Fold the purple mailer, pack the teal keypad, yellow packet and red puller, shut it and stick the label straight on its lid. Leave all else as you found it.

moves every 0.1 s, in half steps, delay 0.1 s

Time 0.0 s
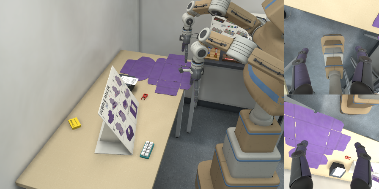C536 R566711647500600500501500400126t500426646i500574647e599617607 L565708544500600500499500600126t500575646i500426647e599627502

R504496498 L504498498
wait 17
Rt500501500i500499500 Lt500499500i500501500
R501492498t500512500i500488500 L504492498t500488500i500512500
R501488498 L504488498
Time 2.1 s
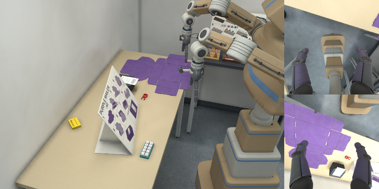C536 R566711647500600500501500400126t500426646i500573647e599617607 L565708544500600500499500600126t500574646i500427647e599627502

R504490498t500511499i500489499 Lt500489500i500511500
Rt500507499i500490499 L503496495t500493500i500511500
Rt500506500i500489500 Lt500494500i500511500
Rt500505500i500488500 Lt500495500i500511500
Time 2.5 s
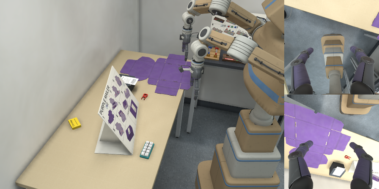C536 R566710647500600500501500400100t500441646i500557646e599616607 L565706544500600500499500600101t500559647i500442647e600626502

Rt500506500i500488499 Lt500494500i500504500
Rt500507500i500488495 Lt500493500i500504500
R504496498t500508500i500488489 L505496496t500492500i500504500
R505494496t500508500i500487485 L508496495t500499500i500509500
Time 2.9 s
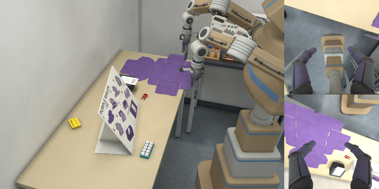C536 R566710647500600500501500400077t500448646i500542644e599616607 L565706544500600500499500600085t500552646i500450647e600626502

Rt500508497i500489489 Lt500504500i500501500
Rt500508494i500496494 Lt500499500i500501500
Rt500508490i500497498 Lt500496500i500498500
Rt500512487 Lt500486499i500519498
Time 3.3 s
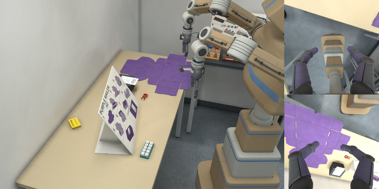C536 R567709647500600500501500400055t500459642i500530631e600616607 L566706543500600500499500600081t500551647i500454647e599626501

Rt500512495i500492498 Lt500498500i500499500
Rt500499502i500499500 Li500497500 B500497499
Rt500498499 B502488495
Rt500499495 B504474489
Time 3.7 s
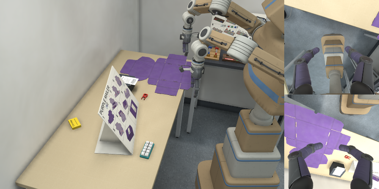C536 R567709647500600500501500400043t500467636i500526630e600616608 L566706544500600500499500600074t500546646i500456647e599626502

Rt500503494 B505460484
Rt500504497 B506451480
Rt500505499i500490496 L504496505 B507443477
Rt500501500i500501500 B508440476
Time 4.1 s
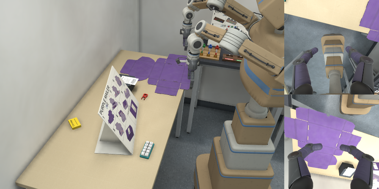C536 R570709671500600500496500400042t500470630i500528631e600616626 L563706568500600500504500600077t500547647i500454647e596626521

Rt500501500 B507443477
Rt500499500i500505502 B506450479
B505459483
B504470488
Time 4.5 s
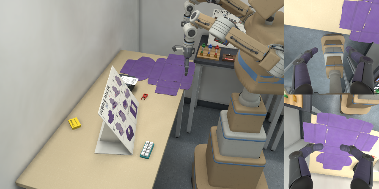C536 R575710701500600499489499401041t500471630i500528631e603616654 L562706599500600499511501599077t500547647i500454647e591626549

B502484494
B502491496
B504485494
B508471489
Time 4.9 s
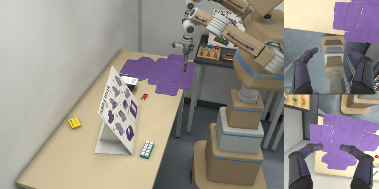C536 R577709708500600500487500401041t500471630i500528631e604616664 L562706606500600500513500599077t500547647i500454647e589625559

B511459484
B514449480
B515443478
B515443477
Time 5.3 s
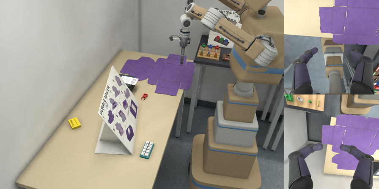C536 R580710734500600500482500402041t500471630i500528631e605616685 L560706632500600500518500598077t500547647i500454647e586626581

B514444478
B512452481
B510462485
B507474489
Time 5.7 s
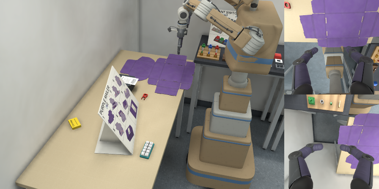C536 R587709761500600499476500403041t500471630i500528631e608616711 L560706662500600500524500597077t500547647i500454647e582626609

B503489495
hold
hold
hold
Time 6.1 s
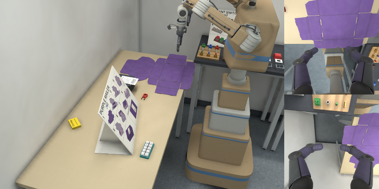C536 R588709766500600500475500403041t500471630i500528631e610616718 L560706667500600500525500597077t500547647i500454647e581625616

hold
hold
hold
hold
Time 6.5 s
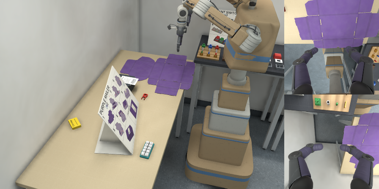C536 R588710767500600499475500403041t500471630i500528631e609616720 L560706667500600500525500597077t500547647i500454647e581626617

hold
hold
R503498499500498500500
R500500500501494503500
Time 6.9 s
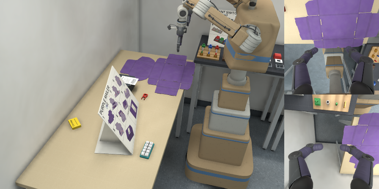C536 R588709766500600500475500403041t500471630i500528631e609616719 L560706667500600500525500597077t500547647i500454647e581626617

R498500496500492504500
R498500496500490504500
R498502496501486506500
R495504497503484507500
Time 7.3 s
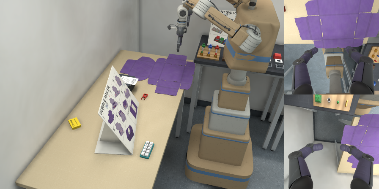C536 R587710766497600499482499402041t500471630i500528631e609616720 L560706667500600500525500597077t500547647i500454647e581626617

R492504497502480508500e500500504
R492504497502478508500e502500508
R492504497504476509500e500502504
R490506496505472510500e498504503
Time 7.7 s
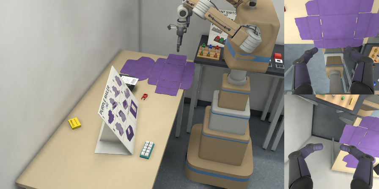C536 R585712766492600500497500400041t500471630i500528631e609616720 L560706667500600500525500597077t500547647i500454647e581626617

R488506497506470513500e498504503
R487506499506466513500e498506503
R488504500509464513500e496506502
R488506500512462515500e497504501
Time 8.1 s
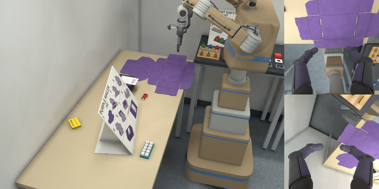C536 R582714767483598501520505402041t500471630i500528631e609617720 L560706667500600500525500597077t500547647i500454647e581626617

R487506501515460514500e497504501
R487504501518458513500e497506501
R487504501519456514500e497506501
R488502504522454514500e496506502
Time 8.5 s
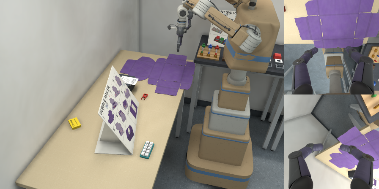C536 R578715768472596505548519414041t500471630i500528631e609617719 L560706667500600500525500597077t500547647i500454647e581626617

R490502505525452513500e496506502
R490500505528452513500e494510501
R490500508532450513500e496508500
R493498512538450512500e496508502
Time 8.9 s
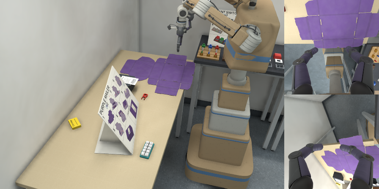C536 R575716769460591511571538441041t500471630i500528631e608618719 L560706667500600500525500597077t500547647i500454647e581626617

R497498517542448508500e494510501
R502498520549448505500e494512501
R508500529554448501500e492516502
R517502537559448497500e489522503
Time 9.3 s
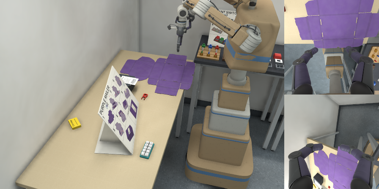C536 R574717774449583522583554488041t500471630i500528631e607619719 L560706667500600500525500597077t500547647i500454647e581626617

R527502548567448490500e486530503
R538504559575450481500e483538504
R550502571584448472500e481546504
R565498581591446460500e479560508
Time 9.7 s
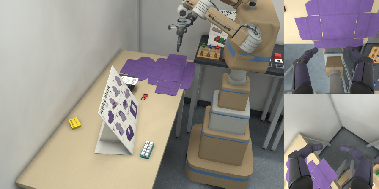C536 R580718787445572542582536545041t500471630i500528631e605625720 L560706667500600500525500597077t500547647i500454647e581626617

R576490583598444448500e478570505
R582482580606440436500e479582503
R581470570612434424500e483590501
R574462556613428413500e488598504
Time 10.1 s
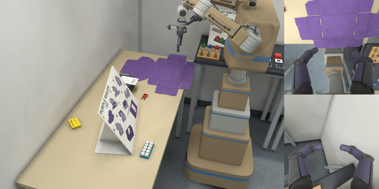C536 R596715805447554566551458575041t500471630i500528631e601638723 L560706667500600500525500597077t500547647i500454647e581626617

R563456535613422403500e495604504
R550458515613416394500
R540460497614408385500
R533472485610402380500e524614510
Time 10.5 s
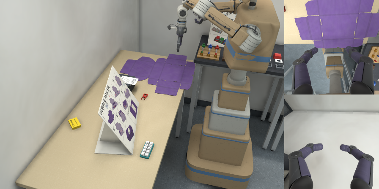C536 R607708811438538569461409515041t500471630i500528631e600662723 L560706667500600500525500597077t500547647i500454647e581626617

R522482481597408383500e537618502
R510484487582424396500e546612494
R492478495566440414500e555606487 L502498497
R466468498550458439500e561594486
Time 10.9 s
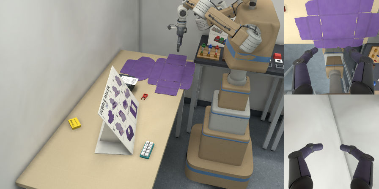C536 R611705808435552556428481433041t500471630i500528631e607687724 L560706667500600500525500597077t500547647i500454647e581626617

R440460491537472464500e560580483
R416460476527480484500e559570481
R398468455519484496500e559560478
R385482431511482505500e560552476
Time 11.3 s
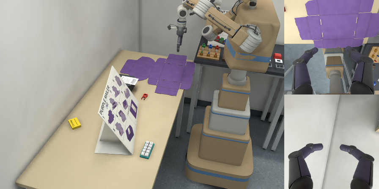C536 R597698805438555556442517420041t500471630i500528631e621706721 L560706667500600500525500597077t500547647i500454647e581626617

R378488409505478510500e555544480
R371478398506474518500e544530490
R361450390507470526500
R354412383513468536500
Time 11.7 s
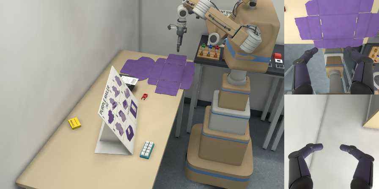C536 R570695786427548548455519413041t500471630i500528631e635717719 L560706667500600500525500597077t500547647i500454647e581626617

R354372378516466546500
R365352373520462550500e469468556
R379344358521458553500e464454569
R400368350519454545500e468448574
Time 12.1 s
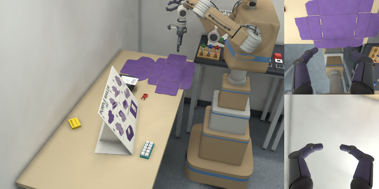C536 R541669761407518532471520406041t500471630i500528631e634714731 L560706667500600500525500597077t500547647i500454647e581626617

R422406350517452537500e476444577
R440446359515452526500e486440583
R456488378512454515500e494438581
R466524403510456504500e502434579
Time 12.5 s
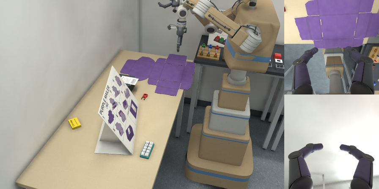C536 R525653731400495502497529404041t500471630i500528631e629703747 L560706667500600500525500597077t500547647i500454647e581626617

R476552433506460494500e509432576
R486572463504468486500e515432571
R493586489507474481500e517432563
R501590510515478479500e520432555
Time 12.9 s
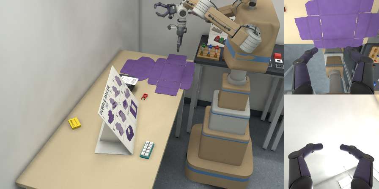C536 R520666718403502478522533408041t500471630i500528631e631690763 L560706667500600500525500597077t500547647i500454647e581626617

R507586526531484481500e516432546
R512574534551488487500e512440534
R512562534571488492500e504442524
R512546529585486499500e497442517
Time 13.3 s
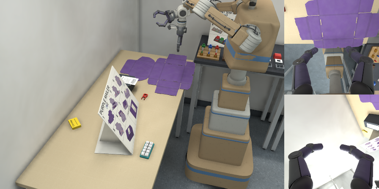C536 R521686724407521471536554424041t500471630i500528631e635676773 L560706667500600500525500597077t500547647i500454647e581626617

R512532526592486503500e494448510
R511520524591486505500e491458504
R510510522584484505500e492462502
R510508522579484505500e491466499
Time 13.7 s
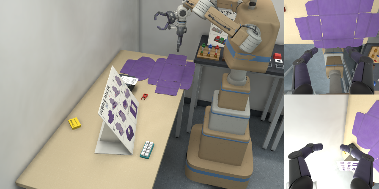C536 R523693731408535480539590478041t500471630i500528631e635666776 L560706667500600500525500597077t500547647i500454647e581626617

R508502521575486505500e493466500
R508500521572486502500e493466500
R510500522567486502500e496472500
R508498524563488502500e497478501
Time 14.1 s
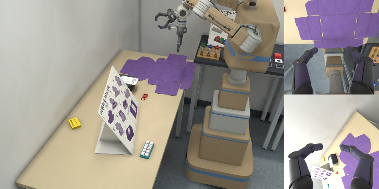C536 R525695737409540491535588533041t500471630i500528631e634658776 L560706667500600500525500597077t500547647i500454647e581626617

R508496524558488501500e498478496
R508494524555488499500e498478499
R508496524550490499500e498482499
R508494524546492498500e496480500
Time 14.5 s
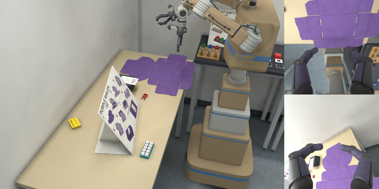C536 R526695743409542500530566569041t500471630i500528631e635653777 L560706667500600500525500597077t500547647i500454647e581626617

R508492521542494498500
R508492517537494497500
R508494517534494498500
R507494516530494497500
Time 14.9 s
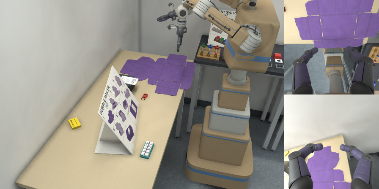C536 R527694748410542508527541587041t500471630i500528631e635649777 L560706667500600500525500597077t500547647i500454647e581626617

R506494513525496497500
R505494510520498498500e495488497
R506494506515498498500
R505494503510498499500
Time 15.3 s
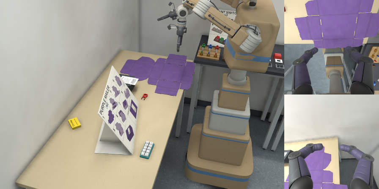C536 R528693752410541513525525594041t500471630i500528631e635647777 L560706667500600500525500597077t500547647i500454647e581626617

R503496502507498500500
hold
hold
hold
R502500497 L503500495
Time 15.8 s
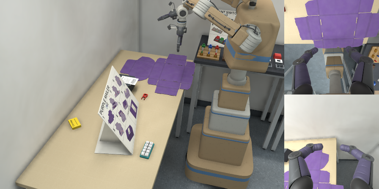C536 R529693752410541514524521595041t500471630i500528631e636646777 L560706667500600500525500597077t500547647i500454647e581626617

R502510497e499534502 L503512495e504516505
R502528497e501564503 L502530497e504530505
R504544498e502580504 L502542497e503542507
R501546498e501582503 L502548497e500546504
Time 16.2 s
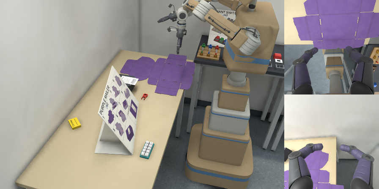C536 R529698752410541514524521595041t500471630i500528631e636653778 L560711667500600500525500597077t500547647i500454647e581629617

R502550497500500500500e501584503 L503552495e498550503
R502542497e500576500 L502544497e500544504
R502532497e500566500 L504534498e504536505
R502516497e498550499 L504516498e507524504
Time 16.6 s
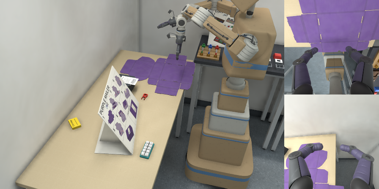C536 R529709752410542514524521595041t500471630i500528631e637670778 L560722667500600500525500597077t500547647i500454647e581638617

Re498528499
R502494497
hold
hold
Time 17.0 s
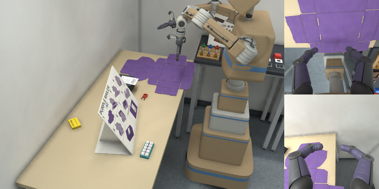C536 R529710752410541514524521595041t500471630i500528631e637677779 L560723667500600500525500597077t500547647i500454647e582640617

R505500496 L502500497
R520504487496498491500 L501506498501500503500
R540510473494494480500 L497516501503500507500
R563516459489492469500 L496526502503500511500
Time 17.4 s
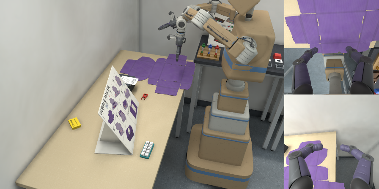C536 R531711751412546512524521595041t500471630i500528631e638676779 L560724668499600500525500597077t500547647i500454647e581641617

R581524449488490459500 L495532504503500514500
R589528447486488454500 L494534506505500515500
R593530445485488453500 L491536506507500516500
R592530444485488453500e486464492 L491536506505500515500
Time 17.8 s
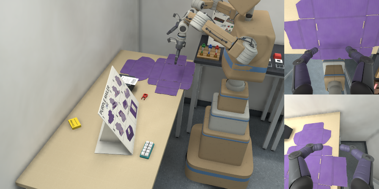C536 R549718740428569500522524595041t500471630i500528631e637671779 L558732669489599503525500597077t500547647i500454647e580644617

R592530444486488451500e489452491 L494536506504500517500
R592530444486488451500e489458491 L495538504504500517500
R592530444485488453500e489466488 L498538503505500515500
R589530445485488453500e487470487 L498538503
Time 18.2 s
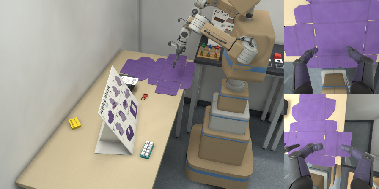C536 R569725729455588486523526594041t500471630i500528631e635663777 L556740671478597505525500597077t500547647i500454647e578648618

R586532445485488455500e486480489 L497538501502500504500
R578544450486488458500 L497538501
R564558458488490462500 L499536497
R541580472492494476500 L501538498
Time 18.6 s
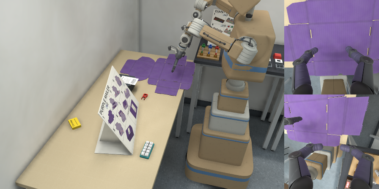C536 R587735718485596475524528593041t500471630i500528631e633659775 L555749672475597506525500597077t500547647i500454647e578654620

R520598487 L501538498
R508608495 L502538497e495540504
R504604498 L504536498e497546505
R501568498 L502528497e496534502
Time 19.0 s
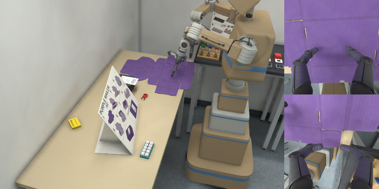C536 R591757716494596472524529593041t500471630i500528631e629671774 L555758672475597507525500597077t500547647i500454647e577661621

R501530498e499526497 L502520497e497526501
R502512497 L502516497e499524502
R501510498 L502522497e498528503
R498506499 L502522497e499524502
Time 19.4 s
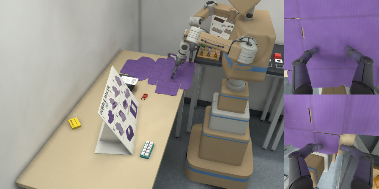C536 R591764716493596472524529593041t500471630i500528630e629678773 L555761672474596507525500597077t500547646i500453646e576666621

R499504497 Li500500501
Ri500503502 L502522497
Ri500503503 Li500500502
Ri500503503
R496500491497498501500
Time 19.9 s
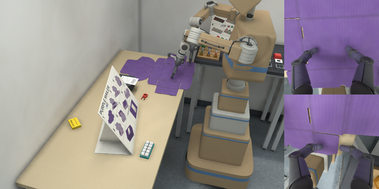C536 R591764716493596473524528593040t500470630i500527629e628678773 L554761672474596507525500597078t500547646i500453645e576667620

R493500484i500504504 Li500500503
R492500479 Lt500501500
R495500478i500504504
R496498481
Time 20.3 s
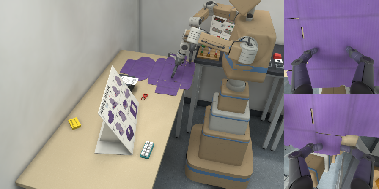C536 R590764714493596472524528593043t500470630i500530629e627678772 L554761672474596506525500597078t500547646i500453646e576667621

R497492486i500499504
R497482489492498502500i500496504 Lt500501501
R499470487486500503500i500494502
R496452481482500506500i500491500 Li500500503
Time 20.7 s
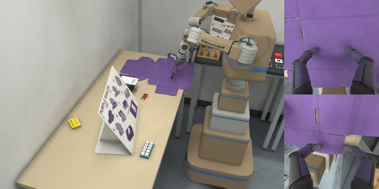C536 R590762712493596471523530593050t500470630i500537633e626677771 L554761672474596506525501597078t500547645i500453646e576667621

R493438470480500506500i500487498 Lt500501501
R488438455480500506500i500484496
R486450444482498506500i500481495 Lt500503501i500502502
R485464434i500481494 Lt500504501i500502501
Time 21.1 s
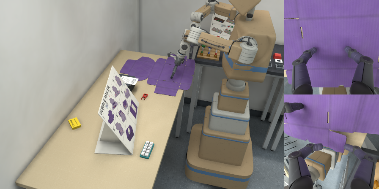C536 R589752708490591460523541588051t500471630i500538634e630674774 L554761672474596506525501597078t500543646i500449647e576667621

R481484425i500484497 Lt500497500i500512500
R483514433i500493500 Lt500489499i500524498
R487534442i500500503 Lt500483498i500533497
R489542446i500504503 Lt500486499i500529498
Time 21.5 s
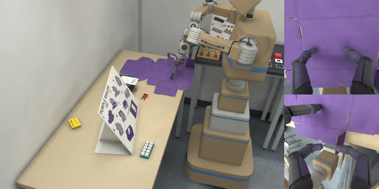C536 R585748695489589457522545587031t500470630i500518626e622675768 L554761672474596506526501597078t500543646i500448646e576667621

R490542449497500501500i500506503e470526465 Lt500491500i500520500
R493536462i500507503 Lt500499500i500510500
R497528479496502502500i500507503 Lt500502501i500503501
R499514490i500507502 Lt500504501i500500501
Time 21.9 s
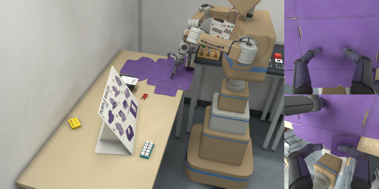C536 R583758685489589455521546586035t500471630i500522630e616680761 L554761672474596507525500597059t500537645i500462645e576667621

Ri500506501 Lt500505501i500497502
Ri500506501 Lt500506501i500496502
Li500495502
Ri500504500 Lt500507501i500494502
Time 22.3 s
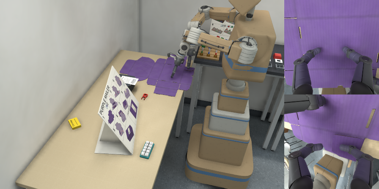C536 R582760684488588454522547585041t500470630i500528631e616682761 L554761672474596507525500597059t500538645i500462645e576667620

Li500493502
R500500500i500502500 Lt500508501
Ri500501500
hold
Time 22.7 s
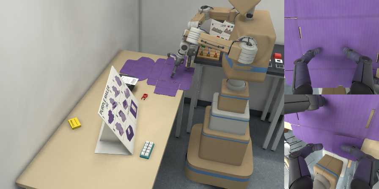C536 R582760684488588454522547585044t500470630i500531631e616682761 L554761672474596507525500597059t500538645i500462645e576667621

Ri500499500 Li500492502
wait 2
R500472500503500499500i500499500
R500446504506500499500
R494422513517500496500i500499500
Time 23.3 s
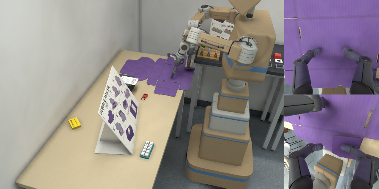C536 R582756684488589455522546586043t500470630i500530631e616681761 L554761672474596507525500597059t500538645i500462645e576667621

R484412525527500495500
R454434544525502502500
R427470563518504509500
R416492575513504513500
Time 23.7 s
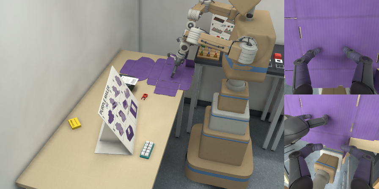C536 R575742692487594469523533592042t500470630i500529631e613667758 L554761672474596507525500597059t500539645i500463645e576667621

R412496577512504515500
R411496574512506515500
R414498574512506515500
R413500575514506516500
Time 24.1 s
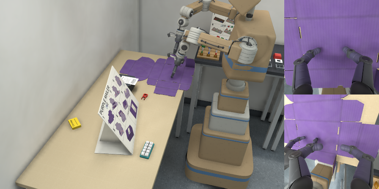C536 R556741709478595477523528593042t500470630i500529631e613664758 L554761672474596507525500597059t500538645i500462645e576667620

R414504574512504515500
R430526567505504515500
R449556563498504515500
R475588543494502510500
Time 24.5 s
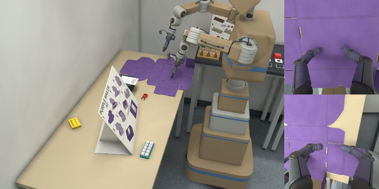C536 R539746725468593483524525594042t500470630i500529631e611666755 L554761672474596507525500597060t500538645i500462645e576667621

R494602520494502506500
R502580504
R503546499
R502518497
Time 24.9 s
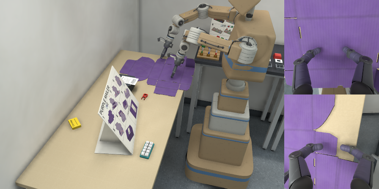C536 R537763729465592480524529593042t500470630i500529631e611678756 L554761672474596507525500597060t500538645i500462645e576667620

hold
hold
R501504487
R499504478497502501500i500502502
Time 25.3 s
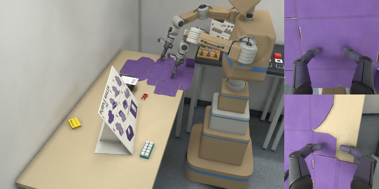C536 R537764730465592481524529593041t500470630i500528629e611679755 L554761672474596507525500597060t500538645i500462645e576667621

R500504474i500502503
R499502476498502499500
R500500481
R501494487i500501503
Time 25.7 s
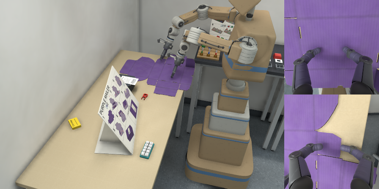C536 R536764726464592481525529592043t500470630i500530630e610679754 L554761672474596507525500597060t500538645i500462645e576667621

R501484487493500503500
R500470488488500504500i500498501
R497452482483498504500i500495500
R495440471481498504500i500493499
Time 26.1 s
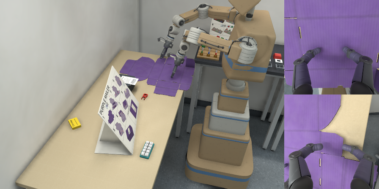C536 R536759725463590477525534591048t500470630i500535633e611678756 L554761672474596507525500597060t500538644i500462645e576667620

R491440454481500504500i500491498
R487450442482500506500i500487497
R485466427i500485496
R483490421i500485498
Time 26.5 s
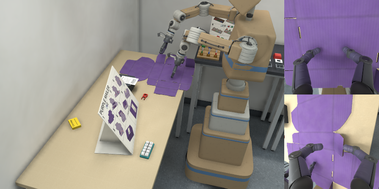C536 R534747718460585467524544586045t500471630i500532629e613674758 L554761672474596507525500597060t500538644i500461645e576667620

R486520428
R489540441i500501504
R489546446i500504504
R490544449i500504503
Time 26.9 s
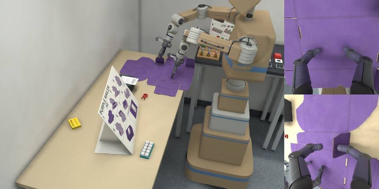C536 R530752704460585466524545586035t500470630i500522629e607676750 L554761672474596507525500597060t500539645i500462645e576667621

R491536461497500501500i500505502
R496528476496500502500i500505501
R499516490i500505501
R502504497
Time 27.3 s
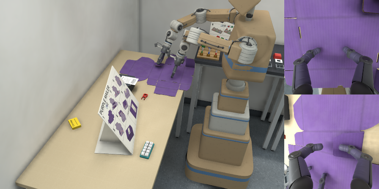C536 R529759697460584464523547585039t500470630i500526631e605682743 L554761672474596507525500597060t500539645i500462645e576667621

Ri500504500
hold
R501494498
R502474501503500499500
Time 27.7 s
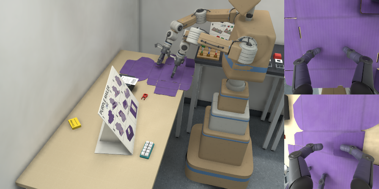C536 R529760697460584464523547585042t500470630i500529631e605682743 L554761672474596507525500597060t500539645i500462645e576667621

R502450504506500499500
R510424511515500495500
R519412522523500493500
R543434544521500492500i500499500
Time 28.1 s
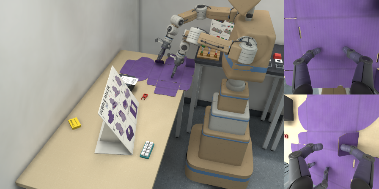C536 R530747699461587471524540588044t500470630i500530631e604675744 L554761672474596507525500597060t500539645i500462645e576667620

R566468567514498492500i500498500
R579490578509498494500
R581498579507498493500
R582500577507500493500e556484568
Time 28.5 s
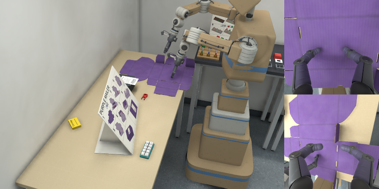C536 R544741714465591480525530592042t500470630i500529631e611667755 L554761672474596507525500597060t500539645i500462645e576667621

R582500577507500493500e560484563
R582502577507498493500e561496557
R579506578506498494500e567504556
R567532570499498497500e569520552
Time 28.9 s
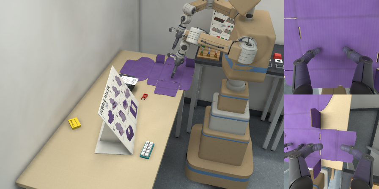C536 R561742731469594484525524594042t500470630i500529631e624664769 L554761672474596507525500597060t500538645i500462645e576667620

R549562557491500499500
R527586536490500501500
R510596518493500500500
R504572505
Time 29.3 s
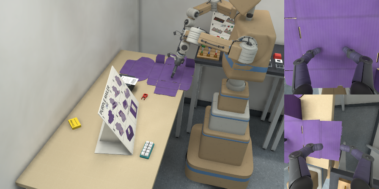C536 R570757741469593479525529592042t500470630i500529631e636672778 L554761672474596507525500597060t500538645i500462645e576667620

R501538498
R501514498
R501504498
R501498498
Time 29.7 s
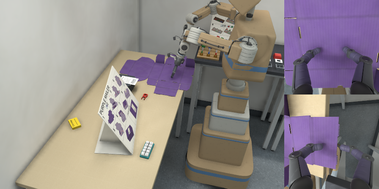C536 R570765742469593478525530592042t500470630i500529631e636677778 L554761672474596507525500597060t500538645i500462645e576667620

hold
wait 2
R496498491
R493500484
R494500480
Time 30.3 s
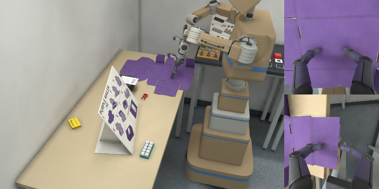C536 R569765741469593478525530592042t500470630i500529631e636678778 L554761672474596507525500597060t500538645i500462645e576667620

R496498481
R497492486
R497486489499498502500i500497499
R498478492496498502500i500495499
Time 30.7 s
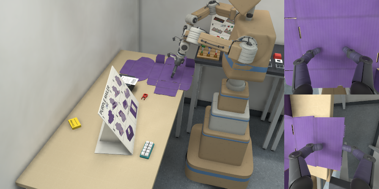C536 R568765739469593479525529592046t500470630i500533632e634678776 L554761672474596507525500597060t500538644i500461645e576667620

R498468492492500502500i500493498
R497454486488500504500i500491498
R495444478485500505500
R492444467482498506500i500489497
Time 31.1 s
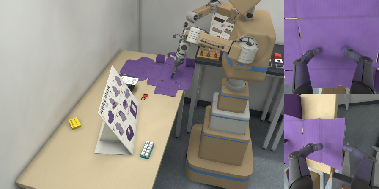C536 R568758738467591473524536590047t500471630i500534631e636676778 L554761672474596507525500597060t500538644i500461645e576667620

R490450463483500504500i500492498
R489462458489500503500
R489478453494500501500
R490510463500500500500i500498500
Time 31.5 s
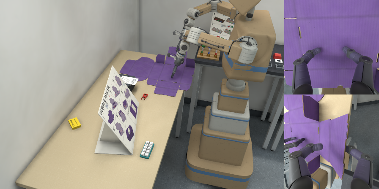C536 R566749729465587464523545586038t500470630i500525629e637674779 L554761672474596507525500597060t500538645i500462645e576667620

R495542478508500498500i500499500e467510482
R499556487518500494500i500500501e458510473
R499554487523500493500i500501500
R500544486521500497500
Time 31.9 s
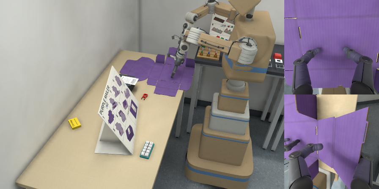C536 R565758726468590472525537590040t500471630i500527630e631675775 L554761672474596507525500597060t500538644i500461645e576668620

R498532485515500498500
R499518487
R498510485
R498496480497500501500i500494500
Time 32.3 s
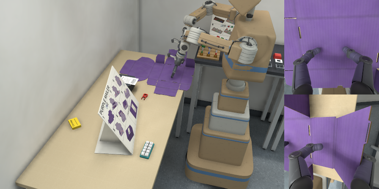C536 R564762725470593480525528593044t500471630i500531630e625676770 L554761672474596507525500597060t500538644i500461645e576667620

R496482476494500501500
R494466472494500501500i500493501
R492448467i500490499
R491442461i500489499
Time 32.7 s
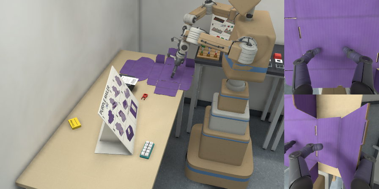C536 R563757722469593478525530592046t500470630i500533631e624675770 L554761672474596507525500597060t500538644i500461645e576667620

R492448457
R489454450502500501500i500492499
R486460447504500500500i500494499
R485470441506500499500i500496499
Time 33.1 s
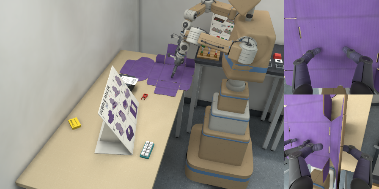C536 R561747713469593479524530592038t500470630i500525631e620669766 L554761672474596507525500597060t500538644i500462645e576667620

R485480441507500497500i500498499
R489488453506500499500i500499499
R492488464506500499500i500500499
R495466478506500499500i500501499
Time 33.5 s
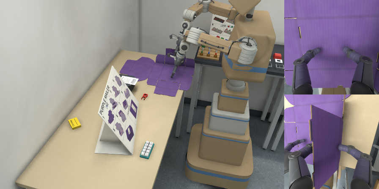C536 R558744702470594482525525594038t500471630i500525631e611666756 L554761672474596507525500597060t500539645i500462645e576667621

R497440489506500499500i500501499
R501428494508500498500i500502499e496440476
R503430495512500496500e496426465
R500442496512500496500i500501500e499432464
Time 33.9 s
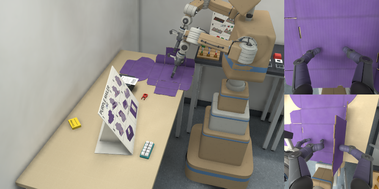C536 R558732700471595488525520595040t500471630i500527630e609657751 L554761672474596507525500597060t500538644i500462645e576667621

R499458497509500496500i500501500e502448471
R500478500e503470483
R501492498i500501501e500492493
hold
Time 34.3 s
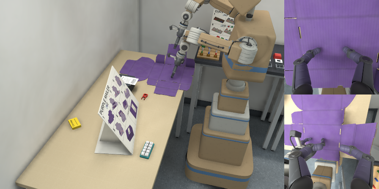C536 R558725700473596493525514596041t500470630i500528630e610646745 L554761672474596507525500597060t500539645i500462645e576667621

hold
R500500496497510498500t500496501i500506503 L505510496t500499496i500497502
R499500490493520496500t500493509i500516516 L504496493t500487491i500513500
R500500486488530493500t500485515i500514514 L502476485t500474486i500531493
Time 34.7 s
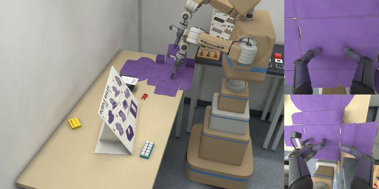C536 R557725700474596492530516594046t500469631i500531632e610646745 L554761672475596506525500597061t500539643i500462645e576667621

R500500481484538492500t500486514i500511511e494504491 L502456478t500471483i500544484
R501502479484542492500i500505504e495500490 L502452466502500497500t500482489i500534486
R501502479483544489500t500496502e494506491 L505458458503502492500t500514503i500478501
R500504481483544489500 L506468452501502491500t500518503i500474496
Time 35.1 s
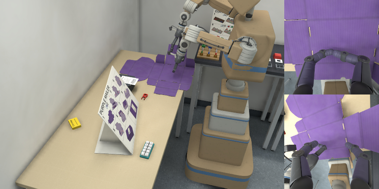C536 R557726696477597488557523579076t500454647i500546646e609647743 L554753666476597507526499597000t500511627i500500634e573661615

R499504483486534492500 L507478459500500493500t500516502i500474495
L505488477t500506498
L504494493501500498500
hold
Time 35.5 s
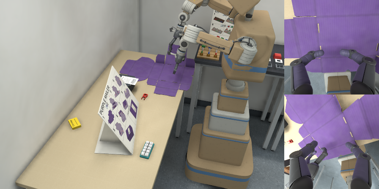C536 R556726694480597485572525564078t500453646i500547647e607649742 L555750660480598508526497597040t500529630i500472631e570657607

hold
R500502488492522495500 L505486473500500496500
R499508478482544491500 L509474449503500492500
R497516470478546486500 L513476442504500490500
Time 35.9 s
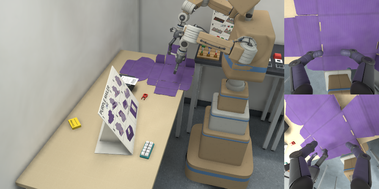C536 R556727692480597483579526555078t500453646i500547647e607650742 L556748657482598509526496596042t500530630i500471630e569656604

R495522466477542483500 L516482444502500489500
R492526464478540482500 L518492445506500487500
R492528464478540482500 L520502446510502485500
R493530462479538485500 L523512448512502484500
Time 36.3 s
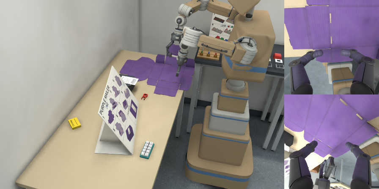C536 R555732685485595472595521522078t500453646i500547647e604657741 L559745645490599513526490596042t500530630i500471630e565654589

R493532462479538485500 L527518453514502485500
R492534464478538482500 L529524454514502485500
R492534467477538483500 L527526458514502485500
R495542471481534486500 L523532463511502486500
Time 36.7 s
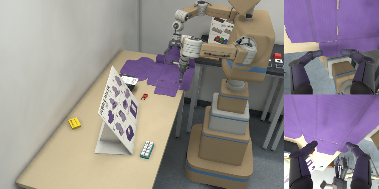C536 R552740677489592462599509492078t500453646i500547647e602666738 L564750635501597523525477594042t500530630i500471630e564659571

R494554475484530488500 L518540471508502491500
R498576485490518494500 L511546486503500495500
R501590494 L506548494
R504570498 L503536499500500500500
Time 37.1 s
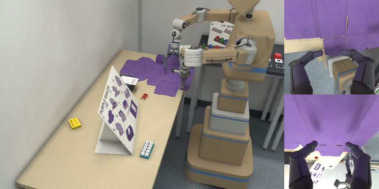C536 R551754672488588455597500474078t500453646i500547647e602678736 L568759630508596528524471592042t500530630i500471630e565667562

R503534499 L502518501
R503518502500500500500 L502512501
R503518502i500499500 L502510501
R503520502 L502506501
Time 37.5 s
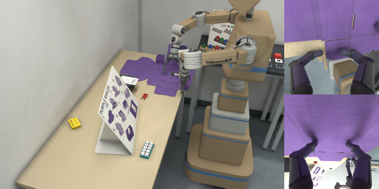C536 R551761671488588454597499474079t500453646i500548646e602684734 L568764630507596528525471592041t500530630i500471630e564672562

hold
Ri500498501 Li500499502
Rt500499501i500497502 Li500499503
Ri500496502 L502500504
L504500509i500498504
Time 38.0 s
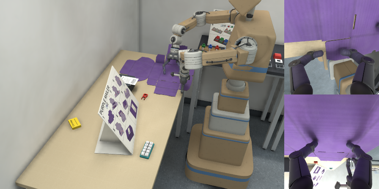C536 R551761672488588454597500474079t500454646i500549646e602684734 L568764630507596528525471593041t500530630i500472629e564672562

Ri500495502 L505498515
Rt500498501 L506500518
L507500519i500498503
Ri500494502 L506496513
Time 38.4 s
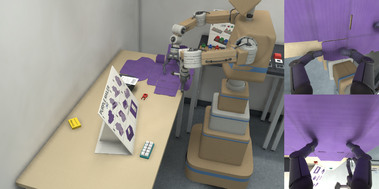C536 R551761672488588454597500474079t500453646i500549646e602684734 L568764632507596527525472593042t500530630i500471630e564672564

L506490509
Rt500501500i500493501 L505480508508500498500i500502502
Rt500506500i500488500 L505468508512500496500i500504501
Rt500510499i500481499 L505450515517500496500i500507499e506480471
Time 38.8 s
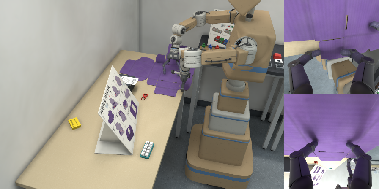C536 R551761672488588454597500474079t500454646i500549646e602684734 L569761633508595530524469592048t500530630i500465634e564671564

Rt500511499i500480499 L507440526519500496500i500509498e507476474
Rt500508500i500483500 L512440541519500496500i500511497
Rt500505501i500488501 L515450554517500496500i500514496
Rt500503501i500495502 L517464567511500497500i500514496
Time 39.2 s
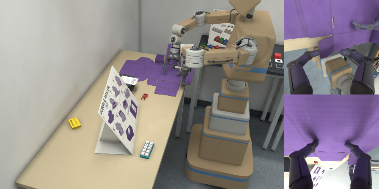C536 R550761672488588454597500474072t500455645i500544645e602684734 L570750638510591541523458588048t500529630i500465632e565667559

Rt500502500i500497501 L520484574i500512498
Rt500501500i500498501 L520512567
Ri500499501 L517536556i500499503
Rt500499501 L517546553i500495504
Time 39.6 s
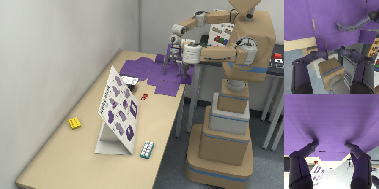C536 R550761672488588454597500474072t500455645i500544645e602684734 L573749652511589543523455586033t500530630i500480628e563667569

Ri500500502 L517542548i500495503
L511536535503500499500i500494502
L507528519504500500500i500495502
Ri500501501 L505516508504500500500i500495501
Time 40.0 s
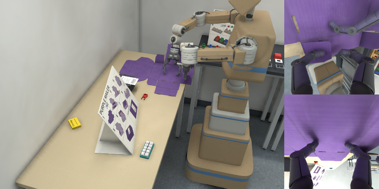C536 R550761672488588454597500474072t500455646i500544645e602684734 L576758661512589544523454586038t500529630i500475630e563674579

Rt500498500 L502504501i500495501
Li500496500
hold
hold
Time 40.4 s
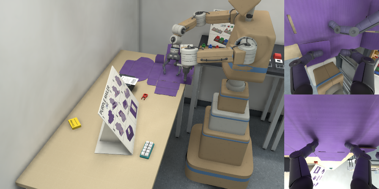C536 R551761672488588454597500474072t500455645i500544645e602684734 L576759662512588546523453585042t500530630i500471631e563676579

Li500498500
L502498501
L501498503i500499500
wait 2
Li500501500
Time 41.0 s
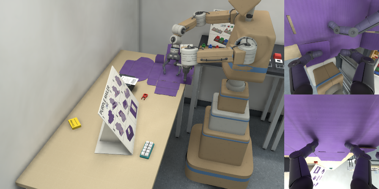C536 R551761672488588454597500474072t500455645i500544645e602684734 L576759662512588546523453585043t500530630i500470631e563676580

hold
L500484500498500499500
L499462497496500500500i500501500
L494434494488500504500
L484412488479500508500i500501500e505406529
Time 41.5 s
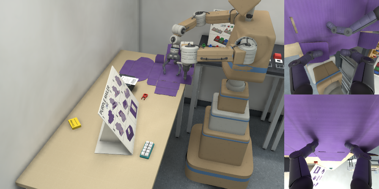C536 R550761672488588454597500474072t500455645i500544645e602684734 L575754661512589543522455586043t500530630i500470631e563674580

L457420482476500511500e510412530
L418452480485496517500e508444510
L394482476494496517500e503478495
L387494474496496518500
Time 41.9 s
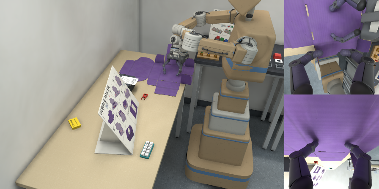C536 R551761672488588454597500474072t500455645i500544645e602684734 L562741658502595532525468592042t500529630i500471631e564658584

L388498475496494518500
L387498477496494518500
L386500478497496520500
L386500478497496520500
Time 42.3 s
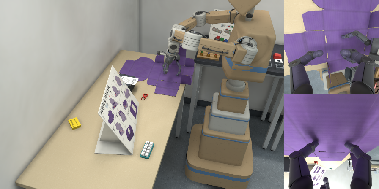C536 R550761672488588454597500474072t500455645i500544645e602684734 L537741652489595529525474593042t500529630i500471631e564657583

L398514474501496517500
L416540469507496511500
L441574470510496506500
L472602478510498504500
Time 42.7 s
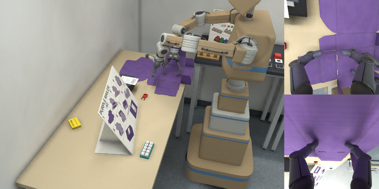C536 R550761672488588454597500474072t500455645i500544645e602684734 L516747646480593531525474593042t500529630i500471631e563661585

L495592490508500503500
L503564495
L504530500
hold
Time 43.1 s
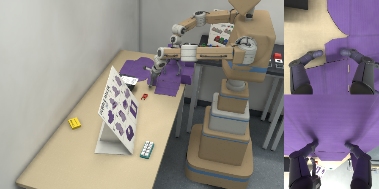C536 R550761672488588454597500474072t500455645i500544645e602684734 L514763644479591535525471592042t500529630i500471630e563674583

hold
L507502507500498500500
L510500514
L511500516501498498500i500499502
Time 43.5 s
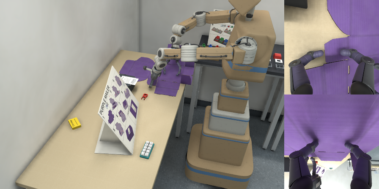C536 R550761672488588454597500474072t500455645i500544645e602684734 L515764645478591534524471593041t500529630i500472629e563674584

L509500515
L507496511i500499502
L507490511
L506480509506500499500
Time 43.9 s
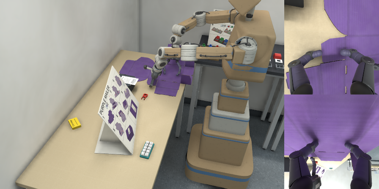C536 R550761672488588454597500474072t500455645i500544645e602684734 L515763647479592534523471593044t500529630i500469631e563674585

L505466510511500497500i500504500
L507452516517500496500i500506499
L509440527519500496500i500507499
L513440543519500496500i500510498
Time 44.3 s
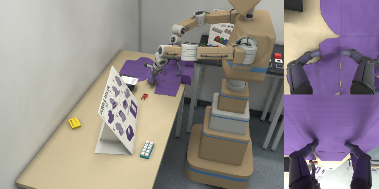C536 R550761672488588454597500474072t500455645i500544645e602684734 L516756648480589541522464590048t500529630i500465633e563671581

L516450557517502496500i500511497
L522466570512502496500i500512498
L524488574i500509500
L522516566
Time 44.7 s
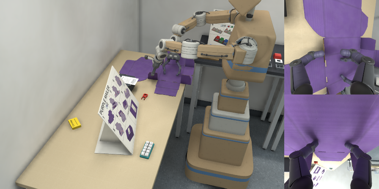C536 R550761672488588454597500474072t500455645i500544645e602684734 L518746660482585549522455587036t500529630i500477628e563668582

L519538557i500498503
L517544553i500496503
L517542548502500501500i500496502
L512536534502500501500i500495502
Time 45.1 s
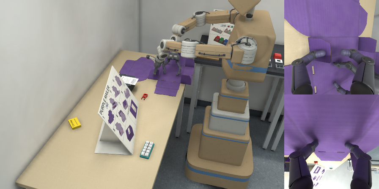C536 R550761672488588454597500474072t500455645i500544645e602684734 L522754672483585549521455587036t500529630i500477630e564673594

L509528520504500500500i500495501
L505514508
Li500496500
hold
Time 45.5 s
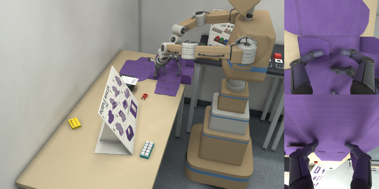C536 R550761672488588454597500474072t500455645i500544645e602684734 L523759676483584551522453586041t500530630i500472631e566678598

hold
L500474496497500501500i500498500
L500448493494500501500
L502420485485500505500
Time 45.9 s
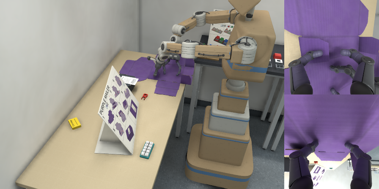C536 R550761672488588454597500474072t500455645i500544645e602684734 L523755675482585550522454586043t500530630i500470631e565677598

L506410471475500506500
L515432439477500502500i500501500
L527470408486500500500i500502500
L530490391489502498500
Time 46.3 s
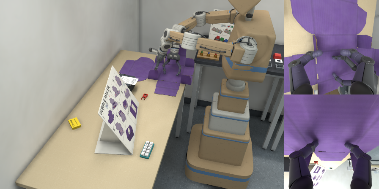C536 R550761672487588453597500474072t500455645i500544645e602684734 L525741666479590537523467592043t500530630i500470631e565663596

L531498387489502498500
L531500390489502498500
L532500388490502496500e507484413
L532500393490500496500e513484419
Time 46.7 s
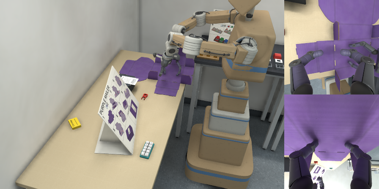C536 R550761672488588454597500474073t500455645i500544645e602684734 L531741642480593531524474593042t500530630i500471631e564658575

L531508394492500497500e517496421
L522532405499502497500e518520419
L512560425508502495500e517542428
L506588452509500494500
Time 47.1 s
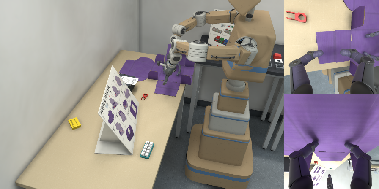C536 R551761672488588454597500474072t500455645i500544645e602684734 L536746621482594530524475594042t500530630i500471631e567658556

L502598478507500497500
L501576494
L501540498
L502514501
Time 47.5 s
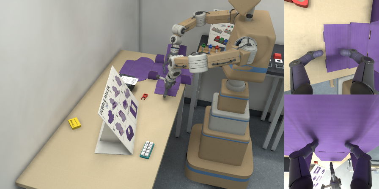C536 R550761672488588454597500474073t500455645i500544645e602684734 L536763616484593533524471593042t500529630i500471631e568670550

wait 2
Li500498502
L502502504
L504500509
L504500517
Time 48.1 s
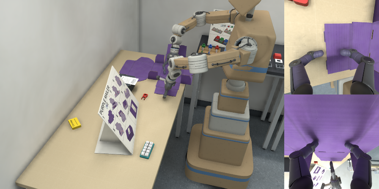C536 R550761672488588454597500474073t500455645i500544645e602684734 L536764616483593533524471593040t500529630i500473629e568671550

L503500521i500498503
L506500520
L506496513i500497503
L505490510503500499500
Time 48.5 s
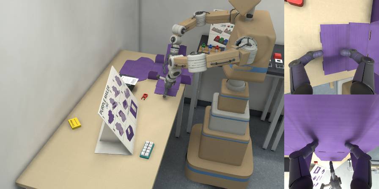C536 R550761672488588454597500474073t500455645i500544645e602684734 L536764619483593533523472593043t500529630i500470630e567671553

L505482508507500497500
L503470507511500497500i500503500
L504456512514500497500i500505499
L506446520517500496500i500507498
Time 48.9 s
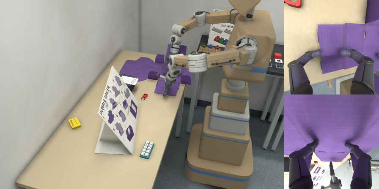C536 R550761672488588454597500474073t500455645i500544645e602684734 L537760620484592536523468592047t500529630i500466633e568670551

L509444531517500496500i500509497
L511450542517500496500i500512497
L514464553514502497500i500514496
L516484557i500516497
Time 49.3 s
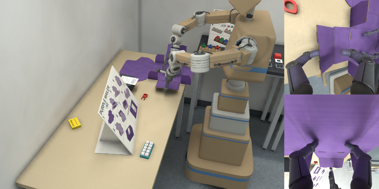C536 R550761672488588454597500474073t500455645i500544645e602684734 L538750624486588545522458588050t500529630i500462632e570666547

L515520547500502500500i500513500
L511552528492500502500
L510566514483500504500i500495508e480518554
L507556511480500506500i500495504
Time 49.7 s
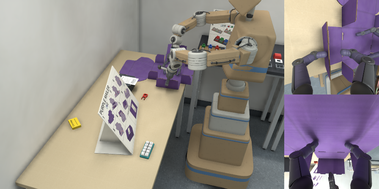C536 R550761672488588454597500474073t500455645i500544645e602684734 L540752633487588545523459588033t500530630i500480627e567668554

L505542510481500504500i500495503
L504528509486500503500i500496502
L503512507493500503500i500497501
L505502508
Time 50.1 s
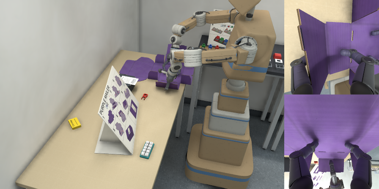C536 R550761672488588454597500474073t500455645i500544645e602684734 L540762634484593533524471593040t500529630i500473632e564670565

L504488509i500499500
L504472512503498499500
L506456518504500500500i500501499
L507446523504500500500
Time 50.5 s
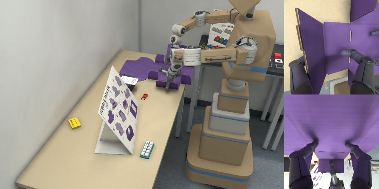C536 R550761672488588454597500474073t500455645i500544645e602684734 L541760636484593533523471593044t500530630i500469632e564669566

L510442532i500504498
L512444541498500499500i500506498
L514452549i500506498
L514460556496500500500i500507498
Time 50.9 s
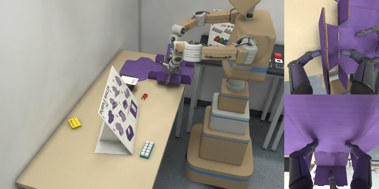C536 R550761672488588454597500474073t500455645i500544645e602684734 L542750641483592534523470592046t500530630i500467631e564663568

L517470563494500501500
L518480561493500503500i500506499
L514488549494500501500
L511488535496500502500
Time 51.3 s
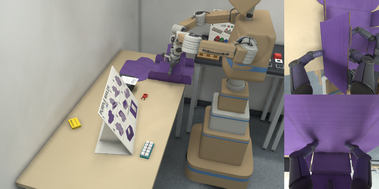C536 R550761672488588454597500474073t500455645i500544645e602684734 L545744653483594531524474594041t500530630i500472630e564659582

L506464520496500502500
L505440508494500501500
L502428504492500502500i500501500
L502430501489500503500i500500501
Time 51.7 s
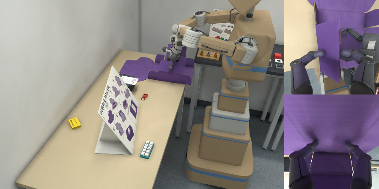C536 R550761672487588454597500474073t500455645i500544645e602684734 L546736658482594527524477594039t500530630i500474630e565654588

L502442501488500504500i500499501
L502458501489500503500
L502480501i500498500
L500492500i500498500
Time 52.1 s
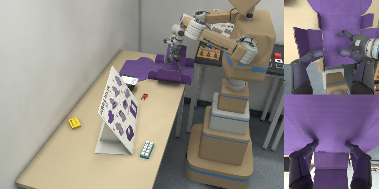C536 R550761672487588454597500474073t500455645i500544645e602684734 L547725658480596520524485596039t500529630i500474631e569645593

Li500498500
hold
L499500497t500494500i500505500
L483506497499500502500i500505500
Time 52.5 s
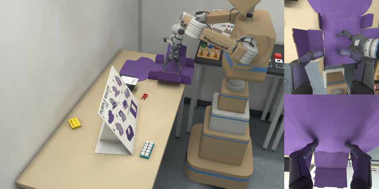C536 R550761672487588454597500474073t500455645i500544645e602684734 L546724658480596519524486596041t500529630i500472631e569644594

L463514498496500502500i500505500
L439524500492500505500t500497500i500504500
L423530499491500506500
L417532497491500506500t500498500
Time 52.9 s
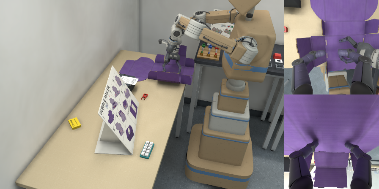C536 R550761672488588454597500474073t500455645i500544645e602684734 L536728658478596515525490596029t500523630i500478631e569647597

L415534496490498508500t500498498i500506497
L419542497490498508500t500499500i500501500
L428554498491500506500t500498499i500506498
L457568501t500501501i500498502
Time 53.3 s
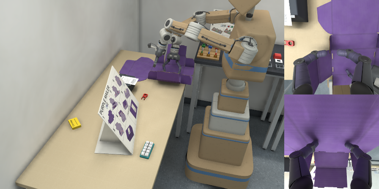C536 R550761672488588454597500474073t500455645i500544645e602684734 L518737657475596508524498597023t500521630i500481629e572655610

L483580501i500498501
L497572498
L501548498
L503526499
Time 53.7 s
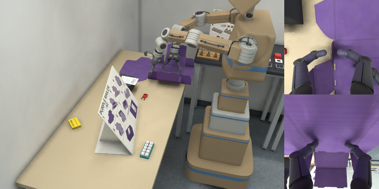C536 R550761672487588454597500474073t500455645i500544645e602684734 L514752657474596507524500597025t500522630i500480630e574670618

hold
L504498498499500502500
hold
Lt500494500i500505500
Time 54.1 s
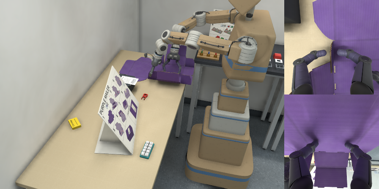C536 R550761672487588454597500474073t500455645i500544645e602684734 L514754658473596507525500597026t500522630i500480630e575672619

hold
Li500505500
Lt500497500i500505500
Lt500498500i500505500
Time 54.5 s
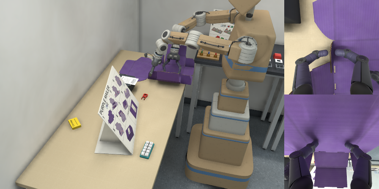C536 R550761672487588454597500474073t500455645i500544645e602684734 L514754658473596506524500597015t500516630i500484630e575672619

Lt500497500i500505500
Lt500497500i500505500
Lt500496500i500505500
Lt500496500i500505500
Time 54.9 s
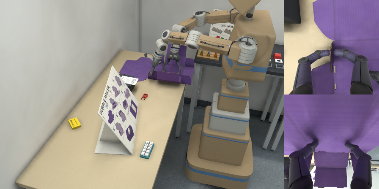C536 R550761672487588454597500474073t500455645i500544645e602684734 L514754658473596506524500597006t500513630i500490631e575672619

Lt500496500i500505500
Lt500496500i500504500
Lt500499498i500503498
Lt500496496i500509494
Lt500492494i500514490
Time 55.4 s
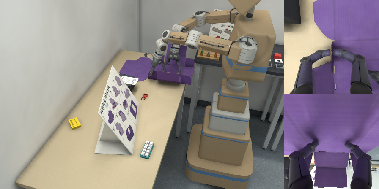C536 R550761672487588454597500474073t500455645i500544645e602684734 L514754658473596506524500597000t500509631i500493631e575672619

Lt500491494i500514490
Lt500490494i500514490
hold
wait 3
L504496493
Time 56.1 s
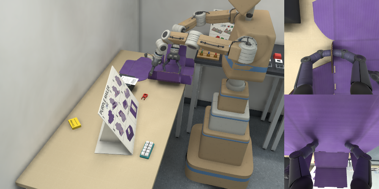C536 R550761672487588454597500474073t500455645i500544645e602684734 L514754658473596506524500597000t500509630i500495630e575672619

hold
hold
hold
L511494493
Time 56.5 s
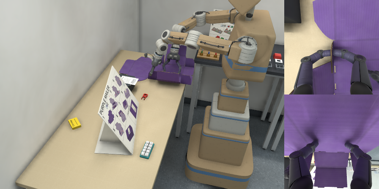C536 R550761672487588454597500474073t500455645i500544645e602684734 L514754657473596507524500597000t500509630i500495630e574671618

L520488491501500503500
L531482491501500506500
L541480490501500506500
L548482488501500506500
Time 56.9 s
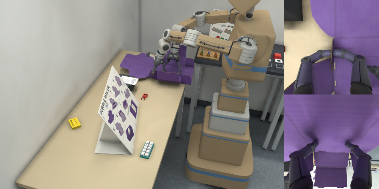C536 R550761672488588454597500474073t500456645i500545645e602684734 L518752656470595507524500597000t500509630i500495630e571666612

L550488489501500506500
L552494488502500504500
L552500488502500504500
L550508489501500506500
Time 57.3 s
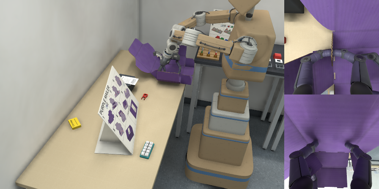C536 R550761672488588454597500474073t500455645i500545645e602684734 L527750654466594509524500597000t500509630i500495630e567661603

L550514489501500506500
L547520489500500504500
L543524492501500503500
L535522493501500503500
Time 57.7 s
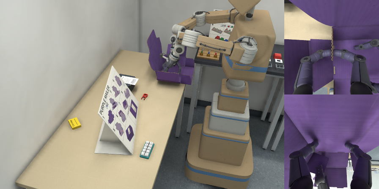C536 R550761672488588454597500474073t500455645i500544645e602684734 L536753653461592509524500597000t500509630i500494630e566661600

L525518494501500503500
hold
hold
hold
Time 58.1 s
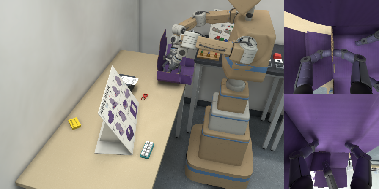C536 R550761672488588454597500474073t500455645i500544645e602684734 L539756652459591510524500597000t500509630i500494630e566663600

Lt500495497i500508495
Lt500500501i500501500
Lt500502500i500498500
Lt500504500i500496500
Lt500510500i500488500
L503500499t500514500i500484500
Lt500508500i500488500
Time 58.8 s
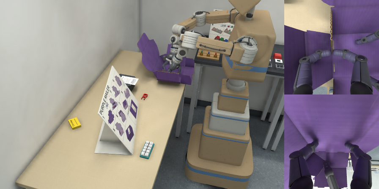C536 R550761672488588454597500474073t500455645i500544645e602684734 L540756652460591510524500597007t500514630i500490630e566663600

Li500494500
Li500499500
hold
hold
hold
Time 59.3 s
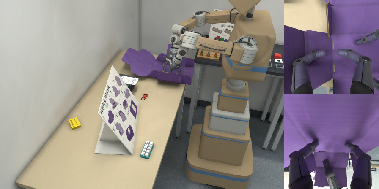C536 R550761672488588454597500474073t500455645i500544645e602684734 L540756652460591510524500597026t500522630i500479630e566664600

hold
hold
L500498500
L499500502
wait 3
L518494494499500497500
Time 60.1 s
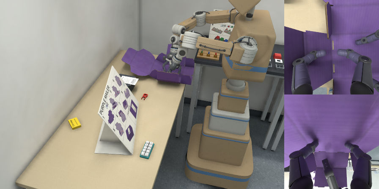C536 R550761672488588454597500474073t500455645i500544645e602684734 L539756652460591510524500597026t500522630i500479630e566664600

L538490488500500493500
L560486483497500489500
L574484480497500486500
L580488477497500489500e503482499
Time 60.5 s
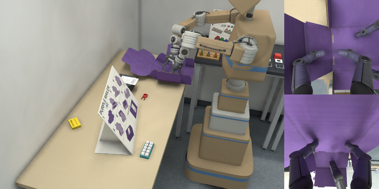C536 R550761672488588454597500474073t500455645i500544645e602684734 L547755650464593509524500597026t500522630i500479630e566662599

L582496478497500493500
L587500479497500493500
L581500480e512482526
L566502482498500496500e514478527
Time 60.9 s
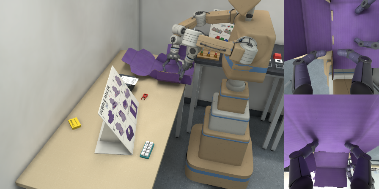C536 R550761672488588454597500474073t500455645i500544645e602684734 L565754646470595508524500597026t500522630i500479630e567660600

L546502486
L525500494
L508498498
hold
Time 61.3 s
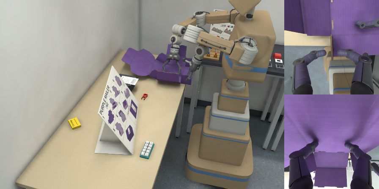C536 R551761672488588454597500474073t500455645i500544645e602684734 L575754643471595507524500597026t500522630i500479630e569657604

hold
Lt500495500i500505500
hold
Li500505500
Lt500497500i500505500
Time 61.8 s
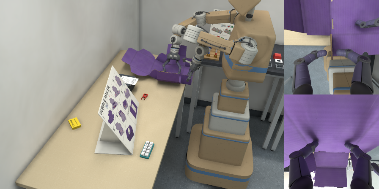C536 R551761672488588454597500474073t500455645i500544645e602684734 L575754643471596507524500597020t500518630i500482631e569657604

Li500505500
Lt500497500i500505500
Lt500497500i500505500
Lt500496500i500505500
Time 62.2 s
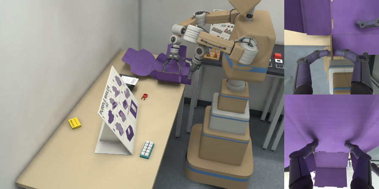C536 R551761672488588454597500474073t500455645i500544645e602684734 L575754643471596507524500597011t500515630i500487631e569657604

Lt500496500i500505500
Lt500496500i500505500
Lt500496500i500505500
Lt500498500i500501500
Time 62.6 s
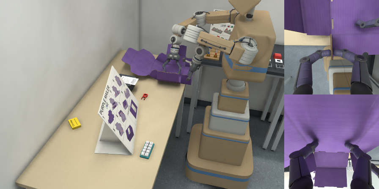C536 R551761672488588454597500474073t500455645i500544645e602684734 L575754643471596507524500597002t500511630i500493631e569657604

Lt500498497i500505496
Lt500494495i500511492
Lt500491493i500516489
Li500514490
Lt500491495i500515491
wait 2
Lt500491494
L500496500
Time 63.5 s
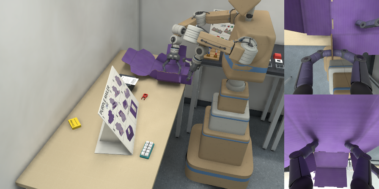C536 R551761672488588454597500474073t500455645i500544645e602684734 L575754643471596507524500597000t500509630i500495630e569657604

L494492501501500498500
L486486503
L475482506499500497500
L466478509499500497500
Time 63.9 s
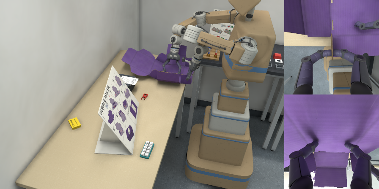C536 R551761672488588454597500474073t500455645i500544645e602684734 L573753643472596507524500597000t500509630i500495630e568656603

L458482511499500497500
L453486511499500497500
L450494511499500497500
L450500511499500497500
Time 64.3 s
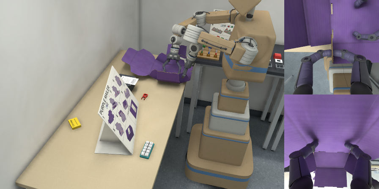C536 R551761672488588454597500474073t500455645i500544645e602684734 L566750645475597506525500597000t500509629i500495631e568654599

L456506510499500497500
L456512510499500497500
L459518510500500496500
L462522507
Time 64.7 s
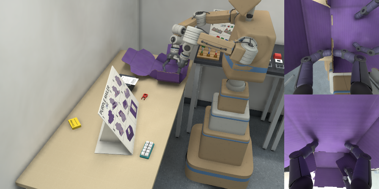C536 R551761672488588454597500474073t500455645i500544645e602684734 L557752648478597505525500597000t500509629i500495631e567656599

L471522505501500498500
L481516504
L487508501
Lt500491495i500515489
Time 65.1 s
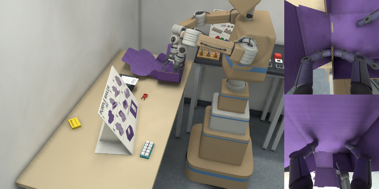C536 R551761672488588454597500474073t500455645i500544645e602684734 L551756649481598505525500597000t500509629i500495631e567660600

hold
hold
R506496501503498499500t500510499i500486500
R507474504504496500500t500523496i500469495
R503448511507490504500t500535490i500454484
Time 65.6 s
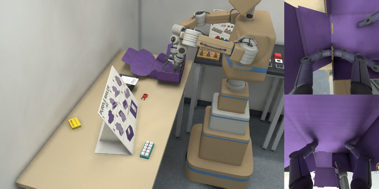C536 R551761672488588454597500474070t500455645i500542646e602684734 L550756649480598505525500597000t500509629i500495631e567660600

R504434519511480509500t500529489i500460482
R506442528518472516500t500484499i500520496
R506456532523466519500t500480499i500522497
R506466532523466517500t500485493i500518498
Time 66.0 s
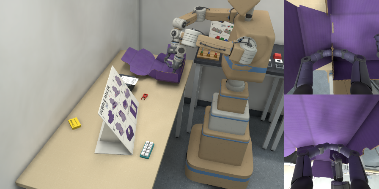C536 R551750676487591460599508487002t500485637i500503633e602675737 L550756650480598505525500597000t500509629i500495630e567660600

R504480519514478508500t500501490 L504502498
Rt500506494i500498498
Rt500506498
R503498499 L503498499
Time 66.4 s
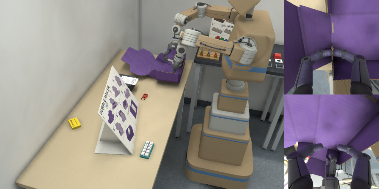C536 R551746681486593467599516505034t500472630i500522631e602669737 L550756650480598506525500597000t500509629i500495630e567660599

Rt500505499i500498499
R503496499t500512496i500486493
Rt500518492i500476486
Rt500519490i500473482
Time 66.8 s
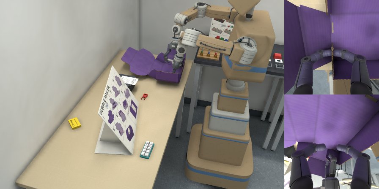C536 R551746681486594467599516505022t500479629i500518629e602669737 L550756650480598505525500597000t500509629i500495630e567660600

R503496502502498501500t500493504i500511506
R505480522515478514500t500488506i500517509
R507462545529456525500
R507458549533452526500
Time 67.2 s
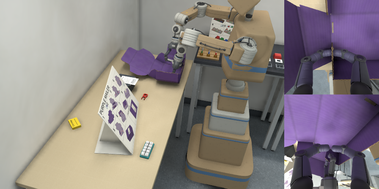C536 R551744683484594470597520512012t500484628i500512628e602667738 L550756650480598505525500597000t500509629i500495630e567660600

R504466543529458521500 Lt500492496i500516488
R496478537525460516500
R491486537526460511500 L501500498
R486492538527458510500
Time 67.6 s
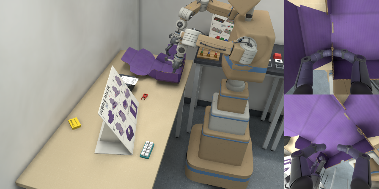C536 R551738693476596485583528548026t500478630i500521630e604658741 L550756650480598505525500597000t500509629i500495630e567660600

R481496538526460507500
R478500538525460506500
R478502538525458506500
R478502536526458507500
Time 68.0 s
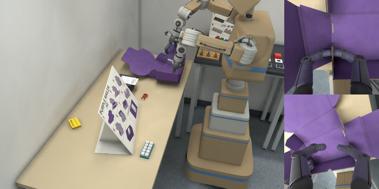C536 R547737702474596495563521575026t500478630i500521631e604654739 L550756650480598505525500597000t500509629i500495630e567660600

R478502536526458507500
R480506535526458507500
R484516530525462506500
R489546521517474503500
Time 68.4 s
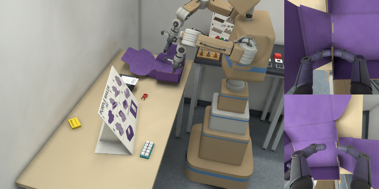C536 R542738710469595505535507593026t500478630i500521631e604652736 L550756650480598505525500597000t500509629i500495630e567660600

R494574513
R499574509
R501552503501500503500
R503528499
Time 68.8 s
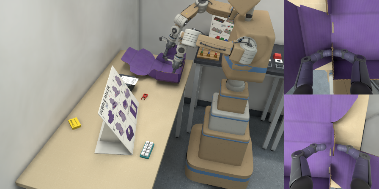C536 R539752714468594508524500597026t500478630i500521631e602660735 L550756650480598505525500597000t500509629i500495630e567660600

hold
hold
hold
hold
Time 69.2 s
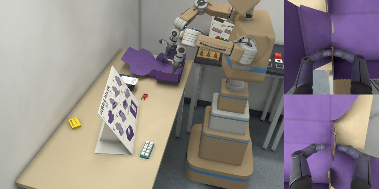C536 R539755714467594508524500597026t500478630i500521631e602662735 L550756650480598505525500597000t500509629i500495630e567660600

hold
R504496498
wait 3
Rt500506500i500495500
hold
Ri500495500
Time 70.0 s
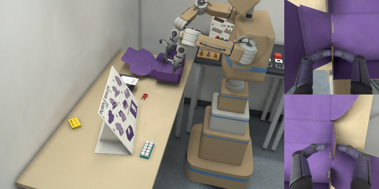C536 R540755714467594508524500597021t500481630i500519631e602662735 L550756650480598505525500597000t500509629i500495630e567660600

Rt500503500i500495500
Ri500495500
Rt500502500i500495500
Rt500503500i500495500
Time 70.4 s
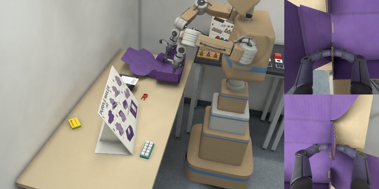C536 R540755714467594508524500597011t500485630i500513631e602662735 L550756650480598505525500597000t500509629i500495630e567660600

Rt500504500i500495500
Rt500504500i500495500
Rt500504500i500495500
Rt500504500i500495500
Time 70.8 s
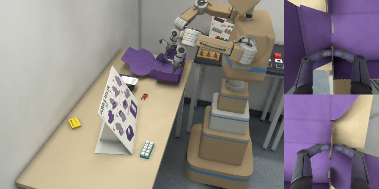C536 R540755714467594508524500597002t500489630i500508631e602662735 L550756650480598505525500597000t500509629i500495630e567660600

Rt500499500i500499500 Li500516487
Rt500504496i500491494
Rt500510492i500483487
Rt500515489i500478482
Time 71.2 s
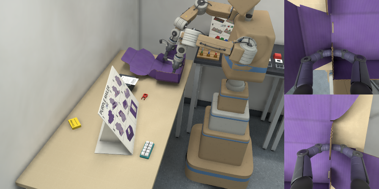C536 R540755714467594508524500597000t500490630i500506630e602662735 L550756650480598505525500597000t500509629i500495630e567660600

hold
Rt500514491i500478483
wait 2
R509498496501500503500
R516498493501500506500
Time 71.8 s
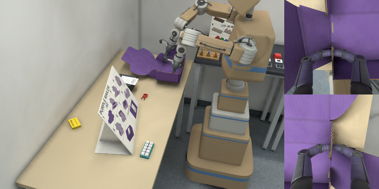C536 R540755714467594508524500597000t500492629i500506630e602662735 L550756650480598505525500597000t500509629i500495630e567660600

R523500493503500511500
R530502490503500514500
R532508490504498517500
R532512490504498519500
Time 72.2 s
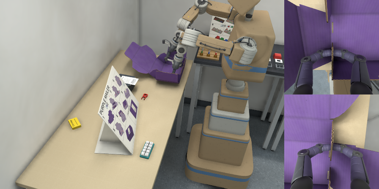C536 R543756713460591510525500597000t500492629i500506630e603662739 L550756649480598505525500597000t500509629i500495630e567660599

R531518489506500520500
R528524489505500522500
R525528490506498525500
R520530491506498525500
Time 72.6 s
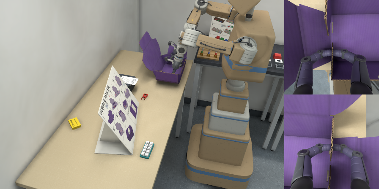C536 R548758711446583514525500597000t500492629i500506630e603665740 L550756649480598505525500597000t500509629i500494630e567660599

R514528492504500519500e497548493
R510522495504500512500e498542499
R507514497503498507500
hold
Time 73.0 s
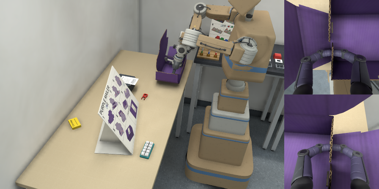C536 R551762710434573517524500597000t500492629i500506629e602672739 L550756649480598505525500597000t500509630i500494630e567660599

hold
R505510496
Lt500495498i500512492
Lt500499499i500503498
Lt500502500i500499500
Lt500504500i500496500
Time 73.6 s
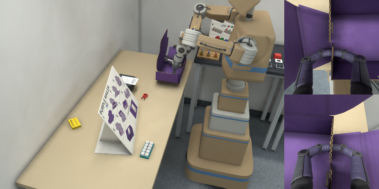C536 R551762710434573516524500597000t500492629i500506629e602672740 L550756650480598505525500597000t500510630i500494631e567660600

Lt500507501i500491500
Lt500508500i500489500
Lt500503500i500492500
Li500497500
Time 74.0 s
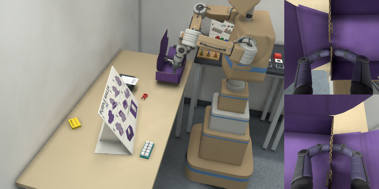C536 R551762710434573516524500597000t500492629i500506629e602672740 L550756650480598506525500597012t500516630i500487631e567660600

hold
hold
L499476497502502501500t500508500i500492500
L495454497505502503500t500513500i500487500
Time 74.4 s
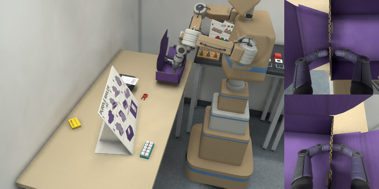C536 R551762710434573516524500597000t500492629i500506629e602672740 L550755650480598506525500597016t500517630i500484631e567660600

L488430493510504504500
R505510496501500503500 L481418488512506503500i500493500
L478426479521504501500
L478446472529500499500
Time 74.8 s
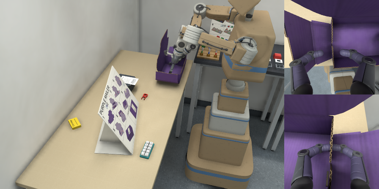C536 R551762710434573516524500597000t500492630i500506630e602672739 L546741648478596514528493596041t500529630i500472631e566652591

L475456465534498498500
L472460461535498496500
L467468458534498495500
L465480454532500494500
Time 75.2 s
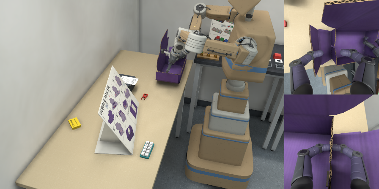C536 R551762710434573516524500597000t500492630i500506630e602672740 L540731641479590537527469591041t500530630i500472631e566651568

L460494447533500492500
L456506442534500491500
L462518448534500491500
L473526457533498492500
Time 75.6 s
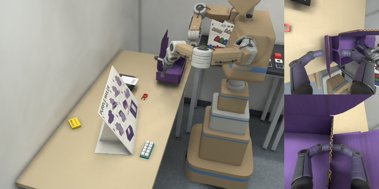C536 R551762710434573516524500597000t500492629i500506630e602672740 L531731630484580558524446581042t500530630i500472631e571660546

L484534469533498492500
L492542479534498495500
L496556488531496496500
L500568496528496494500
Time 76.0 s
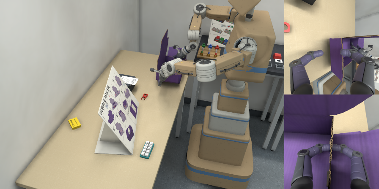C536 R551762710434573516524500597000t500492630i500506630e603672740 L528739624487564576520427565042t500530630i500472631e576672536

L503560502519498496500
L504546505514500497500
L504524505
L503506502
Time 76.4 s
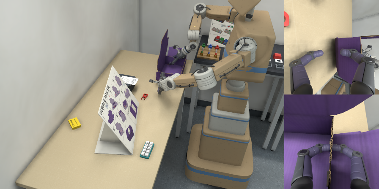C536 R551762710434573516524500597000t500492629i500506630e603672740 L528751625489554584516418555042t500530630i500472631e577683536

hold
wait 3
L502496504
hold
L502494504
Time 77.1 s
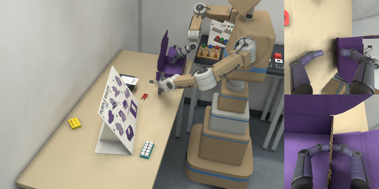C536 R551762710434573516524500597000t500492629i500506630e602672740 L528752625488554584516418555042t500530630i500472631e577684537

hold
hold
hold
L508502514
L512504529
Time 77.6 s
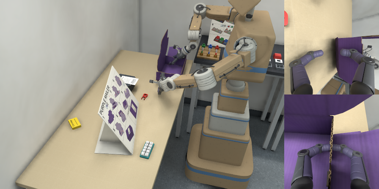C536 R551762710434573516524500597000t500492629i500506630e602672740 L528751625489554584516418555042t500530630i500472631e577684537

L516502546503500499500e485502524
L520496555e483504527
L521484560506500499500
L521474558511500497500
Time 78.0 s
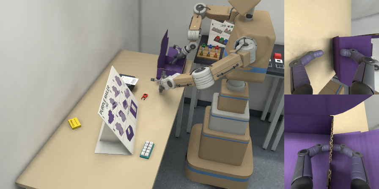C536 R551762710434573516524500597000t500492629i500506630e602672740 L531752634489553584516417554042t500530630i500472631e575685540

L519468557513496499500
L519468557514494500500
L519474559511488505500
L519484559505482510500
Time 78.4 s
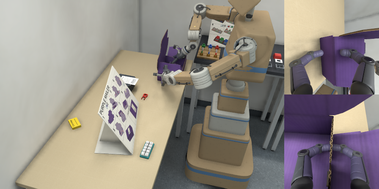C536 R551762710434573516524500597000t500492629i500506630e602672740 L534746646488545588514413547041t500529630i500472631e573687543

L516498543492482514500t500500501
L510510522477486514500
L506512513469490516500
L504510509466494517500
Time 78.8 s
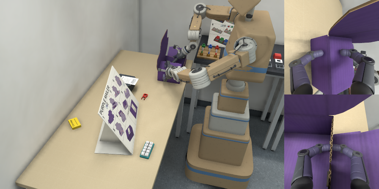C536 R551762710434573516524500597000t500492629i500506630e602673739 L536746655473548584515417553042t500530630i500472630e572689547

L505510508466494517500
L503510507465494514500
L503508507465496514500
L503508507464498513500
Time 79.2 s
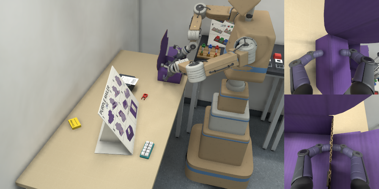C536 R551762710434573516524500597000t500492629i500506630e602673739 L537748656463563569521434572041t500529630i500471631e567684555

L504508505464498513500
L502508504463498514500e482464581
L502510504463498514500
L502510504464498513500
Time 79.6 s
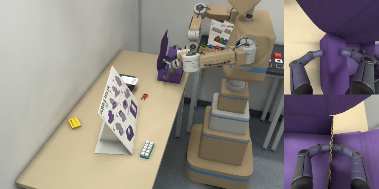C536 R551762710434573516524500597000t500492629i500506630e602673739 L537751656456574551526457586042t500529630i500471631e563677569

L503510502463500510500
L502508501463500510500
L502510501463498510500
L502508501465498511500
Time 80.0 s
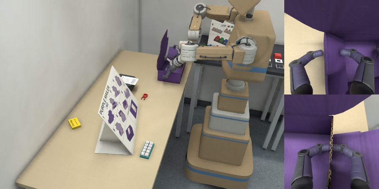C536 R551762710434573516524500597000t500492629i500506630e602672739 L537753656449581530529483594042t500529630i500471631e563673587

L503504499479500508500
hold
Lt500499500
hold
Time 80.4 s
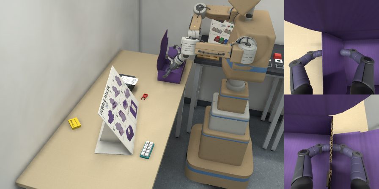C536 R551762710434573516524500597000t500492629i500506630e602672739 L537754656445582517529500596042t500529630i500471631e565672598

hold
L502504497i500505500
L500508493501500503500
L499510490501500506500i500505500
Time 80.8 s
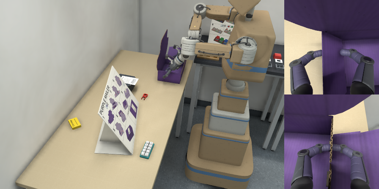C536 R551762710434573516524500597000t500492629i500506630e602672739 L537755656444581517529500596039t500529630i500473631e565672598

L500508493501500506500i500505500
L501506494501500506500i500505500
L500502496501500506500i500505500
L500502496501500506500i500505500
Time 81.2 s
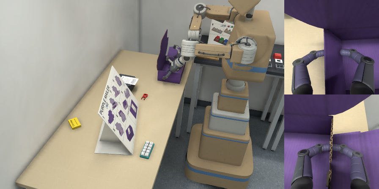C536 R551762710434573516524500597000t500492629i500506630e602672739 L536757655441579518529500596033t500529630i500479631e565674598

L500502496501500506500i500505500
L500502496i500505500
L500502496501500506500t500497500i500501500
L500504496501500506500t500489496i500510494
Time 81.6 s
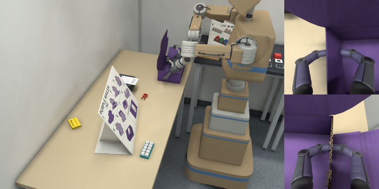C536 R551762710434573516524500597000t500492629i500506630e602672739 L536758654439577519529500596029t500529630i500484631e565675597

L500504496501500506500t500482492i500520487
L500504496t500477488i500526480
L500502496501500506500i500525483
L504502498501500506500t500480490i500526483
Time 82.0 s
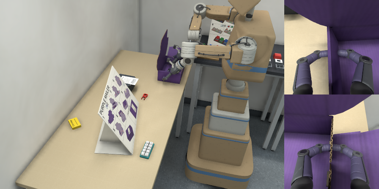C536 R551762710434573516524500597000t500492629i500506630e602672739 L535759653436574519529500596016t500521628i500489627e565676597

L504502500501500506500i500525485
L504502500t500483491
Li500525484
L503504502500500500500t500484490
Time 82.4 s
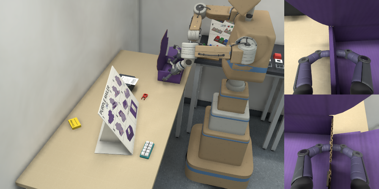C536 R551762710434573516524500597000t500492629i500506630e602672739 L535759653433572520528500596010t500517629i500491628e565677597

hold
hold
L505506503499500502500t500486490i500522486
L505508503496500502500t500488493i500518490
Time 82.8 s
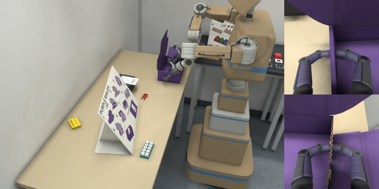C536 R551762710434573516524500597000t500492629i500506630e602672739 L535759653433572520528500596009t500517629i500491628e565677597

L505510503t500490494i500515492
L505512503496500500500t500492495i500513494
L505516503t500494496i500511495
L507518504t500495497i500510496
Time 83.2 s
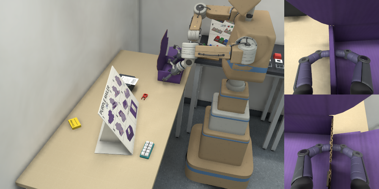C536 R551762710434573516524500597000t500492629i500506630e602672739 L535759653432571518528502596007t500516627i500492627e566678599

L507520504t500496498i500510495
L507522504t500497499
L504522505t500498500
Li500509496
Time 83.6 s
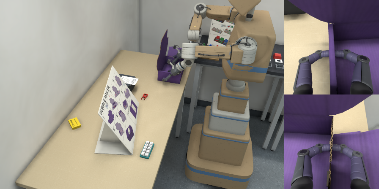C536 R551762710434573516524500597000t500492629i500506630e602673739 L535761652434573517528502596005t500514626i500492628e566678598

L504518505t500499500
hold
Li500508496
L504518505t500501500i500506497
L502520504499500509500t500502501i500505498
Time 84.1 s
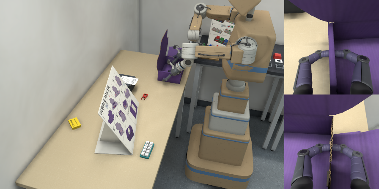C536 R551762710434573516524500597000t500492629i500506630e602673739 L535761652435574517528502596006t500514627i500492628e566678598

Lt500502501i500504499
L502520504t500502501i500503499
L502522504
L502522504499500509500i500502499
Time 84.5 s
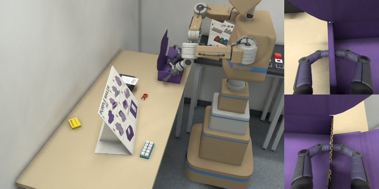C536 R551762710434573516524500597000t500492629i500506630e602673739 L535761653435574517529503596009t500516628i500491628e566678598

hold
hold
Lt500498500i500505499
L501518503t500495499i500510497
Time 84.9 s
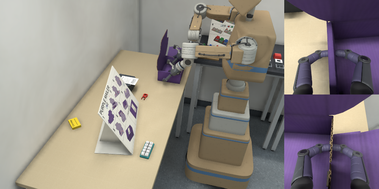C536 R551762710434573516524500597000t500492629i500506630e602673739 L536761653436575518530503595010t500517628i500490629e565678598

L501512503503498511500t500489495i500518490
L500506504505498510500t500484491i500526481
L501498506506498509500t500486490i500526479
L501494506506498509500t500485490i500528478
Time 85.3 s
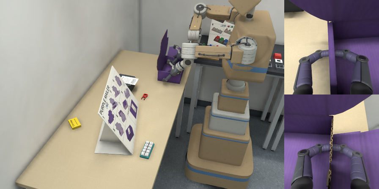C536 R551762710434573516524500597000t500492629i500506630e602673739 L536761652436575518529501596005t500513628i500491629e565678597

L501494506505500510500t500484490
Lt500484489i500528477
hold
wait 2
L502496504500500507500t500486489i500527478
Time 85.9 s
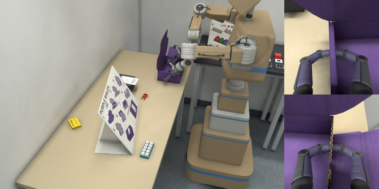C536 R551762710434573516524500597000t500492629i500506630e602672739 L536761653435574519528500596004t500512629i500492631e565678597

L502498504t500488491i500523482
L501498506499500509500t500490493i500521485
L501500506497502508500t500491494i500519487
L501504506t500492495i500517488
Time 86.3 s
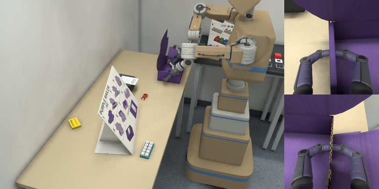C536 R551762710434573516524500597000t500492629i500506630e602672739 L536761653435574518528501596004t500513629i500492631e565678598

L502508504499500509500t500493495i500516489
L502512504t500493496i500516490
L502516504t500493496i500515491
L502518504t500494496i500514491
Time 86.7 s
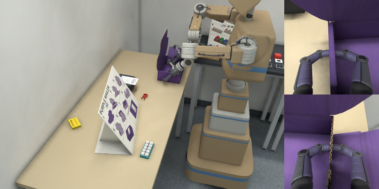C536 R551762710434573516524500597000t500492629i500506630e602672739 L535761652435574518529503596004t500513629i500492630e566678598

Li500514492
Lt500494497
hold
Lt500495497i500512493
Lt500496498i500510494
Lt500497499i500509496
L504520505t500498499i500508496
hold
L502522504499498509500i500507497
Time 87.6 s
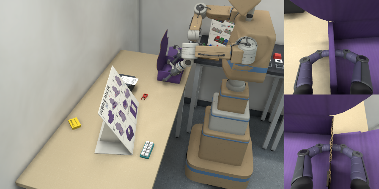C536 R551762710434573516524500597000t500492629i500506630e603673739 L535761652435574518529503596005t500514629i500492630e565678598

hold
Lt500499500i500506498
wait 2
Lt500499500i500503499
Lt500500499i500501500
L502522504498498511500t500502500i500498500
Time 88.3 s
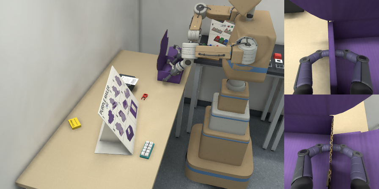C536 R551762710434573516524500597000t500492629i500506630e603673739 L536761653436575518529502596006t500514629i500492630e565678598

Lt500504500i500496500
Lt500510501i500488500
Lt500511501i500486500
Lt500509501i500490500
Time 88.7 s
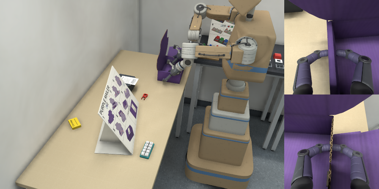C536 R551762710434573516524500597000t500492629i500506630e603673739 L536761653437575518531502595019t500521629i500485630e565678597

Lt500506501i500496500
Lt500503501
Lt500501501i500501500
Lt500499501
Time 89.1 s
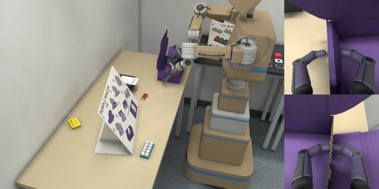C536 R551762710434573516524500597000t500492629i500506630e602673739 L536761653437575519531502595034t500529630i500478630e565677597

Lt500498500
L501520503i500505500
L501512503501496513500t500498499
L501504503504494512500i500505500
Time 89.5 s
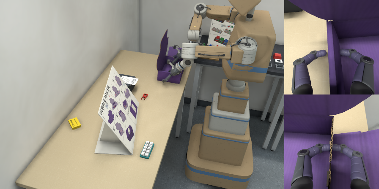C536 R551762710434573516524500597000t500492629i500506630e602673739 L536761653437575519531502595031t500528631i500481630e565677597

L501498503504494512500i500505500
L501492503504496509500i500505500
Lt500499500i500505500
L502496501t500499500i500505500
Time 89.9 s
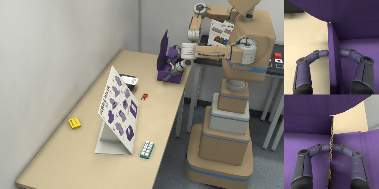C536 R551762710434573516524500597000t500492629i500506630e602673739 L535760653435573520529499596024t500527630i500486630e565677597

Li500505500
Lt500496500i500501500
Lt500489496i500511493
Lt500482491i500521484
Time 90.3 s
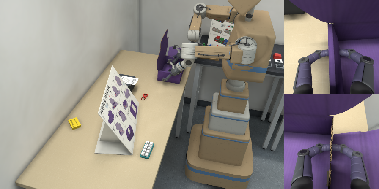C536 R551762710434573516524500597000t500492629i500506630e602672739 L535760653434572520529500596020t500525630i500489631e565678597

Lt500480488i500527477
Lt500487493
Lt500487495i500528478
Li500528477
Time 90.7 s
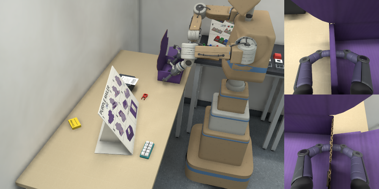C536 R551762710434573516524500597000t500492629i500506630e602672739 L535760653434572519528500596005t500514626i500492629e565678597

Lt500488495i500527479
L504502505t500490495i500525479
L504506505498500503500t500491496i500524481
L504512505496500502500
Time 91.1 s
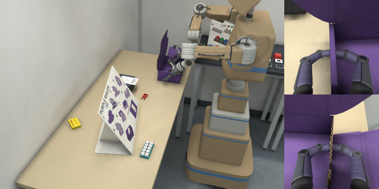C536 R551762710434573516524500597000t500492629i500506630e602672739 L535760653433572519528500596004t500513627i500492630e565678598

L504516505t500492497i500523482
L504522505497502501500t500490495i500522484
L504526505t500491495i500522485
L504526505496500502500
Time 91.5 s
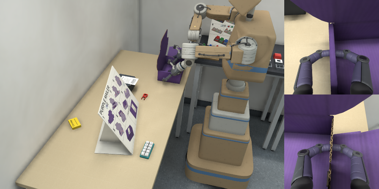C536 R551762710434573516524500597000t500492629i500506630e602673739 L535760653433572519529502596005t500514627i500492630e566678598

Lt500491496i500521486
hold
hold
L504526505t500492497i500519488
L504528505t500493497i500518489
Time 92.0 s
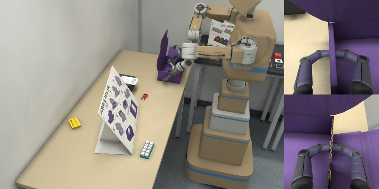C536 R551762710434573516524500597000t500492629i500506630e602673739 L535761652434573518529502596005t500514627i500492630e566678598

L504530505t500494498i500517490
L504532505t500495498i500516491
L504534505i500515491
L503534507
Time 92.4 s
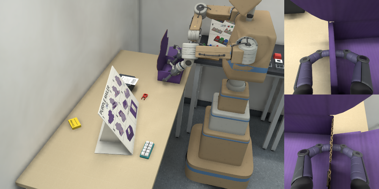C536 R551762710434573516524500597000t500492629i500506630e603673739 L535761652435574518529502596005t500514627i500492630e566678598

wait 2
Lt500497499i500513493
L501530506t500498500i500511494
Lt500499500i500510495
L501528506t500500501i500509496
Li500508496
L501526506t500500501i500507497
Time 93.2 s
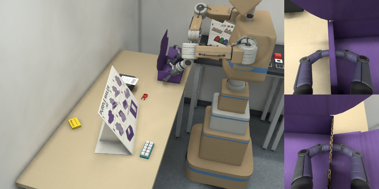C536 R551762710434573516524500597000t500492629i500506630e603673739 L536761652436575518530502595006t500514628i500492630e565678597

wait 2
Li500504499
L501524506i500501500
L501522506497496512500t500502500i500498500
L500522504t500505500i500496500
L500520504t500510500i500488499
Lt500510501i500487499
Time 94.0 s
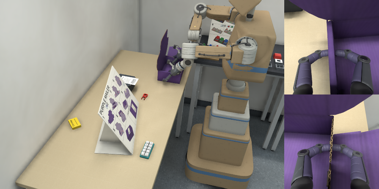C536 R551762710434573516524500597000t500492629i500506630e603673739 L536761653437575519531502595013t500518629i500489631e565678597

Lt500509501i500491500
Lt500506501
Lt500503501i500500501
hold
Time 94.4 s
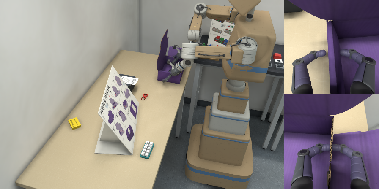C536 R551762710434573516524500597000t500492629i500506630e603673739 L536761653437575519531502595034t500529630i500478630e565678597

Lt500499501
Lt500497501
R504508498 L500516504t500497500i500505500
R503504499i500478485 L500508504500494512500
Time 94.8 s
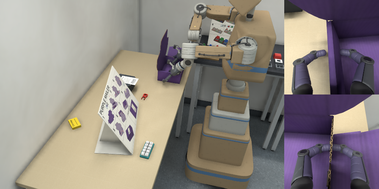C536 R551762710434573516524500597000t500492629i500506630e602673739 L536761653437575519531502595032t500528631i500479631e565678597

R503500499501498506500 L498500503503494511500i500506499
R503498499 L499492502505494510500i500506499
R503496499 L501490503i500505500
R504498498502500504500t500512491i500479485 L502492501i500505500
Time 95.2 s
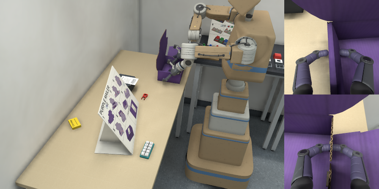C536 R551762710433573516524500597000t500492630i500506630e603672740 L536760653435573521530499595025t500527631i500486630e565677596

L503496499500498504500i500505500
R504500498 L501498498t500494498i500504497
Lt500488495i500511492
Lt500484493i500518487
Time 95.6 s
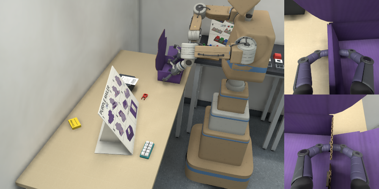C536 R551761710433572517524500597000t500492630i500506630e602672739 L535760653434572520529500596019t500525630i500489630e565678597

Lt500487494i500519487
Lt500491497i500520488
Lt500493498
L503498502t500494499i500516491
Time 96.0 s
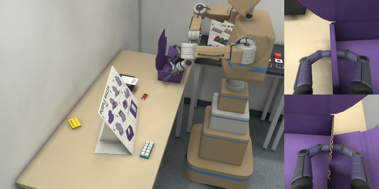C536 R551761711432572517524500597000t500492630i500506630e602672739 L535760653433572520529500596005t500515627i500493628e565678597

L503502502497500501500i500515491
L503504502494500501500t500495498i500513491
L503508502t500496499i500513492
L503514502497500501500i500512492
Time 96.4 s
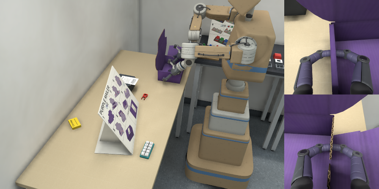C536 R551761711432572517524500597000t500492630i500506630e602673739 L535760653433572518528502596005t500515628i500493629e566678598

L503520502t500497500i500512493
L505522503t500496498i500511494
hold
hold
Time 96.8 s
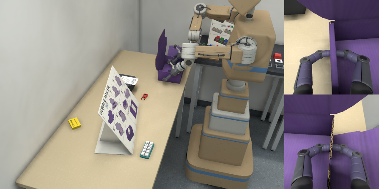C536 R551761710432572517524500597000t500492630i500506630e602673739 L535761653434573518529503596005t500515628i500493629e566678599

hold
L503518502t500497499i500510495
L503520502499500506500t500498500i500508496
Lt500499500i500507497
L503522502i500506497
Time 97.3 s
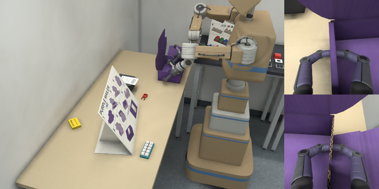C536 R551761710432572517524500597000t500492630i500506630e602673739 L535761653434573518529503596005t500515628i500493629e566678598

Lt500500501i500505498
hold
L501520503499498509500i500504498
hold
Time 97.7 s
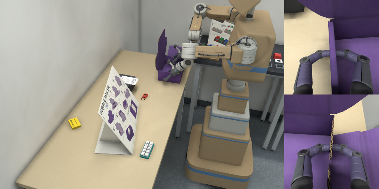C536 R551761710432572517524500597000t500492630i500506630e602673739 L536761653436574518529503596006t500516629i500493629e566678598

hold
hold
Rt500512492i500479483 L501520503t500501500i500504499
L501522503i500503499
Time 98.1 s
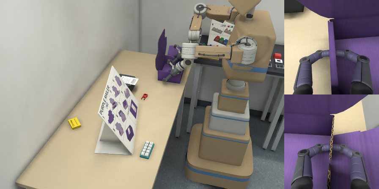C536 R551761710432572517524500597000t500492630i500506630e602673739 L536761653436575518530503595006t500516629i500493629e566678598

Li500502499
L501522503498498511500t500501500
L501524503i500502500
hold
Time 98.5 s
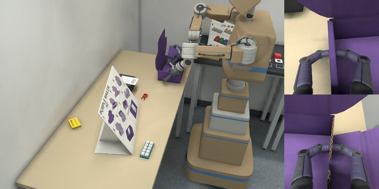C536 R551761710432572517524500597000t500492630i500506630e602673739 L536761653436575518530503595008t500517629i500492629e566678598

Li500502500
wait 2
Lt500501501i500502500
hold
Li500501499
Lt500501500i500498500
Lt500502500i500491500
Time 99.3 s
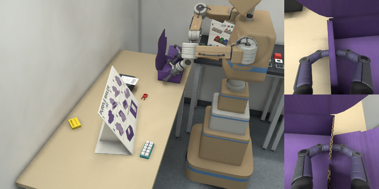C536 R551761710432572517524500597000t500492630i500506630e602673739 L536762653437575518531503595010t500518630i500492630e566678598

Lt500503500i500488500
hold
L498522499
hold
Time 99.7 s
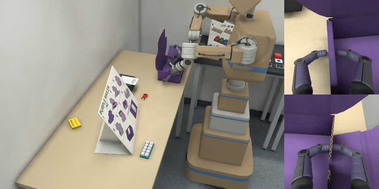C536 R551761710432572517524500597000t500492630i500506630e602673739 L536762653437576518531503595024t500521630i500481630e566678598

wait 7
Rt500508495i500484489
Rt500502498i500495497
Rt500499500i500501500
Rt500497500i500503500
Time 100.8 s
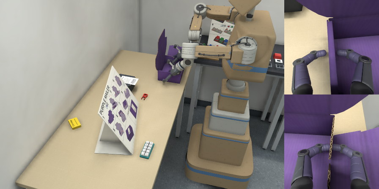C536 R551761710432572517524500597000t500491630i500506631e602673739 L536762653437575518531503595025t500521630i500479630e566678598

Rt500495500i500507500
Rt500491500i500510500
Rt500494500i500511500
Rt500498500i500509500
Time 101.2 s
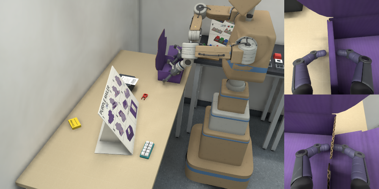C536 R551761710433572517524500597009t500486630i500512630e602673739 L536762653437575518530503595025t500521630i500479630e566678598

Ri500506500
hold
hold
Ri500500501
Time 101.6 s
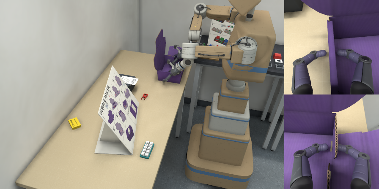C536 R551761710433572517524500597020t500483630i500520630e602673739 L536762653437575518530503595025t500521630i500479630e566678598

Ri500499501
Ri500498501
Ri500498500
R499496502t500491500i500507500
R502476501499502494500t500487500i500511499
R503454502496504488500i500510500
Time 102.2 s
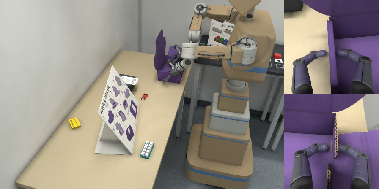C536 R551761710433572517524500597021t500482630i500519631e602672739 L536762653437576518530503595025t500521630i500479630e566678598

R509434501491504480500i500505500
R515428498486504473500
R521430497483502471500
R524434499480500471500
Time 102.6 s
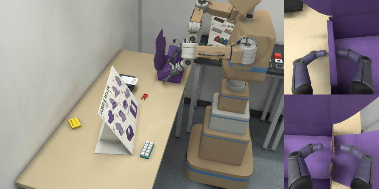C536 R553750710444581513526502596041t500471630i500528631e604662743 L536762653437575518530503595025t500521630i500479630e566678598

R522444509477498476500
R518448521471496482500
R512456534468496491500
R510460544464498497500
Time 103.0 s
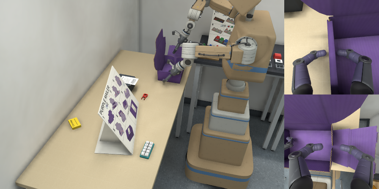C536 R558738711458591498526514595041t500470630i500528631e613654754 L536762653437575518530503595025t500521630i500479630e566678598

R510468551465498499500
R509478560465496499500
R511496577467498503500
R511514592467500508500
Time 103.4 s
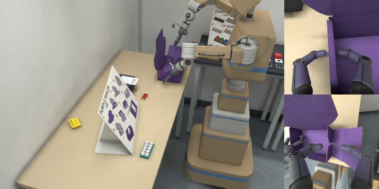C536 R560731721460588474525538589041t500470630i500528631e629657772 L536762653437575518531503595025t500521630i500479630e566678598

R511526592469500509500
R510534582470500510500
R510540556469502511500
R507542530468504513500
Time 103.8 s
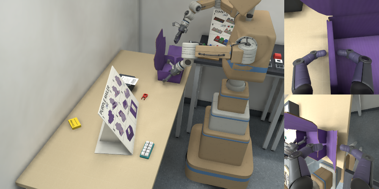C536 R562736740455577454522559578041t500471630i500528631e646668783 L536762653437575518531503595025t500521630i500479630e565678598

R504548517466504512500
R502554508469504511500
R503554499478502510500
R501542494484500507500
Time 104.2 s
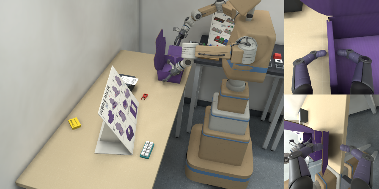C536 R563746745448560439518577561041t500471630i500528631e651678784 L536762653437575518531503595025t500521630i500479630e565678598

R500524493
hold
hold
Rt500501500
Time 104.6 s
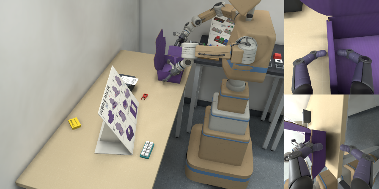C536 R563752744446553435515582555042t500470630i500528631e651683783 L536762653437575518531503595025t500521630i500479630e565678598

R496500483
R491502469
R485504448e478500493
R481504436t500502500
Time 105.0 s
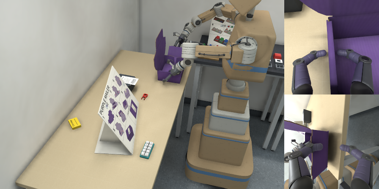C536 R562752742446553434515582555042t500470630i500528631e650684783 L536762653437575518531503595025t500521630i500479630e565678598

R479500432501502498500
R480492433500502500500
R485480437496500502500
R486472439491500504500t500499500
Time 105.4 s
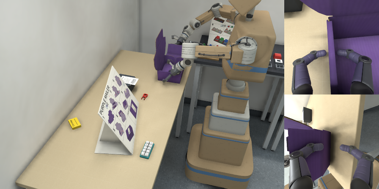C536 R558752728446553435515582554040t500472630i500528631e645685781 L536762653437575518531503595025t500521630i500479630e565678598

R485468441488504504500
R486468444489508507500
R483474440494512510500t500499500
R484484438500518512500
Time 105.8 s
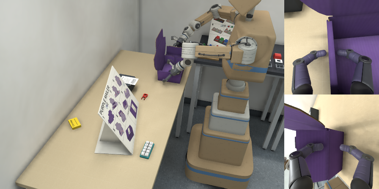C536 R554746716443546432514587548041t500471630i500528631e643686780 L536762653437575518531503595025t500521630i500479630e565678598

R490498456515518507500
R496510476528514501500
R498512485533508497500
R500514486536506495500t500499501
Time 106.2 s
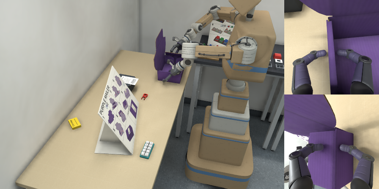C536 R552745708433549444516583554041t500471629i500528630e640688778 L536762653437575518531503595025t500521630i500479630e565678598

R499514487536504495500
R499512487538504493500e451474476
R500510488538502493500i500500501e445468470
R499512490538502493500t500500502
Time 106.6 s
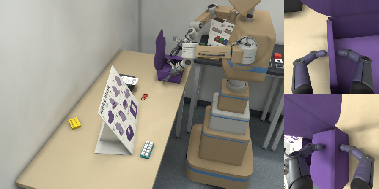C536 R551748707433563462521566573042t500470629i500529630e632684774 L536762653437575518531503595025t500521630i500479630e565678598

R500512493538502493500
R499512494539502491500
R499512494539502491500
R499512497537502490500i500498500
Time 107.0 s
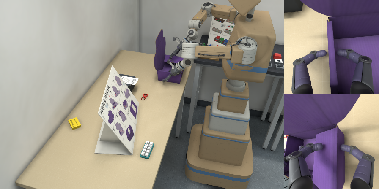C536 R551750706436574481524543587043t500470631i500530631e620678766 L536762653437575518531503595025t500521630i500479630e566678598

R501512498538500488500
R500514500539500487500t500501500
R500514500538502488500
R500512500537502490500i500497500
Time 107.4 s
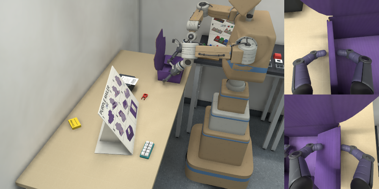C536 R551753706441581502526517595043t500470631i500530631e608673752 L536762653437575518530503595025t500521630i500479630e566678598

R502506501523502493500
R502502501509502496500i500497499
Rt500501500
hold
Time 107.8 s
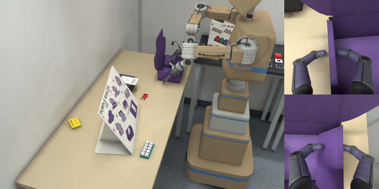C536 R551754706444582515527500596043t500471631i500530631e603672740 L536762653437575517530503595025t500521630i500479630e566678598

R502502504t500503499i500494498
R503506507502500501500t500509496i500485494
R504510509502500504500t500515494i500477489
R504512509t500516493i500476488
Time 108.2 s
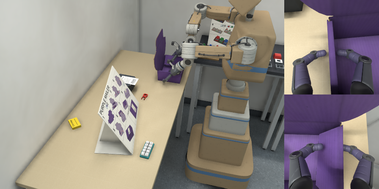C536 R551755706444581516527500596040t500472630i500528630e603673740 L536762653437576518530503595025t500521630i500479630e566678598

R504512505501500503500t500512496i500478491
R504510500502500504500t500508498
R505508496502500504500t500506499i500482494
R503508495502500504500t500506499i500482494
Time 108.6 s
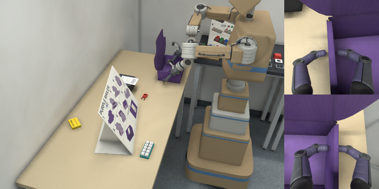C536 R551756709441579517527499596016t500485625i500518626e603674742 L536762653437575518531503595025t500521630i500479630e565678598

R504510498501502503500t500507498i500480493
R504512498501502503500i500480492
R503516499502500504500t500508497i500480491
R503516499502500504500t500508496
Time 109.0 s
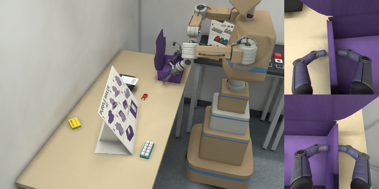C536 R551756709438577518528500596015t500486626i500518627e603675741 L536762653437575518531503595025t500521630i500479630e566678598

R503516502501500503500 L498522499499496513500
R503516502501500503500
R505516503502500504500
R505516503502500504500
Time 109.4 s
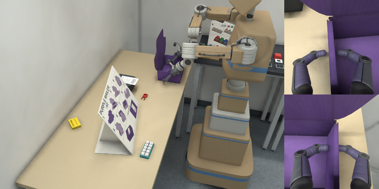C536 R551757709435574518527500596016t500486626i500518628e603676741 L536762653437575517530504595025t500521630i500479630e566678598

R502516504502500504500
hold
R503514502
hold
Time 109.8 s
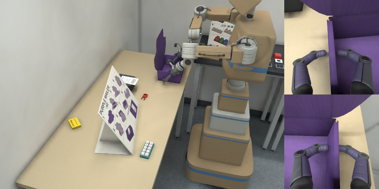C536 R551758709433572519527500596015t500486626i500517628e603678741 L536762653437575517530504595025t500521630i500479630e566678599

R503512502503500499500
hold
hold
R503508502t500510495i500478488
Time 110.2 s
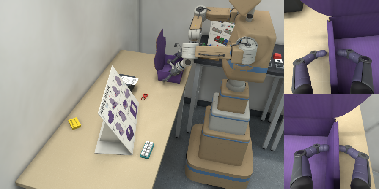C536 R551758709432571519527500596015t500486626i500517628e603678741 L536762653437575517530504595025t500521630i500479630e566678599

R503504502t500512494i500476486
Rt500515492i500473484
R502504501t500516492
Ri500474484
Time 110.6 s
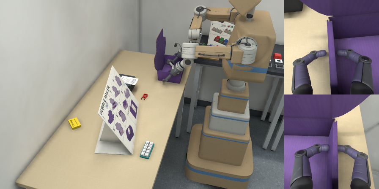C536 R551758710433572519527500596009t500489626i500514628e603678741 L536762653437576517530504595025t500521630i500479630e566678598

Rt500512493i500475484
hold
hold
Ri500474483
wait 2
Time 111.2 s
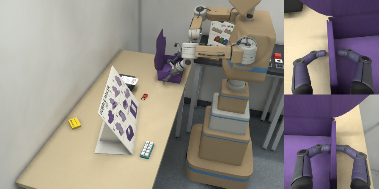C536 R552758710433571520527499596005t500492626i500513628e603678741 L536762653437575518530503595025t500521630i500479630e566678598

hold
R500506496
hold
hold
R500508496
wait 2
R500510496t500509495i500478487
R500514496501502498500t500507496i500481489
R500518496504502498500t500505497i500483491
R502518497504500498500t500504498i500485493
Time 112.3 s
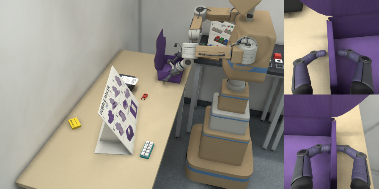C536 R552758710433571520527499596005t500492626i500513628e603678740 L536762653437575518531503595025t500521630i500479630e566678598

R502518497t500503499i500486494
R500518496501500498500i500487494
R500518496i500488494
R502520497t500502499i500488495
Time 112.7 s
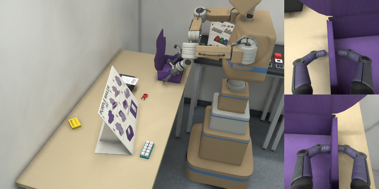C536 R551760710434572522527496596005t500492626i500513628e603679739 L536762653437575517530503595025t500521630i500479630e566678598

R502520497
Ri500488495
Ri500489495
Rt500501500
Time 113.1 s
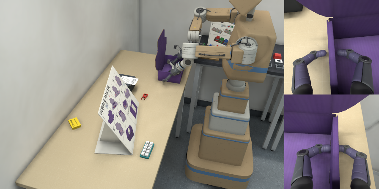C536 R552761710435573521527496596005t500492626i500514628e603679739 L536762653437575517530503595025t500521630i500479630e566678598

Ri500490496
R499518497t500499501i500492497
Ri500493498
R499518497t500498501i500494498
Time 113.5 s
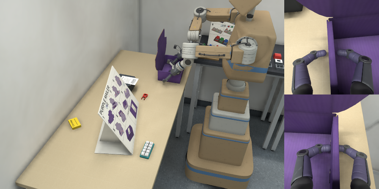C536 R552761710435573521527496596006t500492626i500514629e603679739 L536762653437575517530503595025t500521630i500479630e566678598

R499520497t500498501
Ri500495499
R500520500504500505500t500499501i500495499
Rt500499501i500495499
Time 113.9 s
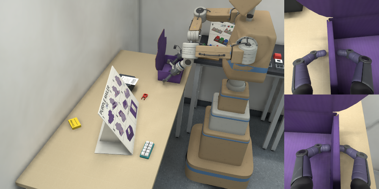C536 R552761709436574521527496596009t500489627i500514629e603679739 L536762653437575517530503595025t500521630i500479630e566678598

hold
R498518499
Ri500495499
hold
Ri500495499
Rt500499500i500496499
Rt500495501i500500499
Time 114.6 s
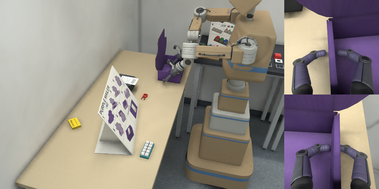C536 R552762709437574521526496596010t500489628i500515630e603679739 L536762653437575517530503595025t500521630i500479630e566678598

Rt500491502i500504501
Rt500491502i500505501
R499518502t500494501i500505501
hold
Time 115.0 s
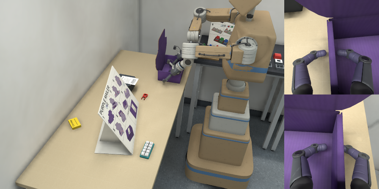C536 R552763708437574521527496596024t500480630i500520631e603680739 L536762653437575517530503595025t500521630i500479630e566678598

R502510508
hold
hold
R502508508501498506500i500499500
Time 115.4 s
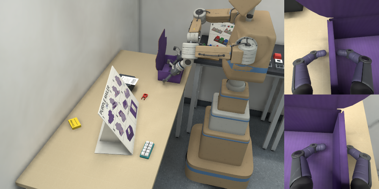C536 R551763708436573523528494596027t500478630i500522631e602681737 L536762653437575517530504595025t500521630i500479630e566678599

hold
hold
L499512502
L499500502
R505506508 L502496504503496514500
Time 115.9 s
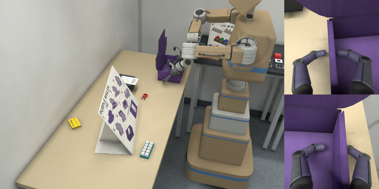C536 R551763708436573524528494596027t500478630i500522631e602681736 L536762653437576517530504595025t500521630i500479630e566678599

L506496506504494512500
L507502504
L505510503501496506500
L505516503
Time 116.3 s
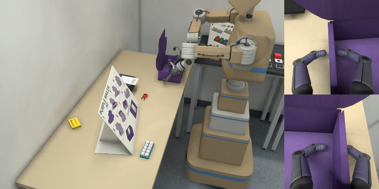C536 R551763709436573523528494596027t500478630i500522631e602681737 L536761653434573517528503596025t500521630i500479630e566679600

L505520503500498504500
Ri500499499 L503522502
L502524501
hold
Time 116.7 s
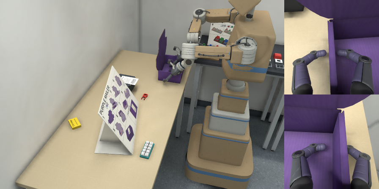C536 R551763709436573523528494596027t500478630i500522631e602681737 L537761654436574517528502596025t500521630i500479630e566679599

hold
Ri500498500
hold
R502502504
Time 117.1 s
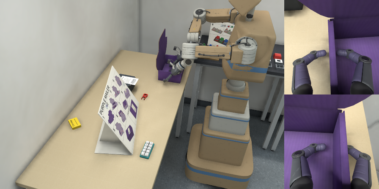C536 R552763709436573523527494596027t500478630i500522631e602681737 L537762654437575517528502596025t500521630i500479630e566679599

R501488506494498506500i500498499
R504466505490498505500i500497499
R510442506487498494500
R520426503487498480500i500498499e512428534
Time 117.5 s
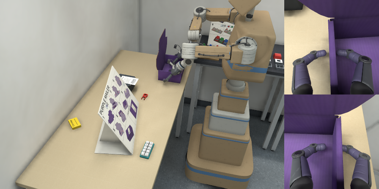C536 R552759709435574519527499596026t500478630i500521631e603679740 L537762654437575517528502596025t500521630i500479630e566679600

R525422497488500471500e512410522 Le509520520
R529422495487500468500i500501500e515404514
R527436495488500474500e517418511
R521458497491500480500e515450510 L501520498
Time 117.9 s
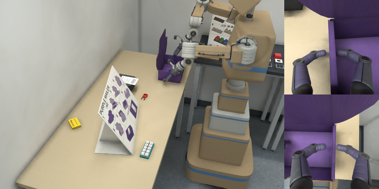C536 R558744708450586510526504596025t500478630i500520630e606661746 L537762654436575517528502596025t500521630i500479630e566678600

R511476497496500488500 L500512500
L500504500
L501498503
L501496506
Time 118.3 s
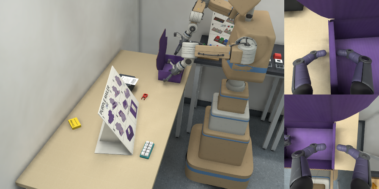C536 R560740708456590508526504596025t500478630i500520630e608655747 L537761654436575517528502596025t500521630i500479630e566678600

L504502505
L503510502
L503516499
L503520499
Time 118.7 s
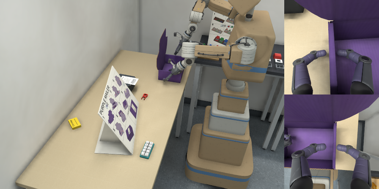C536 R560740708456590508526504596025t500478630i500520630e608654747 L537761655434573517527503596025t500521630i500479630e567679602

L503522499
L501524498
hold
hold
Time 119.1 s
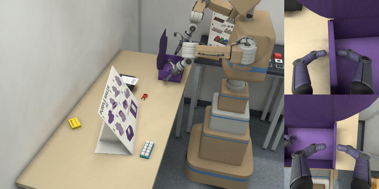C536 R560740708456590508526504596025t500478630i500520630e608654747 L537762655436575517528502596025t500521630i500479630e566678601

hold
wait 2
R500498500
R498500499
hold
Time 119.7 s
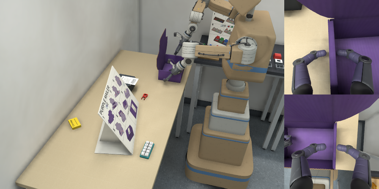C536 R560740708456590508526504596025t500478630i500520630e608655747 L537762655437575517528502596025t500521630i500479630e566678601

hold
hold
L498504499
L498488499
R503496499 L498480499
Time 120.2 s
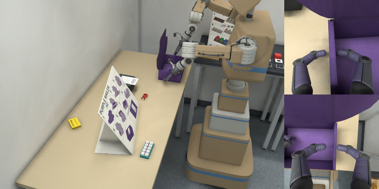C536 R559740708456590508526504596025t500478630i500520630e608655746 L537761655436575516527502596025t500521630i500479630e566678601

L501478498
L505484503
L504494505
L502508504
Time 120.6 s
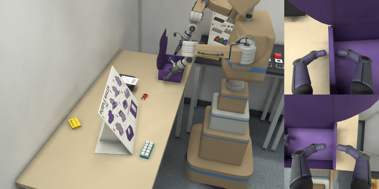C536 R559740708456590508526504596025t500478630i500520630e608654747 L537758656433572516527503596025t500521630i500479630e567677603

L503518499
L504522498
L502520497
L502524497
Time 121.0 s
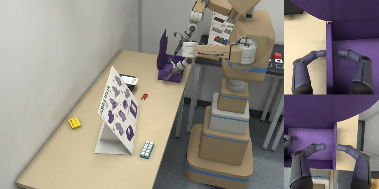C536 R560740708456590508526504596025t500478630i500520630e608654747 L537760656433572516527503596025t500521630i500479630e567679604

L500526496
L500524496
hold
L498520496
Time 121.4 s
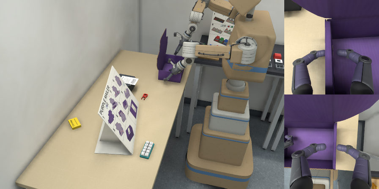C536 R560740708456590508526504596025t500478630i500520630e608655747 L538762656436575515527503596025t500521630i500479630e567679603

hold
Ri500501501
Rt500494506i500507507
Rt500480514i500523515
Rt500462516i500541516
Rt500460510i500545509
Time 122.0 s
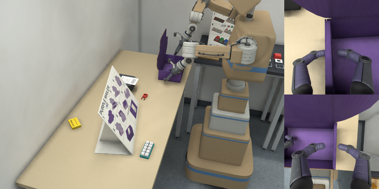C536 R560740708456590508526505596040t500472637i500528638e608655747 L538762656436575516527503596025t500521630i500479630e567679603

Rt500470503i500532502
Rt500482498i500517498
Ri500506499
hold
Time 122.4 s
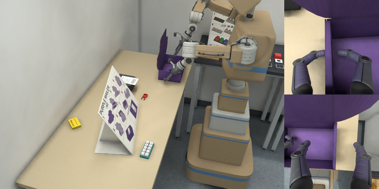C536 R560740708456590508526505596125t500430647i500572647e608655747 L538762656436575516527503596025t500521630i500479630e567679603

R501496498t500504500i500494500 L498516496
R503490499t500516500i500488500 L498498496
R507482500t500514500i500488500 L499474497504500509500
R520480503497500493500t500510500i500489500 L509446496504500498500
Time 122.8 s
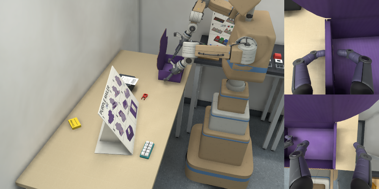C536 R560740708456590508526504596119t500432646i500568647e608654747 L538761656436575515527503596025t500521630i500479630e567679603

R533484504496498488500t500504500i500489500 L524428496504498482500e491428485
R539490506495498485500t500504500i500489500 L533424492502498471500e496408481
R541492507495498485500t500504500i500489500e515484517 L540430485500500467500e501404472
R541492509495498485500t500506500i500489500e518476513 L539442463498502466500e500418455
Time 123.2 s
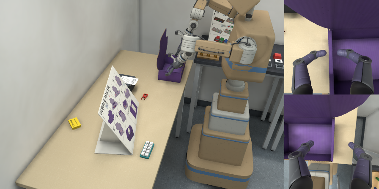C536 R565737709463593505526505596094t500443646i500554647e611652750 L541749655445582517526498597025t500521630i500479630e566666600

R544492509496498483500t500507500i500489500e517484518 L538452443495502466500
R543492506494500482500t500508500i500489500e516492520 L537464422494500468500
R542494508493500484500t500508500i500495500e517494518 L538476406495500471500
R542492508495498485500t500508500i500495500e516496520 L536478397494502472500
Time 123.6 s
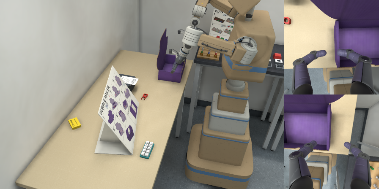C536 R574736711474596501525506597074t500451646i500541647e615648754 L550740645465593515526494596025t500521630i500479630e565653587

R544492509496498483500t500508500i500496500 L536480397494502472500
R542492508496498483500t500508500 L535480399494502472500e519476406
R541494509495498485500t500506499i500485497 L535482402494502475500e526474410
R533494507496500488500t500503500i500499500 L530484422494500480500
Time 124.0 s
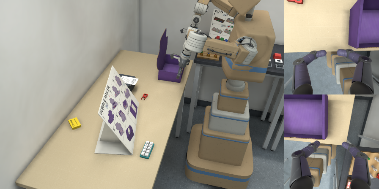C536 R583734713485599497525507597059t500461646i500536647e618647758 L557736623483598511526493596025t500521630i500479630e567649565

R524496503496500491500 L522488446496500483500
R512498503i500506501 L513494472
R506498501499500497500
L503496499
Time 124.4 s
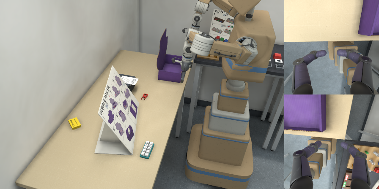C536 R589734714491599495525507597054t500464646i500534647e621647761 L562734611494599509525492596025t500521630i500479630e571647554

hold
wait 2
L503498499
L502500497
hold
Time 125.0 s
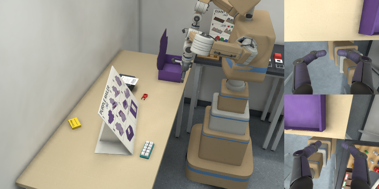C536 R589734714492600495525507597055t500464646i500535647e621647761 L562734610494599509525493596025t500521630i500479630e571647554

L503498499
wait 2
R504494500 L503492499
R503480499e497508505 L503480499e493508500
R503464499e493506507 L503464499e489508498
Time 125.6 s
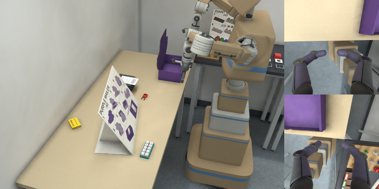C536 R589734714492600495525507597055t500464646i500535647e621647761 L562734610494599509525493596025t500521630i500479630e571647554

R503452499e494494506 L503452499e489498498
R503446499e495484504 L503446499e492488502
R503450499e494482501 L503450499e493484503
R502452501e496478500 L503452499e495476504
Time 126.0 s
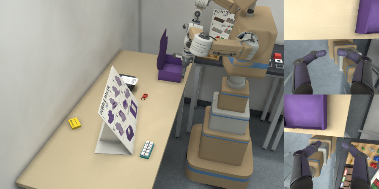C536 R589724714492599494525508597055t500464646i500535647e620645763 L562724610494599509525492596025t500521630i500479630e570646552

R502456501e496472500 L503456499e497468505
R503464499e497468498 L503464499e497464505
R503480499e497478498 L502480501e499478506
R503494499
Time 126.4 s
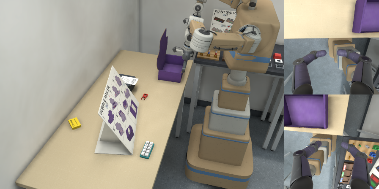C536 R589715714492600495525507597055t500464646i500535647e619639763 L562715610494599509525493596025t500521630i500479630e569639553

L503498499
hold
hold
hold
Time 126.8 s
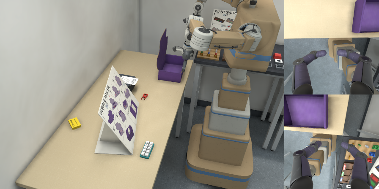C536 R589715714492600495525507597055t500464646i500535647e619638763 L562715610494599509525493596025t500521630i500479630e569639553

B500502500
B501506500
B502513500
B503519499
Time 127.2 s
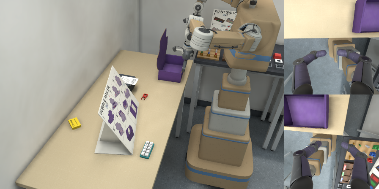C536 R588715713492600494525508597055t500464646i500535647e619638762 L561715609494599509525493597025t500521630i500479630e569639552

B504525499
B505530499
B505535499
B506542499
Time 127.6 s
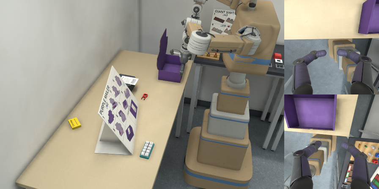C536 R584715702492600495525507596055t500464646i500535647e615638752 L556715598494599509525493596025t500521630i500479630e564639542

B507546499
B508550499
B508555499
B509560498
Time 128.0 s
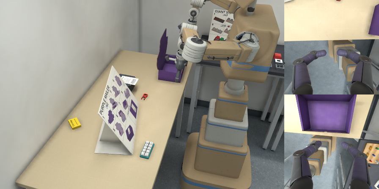C536 R576715684492600494526507596055t500464646i500535647e608638735 L548715580494599509526493596025t500521630i500479630e556639525

B510563498
B510565498
B510568498
B510571498
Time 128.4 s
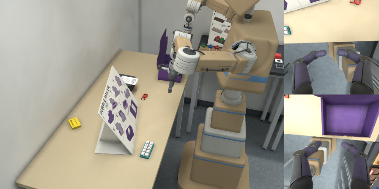C536 R565715659492600495526507596055t500464646i500535647e598638710 L537715555495599509526493596025t500521630i500479630e545639501

B511572498
B511573498
B511572499
B511573498
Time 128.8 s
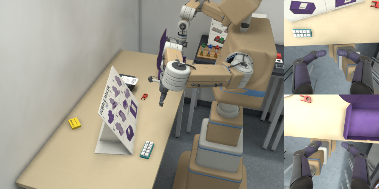C536 R553715630492600495527507596055t500464646i500535647e586638682 L524715526495599509527493596025t500521630i500479630e532639473

B511572498
B511574498
B511570498
B510568498
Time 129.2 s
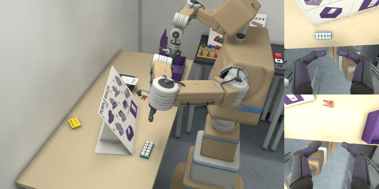C536 R540715601492600495527507596055t500464646i500535647e573638653 L510715498495599509527493596025t500521630i500479630e518639444

B510566498
B510565498
B509559499
B508557499
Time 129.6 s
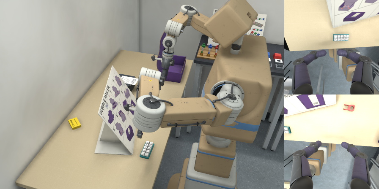C536 R528715576492600495528507596055t500464646i500535647e562638627 L498715473495599509528492596025t500521630i500479630e506639418

B508552499
B507548498
B506543499
B506538499
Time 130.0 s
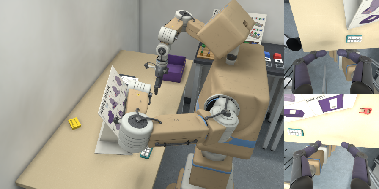C536 R519715556492600495528507596055t500464646i500535647e553638606 L489715453495599509528492596025t500521630i500479630e496639397

B505532499
B504527499
B503521499
B502515500
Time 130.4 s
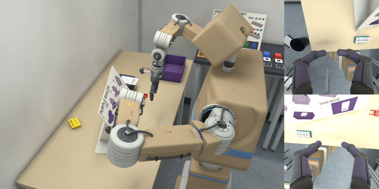C536 R514715544492600495529507596055t500464646i500535647e547638593 L483715441495599509529492596025t500521630i500479630e489639385

B501508500
hold
hold
hold
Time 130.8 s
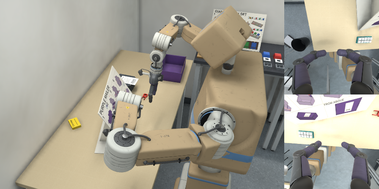C536 R513715541492600495529507596055t500464646i500535647e545638589 L482715438495599509529492595025t500521630i500479630e487639381

hold
hold
R501502491500508500500 L495494492501500503500
R500506481499516497500e485496483 L485488486500500507500e507486485
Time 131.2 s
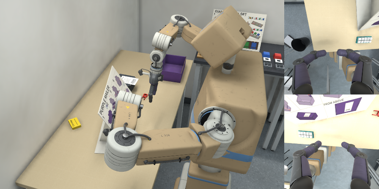C536 R513715541492600495529507595055t500464646i500535647e545638589 L482715438495599509529493595025t500521630i500479630e487639381

R499512471499526494500e478488472 L474482477503500511500e515476476
R496514465499532494500e474486467 L470478472503500514500e519474469
R494514461498536496500e471488463 L465476469503498514500e522474469
R497516460498536496500e472490461 L465476469502498515500e522474472
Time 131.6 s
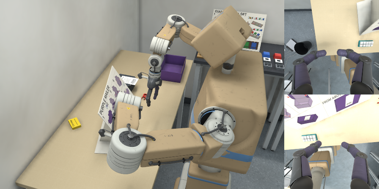C536 R512718535494600496548506587055t500464646i500535647e541636584 L476711433486598511529493595025t500521630i500479630e490635375

R496518462499536494500e473492460 L465476469502498515500e522478472
R495516464499536494500e476492459 L466476472502500515500e521482473
R496516462498538496500e478494460 L464474471502500515500e521484473
R497516463498536496500e480506468 L465476469502498515500e520486475
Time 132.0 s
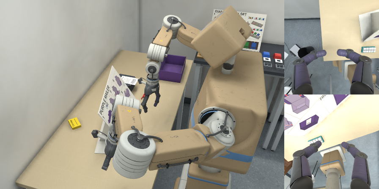C536 R510722527497600496570505571055t500464646i500535647e535634575 L467707427476596513529495596025t500521630i500479630e495629369

R497516463495536497500e480516471 L466476472502498515500e522488476
R497516463495536497500 L466476472502498515500e520494475
R496516465495536497500 L466476472503500514500
R496516465495536497500 L466476472502500515500
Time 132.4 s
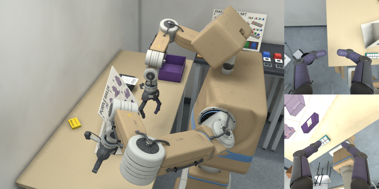C536 R509726518499600494587504549055t500464646i500535647e531636568 L459702420465593514528496596025t500521630i500479630e500627362

R496516465497536498500 L466478472502498515500
R496516465497536498500 L466476472502498515500
R496516465495536497500 L466476472500500514500
R497518463494536499500 L466476472502498515500
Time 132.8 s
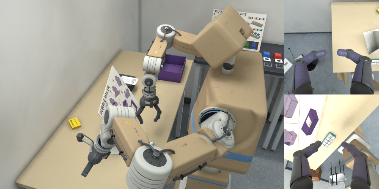C536 R507730510500600491597503524055t500464646i500535647e528641563 L450698413456588516528497596025t500521630i500479630e504630356

R497518463494536499500 L466476472502498515500
R497516463494534499500 L466476472502498515500
R496516465496536500500 L466476472502500515500
R496516465494536501500 L466476472502500515500
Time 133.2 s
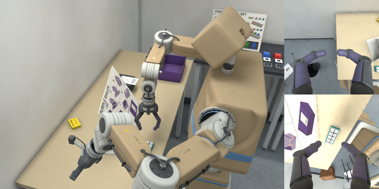C536 R506734501498599488600501497055t500464646i500535647e525646558 L442693407446583517528498596025t500521630i500479630e508632351

R496516465493536500500 L466476472502498515500
R497514467494534499500 L468478473502498515500
R498512473496528500500 L476482478501500513500
R500508481497520501500 L483486485502500508500
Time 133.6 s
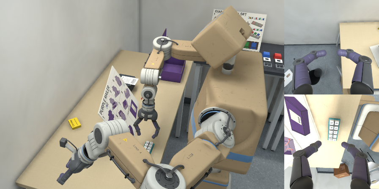C536 R505738494496599485596500471055t500464646i500535647e524652553 L434689401438576518527500596025t500521630i500479630e511636348

R504502490 L493490493
hold
R503498502499500502500 L503496502499500502500
hold
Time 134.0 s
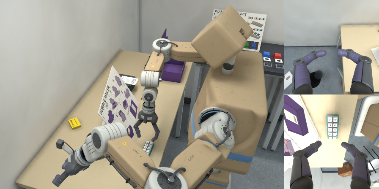C536 R504739492494599484594500465055t500464646i500535647e524653551 L432688399436574518527500596025t500521630i500479630e513637346

L503496502
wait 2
L504496505
L506494506
R502496504
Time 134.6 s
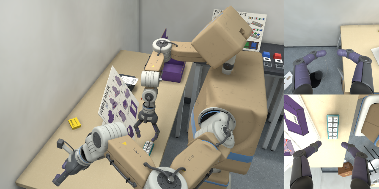C536 R504739492494598484594500465055t500464646i500535647e524653551 L432688399435574518527500596025t500521630i500479630e512637346

L503496502
hold
hold
R505522503500498500500
R508546505500496500500
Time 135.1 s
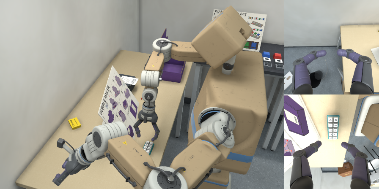C536 R504739492494598484594500465055t500464646i500535647e524653552 L432688399435574518527500596025t500521630i500479630e512637347

R509552508500494500500
R509554508500494500500
R507554504
R503552502
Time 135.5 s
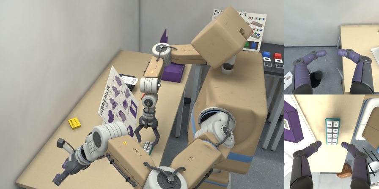C536 R506750493495599484595500468055t500464646i500535647e524661552 L432688399436574518527500596025t500521630i500479630e512637347

R503540502
R503526502
R503512502
hold
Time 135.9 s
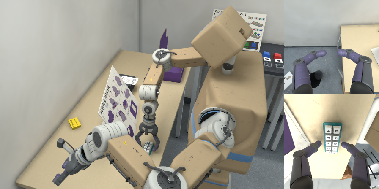C536 R506760493495599484595500469055t500464646i500535647e525667551 L432688399436574518527500596025t500521630i500479630e512637347

hold
Rt500505500i500495500
hold
Rt500505500i500495500
Rt500505500i500495500
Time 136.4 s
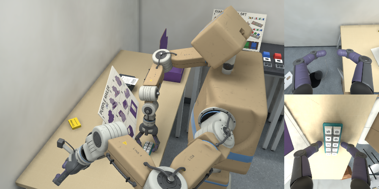C536 R506760493495599484595500469048t500467646i500532647e525667551 L432687399435574518527500596025t500521630i500479630e512637347

Rt500505500i500495500
Rt500505500i500495500
Rt500505500i500495500
Rt500505500i500495500
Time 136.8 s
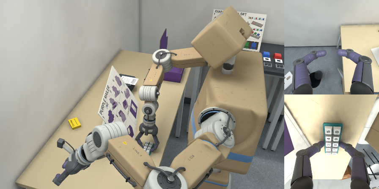C536 R506760493495599484595500469037t500473646i500527647e525667551 L432688399435574518527500596025t500521630i500479630e512637347

Rt500503500i500498500
Rt500505499i500492498
Rt500510497i500485495
Rt500514495i500479492
Rt500513495i500480493
Rt500514495i500479493
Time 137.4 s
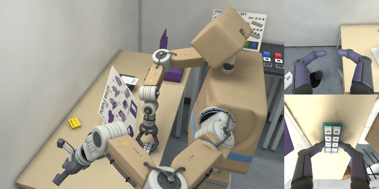C536 R506760493495599484595500469032t500476646i500525647e525667551 L432688399436574518527500596025t500521630i500479630e512637347

hold
hold
R502488501
R502480501
R502476501
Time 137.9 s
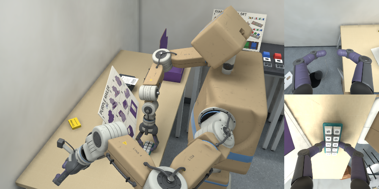C536 R506759493495599484595500469031t500477646i500525647e525667551 L432688399436574518527500596025t500521630i500479630e512637347

R503472502
R503462502
R503454499
R504460500e496468500
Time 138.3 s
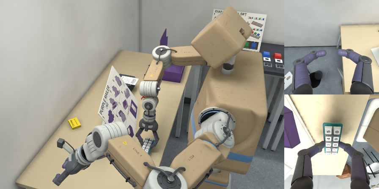C536 R506752493495599484595500469031t500477646i500525647e525663552 L432687399435574518527500596025t500521630i500479630e512637347

R502470501
R502484501
hold
hold
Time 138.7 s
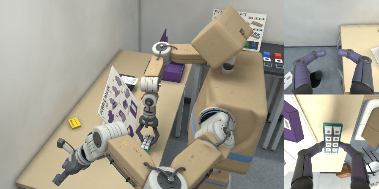C536 R506748493495599484595500469031t500477646i500525647e524658552 L432688399435574518527500596025t500521630i500479630e512637347

R505494508500492500500
R506488518502484501500
R505484527503476502500
R505480534506468501500
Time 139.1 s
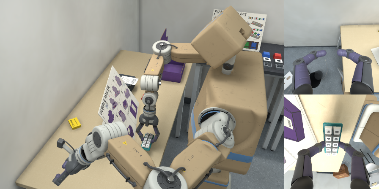C536 R506746496496599484597500476031t500477646i500525647e524657553 L432688399435574518527500596025t500521630i500479630e512637347

R507478538506464501500
R508480536506464501500
R507480535506466501500
R505478536506464501500
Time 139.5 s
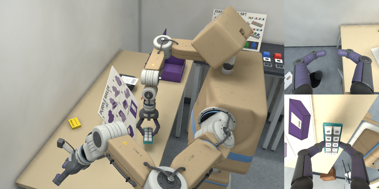C536 R507743503498599488600502502031t500477646i500525647e525652557 L432687399435574518527500596025t500521630i500479630e512637347

R507478538504464500500t500513496i500478492
R508480536504464500500
R505480536505466503500
R505480536504466505500
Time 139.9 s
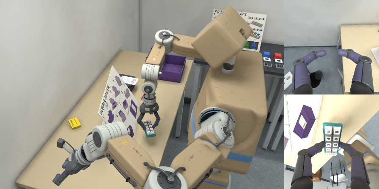C536 R508739511500600491596503529031t500477646i500525647e527647562 L432687399435574518527500596025t500521630i500479630e512637347

R507478535504466505500
R508478536505464503500
R508480536505464503500
R508480536505464503500
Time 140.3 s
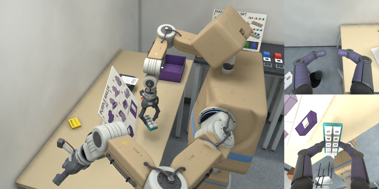C536 R509735519499600494585504553031t500477646i500525647e529642566 L432687399435574518527500596025t500521630i500479630e512637347

R508480536504466505500
R507478538504466505500
R507480535502466504500
R505478536501464506500e521478527
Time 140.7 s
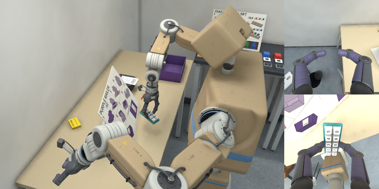C536 R510731526496600497568505573031t500477646i500525647e532638572 L432687399435574518527500596025t500521630i500479630e512637347

R507478538501464506500e524476529
R507478538501464506500
R508480536501466506500
R508482533501468506500
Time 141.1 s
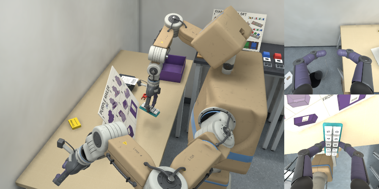C536 R511727534493600496546507589031t500477646i500525647e538633578 L432688399436574518527500596025t500521630i500479630e512637346

R505484529502474504500
R506488520502480501500
R504492509
hold
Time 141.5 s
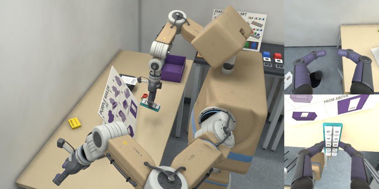C536 R511724539492600496529507596031t500477646i500525647e542631583 L432687399435574518527500596025t500521630i500479630e512637346

R502496501499500502500
R503498502
R503498502
hold
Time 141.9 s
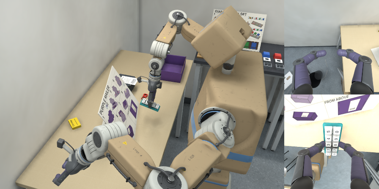C536 R511724539491600495529507596031t500477646i500525647e543631584 L432688399436574518527500596025t500521630i500479630e512637346

B501500494
B503499484
B505499472
B506498461
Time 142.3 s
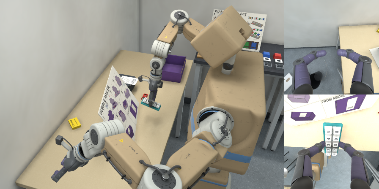C536 R513724541491600496532507595031t500477646i500525647e545631585 L429687404436574520530500595025t500521630i500479630e509637348

B508497450
B510496441
B511496433
B512496428
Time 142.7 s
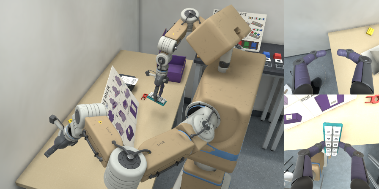C536 R522724554491600497546507588031t500477646i500525647e559631591 L418687432440574530545500589025t500521630i500479630e490637362

B513496423
B513495421
B513495421
B513495422
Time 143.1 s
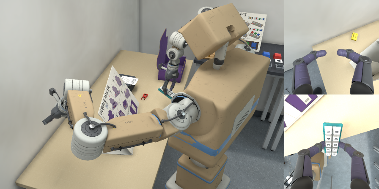C536 R538724569490600499565507576031t500477646i500525647e582631596 L409688474449574543564500577025t500521630i500479630e464637388

B512496428
B511496432
B510497439
B509497447
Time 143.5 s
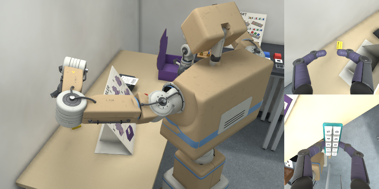C536 R556724579490599501580507560031t500477646i500525647e606631597 L409688514459574553579500561025t500521630i500479630e445637420

B507497456
B505498467
B504499479
hold
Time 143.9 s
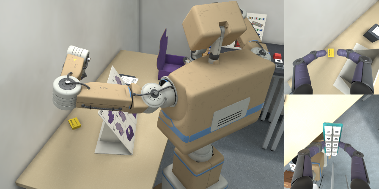C536 R567724583490599502586507550031t500477646i500525647e620631594 L414687536465574557586500551025t500521630i500479630e437637440

hold
hold
hold
hold
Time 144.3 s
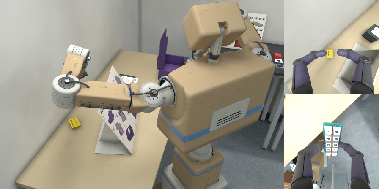C536 R568724583490600502587507549031t500477646i500525647e622631594 L414687537466574558586500551025t500521630i500479630e436637443

hold
Lt500502502i500498502
Lt500511510i500488510
Lt500528516i500470517
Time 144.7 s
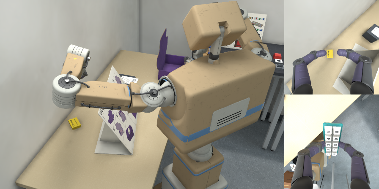C536 R568724583490600502587507549031t500477646i500525647e622631594 L414688537466574558586500551028t500522631i500478631e436637443

Lt500541515i500455515
Lt500537508i500459507
Lt500524501i500474500
Lt500513498
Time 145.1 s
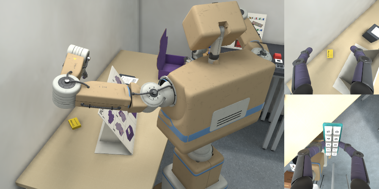C536 R568724583490600502587507549031t500477646i500525647e622631594 L414688537466574558586500551117t500565648i500432648e436637443

hold
hold
L500522500495500497500t500490500i500510500
L493552503488500493500t500488500i500512500
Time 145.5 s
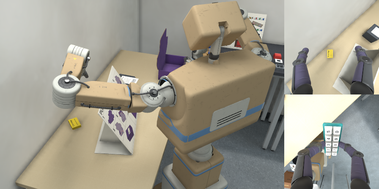C536 R568724583490600502587507549031t500477646i500525647e622631594 L414688537466574557586500551126t500574646i500427647e436637443

L487584506480500490500t500489499
L484606507477500488500t500492499i500509499
Rt500512496i500477491 L484618507474502486500t500494499i500510499
L482616506475502484500t500495500i500511499
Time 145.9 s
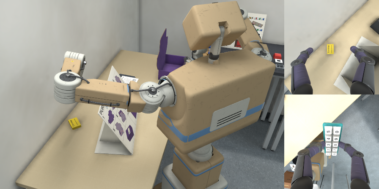C536 R568724583490600502587507549031t500477646i500525647e621631594 L411709538473585545586500551102t500559646i500441647e434639452

L482618506475500484500t500495500i500511500e504528595
L482614506475500487500t500493500i500511500e511536599
L487588506480502490500t500492500i500506500e514536584
L493560503487502494500t500492500i500505500
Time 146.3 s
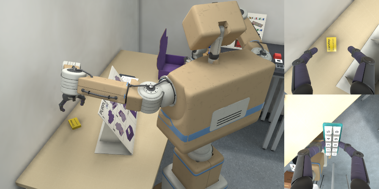C536 R568724583490600502587507549031t500477646i500525647e621631594 L406734539484595528587500550081t500552646i500454646e435645470

L499528502495500497500t500496500i500501500
Lt500496501i500515499
L504496498t500499500i500501500
Lt500498500
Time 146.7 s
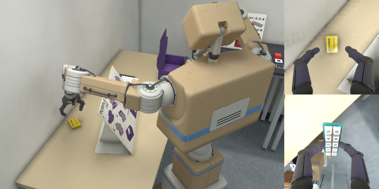C536 R568724583490600502587507549031t500477646i500525647e622631594 L406740540487596524587500550067t500546646i500462646e437649477

L503500499t500498500
L502520501
L500542504
L500552504499498502500
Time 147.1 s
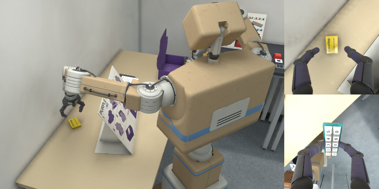C536 R568724583490600502587507549031t500477646i500525647e622631594 L405744540487596524587500550069t500543646i500458646e437650478

L501552503
L502552501
L502552501
L501540498
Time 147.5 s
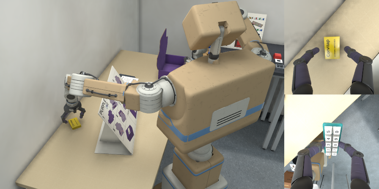C536 R568724583490600502587507549031t500477646i500525647e622631594 L405756541486596523586500550069t500543646i500458646e439658483

L504524498
L504512498
hold
hold
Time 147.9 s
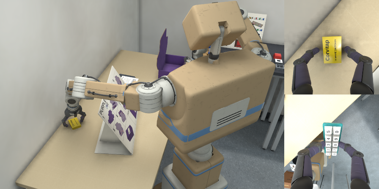C536 R568724583490600502587507549031t500477646i500525647e622631594 L405761541486596524586500550069t500543646i500458646e441663485

hold
Lt500495499i500505500
hold
Lt500495500
Lt500495500i500505500
Lt500495500i500505500
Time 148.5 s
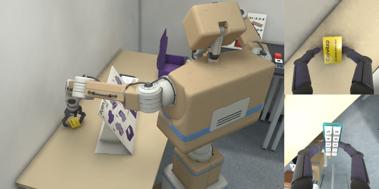C536 R568724583490600502587507549031t500477646i500525647e622631594 L404762541485596524586501550063t500539646i500460646e441663485

Li500505500
Lt500495500i500505500
Lt500496500
Lt500496500i500505500
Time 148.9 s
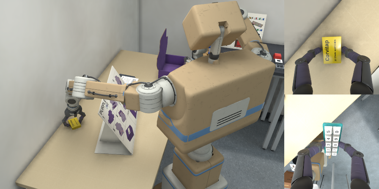C536 R568724583490600502587507549031t500477646i500525647e622631594 L405761541486596524586500550053t500534646i500464646e441663485

Lt500496500i500505500
Lt500496500
Lt500499500i500505500
Lt500498500
Lt500494499i500509499
Li500510498
Lt500492498i500510498
Li500510498
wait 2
L504490498
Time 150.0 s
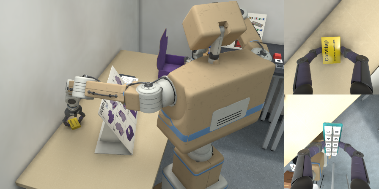C536 R568724583490600502587507549031t500477646i500525647e622631594 L405761541486596524586500550045t500530646i500468646e441663485

L504480498
L501472498
L504470498
L504460498
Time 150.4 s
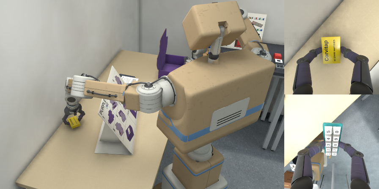C536 R568724583490600502587507549031t500477646i500525647e622631594 L405758541486596524586500550045t500530646i500468646e440661484

L504452498
L503458499
L504470498
L504482498
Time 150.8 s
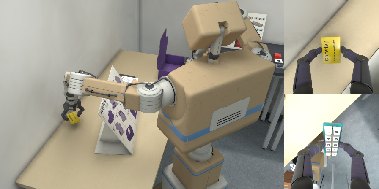C536 R568724583490600502587507549031t500477646i500525647e622631594 L405750541486596524586500550045t500530646i500468646e438656482

hold
hold
hold
L503472499
L503442499
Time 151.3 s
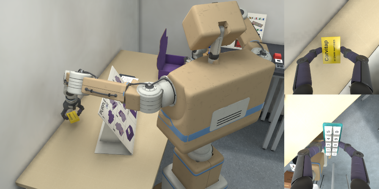C536 R568724583490600502587507549031t500477646i500525647e622631594 L405749541486596524586500550045t500530646i500468646e438654481

L504412498
L504390498
L507376497
L512376496500500500500
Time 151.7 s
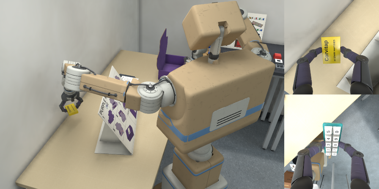C536 R568724583490600502587507549031t500477646i500525647e622631594 L405732541485596524586500550045t500530646i500468646e437645477

L521384492512500507500
L532388487525500513500
L539394482532500517500
L544394483533500518500
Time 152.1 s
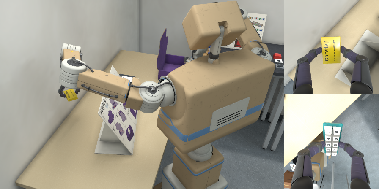C536 R568724583490600502587507549031t500477646i500525647e622631594 L408708540481592533586500550045t500530646i500468646e436634465

L544394483533500518500
L542400486530500516500e506494438
L535420489524500515500e507492455
L526442493517500511500
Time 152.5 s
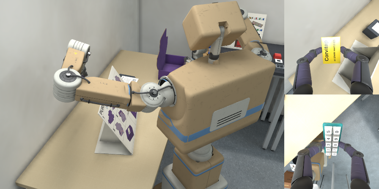C536 R568724583490600502587507549031t500477646i500525647e622631594 L416686537469578554586500551045t500530646i500468646e436633446

L514470497
L506488499502502501500
hold
hold
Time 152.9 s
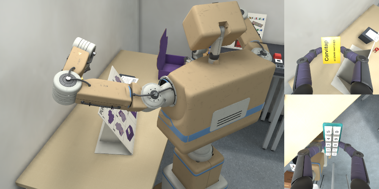C536 R568724583490600502587507549031t500477646i500525647e621631594 L419678536465572560586500550045t500530646i500468646e437633442

hold
B501497501
B502491504
B504485508
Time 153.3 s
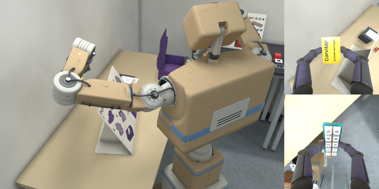C536 R568724583490600503587507550031t500477646i500525647e622631594 L419678536465572560587500550045t500530646i500468646e437633442

B506479512
B508473515
B509467518
B511462521
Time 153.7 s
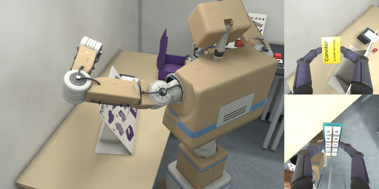C536 R572724591490600502585507553031t500477646i500525647e625631602 L425678538463572558585500553045t500530646i500468646e445633445

B513457523
B514451526
B515446529
B517443531
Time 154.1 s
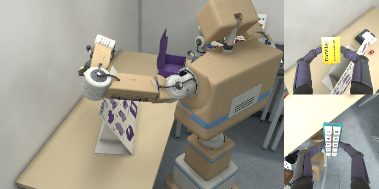C536 R578724605490600501581507559031t500477646i500525647e629631619 L435678542459572556580500559045t500530646i500468646e461633450

B519439533
B519438534
B519434536
B520431538
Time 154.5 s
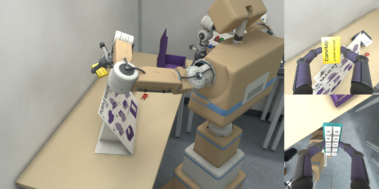C536 R584724626490600500574507567031t500477646i500525647e634631644 L449678548453572551574500567045t500530646i500468646e483633459

B521430539
B522430538
B521430538
B521429539
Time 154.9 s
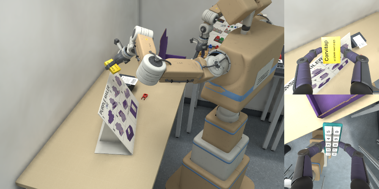C536 R589724650490599499566507575031t500477646i500525647e636631673 L464678558448572545566501575045t500530646i500468646e508633472

B521430539
B521432537
B521432537
B519436535
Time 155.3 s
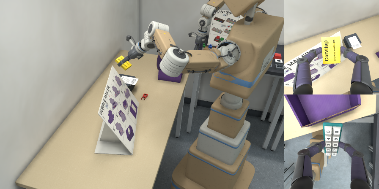C536 R591724674490600498557507582031t500477646i500525647e635631703 L477678568443572539557500582045t500530646i500468646e531633488

L503498499 B518438534
B517442532
B516445530
B515449527
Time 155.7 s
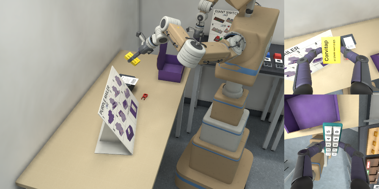C536 R591724695490600497549507587031t500477646i500525647e632631729 L488678578439572533548500588045t500530646i500468646e550633505

Rt500511497i500476490 B513455524
B512459522
B510465520
B508471516
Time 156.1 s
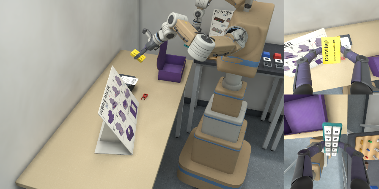C536 R589724711491599496542507590032t500476646i500524646e627631749 L495678587437572529542501591045t500530646i500468646e562633518

B507476513
B505483509
B503488507
hold
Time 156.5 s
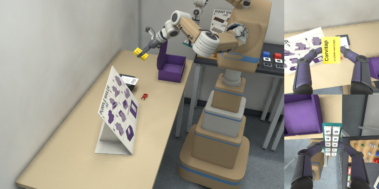C536 R588724718491599496539507592032t500476646i500524646e624631758 L498678591436572526539501592045t500530646i500468646e569633526

hold
hold
hold
hold
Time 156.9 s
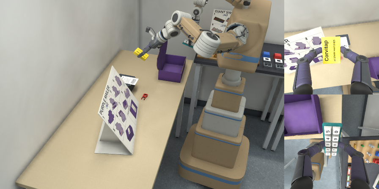C536 R588724718491600496539507592032t500476646i500524646e624631760 L498678591436572526538500592045t500530646i500468646e570633527

hold
hold
hold
R495500492501500503500 L518508513499500497500
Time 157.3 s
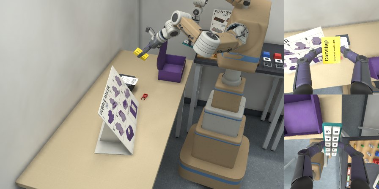C536 R588724719491600496539507592032t500476646i500524646e624631760 L498678591436572526538500592045t500530646i500468646e570633527

R487504483502498504500 L532522527500498493500
R478508475505496508500 L550538541497496489500
R471510468506496509500 L564550552497496486500
R468512464505496510500 L572554559498496485500
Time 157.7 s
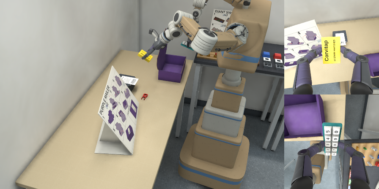C536 R583726714487599498537506593032t500476646i500524646e620632756 L506685597440576524536499593045t500530646i500468646e567631530

R467512463505496510500 L570556558497496482500
R467512463505494510500t500513496i500478491 L572556559497496482500e460474572
R468512464505494510500 L571556561499496483500e462476580
R468510464505496510500 L570554558498496485500
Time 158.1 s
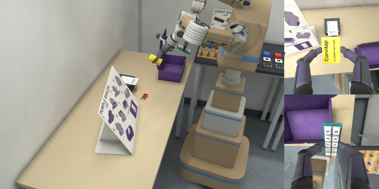C536 R575729706481598502533505594032t500476646i500524646e612634747 L521698610449583521533497594045t500530646i500468646e559626542

R468510464507496511500 L570556558496496483500
R469512462507496511500 L570556558497496482500
R468512464505494510500 L570556558499496483500
R467512463505494510500 L572554559499496483500
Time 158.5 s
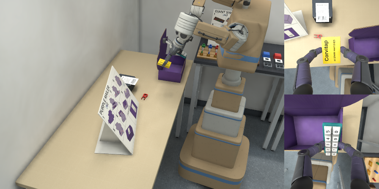C536 R568732698473596506530502595032t500476646i500524646e606636737 L535711622458589518530495595045t500530646i500468646e551624562

R470510465505496510500 L568550557498496485500
R478506472505496508500 L554540546499498487500
R485504479503498507500 L539528532499498490500
L521514515
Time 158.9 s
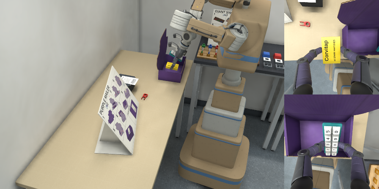C536 R561735691468594509526500596032t500476646i500524646e602639727 L548721633467593515527494596045t500530646i500468646e548629582

R499498497
hold
L503496499
R504500500
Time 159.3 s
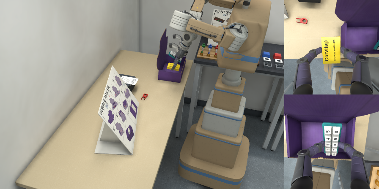C536 R560735690467594509527500596032t500476646i500524646e601640725 L549723634469594515526493596045t500530646i500468646e548630585

R503510502
R502526501
R500544500499500497500
R500556500498500492500
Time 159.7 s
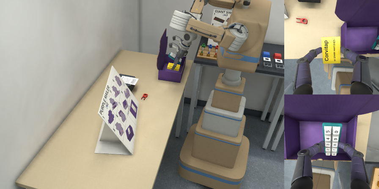C536 R560739691467594509527500596032t500476646i500524646e601642725 L549723634469594515526493596045t500530646i500468646e548630585

R501562503497500489500
R502560501496500488500
R502546501496500491500
R502528501497500493500
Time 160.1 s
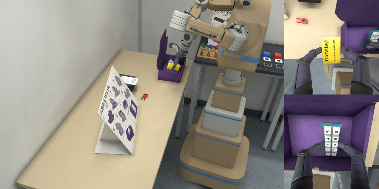C536 R560753691475597507527500596032t500476646i500524646e600652723 L549723633469594515526493596045t500530646i500468646e548630585

R502522501498498496500
R502518501498500496500
R503514499
R504510500499500497500t500514496i500480493
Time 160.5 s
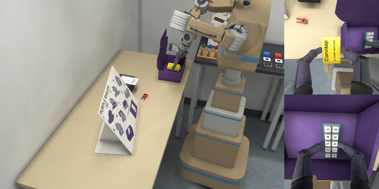C536 R560758691479598506527500596030t500476646i500522645e600657722 L549723633469594515526493596045t500530646i500468646e548630585

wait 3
R502500501t500511497i500485496
Rt500504499i500495499
Rt500499500i500501500
Rt500497500i500503500
Rt500496500i500504500
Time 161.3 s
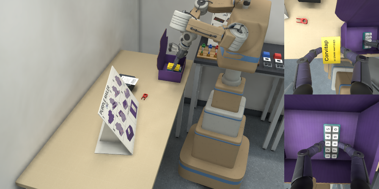C536 R560759691480598506526500596033t500474647i500524645e600658721 L549723633469594515526493596045t500530646i500468646e548630585

hold
hold
R504496500t500499500
Ri500501501
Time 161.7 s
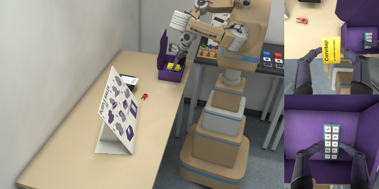C536 R560759691480598505526500596039t500471647i500527645e600658721 L549723633469594515526493596045t500530646i500468646e548630585

Ri500501501
Ri500501501
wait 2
R503476499501500506500
R504452500503500511500
R504426500504500517500
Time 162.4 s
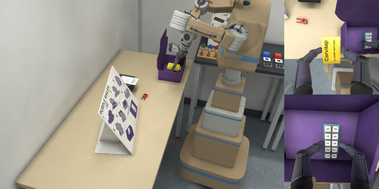C536 R560758691478597506526500596041t500471647i500528646e600657722 L549723633469594515526493596045t500530646i500468646e548630585

R504406500506500518500
R504396500504500512500
R507402507501500506500
R528426539494500499500
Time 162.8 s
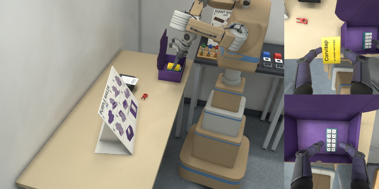C536 R560740691468594508526500596041t500471647i500528646e601644725 L549723633469594515526493596045t500530646i500468646e548630585

R551458572486500492500
R560474592483500489500
R561476590483500489500 L504498505
R544480561488502493500 L506504518e504500524
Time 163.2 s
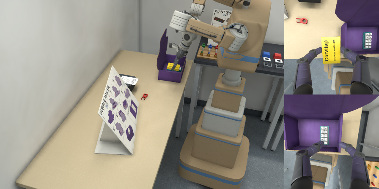C536 R568728703471596501526507596041t500471647i500528646e610636745 L549723634469594515526493596045t500530646i500468646e548630585

R528486531494506494500 L508510536497500501500
R519486522498512496500 L509518560
R522480525498516496500 L512526578497500501500
R524476529495518497500 L516528588496500502500
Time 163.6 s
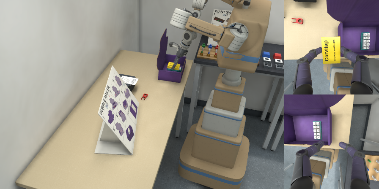C536 R575725713474597496531512594041t500471647i500528646e619634756 L550726641469594514526495596045t500530646i500468646e549631595

R526478530495516497500 L519526587496500502500
R526478530495516497500 L517528586496502502500
R524478527495516497500 L515528582496502502500
R519482519498514496500 L511522566
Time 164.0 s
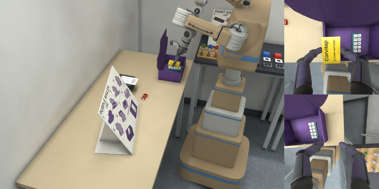C536 R580721720476597496543515589041t500471647i500528646e626632762 L553732660468594510526499596045t500530646i500468646e555638614

R513486513499510497500 L507514545
L503506521502500501500
hold
R502496497500500500500
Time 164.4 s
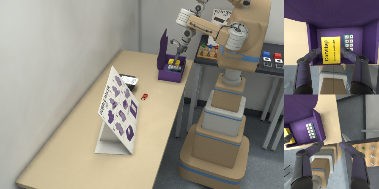C536 R583718723477597496550515585041t500471647i500528646e630631765 L555736671467594509526500596045t500530646i500468646e560642624

L502496497
hold
hold
hold
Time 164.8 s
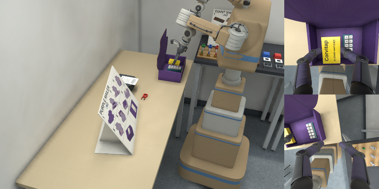C536 R583718723477597496550516585041t500471647i500528646e630631765 L555736671467594509527500596045t500530646i500468646e560642624

R500498496 L500498496
R499496494 L498498492
hold
L500498496
R502498497
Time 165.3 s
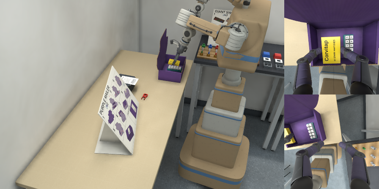C536 R583718723477597496550516585041t500471647i500528646e630631765 L554736671467594509527500596045t500530646i500468646e560642623

hold
L502500497
L502512497
L502528497
L502546497498500499500
L500560496499500497500
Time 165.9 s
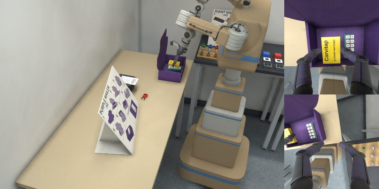C536 R583718723477597496550516585041t500471647i500528646e630631765 L554740671467594509526500596045t500530646i500468646e560644624

L501564498499500494500
L499560497499500494500
L500542496500500496500e499542497
L502526497500500496500e497534493
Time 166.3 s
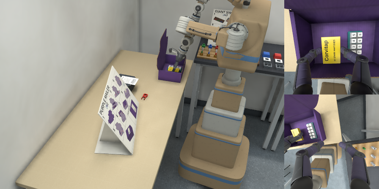C536 R583718723477597496550516585041t500471647i500528646e630631765 L554753671470595507526501596045t500530646i500468646e560654625

L502522497
L502520497
L501512498501500498500
L501508498
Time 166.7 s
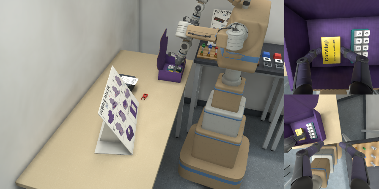C536 R583718723477597496550516585041t500471647i500528646e630631765 L554759671472596507526500597045t500530646i500468646e560660625

hold
hold
hold
Lt500495500i500507499
Lt500499500i500502500
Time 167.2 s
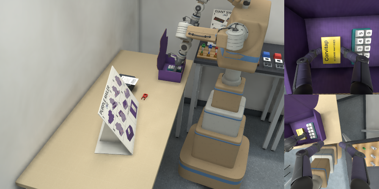C536 R583718723477597496550516585041t500471647i500528646e630631765 L554761671473596507526500597045t500530646i500469646e560661625

Lt500501500i500499500
Lt500503500i500496500
Lt500503500i500496500
hold
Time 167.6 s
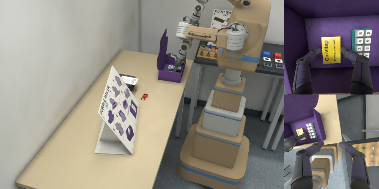C536 R583718723477597496550516585041t500471647i500528646e630631765 L554761671473596507526500597050t500533646i500466646e560661625

hold
Li500498500
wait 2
L502478497501500503500
L502452497501500506500i500499500
L502424497502500508500t500502500i500501500
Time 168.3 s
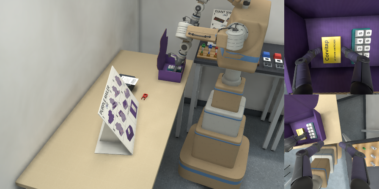C536 R583718723477597496550516585041t500471647i500528646e630631765 L554759671473596508526500597054t500534646i500464646e560660624

L502406497502500508500
L501398498501500506500
L501404498e505422496
L502438497499500502500e509440501
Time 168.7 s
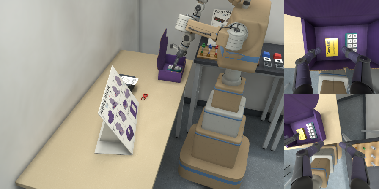C536 R583718723477597496550516585041t500471647i500528646e630631765 L554741671467594509526500596055t500536646i500464646e559647623

L502478497
hold
hold
Li500500501
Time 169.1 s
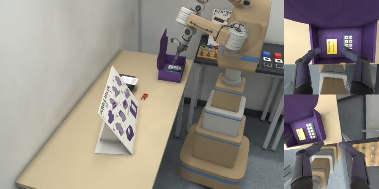C536 R583718723477597496550516585041t500471647i500528646e630631765 L554733671467594509526500596055t500536646i500464646e560640623

Lt500506502i500494502
Lt500517503i500482503
Lt500528502i500470501
Lt500531498i500468498
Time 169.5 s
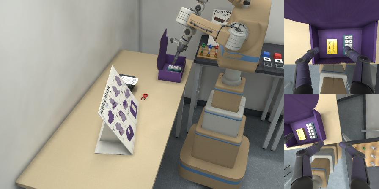C536 R583718723477597496550516585041t500471647i500528646e630631765 L554733671467594509526500596076t500547649i500454649e560640623

hold
Lt500512497
Li500496499
hold
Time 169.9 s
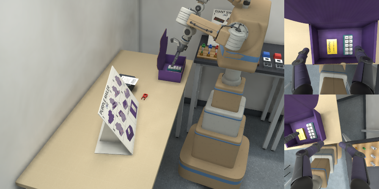C536 R583718723477597496550516585041t500471647i500528646e630631765 L554733671467594509526500596126t500574646i500427647e560640623

hold
L502498475501492498500t500494500i500506500
L502500447500484496500t500487500i500512500
L503502417500476493500t500488500i500512500e478480460
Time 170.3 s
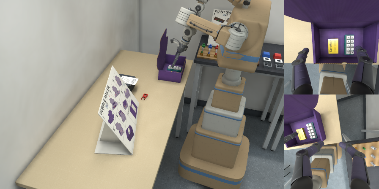C536 R583718723477597496550516585041t500471647i500528646e630631765 L554733667467594508523500597125t500571646i500430647e559640622

L504502396500470493500t500490500i500511500e474476448
L503502389498466492500t500493500i500511500e467492437
L500504387499464490500t500495500i500511500e464500426
L489504397499464490500t500495500i500511500
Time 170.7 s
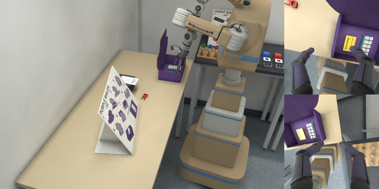C536 R583718723477597496549516585041t500471647i500528646e630631765 L555735646472596501500499600097t500558646i500444647e553637611

L478506411498466492500t500494500i500511498
L466508429501466491500t500493500i500511494
L455508448504466493500t500492500i500512489
L446508459504466493500t500492499i500513486
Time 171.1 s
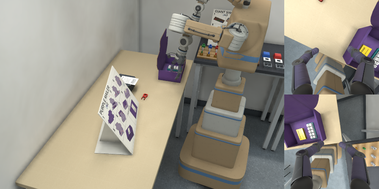C536 R583718723477597496550516585041t500471647i500528646e630631765 L549736628479598496475499597076t500551646i500459643e547637594

L441508466504464493500t500492496i500510489
L437508468504466493500t500492493i500503494
L437508468506466494500t500492490i500502498
L436510467506466494500t500488489
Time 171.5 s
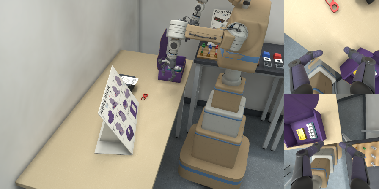C536 R583718723477597496550516585041t500471647i500528646e630631765 L536739621485599494451498587054t500540641i500470631e545640582

L437510468506466494500t500488497i500510497
L436510467506466494500t500502503i500501500
L437508468506466494500t500503499
L437508468506466494500t500501494
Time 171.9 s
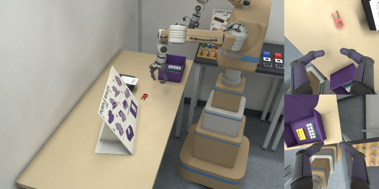C536 R583718723477597496550515585041t500471647i500528646e630631765 L522742614492600496430497571042t500533637i500474630e545644575

L439508469506466494500t500497493
L437510468506464494500t500497497i500502499
L441508470505466496500t500493499i500513495
L454506476502474497500t500499500i500499500
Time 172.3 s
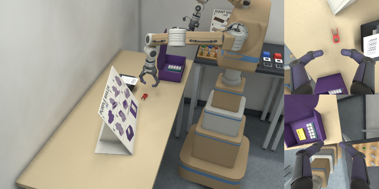C536 R583718722477597496550515585041t500471647i500528646e630631765 L508744608498600499414499551042t500531631i500472630e544648574

L466502483501482498500
L486498492
L498496499502498501500
L503496499
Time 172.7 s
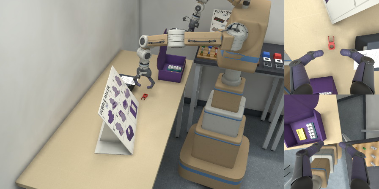C536 R583718723477597496550515585041t500471647i500528646e630631765 L502745605500600500409500541042t500530630i500471630e544651578

hold
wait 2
L504498500
L506498501
hold
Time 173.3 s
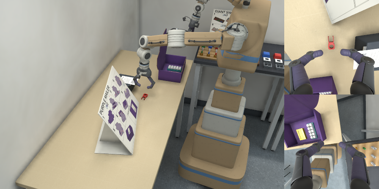C536 R583718723477597496550515585041t500471647i500528646e630631765 L502745605500600500409500541043t500530630i500471631e544651578

hold
hold
L506520499500498500500
L506544499
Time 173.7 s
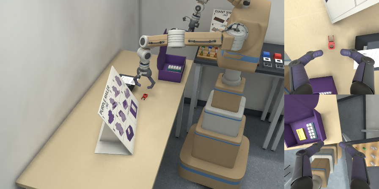C536 R583718722477597496550515585041t500471647i500528646e630631765 L502746605500600500409500541043t500530630i500471631e544651578

L506556499500498500500
L506554499500498500500
L506552499499498502500
L506550499
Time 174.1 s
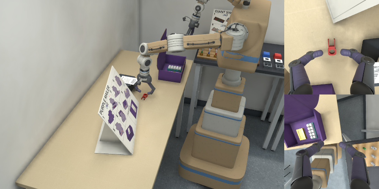C536 R583718723477597496550515585041t500471647i500528646e630631765 L503758605501600500408501539043t500530630i500471631e544659581

L506540499
L503528499
L503510499
hold
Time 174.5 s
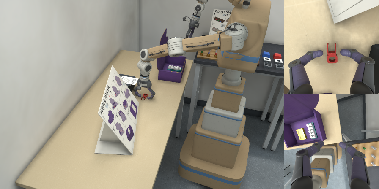C536 R583718723477597496550515585041t500471647i500528646e630631765 L503766605500600499408500539042t500529630i500471630e545666585

hold
Lt500495500i500504501
L506498499
Lt500495500i500504501
Lt500497500i500504500
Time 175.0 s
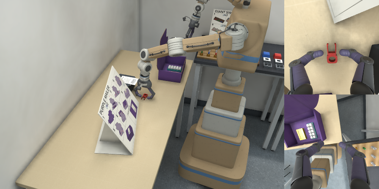C536 R583718723477597496550515585041t500471647i500528646e630631765 L503766605500600500408500539037t500526630i500473630e545666584

L503498499i500505500
Lt500498500
Lt500503501i500504501
Li500504501
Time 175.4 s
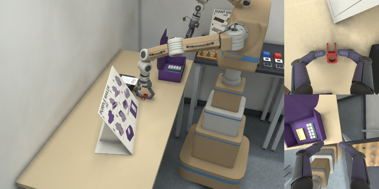C536 R583718723477597496550515585041t500471647i500528646e630631765 L503766605500600500408500539030t500523629i500477630e546666585

Li500504501
Li500504501
Li500505500
Li500505500
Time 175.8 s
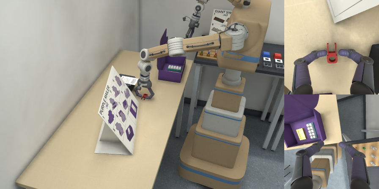C536 R583718723477597496550515585041t500471647i500528646e630631765 L503766605500600500408500539027t500525630i500482630e545666584

Li500505500
Li500504500
Li500504501
Li500504501
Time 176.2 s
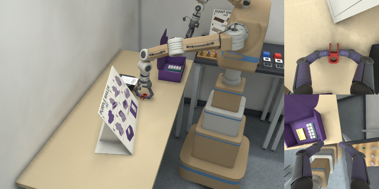C536 R583718723477597496550515585041t500471647i500528646e630631765 L503766605500600500408500539022t500525629i500487630e545666584

Li500504501
Lt500496500i500501500
Lt500494499i500503498
Lt500493498i500504497
Li500505497
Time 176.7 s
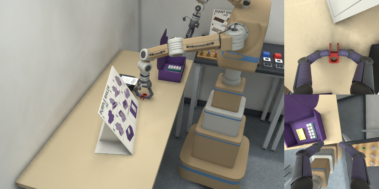C536 R583718723477597496550515585041t500471647i500528646e630631765 L503766605500600500408500539018t500523630i500489630e545666585

Lt500494499i500507497
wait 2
L506490499
L506484499
L504476498
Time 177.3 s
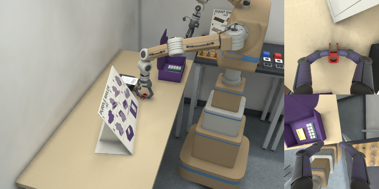C536 R583718723477597496550515585041t500471647i500528646e630631765 L503765605500600500408500539017t500522630i500488631e545666584

L506472499
L504460498
L504454498
L506458499
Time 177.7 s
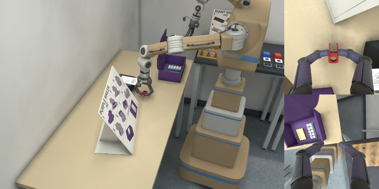C536 R583718723477597496550515585041t500471647i500528646e630631765 L503759605500600500408500539017t500522630i500488631e545661581

L506470499
hold
L503494499
hold
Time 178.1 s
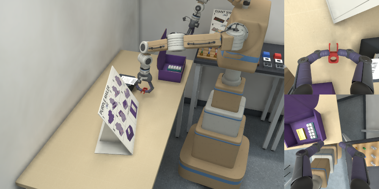C536 R583718723477597496550515585041t500471647i500528646e630631765 L503754605500600500408500539017t500522630i500488631e544657579

hold
L515492507499508502500
L527486517498516503500
L541480525497524505500
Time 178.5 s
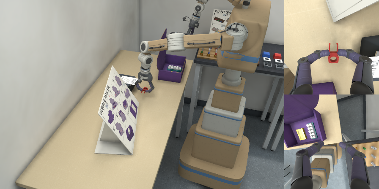C536 R583718722477597496550515585041t500471647i500528646e630631765 L504753606499600499409499543017t500522630i500488631e544656579

L552476530494530506500
L555474532494534506500
L556474535494536506500
L554476534494534506500
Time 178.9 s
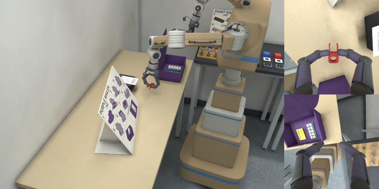C536 R583718723477597496550515585041t500471647i500528646e630631765 L514749612494600496422497562017t500522630i500488631e544651576

L556474535496534507500
L556476535496536507500
L556474535494536506500e502476534
L556476535494534506500
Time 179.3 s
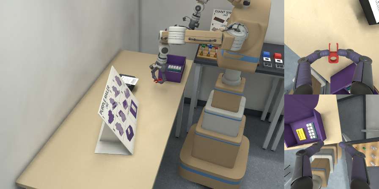C536 R583718723477597496550515585041t500471647i500528646e630631765 L525744620487599495441496580017t500522630i500488631e544647578

L556474535494534506500
L555476532494534506500
L553476533494534506500
L549478538494536506500
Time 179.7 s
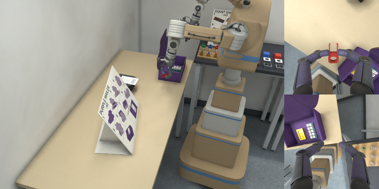C536 R583718723477597496550515585041t500471647i500528646e630631765 L537739628481598495463498593017t500522630i500488631e545642586

L544482542494534506500
L543486560496534507500
L541490578500534507500
L536494593500536507500
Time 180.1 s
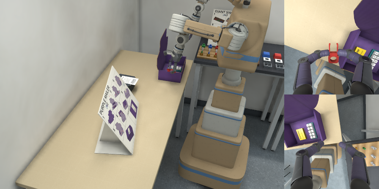C536 R583718723477597496550515585041t500471647i500528646e630631765 L546736639474597497489500599017t500522630i500488631e548639598

L528498598500534507500e536500582
L526500601502534508500
L525500600502534508500
L519500578503526507500
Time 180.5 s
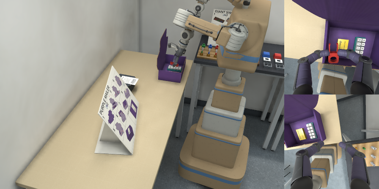C536 R583718723477597496550515585041t500471647i500528646e630631765 L552736661469595504515500599017t500522630i500488631e555639616

L512500552503518507500
L506498525502510504500
hold
L501498498
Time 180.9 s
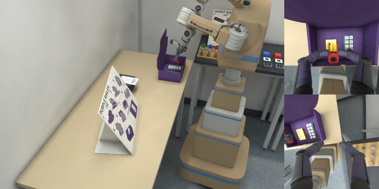C536 R583718723477597496550516585041t500471647i500528646e630631765 L554736672467594508526501597017t500522630i500488631e561641625

hold
hold
hold
hold
L499496494
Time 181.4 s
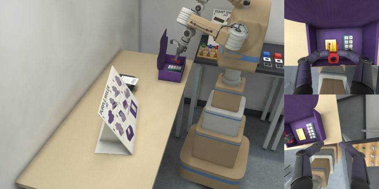C536 R583718723477597496550516585041t500471647i500528646e630631765 L554737672467594509526500597017t500522630i500488631e561641625

hold
L500498496
hold
hold
hold
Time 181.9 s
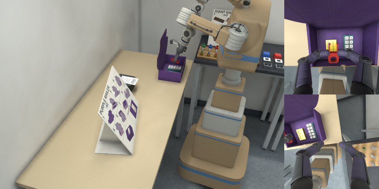C536 R583718723477597496550516585041t500471647i500528646e630631765 L554737672467594509526500597017t500522630i500488631e561641624

L500512496
L500528496
L502546497499500497500
L501556498499500494500e496550502
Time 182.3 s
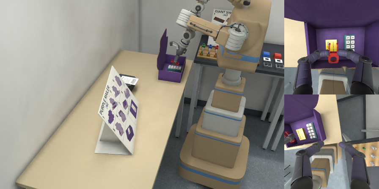C536 R583718723477597496550516585041t500471647i500528646e630631765 L554741671467594509526500597017t500522630i500488631e561643625

L502564497497500489500e493566496
L500562496497500486500
L500546496497500489500
L502528497500502493500
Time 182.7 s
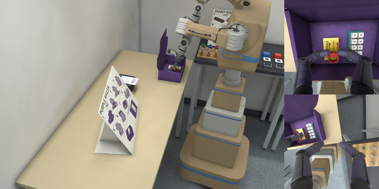C536 R583718723477597496550516585041t500471647i500528646e630631765 L554755671475597506526501597017t500522630i500488631e560655625

L504522498500502496500
L501518498500500496500
L501516498e500526496
L502510497499500497500e500524496
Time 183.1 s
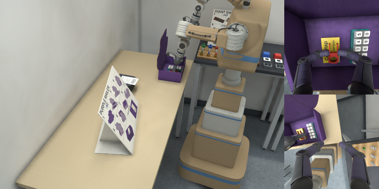C536 R583718723477597496550516585041t500471647i500528646e630631765 L554760671479598506526500596017t500522630i500488631e560659625

L500504496e501514498
hold
hold
hold
Lt500497498i500505498
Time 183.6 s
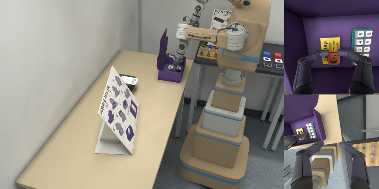C536 R583718723477597496550516585041t500471647i500528646e630631765 L554761671480598505526500596017t500522630i500488631e560662624

Lt500499499i500502499
Lt500501500i500499500
Lt500503500i500497500
Lt500505501i500495500
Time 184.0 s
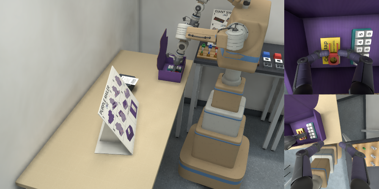C536 R583718723477597496550516585041t500471647i500528646e630631765 L554761671480598505526500596019t500523630i500487631e560662624

Lt500506500i500489500
Lt500505501i500488500
Li500489500
hold
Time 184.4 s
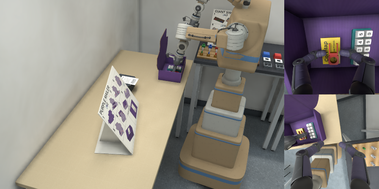C536 R583718723477597496550516585041t500471647i500528646e630631765 L554761671480598505526500596034t500528629i500478630e560662624

Lt500501501
Lt500494500i500502499
Lt500488497i500512496
Lt500482493i500523490
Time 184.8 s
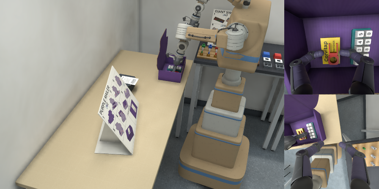C536 R583718723477597496550516585041t500471647i500528646e630631765 L554761671480598505526500596035t500526630i500474630e560662624

Lt500480489i500528483
Lt500487494i500519490
L502488497t500490496i500515494
L502470497501500506500t500494498i500510497
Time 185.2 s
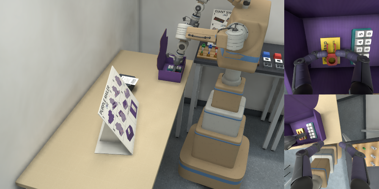C536 R583718723477597496550516585041t500471647i500528646e630631765 L554761671480598505527500596017t500517628i500483627e560662624

L501446498504500512500t500498498i500504498
L501418498506500518500t500502500i500498501
L502400497504500519500t500503500i500496501
L502394497t500500501i500499502e505418503
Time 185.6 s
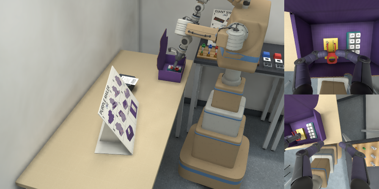C536 R583718723477597496550516585041t500471647i500528646e630631765 L554748671470595509527500596018t500517628i500483628e559655623

L501412498500500504500t500505502i500495502e507422500
L501454498i500497501
L501484498
hold
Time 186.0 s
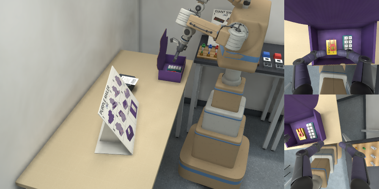C536 R583718723477597496550516585041t500471647i500528646e630631765 L554733671467594509527500596027t500522630i500479630e560641623

hold
Lt500501501i500498502
Lt500510509i500490509
Lt500525515i500472516
Lt500540515i500458515
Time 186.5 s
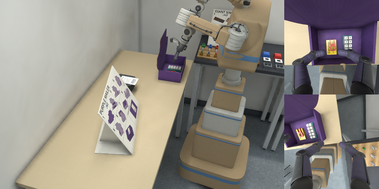C536 R583718723477597496550516585041t500471647i500528646e630631765 L554733671467594509527500596033t500525633i500476633e560641623

Lt500537508i500462508
Lt500526501i500474501
Lt500514498i500487498
L500496496
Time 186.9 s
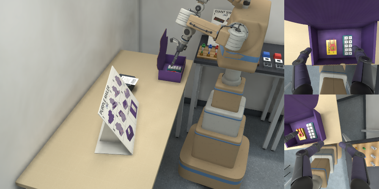C536 R583718723477597496550516585041t500471647i500528646e630631765 L554734671467594509527501596120t500568648i500432648e560641623

hold
R502494497500502500500t500506499i500495500 L501492491503496499500t500491500i500509500
R502490497498508499500 L500480481505492496500t500487500i500512500e493476484
R503482495497516498500t500506499 L498464466507484493500t500488500i500511500e485460464
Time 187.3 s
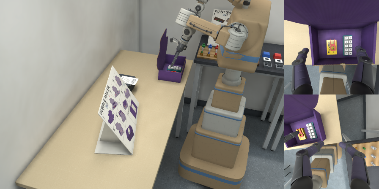C536 R583718723477597496550516585039t500472646i500527646e630631765 L554733671467594509526500597126t500573646i500428647e559641622

R504474493496524500500t500502500 L497448448510476487500t500492499i500510499e473458441
R503470492496530500500t500511497i500484495 L497438437512472484500t500494500i500511500e465458417
R503468492496532500500t500502500i500496499 L496432431513470482500t500495500i500511500e475446409
R503468492496532500500t500512496i500482494 L496432431513468482500t500494500i500512500e484444405
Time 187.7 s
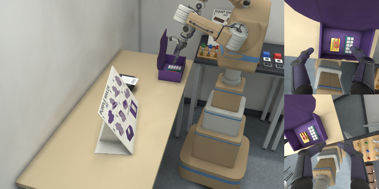C536 R583714722477597496563518575026t500479645i500521646e630628764 L553723662473596511510491599099t500559646i500443647e554632610

R504468493494532499500t500496502i500506503 L496432434513468482500t500493500i500512500
R506472494494530499500 L497438441511472483500t500493500i500512500
R503478495497522498500 L499452452508478486500t500492500i500512500
R502486497498514499500i500505501 L500468469505486492500t500492500i500512500
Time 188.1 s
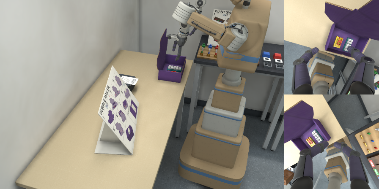C536 R584707721477597498579520557018t500481645i500516646e631624763 L552710648482597516486481597077t500551646i500457647e551622589

R501492498 L501482484t500492500i500512500
Lt500492500i500512500
Lt500490500i500512500
Lt500488500i500505500
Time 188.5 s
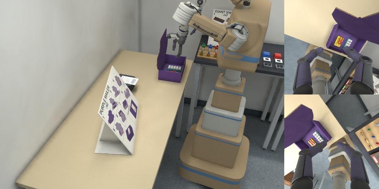C536 R584706721477597498583520552026t500479646i500521647e631623762 L552706644484597518480479596054t500541646i500471647e551620583

Lt500488500i500505500
Lt500488500
L503498499t500495498i500511497
Lt500497500i500501500
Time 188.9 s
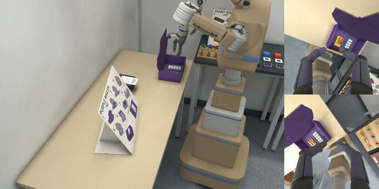C536 R584706721477597498583520552026t500479646i500521647e631623762 L552706644484597517480480596032t500527646i500478647e551620583

Lt500493498i500509497
L503498499t500483495i500519492
Lt500498501i500496501
Lt500504502i500491503
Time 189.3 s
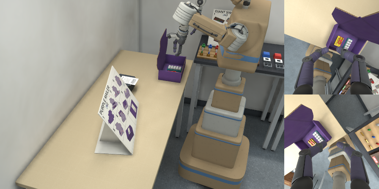C536 R584706721477597498583520552026t500479646i500521647e631623762 L552706644484597517480480596013t500518644i500488644e551620583

B496497509
B488490525
B481484539
B479482543
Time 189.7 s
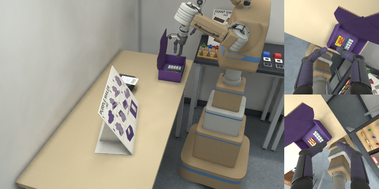C536 R583706719478597498581520555026t500479646i500521647e630623762 L554706642484597517477480595025t500521646i500480646e556620581

B483486536
B491493519
hold
hold
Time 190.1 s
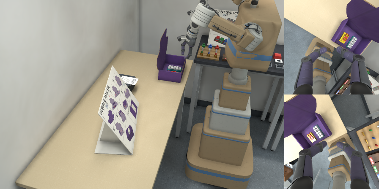C536 R586706716477597495575521563026t500479646i500521647e627624763 L565705636482597515468480592025t500521646i500480647e571620575

hold
hold
hold
hold
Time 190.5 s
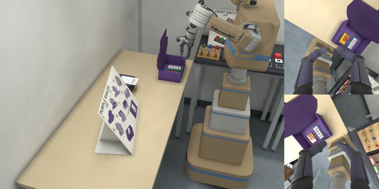C536 R585706715478597495575520563026t500479646i500521647e627623763 L563706635482597515467480592025t500521646i500480647e571620575

hold
hold
hold
R493492503498508499500e500490493 L491492499501492498500
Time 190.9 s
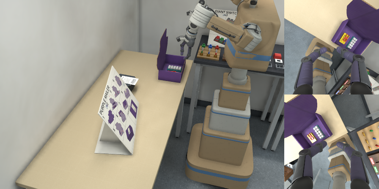C536 R585706716478597495575520563026t500479646i500521647e627624763 L563706636482597515467480592025t500521646i500480647e571620575

R480486509497518498500e500482488 L477486502502482497500
R464480515495530497500e495486485 L462482504503470495500
R455478519495538497500 L454480506503462492500
R451478519495542497500 L447478509503458492500e505488522
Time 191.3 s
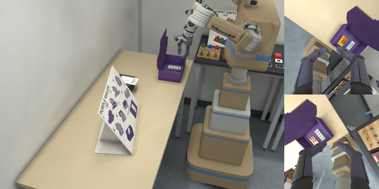C536 R580704718479598496583520552026t500479646i500521647e627621761 L558704636483598514455480587025t500521646i500480647e571620575

R449480518493542496500e480490471 L446480511504458493500e508484529
R444484514495542497500e475486461 L444482514503458495500
R439488511497542498500e468494454 L442488518502458497500
R434496508499542497500 L439498523501458498500
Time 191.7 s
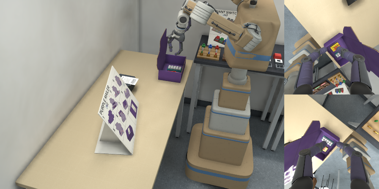C536 R569700722482598498596519523026t500479646i500521647e623619756 L546700639485598511430482569025t500521646i500480647e572618581

R430502506499542497500 L436504531501458498500
R430504503498542499500 L437506533501458498500
R431508504500540500500 L439506533501458498500
R445506501500532500500 L452506527500466500500
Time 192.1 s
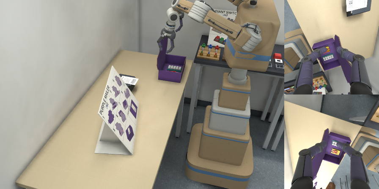C536 R553701723485599502598516492026t500479646i500521647e614621743 L532701645485599507411484543025t500522646i500480647e572622595

R463502498499522502500 L468502518499478502500
R484498499501512503500 L486498508501490503500
L499498502502496501500
hold
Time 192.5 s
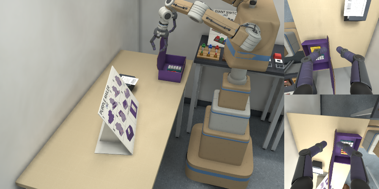C536 R544702724485599504595515474026t500479646i500521647e608625732 L524702649485599504405485526025t500522646i500480647e574627609

hold
hold
hold
R506500499 L507498497
R507500500 L508498495
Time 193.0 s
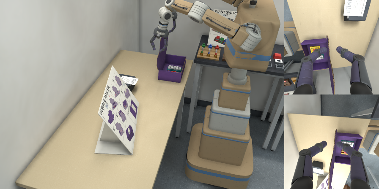C536 R544702724485599504595516474026t500479646i500521647e608625733 L524702650485599504405485526025t500522646i500480647e574627609

hold
hold
hold
R507506497 L507508497
R508518498 L508520498
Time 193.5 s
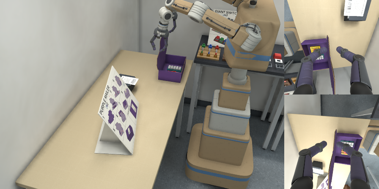C536 R544702724485599504595516474026t500479646i500521647e608625733 L524702649485599504405484526025t500522646i500480647e574627608

R508534498 L508534498
R508542498 L508542498
R508546498 L506546499
R506544499 L504546498
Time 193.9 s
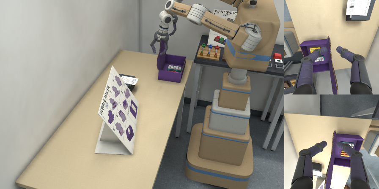C536 R545709724485599504595516474026t500479646i500521647e608629735 L525709650485599504405485526025t500522646i500480647e572631607

R504536500 L505536496
R504524500 L505524496
R504508498 L504510498
hold
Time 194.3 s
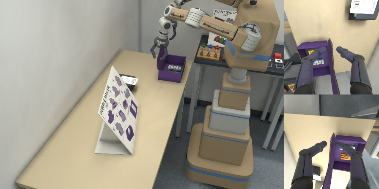C536 R545717724485599504595516474026t500479646i500521647e607633737 L525717650485599504405485526025t500522646i500480647e570635606

hold
R504498500
Rt500506500i500495500 Lt500495500i500505500
hold
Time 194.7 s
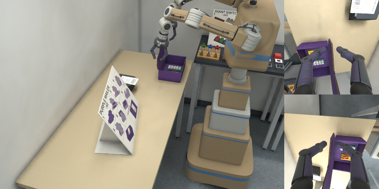C536 R545718724485599504595516474026t500479646i500521647e607634737 L525718650485599504405485526025t500521646i500480647e570636606

Rt500506500i500495500 Lt500495500i500505500
Rt500506500i500495500 Lt500495500i500505500
Rt500506500i500495500 Lt500495500i500505500
Rt500506500i500495500 Lt500495500i500505500
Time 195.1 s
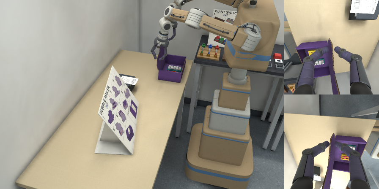C536 R545718724485599504595516474012t500487646i500515647e607634737 L525718650485599504405485526013t500515646i500485647e570636606

Rt500506500i500495500 Lt500495500i500505500
Rt500506500i500495500 Lt500495500i500505500
Rt500501500i500495500 Lt500495500i500505500
Rt500502499i500498499 Lt500499500i500502499
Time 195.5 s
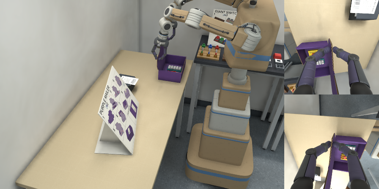C536 R545718724485599504595516474001t500493647i500510647e607634737 L525718650485599504405485526002t500509646i500490647e570636606

R504498498t500508496i500490495 Lt500495497i500510495
Rt500514493i500482491 Lt500489493i500518490
Rt500517491i500477487 Lt500485491i500523487
Li500522488
Lt500486493i500521489
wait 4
L504496498
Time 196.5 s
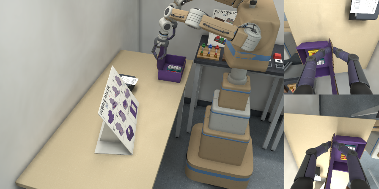C536 R545718724485599504595516474000t500495646i500508646e607634737 L525718650485599504405485526000t500507645i500493646e570636606

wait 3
R507498497498508499500 L508496498500494500500
R509498496497518501500 L512496496502484501500
R513498494496526502500 L515498495504474500500
R516498493494532501500 L519498496506468499500
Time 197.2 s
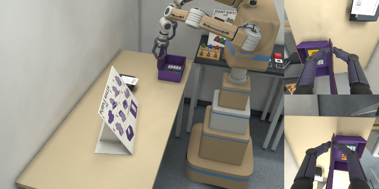C536 R546718724485599504593515468000t500495646i500508646e607634738 L525718650485599504403484520000t500507645i500493646e570636606

R519498493494536501500 L521498497507464497500
R518498490494538501500 L521498497507462497500e498500496
R516498489494538501500 L520498498506462499500e501494498
R517500487493538500500e500500500 L521496501506462499500
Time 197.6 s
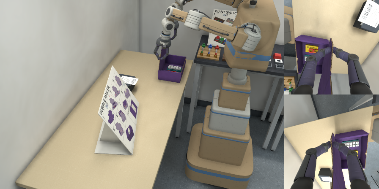C536 R549718723485599504582515445000t500495646i500508646e607635740 L528718649485599504401485495000t500507645i500493645e569636603

R517500487494536501500e501494498 L521498504507464497500
R516498486493538503500e500498500 L521498504508464498500e500500500
R513498482493538503500e500502500 L521498504508462498500e502498501
R513498482492536502500e499496494 L520498506506462499500e503498507
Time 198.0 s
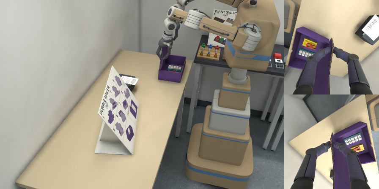C536 R552718721485599505563513424000t500494646i500508646e608634742 L532718649485599504406487467000t500507645i500493645e569635601

R512498484493536500500 L519498507506462499500e503498507
R512498484494538501500 L519498507507462497500e501502506
R513500482493538503500 L519500507507462497500e501504506
R511500483493538503500e499498494 L517500506508464498500e501502506
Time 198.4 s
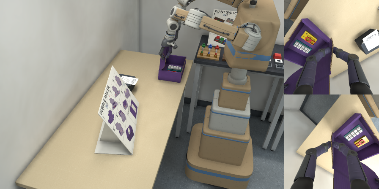C536 R554719719485599504540510409000t500494646i500508646e608633742 L535718650485599503419490442000t500507645i500493645e569634601

R511500483494538501500e497496489 L518498509507464500500e503498507
R510500485494536501500 L516498508506462499500
R508500484493536500500 L515498510506462499500
R510500485493538500500e496498491 L515500510507464497500e504498512
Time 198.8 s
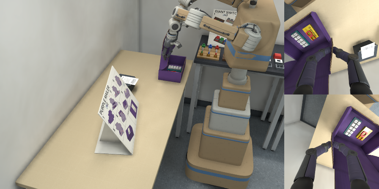C536 R556719716485599504513506401000t500495646i500508646e608633742 L538719651485599504438493422000t500507645i500493645e569634601

R508500484493538503500e497492489 L515500510507464497500
R507500485495538504500e495502490 L514498508506462499500
R505500484494536501500e495508492 L513498510506462499500
R505500484494536501500e494500487 L511500509507462500500e504500512
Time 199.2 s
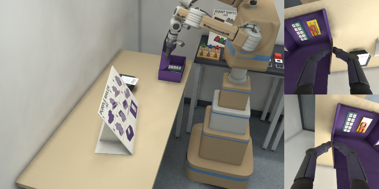C536 R557719713485599504485502401000t500495645i500508646e608633741 L541719654485599504462498408000t500507645i500493646e570634603

R504502486494536501500e496500488 L511500509507464500500e504498512
R507502485493536503500 L512500507507464500500
R514508485496530510500 L520506506507470507500
R521516485500520519500 L526512500508480517500
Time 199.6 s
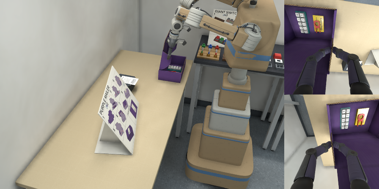C536 R557720710485599504459497409000t500495645i500508646e607633739 L542720656485599504488503401000t500507645i500493646e570634604

R530522486505510529500 L534522495510492525500
R534530488508502533500 L538528493511498531500
R535534489510496537500 L537532490511502535500
R533536492511492535500 L532534490508506536500
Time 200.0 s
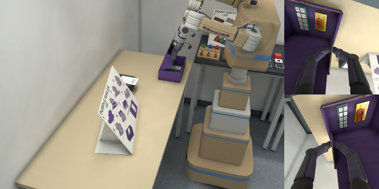C536 R563724707467594508452491413000t500495645i500508646e608636743 L548724655467594509496509400000t500507645i500493646e568636601

R530538493516488531500 L529534492504512535500e511520540
R525534494518484528500 L526534493499516532500e522508559
R519526496515486521500e480520452 L519524493497514524500e522506552
R514518497512490515500e485508455 L514516497498510518500
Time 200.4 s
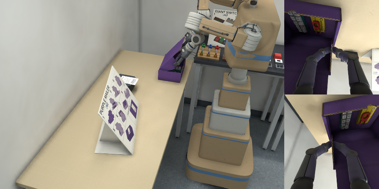C536 R568732706445582514462490408000t500495645i500508646e605642738 L554732654445582516486510401000t500507645i500493646e571640609

R508508495
R505502496503498502500 L504500498
hold
hold
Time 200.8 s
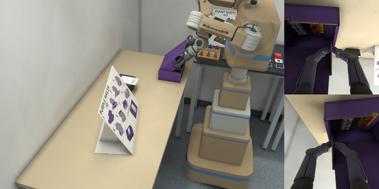C536 R569734706439578515466492406000t500495645i500508646e603643731 L555734653440578518481508402000t500507645i500493646e573642614

Rt500511495i500483492 L503496499
Rt500504499i500494498
Rt500499500i500501500
Rt500497500i500503500
Rt500495499i500505499
Rt500485499i500513500
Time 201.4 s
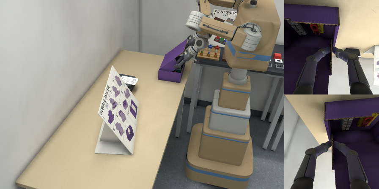C536 R569734705439578516466492406001t500492646i500510646e603643731 L555734653440578518481508402000t500507645i500493646e573641614

Rt500484499i500510500
Ri500507501
Rt500497501
Rt500502501
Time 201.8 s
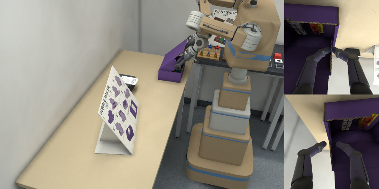C536 R569734705439578516466492406027t500476645i500520646e603643731 L555734653440578518481508402000t500507645i500493646e573641614

hold
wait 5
R501496498
hold
hold
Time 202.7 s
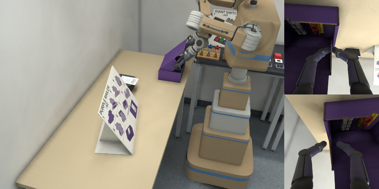C536 R569734705439578516466493406026t500478646i500521647e603643731 L555734653440578518481508402000t500507645i500493646e573641614

hold
R511486497500496500500t500488500i500512500e503482499
R519474496500492500500t500476500i500524500e505464496
R532462494500486500500t500476500i500525500e510454506
R538456503500480500500e518458532
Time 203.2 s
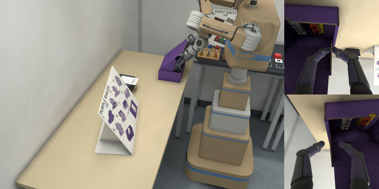C536 R571732705439578514469492405046t500468646i500530647e603639730 L555734653440578518481508402000t500507645i500493646e573641614

R539462539500476500500e540480603
R536470574502474497500i500503500e577502671
R529472577506470487500e604502673
R519466557511466479500e603484626
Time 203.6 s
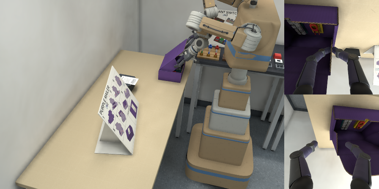C536 R578724712438578504485493401078t500453646i500547647e612634749 L555734653440578518481508402000t500507645i500493646e573641614

R512458541514464474500e584476576
R508452533515464472500
R501452522516462475500
R495456508513462480500
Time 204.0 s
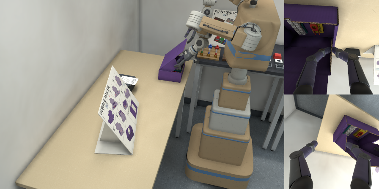C536 R581716723453588497511503401078t500452646i500547647e631629769 L555734653440578518481508402000t500507645i500493646e573641613

R489456495510458485500
R483458482507456488500
R478460472506454490500
R475460465505454492500
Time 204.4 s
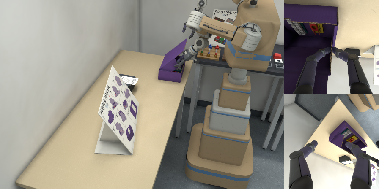C536 R579708723465593492541507409078t500452646i500547647e634624769 L555734654440578518481507402000t500507645i500493646e573641614

R474460462505454492500
R474462462505454492500e473472457
R469466459503454495500
R463476453499456497500
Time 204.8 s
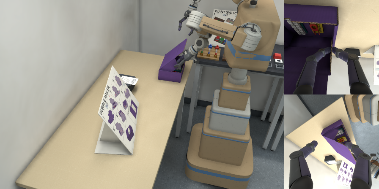C536 R573700716476596485570506429079t500452646i500547647e629618762 L555734654440578518481507402000t500507645i500493646e573641614

R452494437493458503500
R440510422486458508500 Li500520490
R434516416482458510500
R438518419483462513500
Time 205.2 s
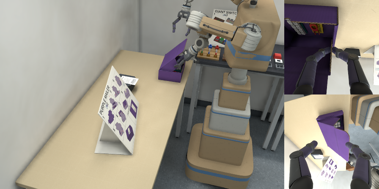C536 R563698703482595474589504454079t500452646i500547647e620619752 L555734653440578518481507402000t500507645i500493646e573641614

R467518437489478510500
R495518452
R509518459499500502500
R513518461
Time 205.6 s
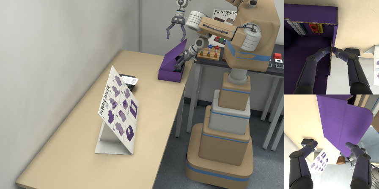C536 R555702688483591463595506471079t500452646i500547647e613625745 L555734653440578518481508402000t500507645i500493646e573641614

R511512471
R510510480
R508504491
hold
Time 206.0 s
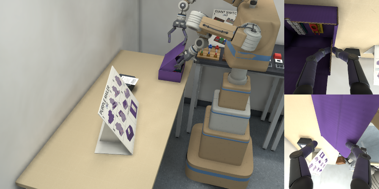C536 R557706682483591463595506471078t500452646i500547647e611627743 L555734653440578518481508402000t500507645i500493646e573641614

hold
Lt500489495i500515493
Lt500496498i500505498
Lt500501500i500499500
Ri500501499 Lt500503500i500497500
Lt500505500i500495500
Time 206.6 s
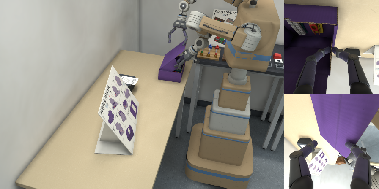C536 R557706682483591463595506471078t500452646i500547647e611627743 L555734653440578518481508402000t500508645i500492646e573641614

Lt500513500i500487500
Lt500513501i500489501
Lt500508501
hold
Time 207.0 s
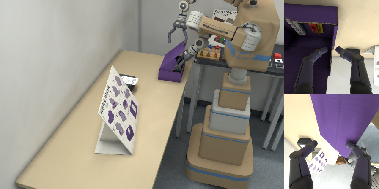C536 R557706682483591463595506471078t500452646i500547646e611627743 L555734653440578518481508402023t500521646i500481646e573641614

hold
hold
Ri500502501
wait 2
L510488495499504502500
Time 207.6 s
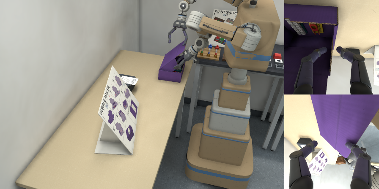C536 R557706682483591463595506471078t500452646i500547647e611627743 L555734653440578518481508402025t500521646i500479647e573641614

L519476493499508502500
L528462489500516500500e507452493
L531458477500520500500e502440478
L511470448500524500500
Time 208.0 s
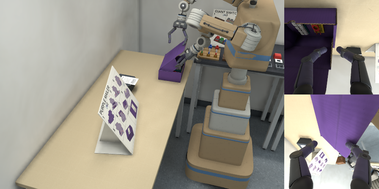C536 R557706682483591463595506471078t500452646i500547647e611627743 L558729652441578522474507404025t500521646i500479647e574636613

L489488427502528501500
L482502442503532502500e446532337
L489506469507536504500e463558319
L491506487510538506500e486574312
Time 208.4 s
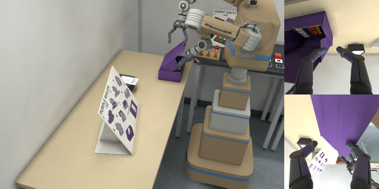C536 R557706682483591463595506471078t500452646i500547647e611627743 L558726641446577534455508411025t500521646i500479647e567634591

Ri500501499 L489506491509540508500
L485506493508540510500
L482508496511544509500
L478510498513550510500
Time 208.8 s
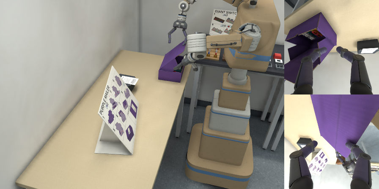C536 R557706682483591463595506471078t500452646i500547646e611627743 L555729639455572552432510427026t500521646i500479647e567649556

R502498501 L475512498514554511500
L477514500514556511500
L478514498514558511500
L479514499514554511500
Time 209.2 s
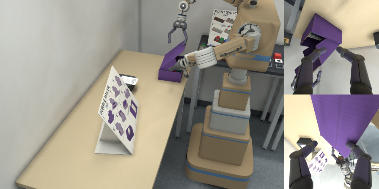C536 R557706681483591463595506471079t500452646i500547646e611627743 L550732639473564572409509458026t500521646i500479647e575657540

Ri500500501 L484518507513548510500
L488524516509542508500
L496528526507530504500
L506528532
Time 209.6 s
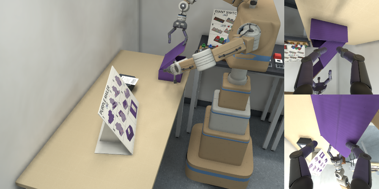C536 R557706682483591463595506471079t500452646i500547647e611627743 L546736640497556583400504494026t500521646i500479647e573661544

L509518527
L508506514
hold
hold
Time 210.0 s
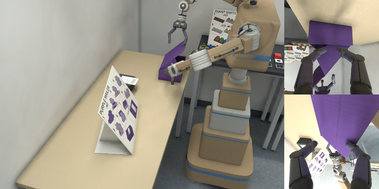C536 R557706682483591463595506471078t500452646i500547647e611627743 L547740645502555584400504500026t500521646i500479647e571665549

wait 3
L501498503
hold
Ri500501499
hold
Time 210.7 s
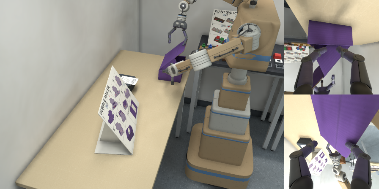C536 R557706682483591463595506471078t500452646i500547646e611627743 L547741646502555584400504500026t500521646i500479647e571665550

hold
R499492506499498502500 L507498504t500507500i500493500
R494486510499496502500 L511500509500498500500t500509500i500491500
R496488510 L513502520
L512500529
L511500535
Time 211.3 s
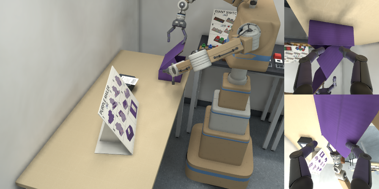C536 R556704683483591462596506472078t500452646i500547646e611627743 L548741648501555584400504499041t500529646i500472647e571666551

Ri500500501 L510502532
L508508521
L505514508
L503512502
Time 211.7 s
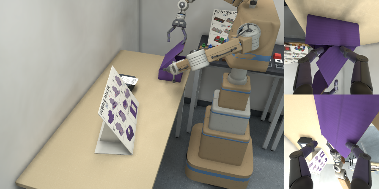C536 R556704683483591462596506472078t500452646i500547647e611627743 L550743654501555584400504499043t500530646i500470647e569668555

L506514499
R502498501i500501500 L506514499t500502501
L506514499
hold
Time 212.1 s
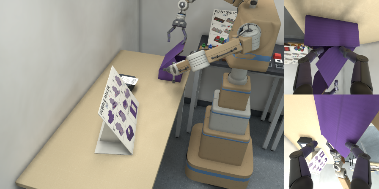C536 R556704683483591462596506472077t500452646i500546647e611627743 L549743654500553585400502498042t500529645i500470647e570669555

Lt500503501
Ri500502500
Lt500504502
R501498503 Lt500505502
Ri500502499
R502500504
Lt500505502
Lt500506502
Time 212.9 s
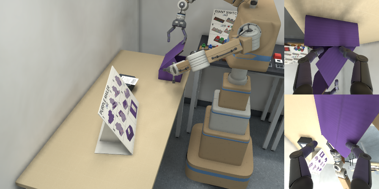C536 R556705683483591462596506472078t500452646i500547646e611627743 L549743654500553585400502498042t500529646i500470647e570669555

Ri500501500
hold
R507502500 Lt500507502
R514508500
R521520497e501504506 Lt500507501
R527530495 Lt500507501
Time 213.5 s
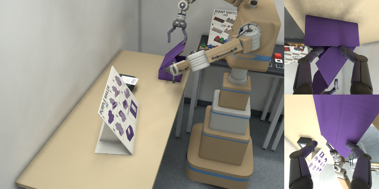C536 R557706683483591462596506472078t500452646i500547646e611627744 L549743654500553585400502498042t500529646i500470647e570669555

R527536495i500501501 Lt500508501
R523540498
R515544498i500502501
R509548501 L503514499496500495500
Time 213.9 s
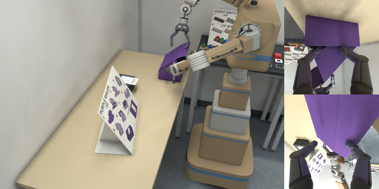C536 R561713681483591462596506472078t500452646i500546646e611630745 L550743654499553585400501499046t500530646i500468647e570669555

R501550503 Li500503499
R492548505 Lt500507502
R482544506499498497500 Li500504498
R475542506498496492500 Lt500506502i500503499
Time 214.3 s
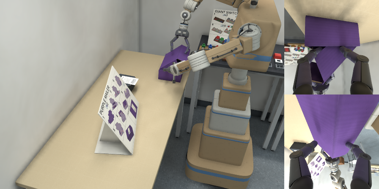C536 R561722682484591462596505472079t500452646i500548646e609636745 L550743654499553585400500499046t500530645i500468647e570669555

R477536507497494489500 Lt500499500i500507498
R481526504497494489500i500496501 Lt500494499i500513497
R488514504499496494500 Lt500489498i500519495
Ri500493501
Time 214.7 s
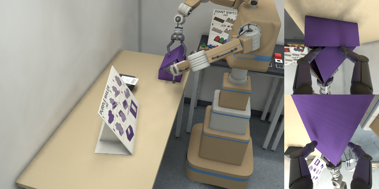C536 R557729682494591459597496476084t500452646i500553646e605642739 L549743654499553585400500498044t500529645i500469646e570669555

Ri500491501 Lt500492499i500515497
Ri500490501 Lt500495500i500510498
Ri500490501 Lt500498500i500505499
Ri500490500 Lt500499500i500504499
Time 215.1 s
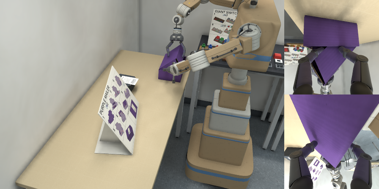C536 R557730682495591459597495477082t500452646i500551647e605643738 L549743654498554584400500498038t500527645i500473646e570669555

R499500502 Li500503499
Ri500491500 Lt500500501i500502500
Ri500491500
Lt500501501i500501500
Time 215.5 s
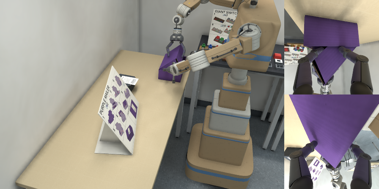C536 R557730682495591459597495477079t500452646i500548647e605643738 L549743654499554584400501498040t500528645i500472646e570669555

Ri500491500 L507512497495506492500i500501500
L505512496496516488500
L502512497498524485500t500501501i500500499
L504510498499528483500i500501499
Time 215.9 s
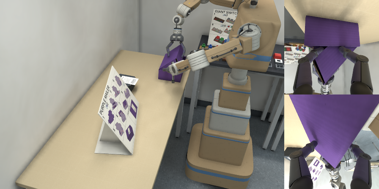C536 R557730682495591459597495477078t500452646i500547646e605643738 L549743654504554584400503503042t500528645i500470647e569669556

L504510498497528482500t500502501
L504510498496528483500t500499501i500507499
Ri500494501 L505510496496530483500t500496500i500513497
Ri500495501 L505510496496528481500t500494500i500514497
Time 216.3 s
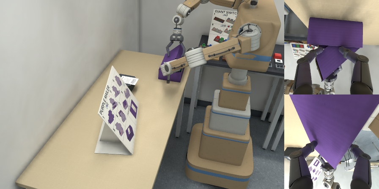C536 R557730682495591459597495477077t500452646i500545646e605643738 L548742653524552582403511522042t500528645i500470646e567669563

R501502503500500500500 L507510497496522483500t500503502i500496501
R503508507499500497500 L511510497495514490500t500505502
R507518507500502500500i500495500 Lt500507502
R512528507504506512500i500495500 L514512500
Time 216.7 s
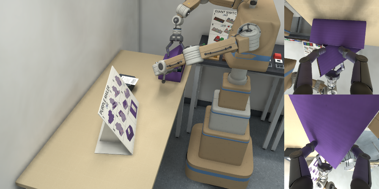C536 R557731682496591459597494477077t500452646i500546647e605644738 L547742652540549577408517536036t500527645i500474646e566671572

R516536508507510523500 Lt500506502
R520536506507512526500i500495500 Lt500506502
R522532507506512520500t500502500
R520524506t500504500i500495500
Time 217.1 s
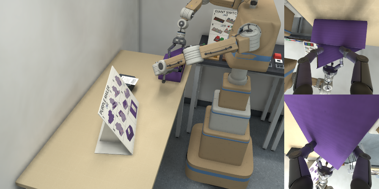C536 R559737682481591462596508472081t500450646i500547647e607647744 L547742652540550577409517537042t500529645i500470647e566671573

R516518505 Lt500507503
Rt500508501
Rt500508501i500494500
Rt500511501i500490500 Lt500508502
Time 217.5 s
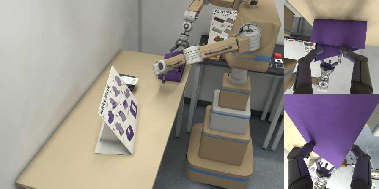C536 R561740682475590464594514470085t500447645i500548647e608648746 L547742651540550577409517537042t500529646i500470647e566671573

R505508508500502496500
R511504505
R523500498500504496500 Lt500509502
R532494490i500492499e499488497
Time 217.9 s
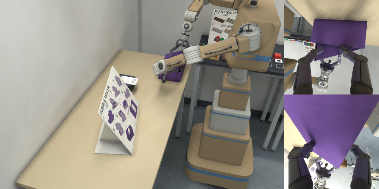C536 R562740682475590465594515469083t500446646i500546647e608648746 L547742652540549577409517537042t500529646i500470647e566671573

R537490486499500494500t500513500i500494499 Lt500510502
R540490485498498492500t500511500
R542494489498498492500t500506500i500507500 Lt500511502
R536498492498498492500t500506500 L509508496
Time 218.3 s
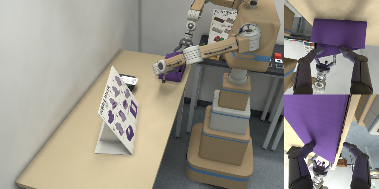C536 R569737680476590464594512469075t500448646i500540646e608646746 L548742652541549577409517537043t500529646i500470647e566671572

R522500495t500507500 L509506496
R511500497499498494500t500509501 L507508497t500510501
R507502500t500510501
Rt500511501 Lt500509501
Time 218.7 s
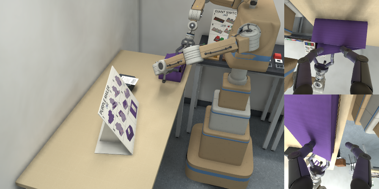C536 R572737679479591463595510469083t500447646i500547646e608645747 L548742652541549577409518537045t500531646i500470647e566671572

R502498501500500500500t500511500 L503496499500500500500
Rt500511500
R503498499 L502498501t500507501
Lt500502500
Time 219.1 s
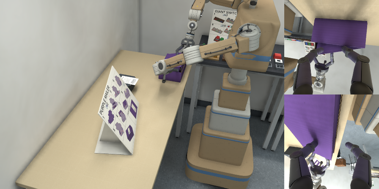C536 R571737679478591464595510469076t500454646i500547646e609645747 L548741651541549577409517537050t500536647i500470647e566671572

Lt500501500
Rt500505500
R511514497499498497500t500504500 L504488490497496501500t500499500
R521534492498496492500 L502470475496492500500t500499500
R523540493t500503500 L499462471496490500500t500496500
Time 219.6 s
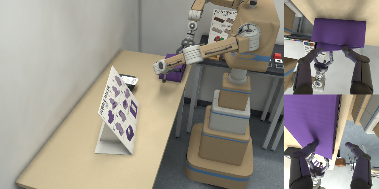C536 R573739678480591463595509470074t500456646i500547646e608646747 L548740650539550577408518535049t500536647i500470647e566670570

R515530495500498496500t500501500 L501468479497492501500t500496499
R508516498 L503480492499496502500t500496499
Rt500499500
R503504502
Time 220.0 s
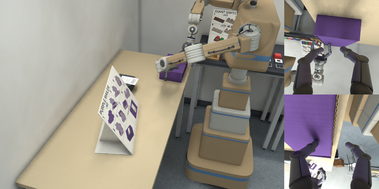C536 R575744677482591463596507471075t500455646i500547646e608650746 L547735647535552578406518530045t500531646i500470647e566663562

L503498499
Rt500499500 L503498499t500499500i500502500
R504496500499502497500 Lt500495500i500505500
R506484499499504497500t500498500
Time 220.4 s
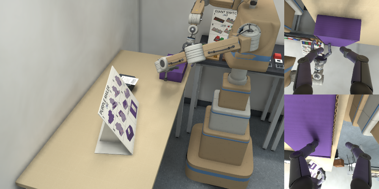C536 R575744677482591463596507471076t500454646i500547646e608650746 L547735646535552578406518530043t500530646i500471647e566663562

R508464495499504497500 Lt500495500i500505500
R513446494498506499500 Lt500498500i500501500
R510454495t500499500 L496496495500498507500t500491498i500514496
R507478497 L486498489500496519500t500499500i500502500
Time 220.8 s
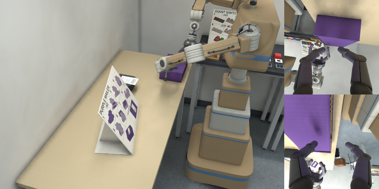C536 R577736676481591463594506468077t500453646i500547646e608646747 L547735646535552578406517530033t500525646i500475647e566663562

L472500480500494531500t500490497i500516495
L460502473498492541500t500502501i500496501
L455502467498490548500i500496501
L455500467498490548500
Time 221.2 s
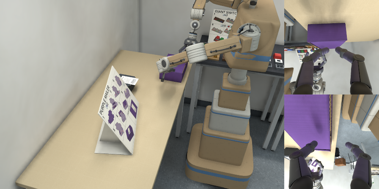C536 R577735676482591463594506468078t500453646i500547646e608645747 L539736642517559579404494526019t500519645i500484644e567660557

L455500467498490548500e513504464
L454502469499488551500e516516463
L454504469499488551500e521520463
L454504469497490550500e518520471
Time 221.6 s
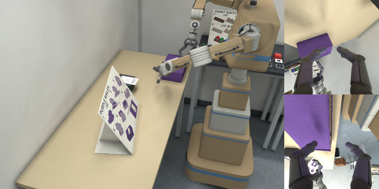C536 R577735676482591463594506468078t500453646i500547646e608645747 L528737634488561579411459518028t500523646i500478646e570659548

L454504469497490550500e512520481
L454504469500490549500
L454502469500490549500
L454504469500488549500
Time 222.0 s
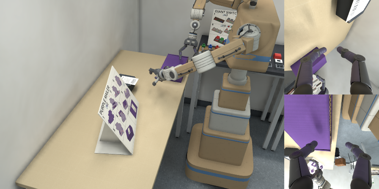C536 R577735676482591463594506468078t500453646i500547646e608645747 L516738627462552576430430514028t500523646i500478646e574664543

L452506468499488551500
L453506470499490551500
L459504475498490544500
L472502480499492532500
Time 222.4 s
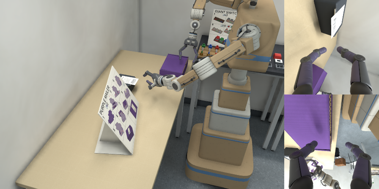C536 R577735676482591463594506468078t500453646i500547646e608645747 L505739620440535572459409511028t500523646i500478646e576673543

L486500489500496519500
L498498496502498508500
hold
hold
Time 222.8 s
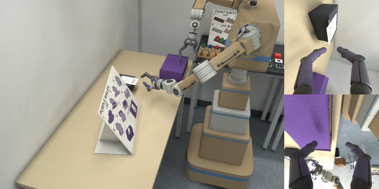C536 R577735676482591463594506468078t500453646i500547646e608645747 L502740618434528570470405509028t500523646i500478646e577678545

L502496504
hold
hold
L502496504
hold
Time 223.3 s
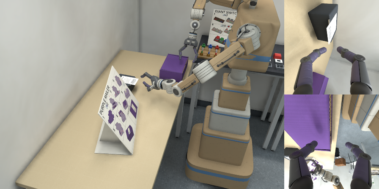C536 R577735676482591463594506468078t500453646i500547646e608645747 L502740618434528570470405509028t500523646i500478646e577679545

hold
L502496501
L495502504
L489510507499500502500
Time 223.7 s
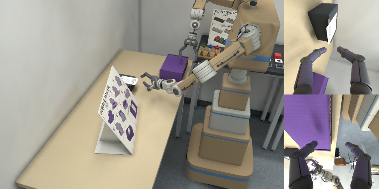C536 R577735676482591463594506468078t500453646i500547646e608645747 L501740618434527570470405509028t500523646i500478646e577679545

L480518509499502502500
L472524511
L465520514
L463514514
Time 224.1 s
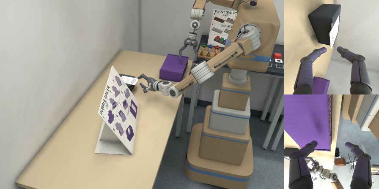C536 R577735676482591463594506468078t500453646i500547646e608645747 L496745620435527571471405510028t500523646i500478646e576684551

L469506511
L480502509
L492498505
hold
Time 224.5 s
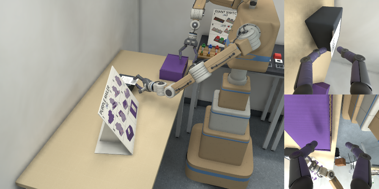C536 R577735676482591463594506468078t500453646i500547646e608645747 L489747622435527571470405510028t500523646i500478646e576689560

L503494502499500502500
hold
Lt500495500i500504500
hold
hold
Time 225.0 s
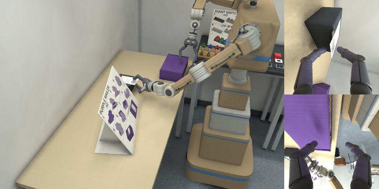C536 R577735676482591463594506468078t500453646i500547646e608645747 L489747622435527571471405510027t500522646i500479646e576690561

Lt500495500i500504500
Li500504500
Lt500495500i500504500
Lt500495500i500504500
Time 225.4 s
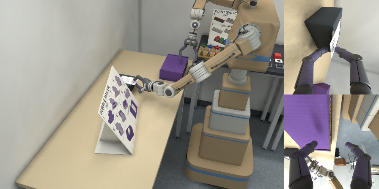C536 R577735676482591463594506468078t500453646i500547646e608645747 L489747622435527571471405510015t500515646i500484646e576690561

Lt500495500i500504500
Lt500495500i500504500
Lt500495500i500504500
Lt500501500i500504500
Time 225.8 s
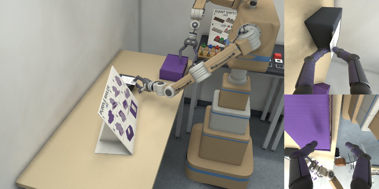C536 R577735676482591463594506468078t500453646i500547646e608645747 L489747622435527571471405510005t500510646i500488646e576690561

L504496500t500501500i500504501
Li500504500
Li500505500
Lt500496499i500504498
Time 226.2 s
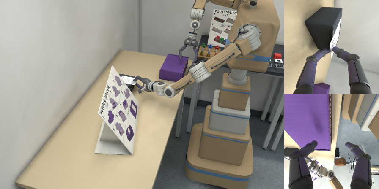C536 R577735676482591463594506468078t500453646i500547646e608645747 L489747622435527571471405510002t500510646i500492647e576690561

Lt500491496i500509495
Lt500487494i500515491
Lt500487493i500517490
Lt500487494i500517491
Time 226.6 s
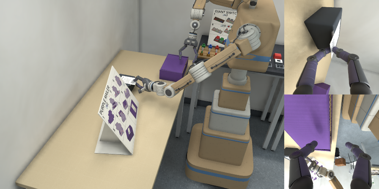C536 R577735676482591463594506468078t500453646i500547646e608645747 L489747622435527571471405510000t500509646i500494646e576690561

L504490500499500497500
L502478501497500493500
L502464501496500488500
L499450502495500485500
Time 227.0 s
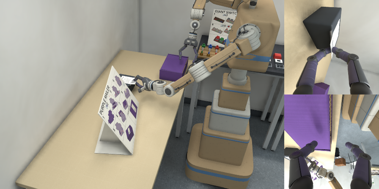C536 R577735676482591463594506468078t500453646i500547646e608645747 L489745623435529571469406511000t500507645i500495645e575687559

L503444499494500487500e481432478
L507440500496500491500t500490495i500514493
L513444499499500497500t500494497i500509496
L521446497502502504500t500496499i500506498
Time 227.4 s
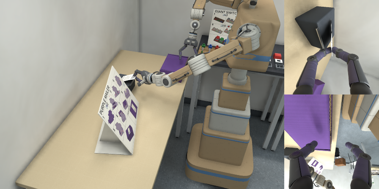C536 R577735676482591463594506468078t500453646i500547646e608645747 L489735622438537569461409513000t500507645i500495645e571673553

L522452495502502508500t500495498
L518462497
L512476500502500504500
L507488500501500503500
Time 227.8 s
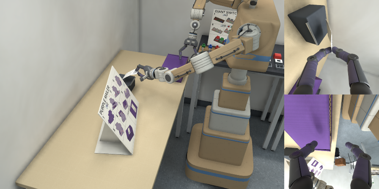C536 R577735676482591463594506468078t500453646i500547646e608645747 L492725621437534570464408513000t500508646i500495646e573666546

hold
L502496501
hold
hold
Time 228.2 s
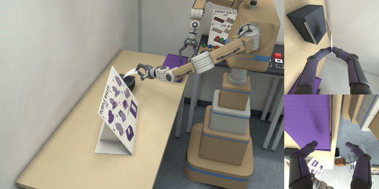C536 R577735676482591463594506468078t500453646i500547646e608645747 L493724621437533570465407512000t500508646i500495646e573666545

hold
hold
L504496500
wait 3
B496502499
B485507496
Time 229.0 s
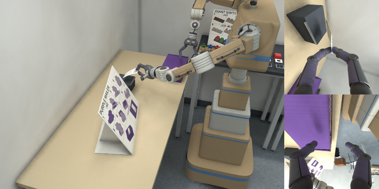C536 R577735676482591463594506468078t500453646i500547646e608645747 L493724621437533570465407512000t500508646i500495646e573666545

B474513493
R509494496502500501500 B469516491
B475513493
B487507497
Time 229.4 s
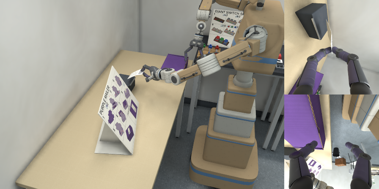C536 R587735669481591464594506466078t500453646i500547646e618644741 L502724616438533571465407513000t500508646i500495646e579666539

hold
hold
hold
hold
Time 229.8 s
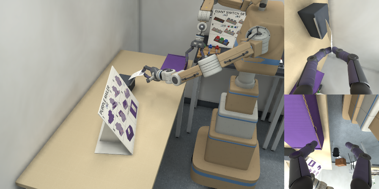C536 R587736669481591464594505465078t500453646i500547646e621645738 L502725616439534571465407513000t500508646i500495646e581666538

hold
hold
hold
hold
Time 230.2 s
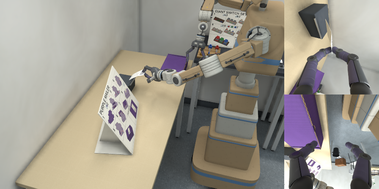C536 R588735668481591464594506465078t500453646i500547646e621644738 L503724615438533571465407513000t500508646i500495646e581666537

hold
R496494510497502501500t500506500i500494500 L518496516
R489492521494502501500t500512500i500488500 L535496534
R480490535491504504500i500488500 L552496556
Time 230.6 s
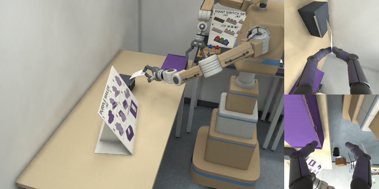C536 R587735670480591463593506465073t500455646i500544646e621645739 L505724617438533571465407513000t500508646i500495646e581666537

R473490542488506504500t500512500i500488500 L564496571500498500500
R469490546488508504500t500511500i500488500 L570496577
R469488546488508504500t500511500i500488500 L573496576
R470486545488506504500t500512500i500488500 L571498575e486514541
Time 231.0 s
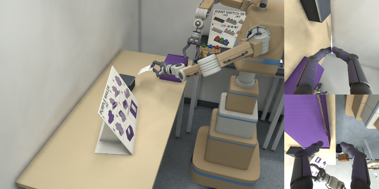C536 R580733678476587457591505460043t500470646i500530647e626646747 L518724632438533571465407513000t500508646i500495646e580667540

R470486545488506504500t500512500i500488500 L573498576e485514547
R470488545488506504500t500511500i500488500 L573498576500498500500e486518553
R470488545488506504500t500507497i500488496 L573498576
R470488545490508505500t500504500i500496500 L571496575
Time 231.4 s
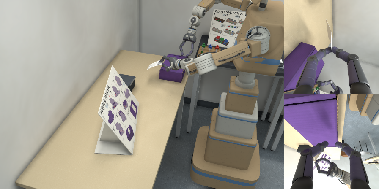C536 R573731688472582450590504456015t500484646i500516647e632648754 L533724648437534570464407512000t500508646i500495646e577670549

R470488545490508505500t500509497i500488495 L571496575
R471488543488506504500t500518492i500475487 L570498572
R469488542488506504500t500503499i500495498 L571498575502498501500e502528579
R468488544488508504500t500494503i500508504 L571498575e506526584
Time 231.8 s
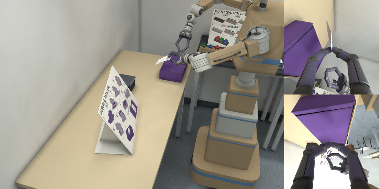C536 R566728697467577445587502451000t500493643i500505642e636650758 L548724665437533570464407512000t500508646i500495646e576676562

R471486543488508504500t500493503 L569498571e512526583
R479490534491506504500t500496502 L555496556
R486492519 L539496536
R493494507497502501500 L521498515
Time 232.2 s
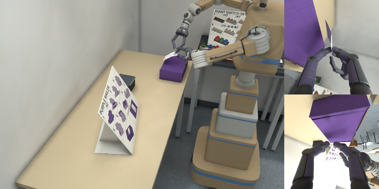C536 R560727706462571441585500447009t500487646i500512646e638653760 L560724679436533570465407512000t500508646i500495646e578681579

R498496499
hold
L502496497
hold
hold
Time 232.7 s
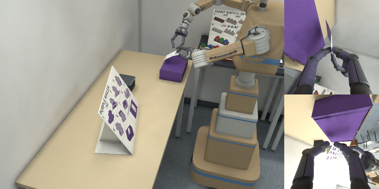C536 R559726707462571440584500446010t500487646i500513646e638653760 L562724680436533570465407512000t500508646i500495646e579682582

R503496495 L500498496
R503496492 L500498493
L503498492500498500500
hold
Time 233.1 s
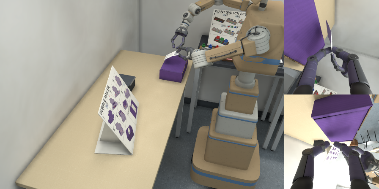C536 R559726706462571440584500446010t500487646i500513646e638653760 L561724680436533570465407512000t500508646i500495646e579682582

hold
hold
R500502493 L504506498499502497500
R497506489 L507514497498502492500
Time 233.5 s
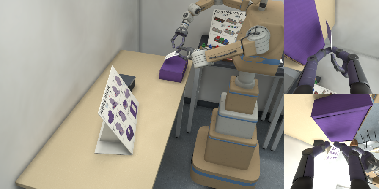C536 R559726706462571440584500446010t500487646i500513646e638653760 L562725680436533569464407512000t500508646i500495646e579682582

R496512483 L508524495497500489500
R496516481 L509532496497500486500
R494518480 L514534497496502488500
R494516480 L516532493496502491500
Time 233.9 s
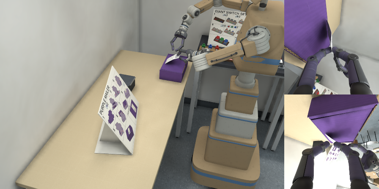C536 R558730703462571440584500446010t500487646i500513646e636655758 L563731680440540569457411514000t500508646i500495646e580685580

R498512485 L513526494498500492500
R499506487 L510516495
R500502493 L507508497
hold
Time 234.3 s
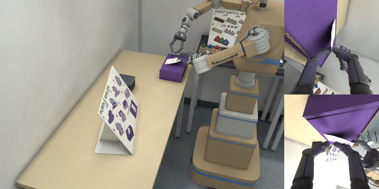C536 R557733700462571440584500446010t500487646i500513646e634658756 L565737679442544568453413515000t500508646i500495646e582688579

hold
hold
R498506485 L501500498498500492500
R494514472 L501504498494500482500
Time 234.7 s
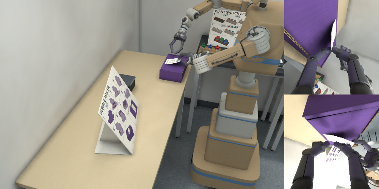C536 R556733700462571440584500446010t500487646i500513646e634658756 L565737679442545568452414516000t500508646i500495646e582689579

R491518466 L499506497494500480500
R491518466 L498508496494500480500
R494516472 L499506497494500480500i500506497
R496514481 L502508497492500479500
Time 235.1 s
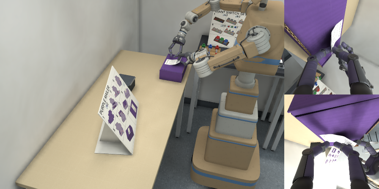C536 R554738693462571440584500446010t500487646i500513646e630661752 L565739679449555566440423519000t500508646i500495646e583691576

R498516485 L502508497492500479500
R498516485 L504508498492502479500
R499514487 L502504497495502485500i500506498
R500512493
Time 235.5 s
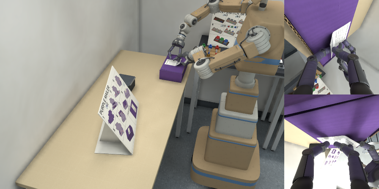C536 R553742690462571440584500446010t500487646i500513646e628664749 L565741679459566563429434523000t500508646i500495646e584693576

R502508497
R504506498
R504506498t500499501
Rt500498501
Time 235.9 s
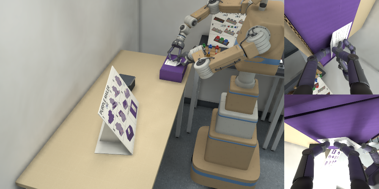C536 R552743690461570440584501446008t500488645i500513646e628666748 L565742679460566563428435523000t500508646i500494646e584693576

R505506496
hold
Lt500496498i500505498
Rt500497502 L501494498t500499499i500502499
L500492500t500501500i500499500
Rt500496502 L497492501t500503500i500497500
L500492500t500505500i500494500
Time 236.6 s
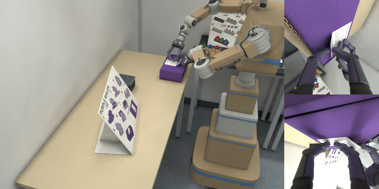C536 R552743690461570440584501446008t500488645i500513646e628666748 L565741679460567563428435523000t500509646i500494646e584693577

L504492498501500503500t500511500i500486500
Rt500495502 L509492496t500509500i500485500
L518490494501500506500i500487499
Rt500493503 L524490492502500508500i500491499
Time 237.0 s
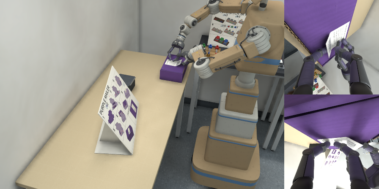C536 R553743690461570440584501446007t500489645i500513646e628666748 L565740679459566563429434523018t500518646i500483647e584692577

R504506500501502498500 L528492489502500508500
Rt500491504 L530494490503500507500i500498499
Rt500490504 L528494489503500507500i500500499
Rt500489504 L528492485503502507500i500501499
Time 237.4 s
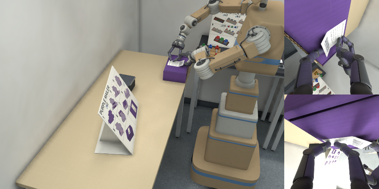C536 R553743689461570440584500446007t500490645i500513646e628666748 L569739678455562564433429521028t500520646i500475647e584693575

Rt500488504 L522476462504502509500i500502499
Rt500487504 L511458436504500512500i500503499
Rt500490503 L499454422504500512500i500505498
Rt500504499i500496501 L490456418504500509500i500508497
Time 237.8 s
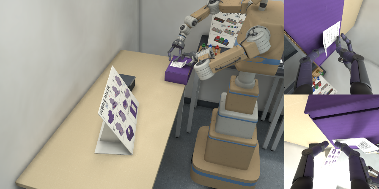C536 R553742689461570440584500446019t500481648i500516647e628666748 L572735671451557565438424520030t500520646i500473648e583690568

Rt500507498i500496501 L481462417i500509497
Rt500507498 L473468419i500507498
Ri500499500 L470468420
Ri500500499 L471470425i500504500
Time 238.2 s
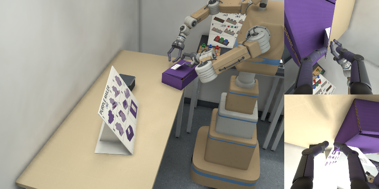C536 R553744690462571440584500446011t500485647i500512647e628666747 L568727654448554566441421519023t500520646i500481645e582683551

Ri500501499 L479478440
L485484460
L491492480i500502500e502480482
L499496494
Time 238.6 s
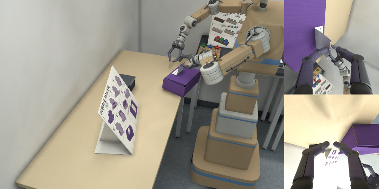C536 R553744689462571441584500446010t500486646i500513646e628666748 L563722641448554566441421519021t500520646i500482646e584676537

Li500501500
L504498500i500499501
hold
Li500498501
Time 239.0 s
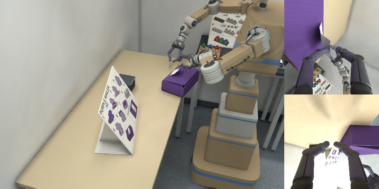C536 R553744689462571441584500446010t500486646i500513646e628666747 L562722640448554566441421519019t500520646i500484646e584674536

L502500501
L503500502i500498500
hold
hold
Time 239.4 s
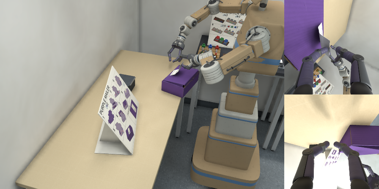C536 R553744689462571441584500446010t500486646i500513646e628666747 L562722641448554566441421519021t500520646i500482647e584675537

Li500499500
hold
R503488499
R503470499e496478502
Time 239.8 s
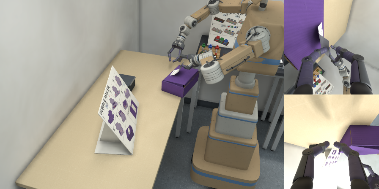C536 R553744689462571441584500446010t500486646i500513646e628666747 L562722641448554566441421519023t500520646i500481647e584675537

R508462486
R520462465
R528472444
R535486430
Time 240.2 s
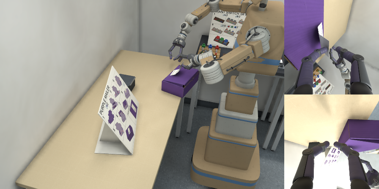C536 R554738686461571441584500445010t500486646i500513646e628661749 L562722641448554566441421519023t500520646i500480647e584675537

R537496426
R539500423
R531506425 L502498501
R515520431
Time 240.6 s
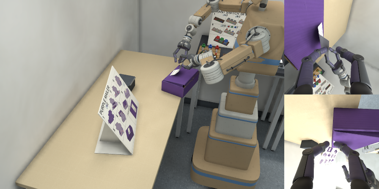C536 R562736670461571441584500446010t500486646i500513646e626662746 L562722641448554566441421519023t500520646i500480647e584675537

R504526448
R500524477
R502518497
R505514503 Li500501499
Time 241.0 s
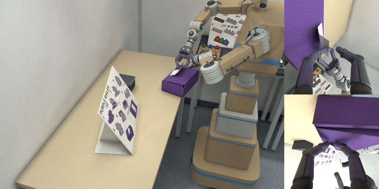C536 R563741659462571441584500446010t500486646i500513646e623667740 L562722641448554566441421519023t500520646i500480647e584675537

R505512503i500501501
hold
hold
Ri500501501
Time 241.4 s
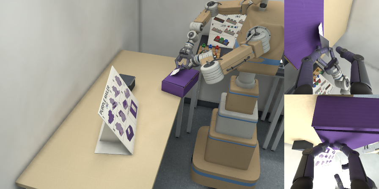C536 R563742659461570440584500446009t500487646i500512646e623668740 L562722641448554566441421519022t500520646i500482646e584675537

L502500501498502496500t500496501i500498501
L499506506493502484500t500496500
L494510506489500472500t500495500
Ri500501502 L493510503488498474500t500494500
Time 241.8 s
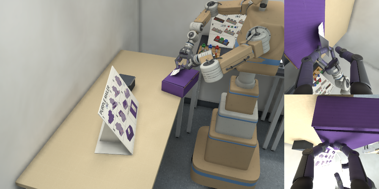C536 R563742659461570440584500446009t500487646i500512646e623668740 L562723641452558566438424521020t500517646i500480646e582672539

Ri500502502 L496506500490498482500
L500500500494500491500t500495500
Rt500499500 L502498501498500496500t500495500
L502496501t500495500
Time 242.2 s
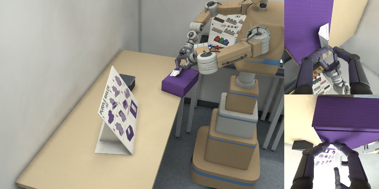C536 R563743659461570440584500446009t500487646i500512647e623668740 L561725641460568561428435525014t500511646i500480647e578665544

Lt500499500i500501500
Lt500497498i500508498
Lt500497497i500509497
Ri500503500
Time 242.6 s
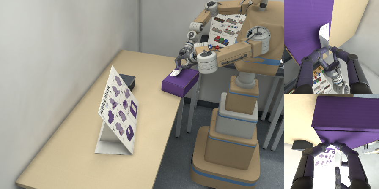C536 R563743659461570440584500446009t500486646i500512647e623668740 L561725641460568561427436525009t500507646i500481646e578665544

hold
L502496501t500497500i500504499
L500494504t500497500i500504499
L495490508i500504499
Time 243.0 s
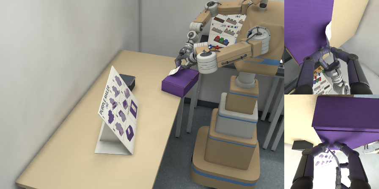C536 R563743659461570440584500446010t500487645i500513646e623668740 L561725641460568561427436525000t500504644i500488644e578665544

Rt500499501i500502501 L488484511t500496499i500506499
L486482515i500506498
L486480515t500495498i500507498
L487478513t500495498i500508497
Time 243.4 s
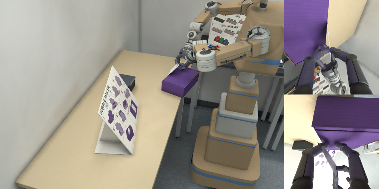C536 R563743659461570440584501445010t500487646i500513647e623668740 L558722644460568561427436525000t500503644i500489645e577663546

Rt500498501 L488476511t500494498
L489474510i500509497
Ri500501501 L496472507t500494497i500510496
L497470505t500493497i500511496
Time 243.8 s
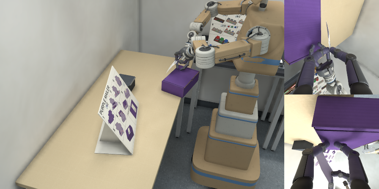C536 R563743659461570440584501445010t500487646i500514647e623668740 L555718646460568561427436525000t500502645i500489645e576660549

L498470503i500512495
L499470502
Rt500498501 L502476501t500492496i500513495
L503484499
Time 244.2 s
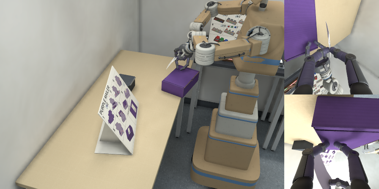C536 R563743659461570440584500446010t500487646i500513647e623668740 L554712647460568561427436525000t500501645i500489645e575656550

Ri500501500 L503492499i500514494
Lt500491496
Lt500491495i500515493
Lt500490495
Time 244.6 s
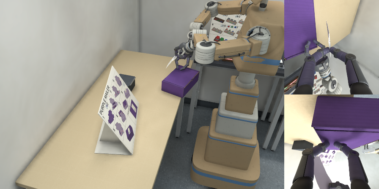C536 R563743659461570440584500446010t500487646i500513647e623668740 L554711647460568561427436525000t500501645i500489645e575655550

R505500503t500489501i500510500 Li500516493
R505482503t500474500i500525499e497480501
R508464505504496500500t500458498i500533499 Lt500490494
R521456504509484508500t500462498i500534500 Lt500489494i500517492
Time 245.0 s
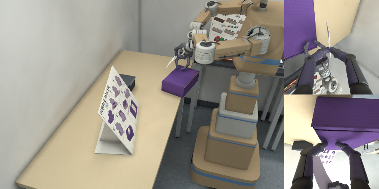C536 R563742660461571441584500445028t500477647i500522647e623666740 L554711647460568561427436525000t500501645i500489645e575655550

R533464507515472514500t500480499i500522500
R540474508520462517500t500495501 Li500518492
R542482508524456518500t500502501
R544486509526454519500 Lt500488494i500519491
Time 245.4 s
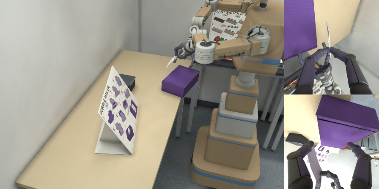C536 R569734661466573441592513462094t500443646i500553647e623658743 L554711647460568561427436525000t500501645i500489645e575655550

R544486509525454520500
R547484508525454520500 Lt500488493
R547486508523456519500e498456492
R547488508523456519500
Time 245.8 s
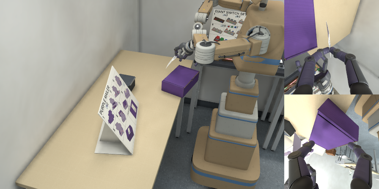C536 R579732663473580446595531499093t500444646i500554647e623649743 L554711647460568561427436525000t500501645i500489645e575655550

R548490506524456518500
R546492505524456518500
R546496505525454520500
R548502506525454520500
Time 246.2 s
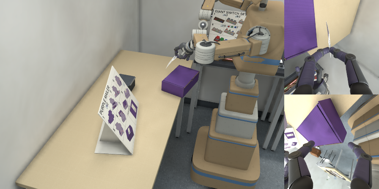C536 R588730664478585452584541535093t500444646i500554647e623641741 L554711647460568561427436525000t500501645i500489645e575655550

R547506504525456520500
R546510503525456520500
R546514503524456518500
R546514503524456518500
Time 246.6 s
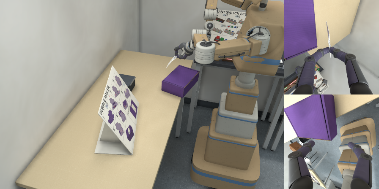C536 R598732666479590462560543568093t500444646i500554647e622636736 L554711647460568561427436525000t500501645i500489645e575655550

R544514502522460518500e487488461
R536512503518470513500
R524506503513480510500
R512502500506490506500
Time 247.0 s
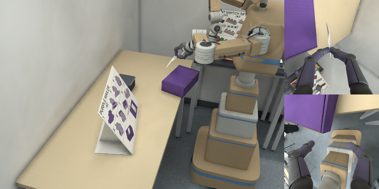C536 R606736666478593470532536588093t500444646i500554647e619633728 L554711647460568561427436525000t500501645i500489645e575655550

hold
hold
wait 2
R503498502
R504498505
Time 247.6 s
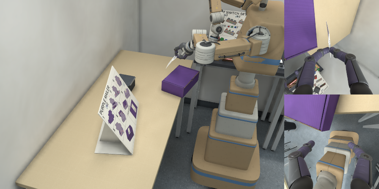C536 R608736666477593472527534590093t500444646i500554647e618633727 L554711647460568561427436525000t500501645i500489645e575655550

hold
hold
hold
B500502500
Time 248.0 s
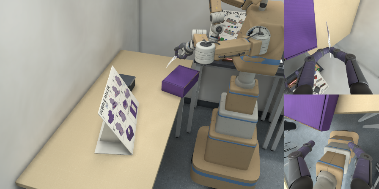C536 R608736667476593471527534590093t500444646i500554647e619633727 L554711647460568561427436525000t500501645i500489645e575655550

B500511500
B500526500
B501540500
B501550500
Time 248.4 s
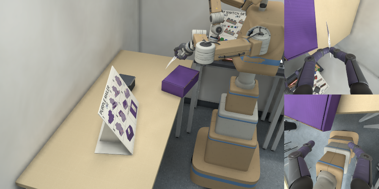C536 R607736663476593471527535590093t500444646i500554647e617633722 L553710643460569561427436525000t500501645i500489645e573655545

B501555500
B501554500
L504496505 B501547501
B501535501
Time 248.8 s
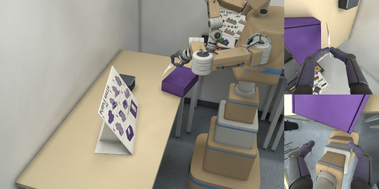C536 R599736640477593472527534590093t500444646i500554647e610633701 L546711620460568561427436524000t500501645i500489645e567655523

B500520500
hold
hold
hold
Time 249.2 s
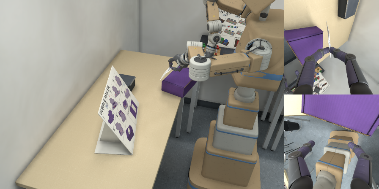C536 R596736631477593472527534590093t500444646i500554647e608633692 L543711611460568561427436525000t500501645i500489645e563654515

hold
hold
hold
hold
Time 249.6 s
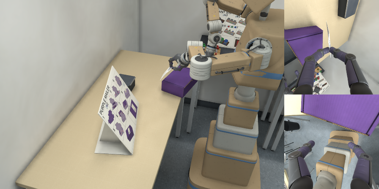C536 R596736631477593471527534590093t500444646i500554647e607633691 L543711611460568561427436525000t500501645i500489645e564655514

hold
R502510501
R500522500
R498536499
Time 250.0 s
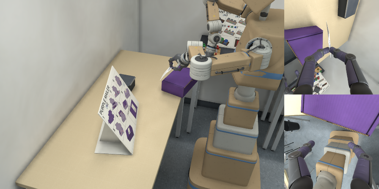C536 R596737631477593471527534590093t500444646i500554647e607634692 L543711611460568561427436525000t500501645i500489645e564655514

R498546499e492556509
R497552501e493572515
R491548504e497564517
R479538508e504546517
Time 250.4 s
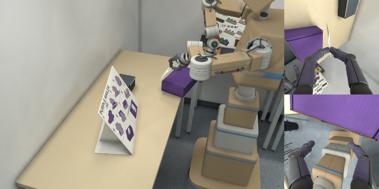C536 R595747631477593472527534590093t500444646i500554647e605645693 L543711611460568561427436525000t500501645i500489645e564655514

R465524511e507536523
R461510513e507520523
R464500513e506508513
R465496511
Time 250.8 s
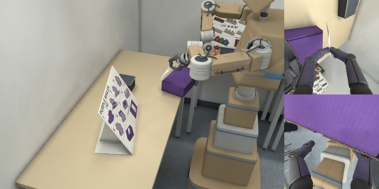C536 R589753633477593471527534590093t500444646i500554647e606653697 L543711611460568561427436525000t500501645i500489645e564655514

R466498509
R465496511500500500500
R466496512
R466496512
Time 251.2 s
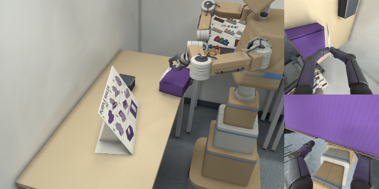C536 R581753636477593472527534590094t500444646i500555647e607653698 L543711611460568561427436525000t500501645i500489645e564655514

R465498511
R465498511
R468498510
R468496510
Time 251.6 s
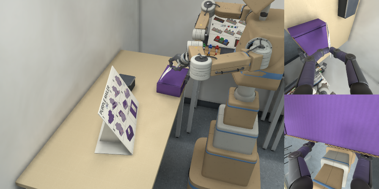C536 R573753638477593472528534590094t500444646i500555647e607653697 L543711611460568561427436525000t500501645i500489645e564655514

R468496510
R476498508i500499500
R484496507
R504490500t500501500
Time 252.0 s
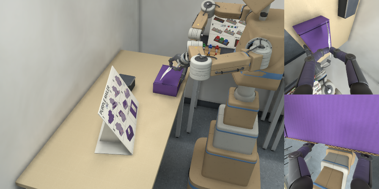C536 R566753640477593472527534590094t500444646i500555647e606653696 L543711611460568561427436525000t500501645i500489645e564655514

R521480497
R527460498
R522442502
R515430507
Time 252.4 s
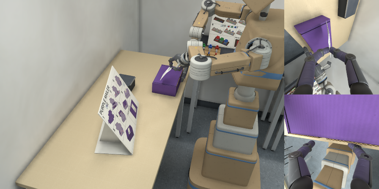C536 R568749640477593472527534590093t500445646i500554647e607650698 L543711611460568561427436525000t500501645i500489645e564655514

R511430509e513444513
R507442507
R504460505
R503478502
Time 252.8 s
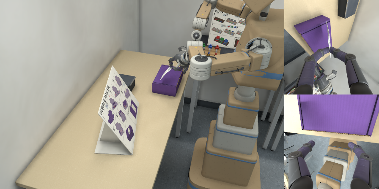C536 R570736641476593472527534590093t500445646i500554647e610639701 L543710611460568561427436525000t500501645i500489645e564655514

hold
R502496501
hold
R502496501500502500500t500505500i500494500
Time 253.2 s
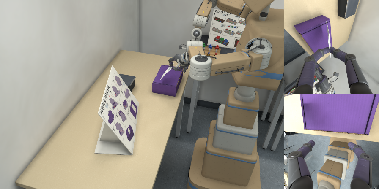C536 R570733641477593472527534590093t500445646i500554647e610637702 L543711611460568561427436525000t500501645i500489645e564655514

R499496509496510495500t500511500i500488500 L506500506501500503500
R495492516492518490500t500511500i500488500 L508502514501500506500
R489488526485528486500t500508500i500488500 L510506522504500509500
R484484533481536481500t500504500i500488500 L511508528503498514500
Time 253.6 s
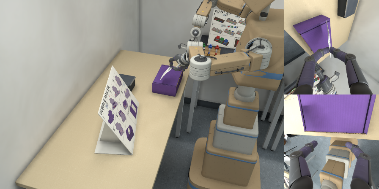C536 R569732643478593471535536587075t500454646i500545647e611638703 L544711612459567561428434524000t500501645i500489645e563655515

R484484537481540478500t500504500i500488500 L512510529503498514500
R484484537481542478500t500505500i500488500 L511510531503498514500
R482484533481542478500t500511500i500488500 L511510528503498514500
R482484533481540478500t500512500i500488500 L512510529505498515500
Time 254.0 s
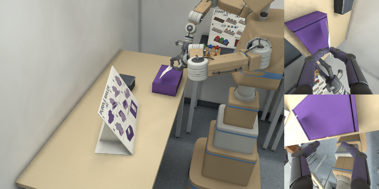C536 R566729650482591463563539567056t500460646i500532647e615640710 L545714619452562562435427522000t500501645i500489645e562660521

R482486529481540481500t500512500i500488500 L512510529505498515500
R479488527481540481500t500512500i500495500 L512510529505500515500
R476490523481540478500t500513500i500495500 L512512526503500514500
R474490519481542478500t500505499i500493498 L510512525504498512500
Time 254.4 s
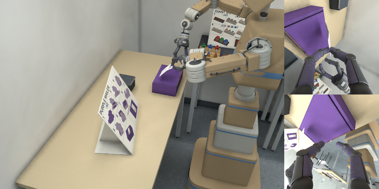C536 R561727657484588455585535539029t500474646i500519647e618644715 L547716625445554564443420519000t500501645i500489645e563667526

R471490517482540479500t500513495i500476491 L510512525504498512500
R468492513482540479500t500506498i500492497 L510514525504500512500
R464494508481542478500t500514495i500485493 L512516526504500512500
R465496507479542480500t500496503i500512505 L510514525504498512500
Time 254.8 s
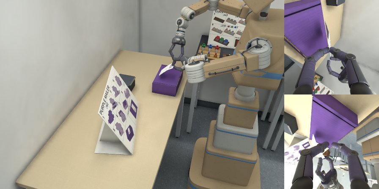C536 R554725661483583448597523506000t500487643i500504642e617648715 L549720631440548564450415517000t500501645i500489645e563671532

R464496505479542480500 L510514525504498512500
R465494504481538481500 L511514524504498512500
R473496502486530484500 L510512518504500509500
R481496500490522489500 L507508511503500507500
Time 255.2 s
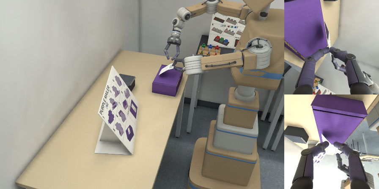C536 R546725662479578441596506474013t500484646i500514646e615653712 L550724637436541564457411515000t500501645i500489645e563669545

R493496500496512495500
L503498499
hold
hold
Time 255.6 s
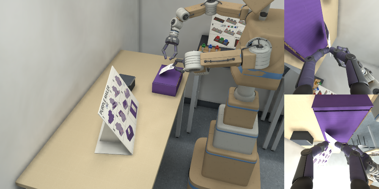C536 R543724663477577440593500464016t500484646i500516647e614654711 L551725639435539565460409514000t500501645i500489645e564668550

hold
hold
R503496495 L503498495
hold
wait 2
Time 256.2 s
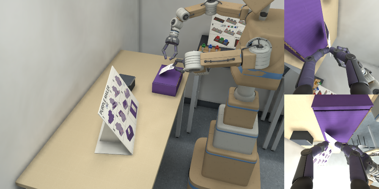C536 R543724662477577440593500464016t500484646i500516647e614654711 L551725638435539565460410514000t500501645i500489645e564667550

R501500494 L501500498
R501504491 L501506498
R499506487 L501512498501500498500
R497508486500498500500 L501518498499500494500
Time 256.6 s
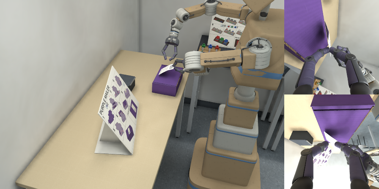C536 R542725661477577440593500464016t500484646i500516647e614655711 L551726638435539565460410514000t500501645i500489645e564668550

R496512483500496500500 L505520496497500486500
R496514481499494502500 L510518495493502477500
R494516480499494502500 L509514496491502473500
R496516481500494500500 L502510497491500473500
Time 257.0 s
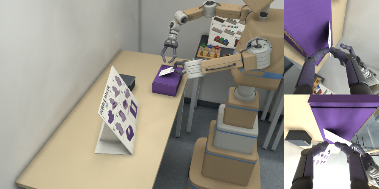C536 R541729658479576439594500467016t500484646i500516647e612656707 L552731638441549564449416517000t500501645i500489645e565675544

R497516482 L498510496491500473500
R497516479502496501500 L497508498491500473500
R498518480502496501500 L498506499489500472500
R498516480 L497506501489500472500
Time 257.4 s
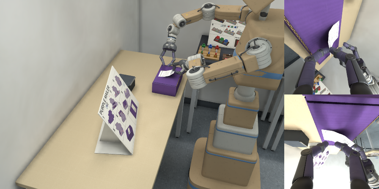C536 R539733654481577439596500471016t500484646i500516647e609659701 L551734638452564560433429521000t500501645i500489645e568684539

R500516481500498500500 L494506501490500470500
R500516481500496500500 L494506501491502473500
R500512486 L496502500492502479500i500520490
R500508488 L498500499495500485500
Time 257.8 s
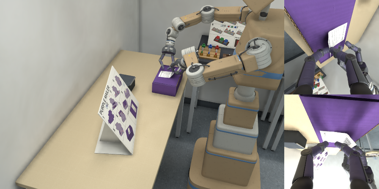C536 R538737650483577438596500473016t500484646i500516647e606662695 L550736638466576556420445526000t500501645i500489645e568683543

hold
L501498498498500499500
R506496499
hold
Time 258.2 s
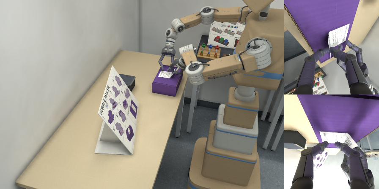C536 R538738649483577438596500473016t500484646i500516647e606663693 L550736638470578554418450527000t500501645i500489645e568681545

L503496499
hold
R506496499
R507496500
hold
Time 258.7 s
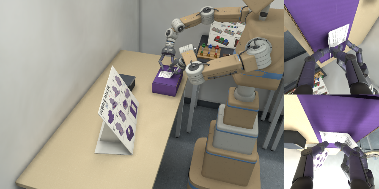C536 R538738649483577438596500473016t500484646i500516647e606663694 L550736638470578554418450527000t500501645i500489645e567681545

hold
hold
R503504492 L501498498
R502510485 L501498498499500497500
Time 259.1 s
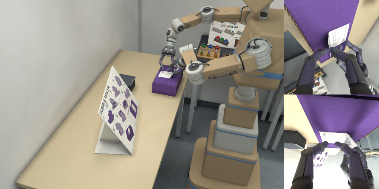C536 R538738649483577438596500473016t500484646i500516647e606663694 L550736638470578554418450527000t500501645i500490645e567681545

R503512483
R502514485 L501498498
R503514488
R503512492
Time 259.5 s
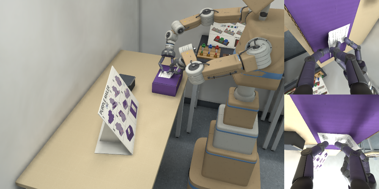C536 R538741646483577438596500473016t500484646i500516647e605665691 L550736638471579554417451527000t500501645i500489645e567681545

R503510495
R505512496
L503494499501502498500
L503494499
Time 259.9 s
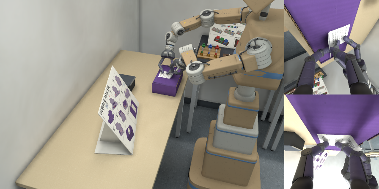C536 R537742646482576438596500473016t500485646i500517646e605666689 L550737638471579554417451527000t500501645i500489645e568681545

Rt500498501 L503494499500500500500
R508510495 L503494499
Ri500499501
Rt500497501
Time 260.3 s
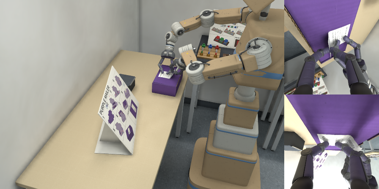C536 R537742646482576438596500473016t500485645i500517646e605666689 L550737638471579554417451527000t500501645i500489645e567681546

Lt500505500i500501500
Ri500499501 Lt500505499
Ri500499501 Lt500505499
Rt500497502 Lt500507500
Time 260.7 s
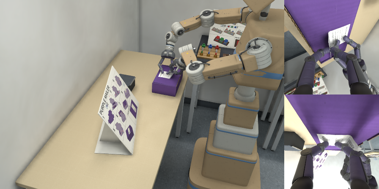C536 R537742646482576438596500473016t500484645i500516646e605666689 L550737638471579554417451527000t500504644i500490646e567681546

Lt500503501i500500499
Lt500501501
Ri500499501
Li500501500
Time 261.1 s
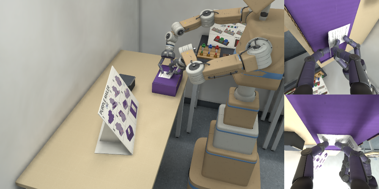C536 R537742646482576438596500473015t500484646i500516646e605666689 L550736638471579554417451527004t500509645i500489646e567681546

Rt500496502
hold
Lt500499500
hold
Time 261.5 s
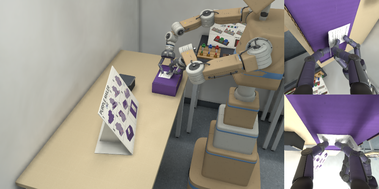C536 R537742646482576438596500473015t500484646i500516647e605666689 L550736638471579554417451527003t500508645i500489646e567681546

hold
Rt500495501
hold
L504492498
L505488496
L507484497
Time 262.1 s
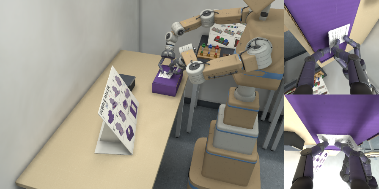C536 R537742646482576438596500473016t500483646i500515647e605666689 L550736638471579554417451527003t500507645i500488646e567681546

Ri500500501 L508482498
L508482498
Ri500500501 L508484498i500505497
L507488497t500502501
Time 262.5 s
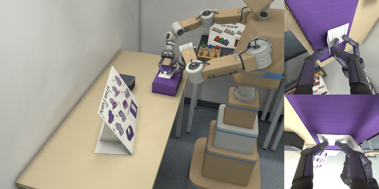C536 R537742646483576438596500473016t500484646i500516647e605666689 L550734638471579554417451527005t500507645i500485648e567680546

Rt500496502i500501501 Lt500505501
Lt500506501
Lt500505501
Lt500503500
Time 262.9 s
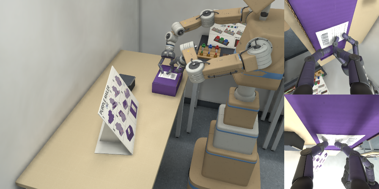C536 R537742646482576438596500473015t500483646i500515646e605666689 L551733638471579554417451527006t500511646i500489645e567679546

Ri500501501 Lt500502500
L503492492
Ri500502501 L503482483
L505468473
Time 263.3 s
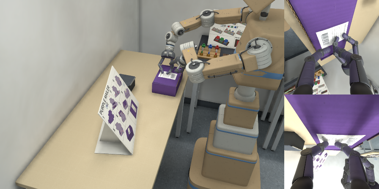C536 R537742646482576438596500473015t500484646i500516647e605666689 L551732637471579554417451527009t500515646i500489645e567679546

L509454463
R508502495 L504452448
R510488495 L495458436e486468447
R517482492501504498500 L490466430e486458435
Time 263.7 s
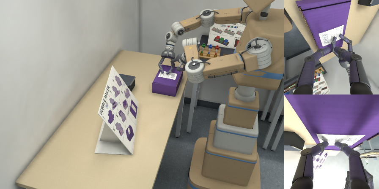C536 R538742646482577438596500473017t500483646i500516647e605666689 L552724628471579554417451527009t500515646i500489645e565675540

R527482491500510500500t500500501i500501500 L490468425e492460429
R539490491500514500500t500503499i500499499 L493468427e500472432
R543494492500516500500 L491466428e504466429
R540496492500516500500 L490468430e508464427
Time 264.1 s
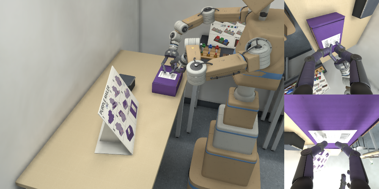C536 R543740644478577440594500465019t500481647i500517647e609665700 L549717613471579554417451527009t500515646i500489645e563668525

R540498492497516501500t500501499 L488468429e513466430
R530504493497510501500 L491474440
R517514496500504500500 L495484459
R507518497 L496492476
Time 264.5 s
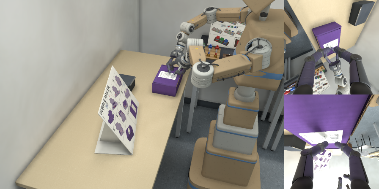C536 R549741643472576442590500456016t500483646i500516646e615668709 L547712599471579554417451527009t500515646i500489645e566661510

R501514498 L499496487
R502508501 L501496491
hold
R504504500
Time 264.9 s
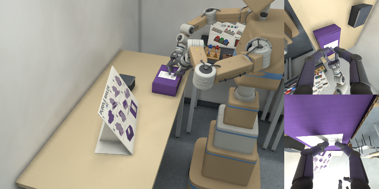C536 R549743642471576442590501456015t500485645i500516646e615669709 L546711596471579554417451527009t500515646i500489645e567661506

hold
Rt500498501
hold
Rt500498502
Rt500497502 L502496504
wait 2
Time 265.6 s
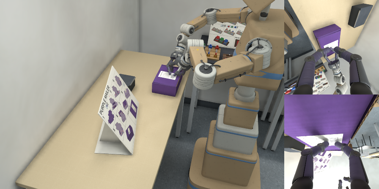C536 R549743642471576442590501456015t500485646i500516646e615669709 L546711596471579554417451527009t500515646i500489645e567661506

hold
R506488501t500483501i500511500 Lt500511500i500485501
R507470507t500481501 Lt500513500i500483501
R510448522t500487500i500510500e510464522
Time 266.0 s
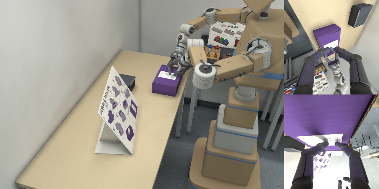C536 R550742642472577442590500456020t500481647i500517646e615669709 L546711597471579554417451527013t500517646i500487646e567661506

R518438539t500499499
R527440555t500504499
R529448559
R529450563
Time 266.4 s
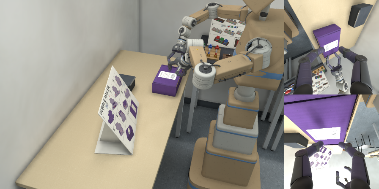C536 R553731650471577442590501456041t500470646i500527646e620661717 L546711596471579554417451527038t500528646i500473646e567660506

R527450562
R527450562
R528452560
R522460547
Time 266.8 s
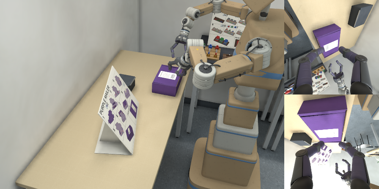C536 R558721664471577442590501456039t500472646i500527646e629655726 L546711597471579554417451527039t500528646i500472647e567660506

R516472531
R508486514
R502494504
hold
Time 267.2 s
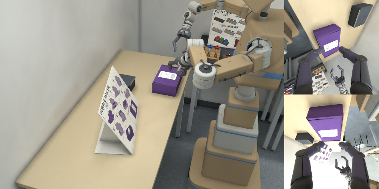C536 R561715671472577442590500456039t500472646i500527646e634652730 L546711597471579554417451527039t500528646i500472647e567660506

hold
hold
hold
hold
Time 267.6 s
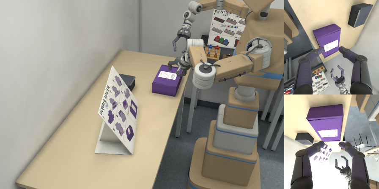C536 R561715671472577442590500457039t500472646i500527646e634652730 L546711597471579554417451527039t500528646i500472647e567660506

R501498498
hold
hold
hold
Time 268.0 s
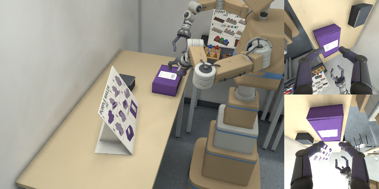C536 R561715671472577442590500457039t500472646i500527646e633652730 L546711597471579554417451527039t500528646i500472647e567660506

done
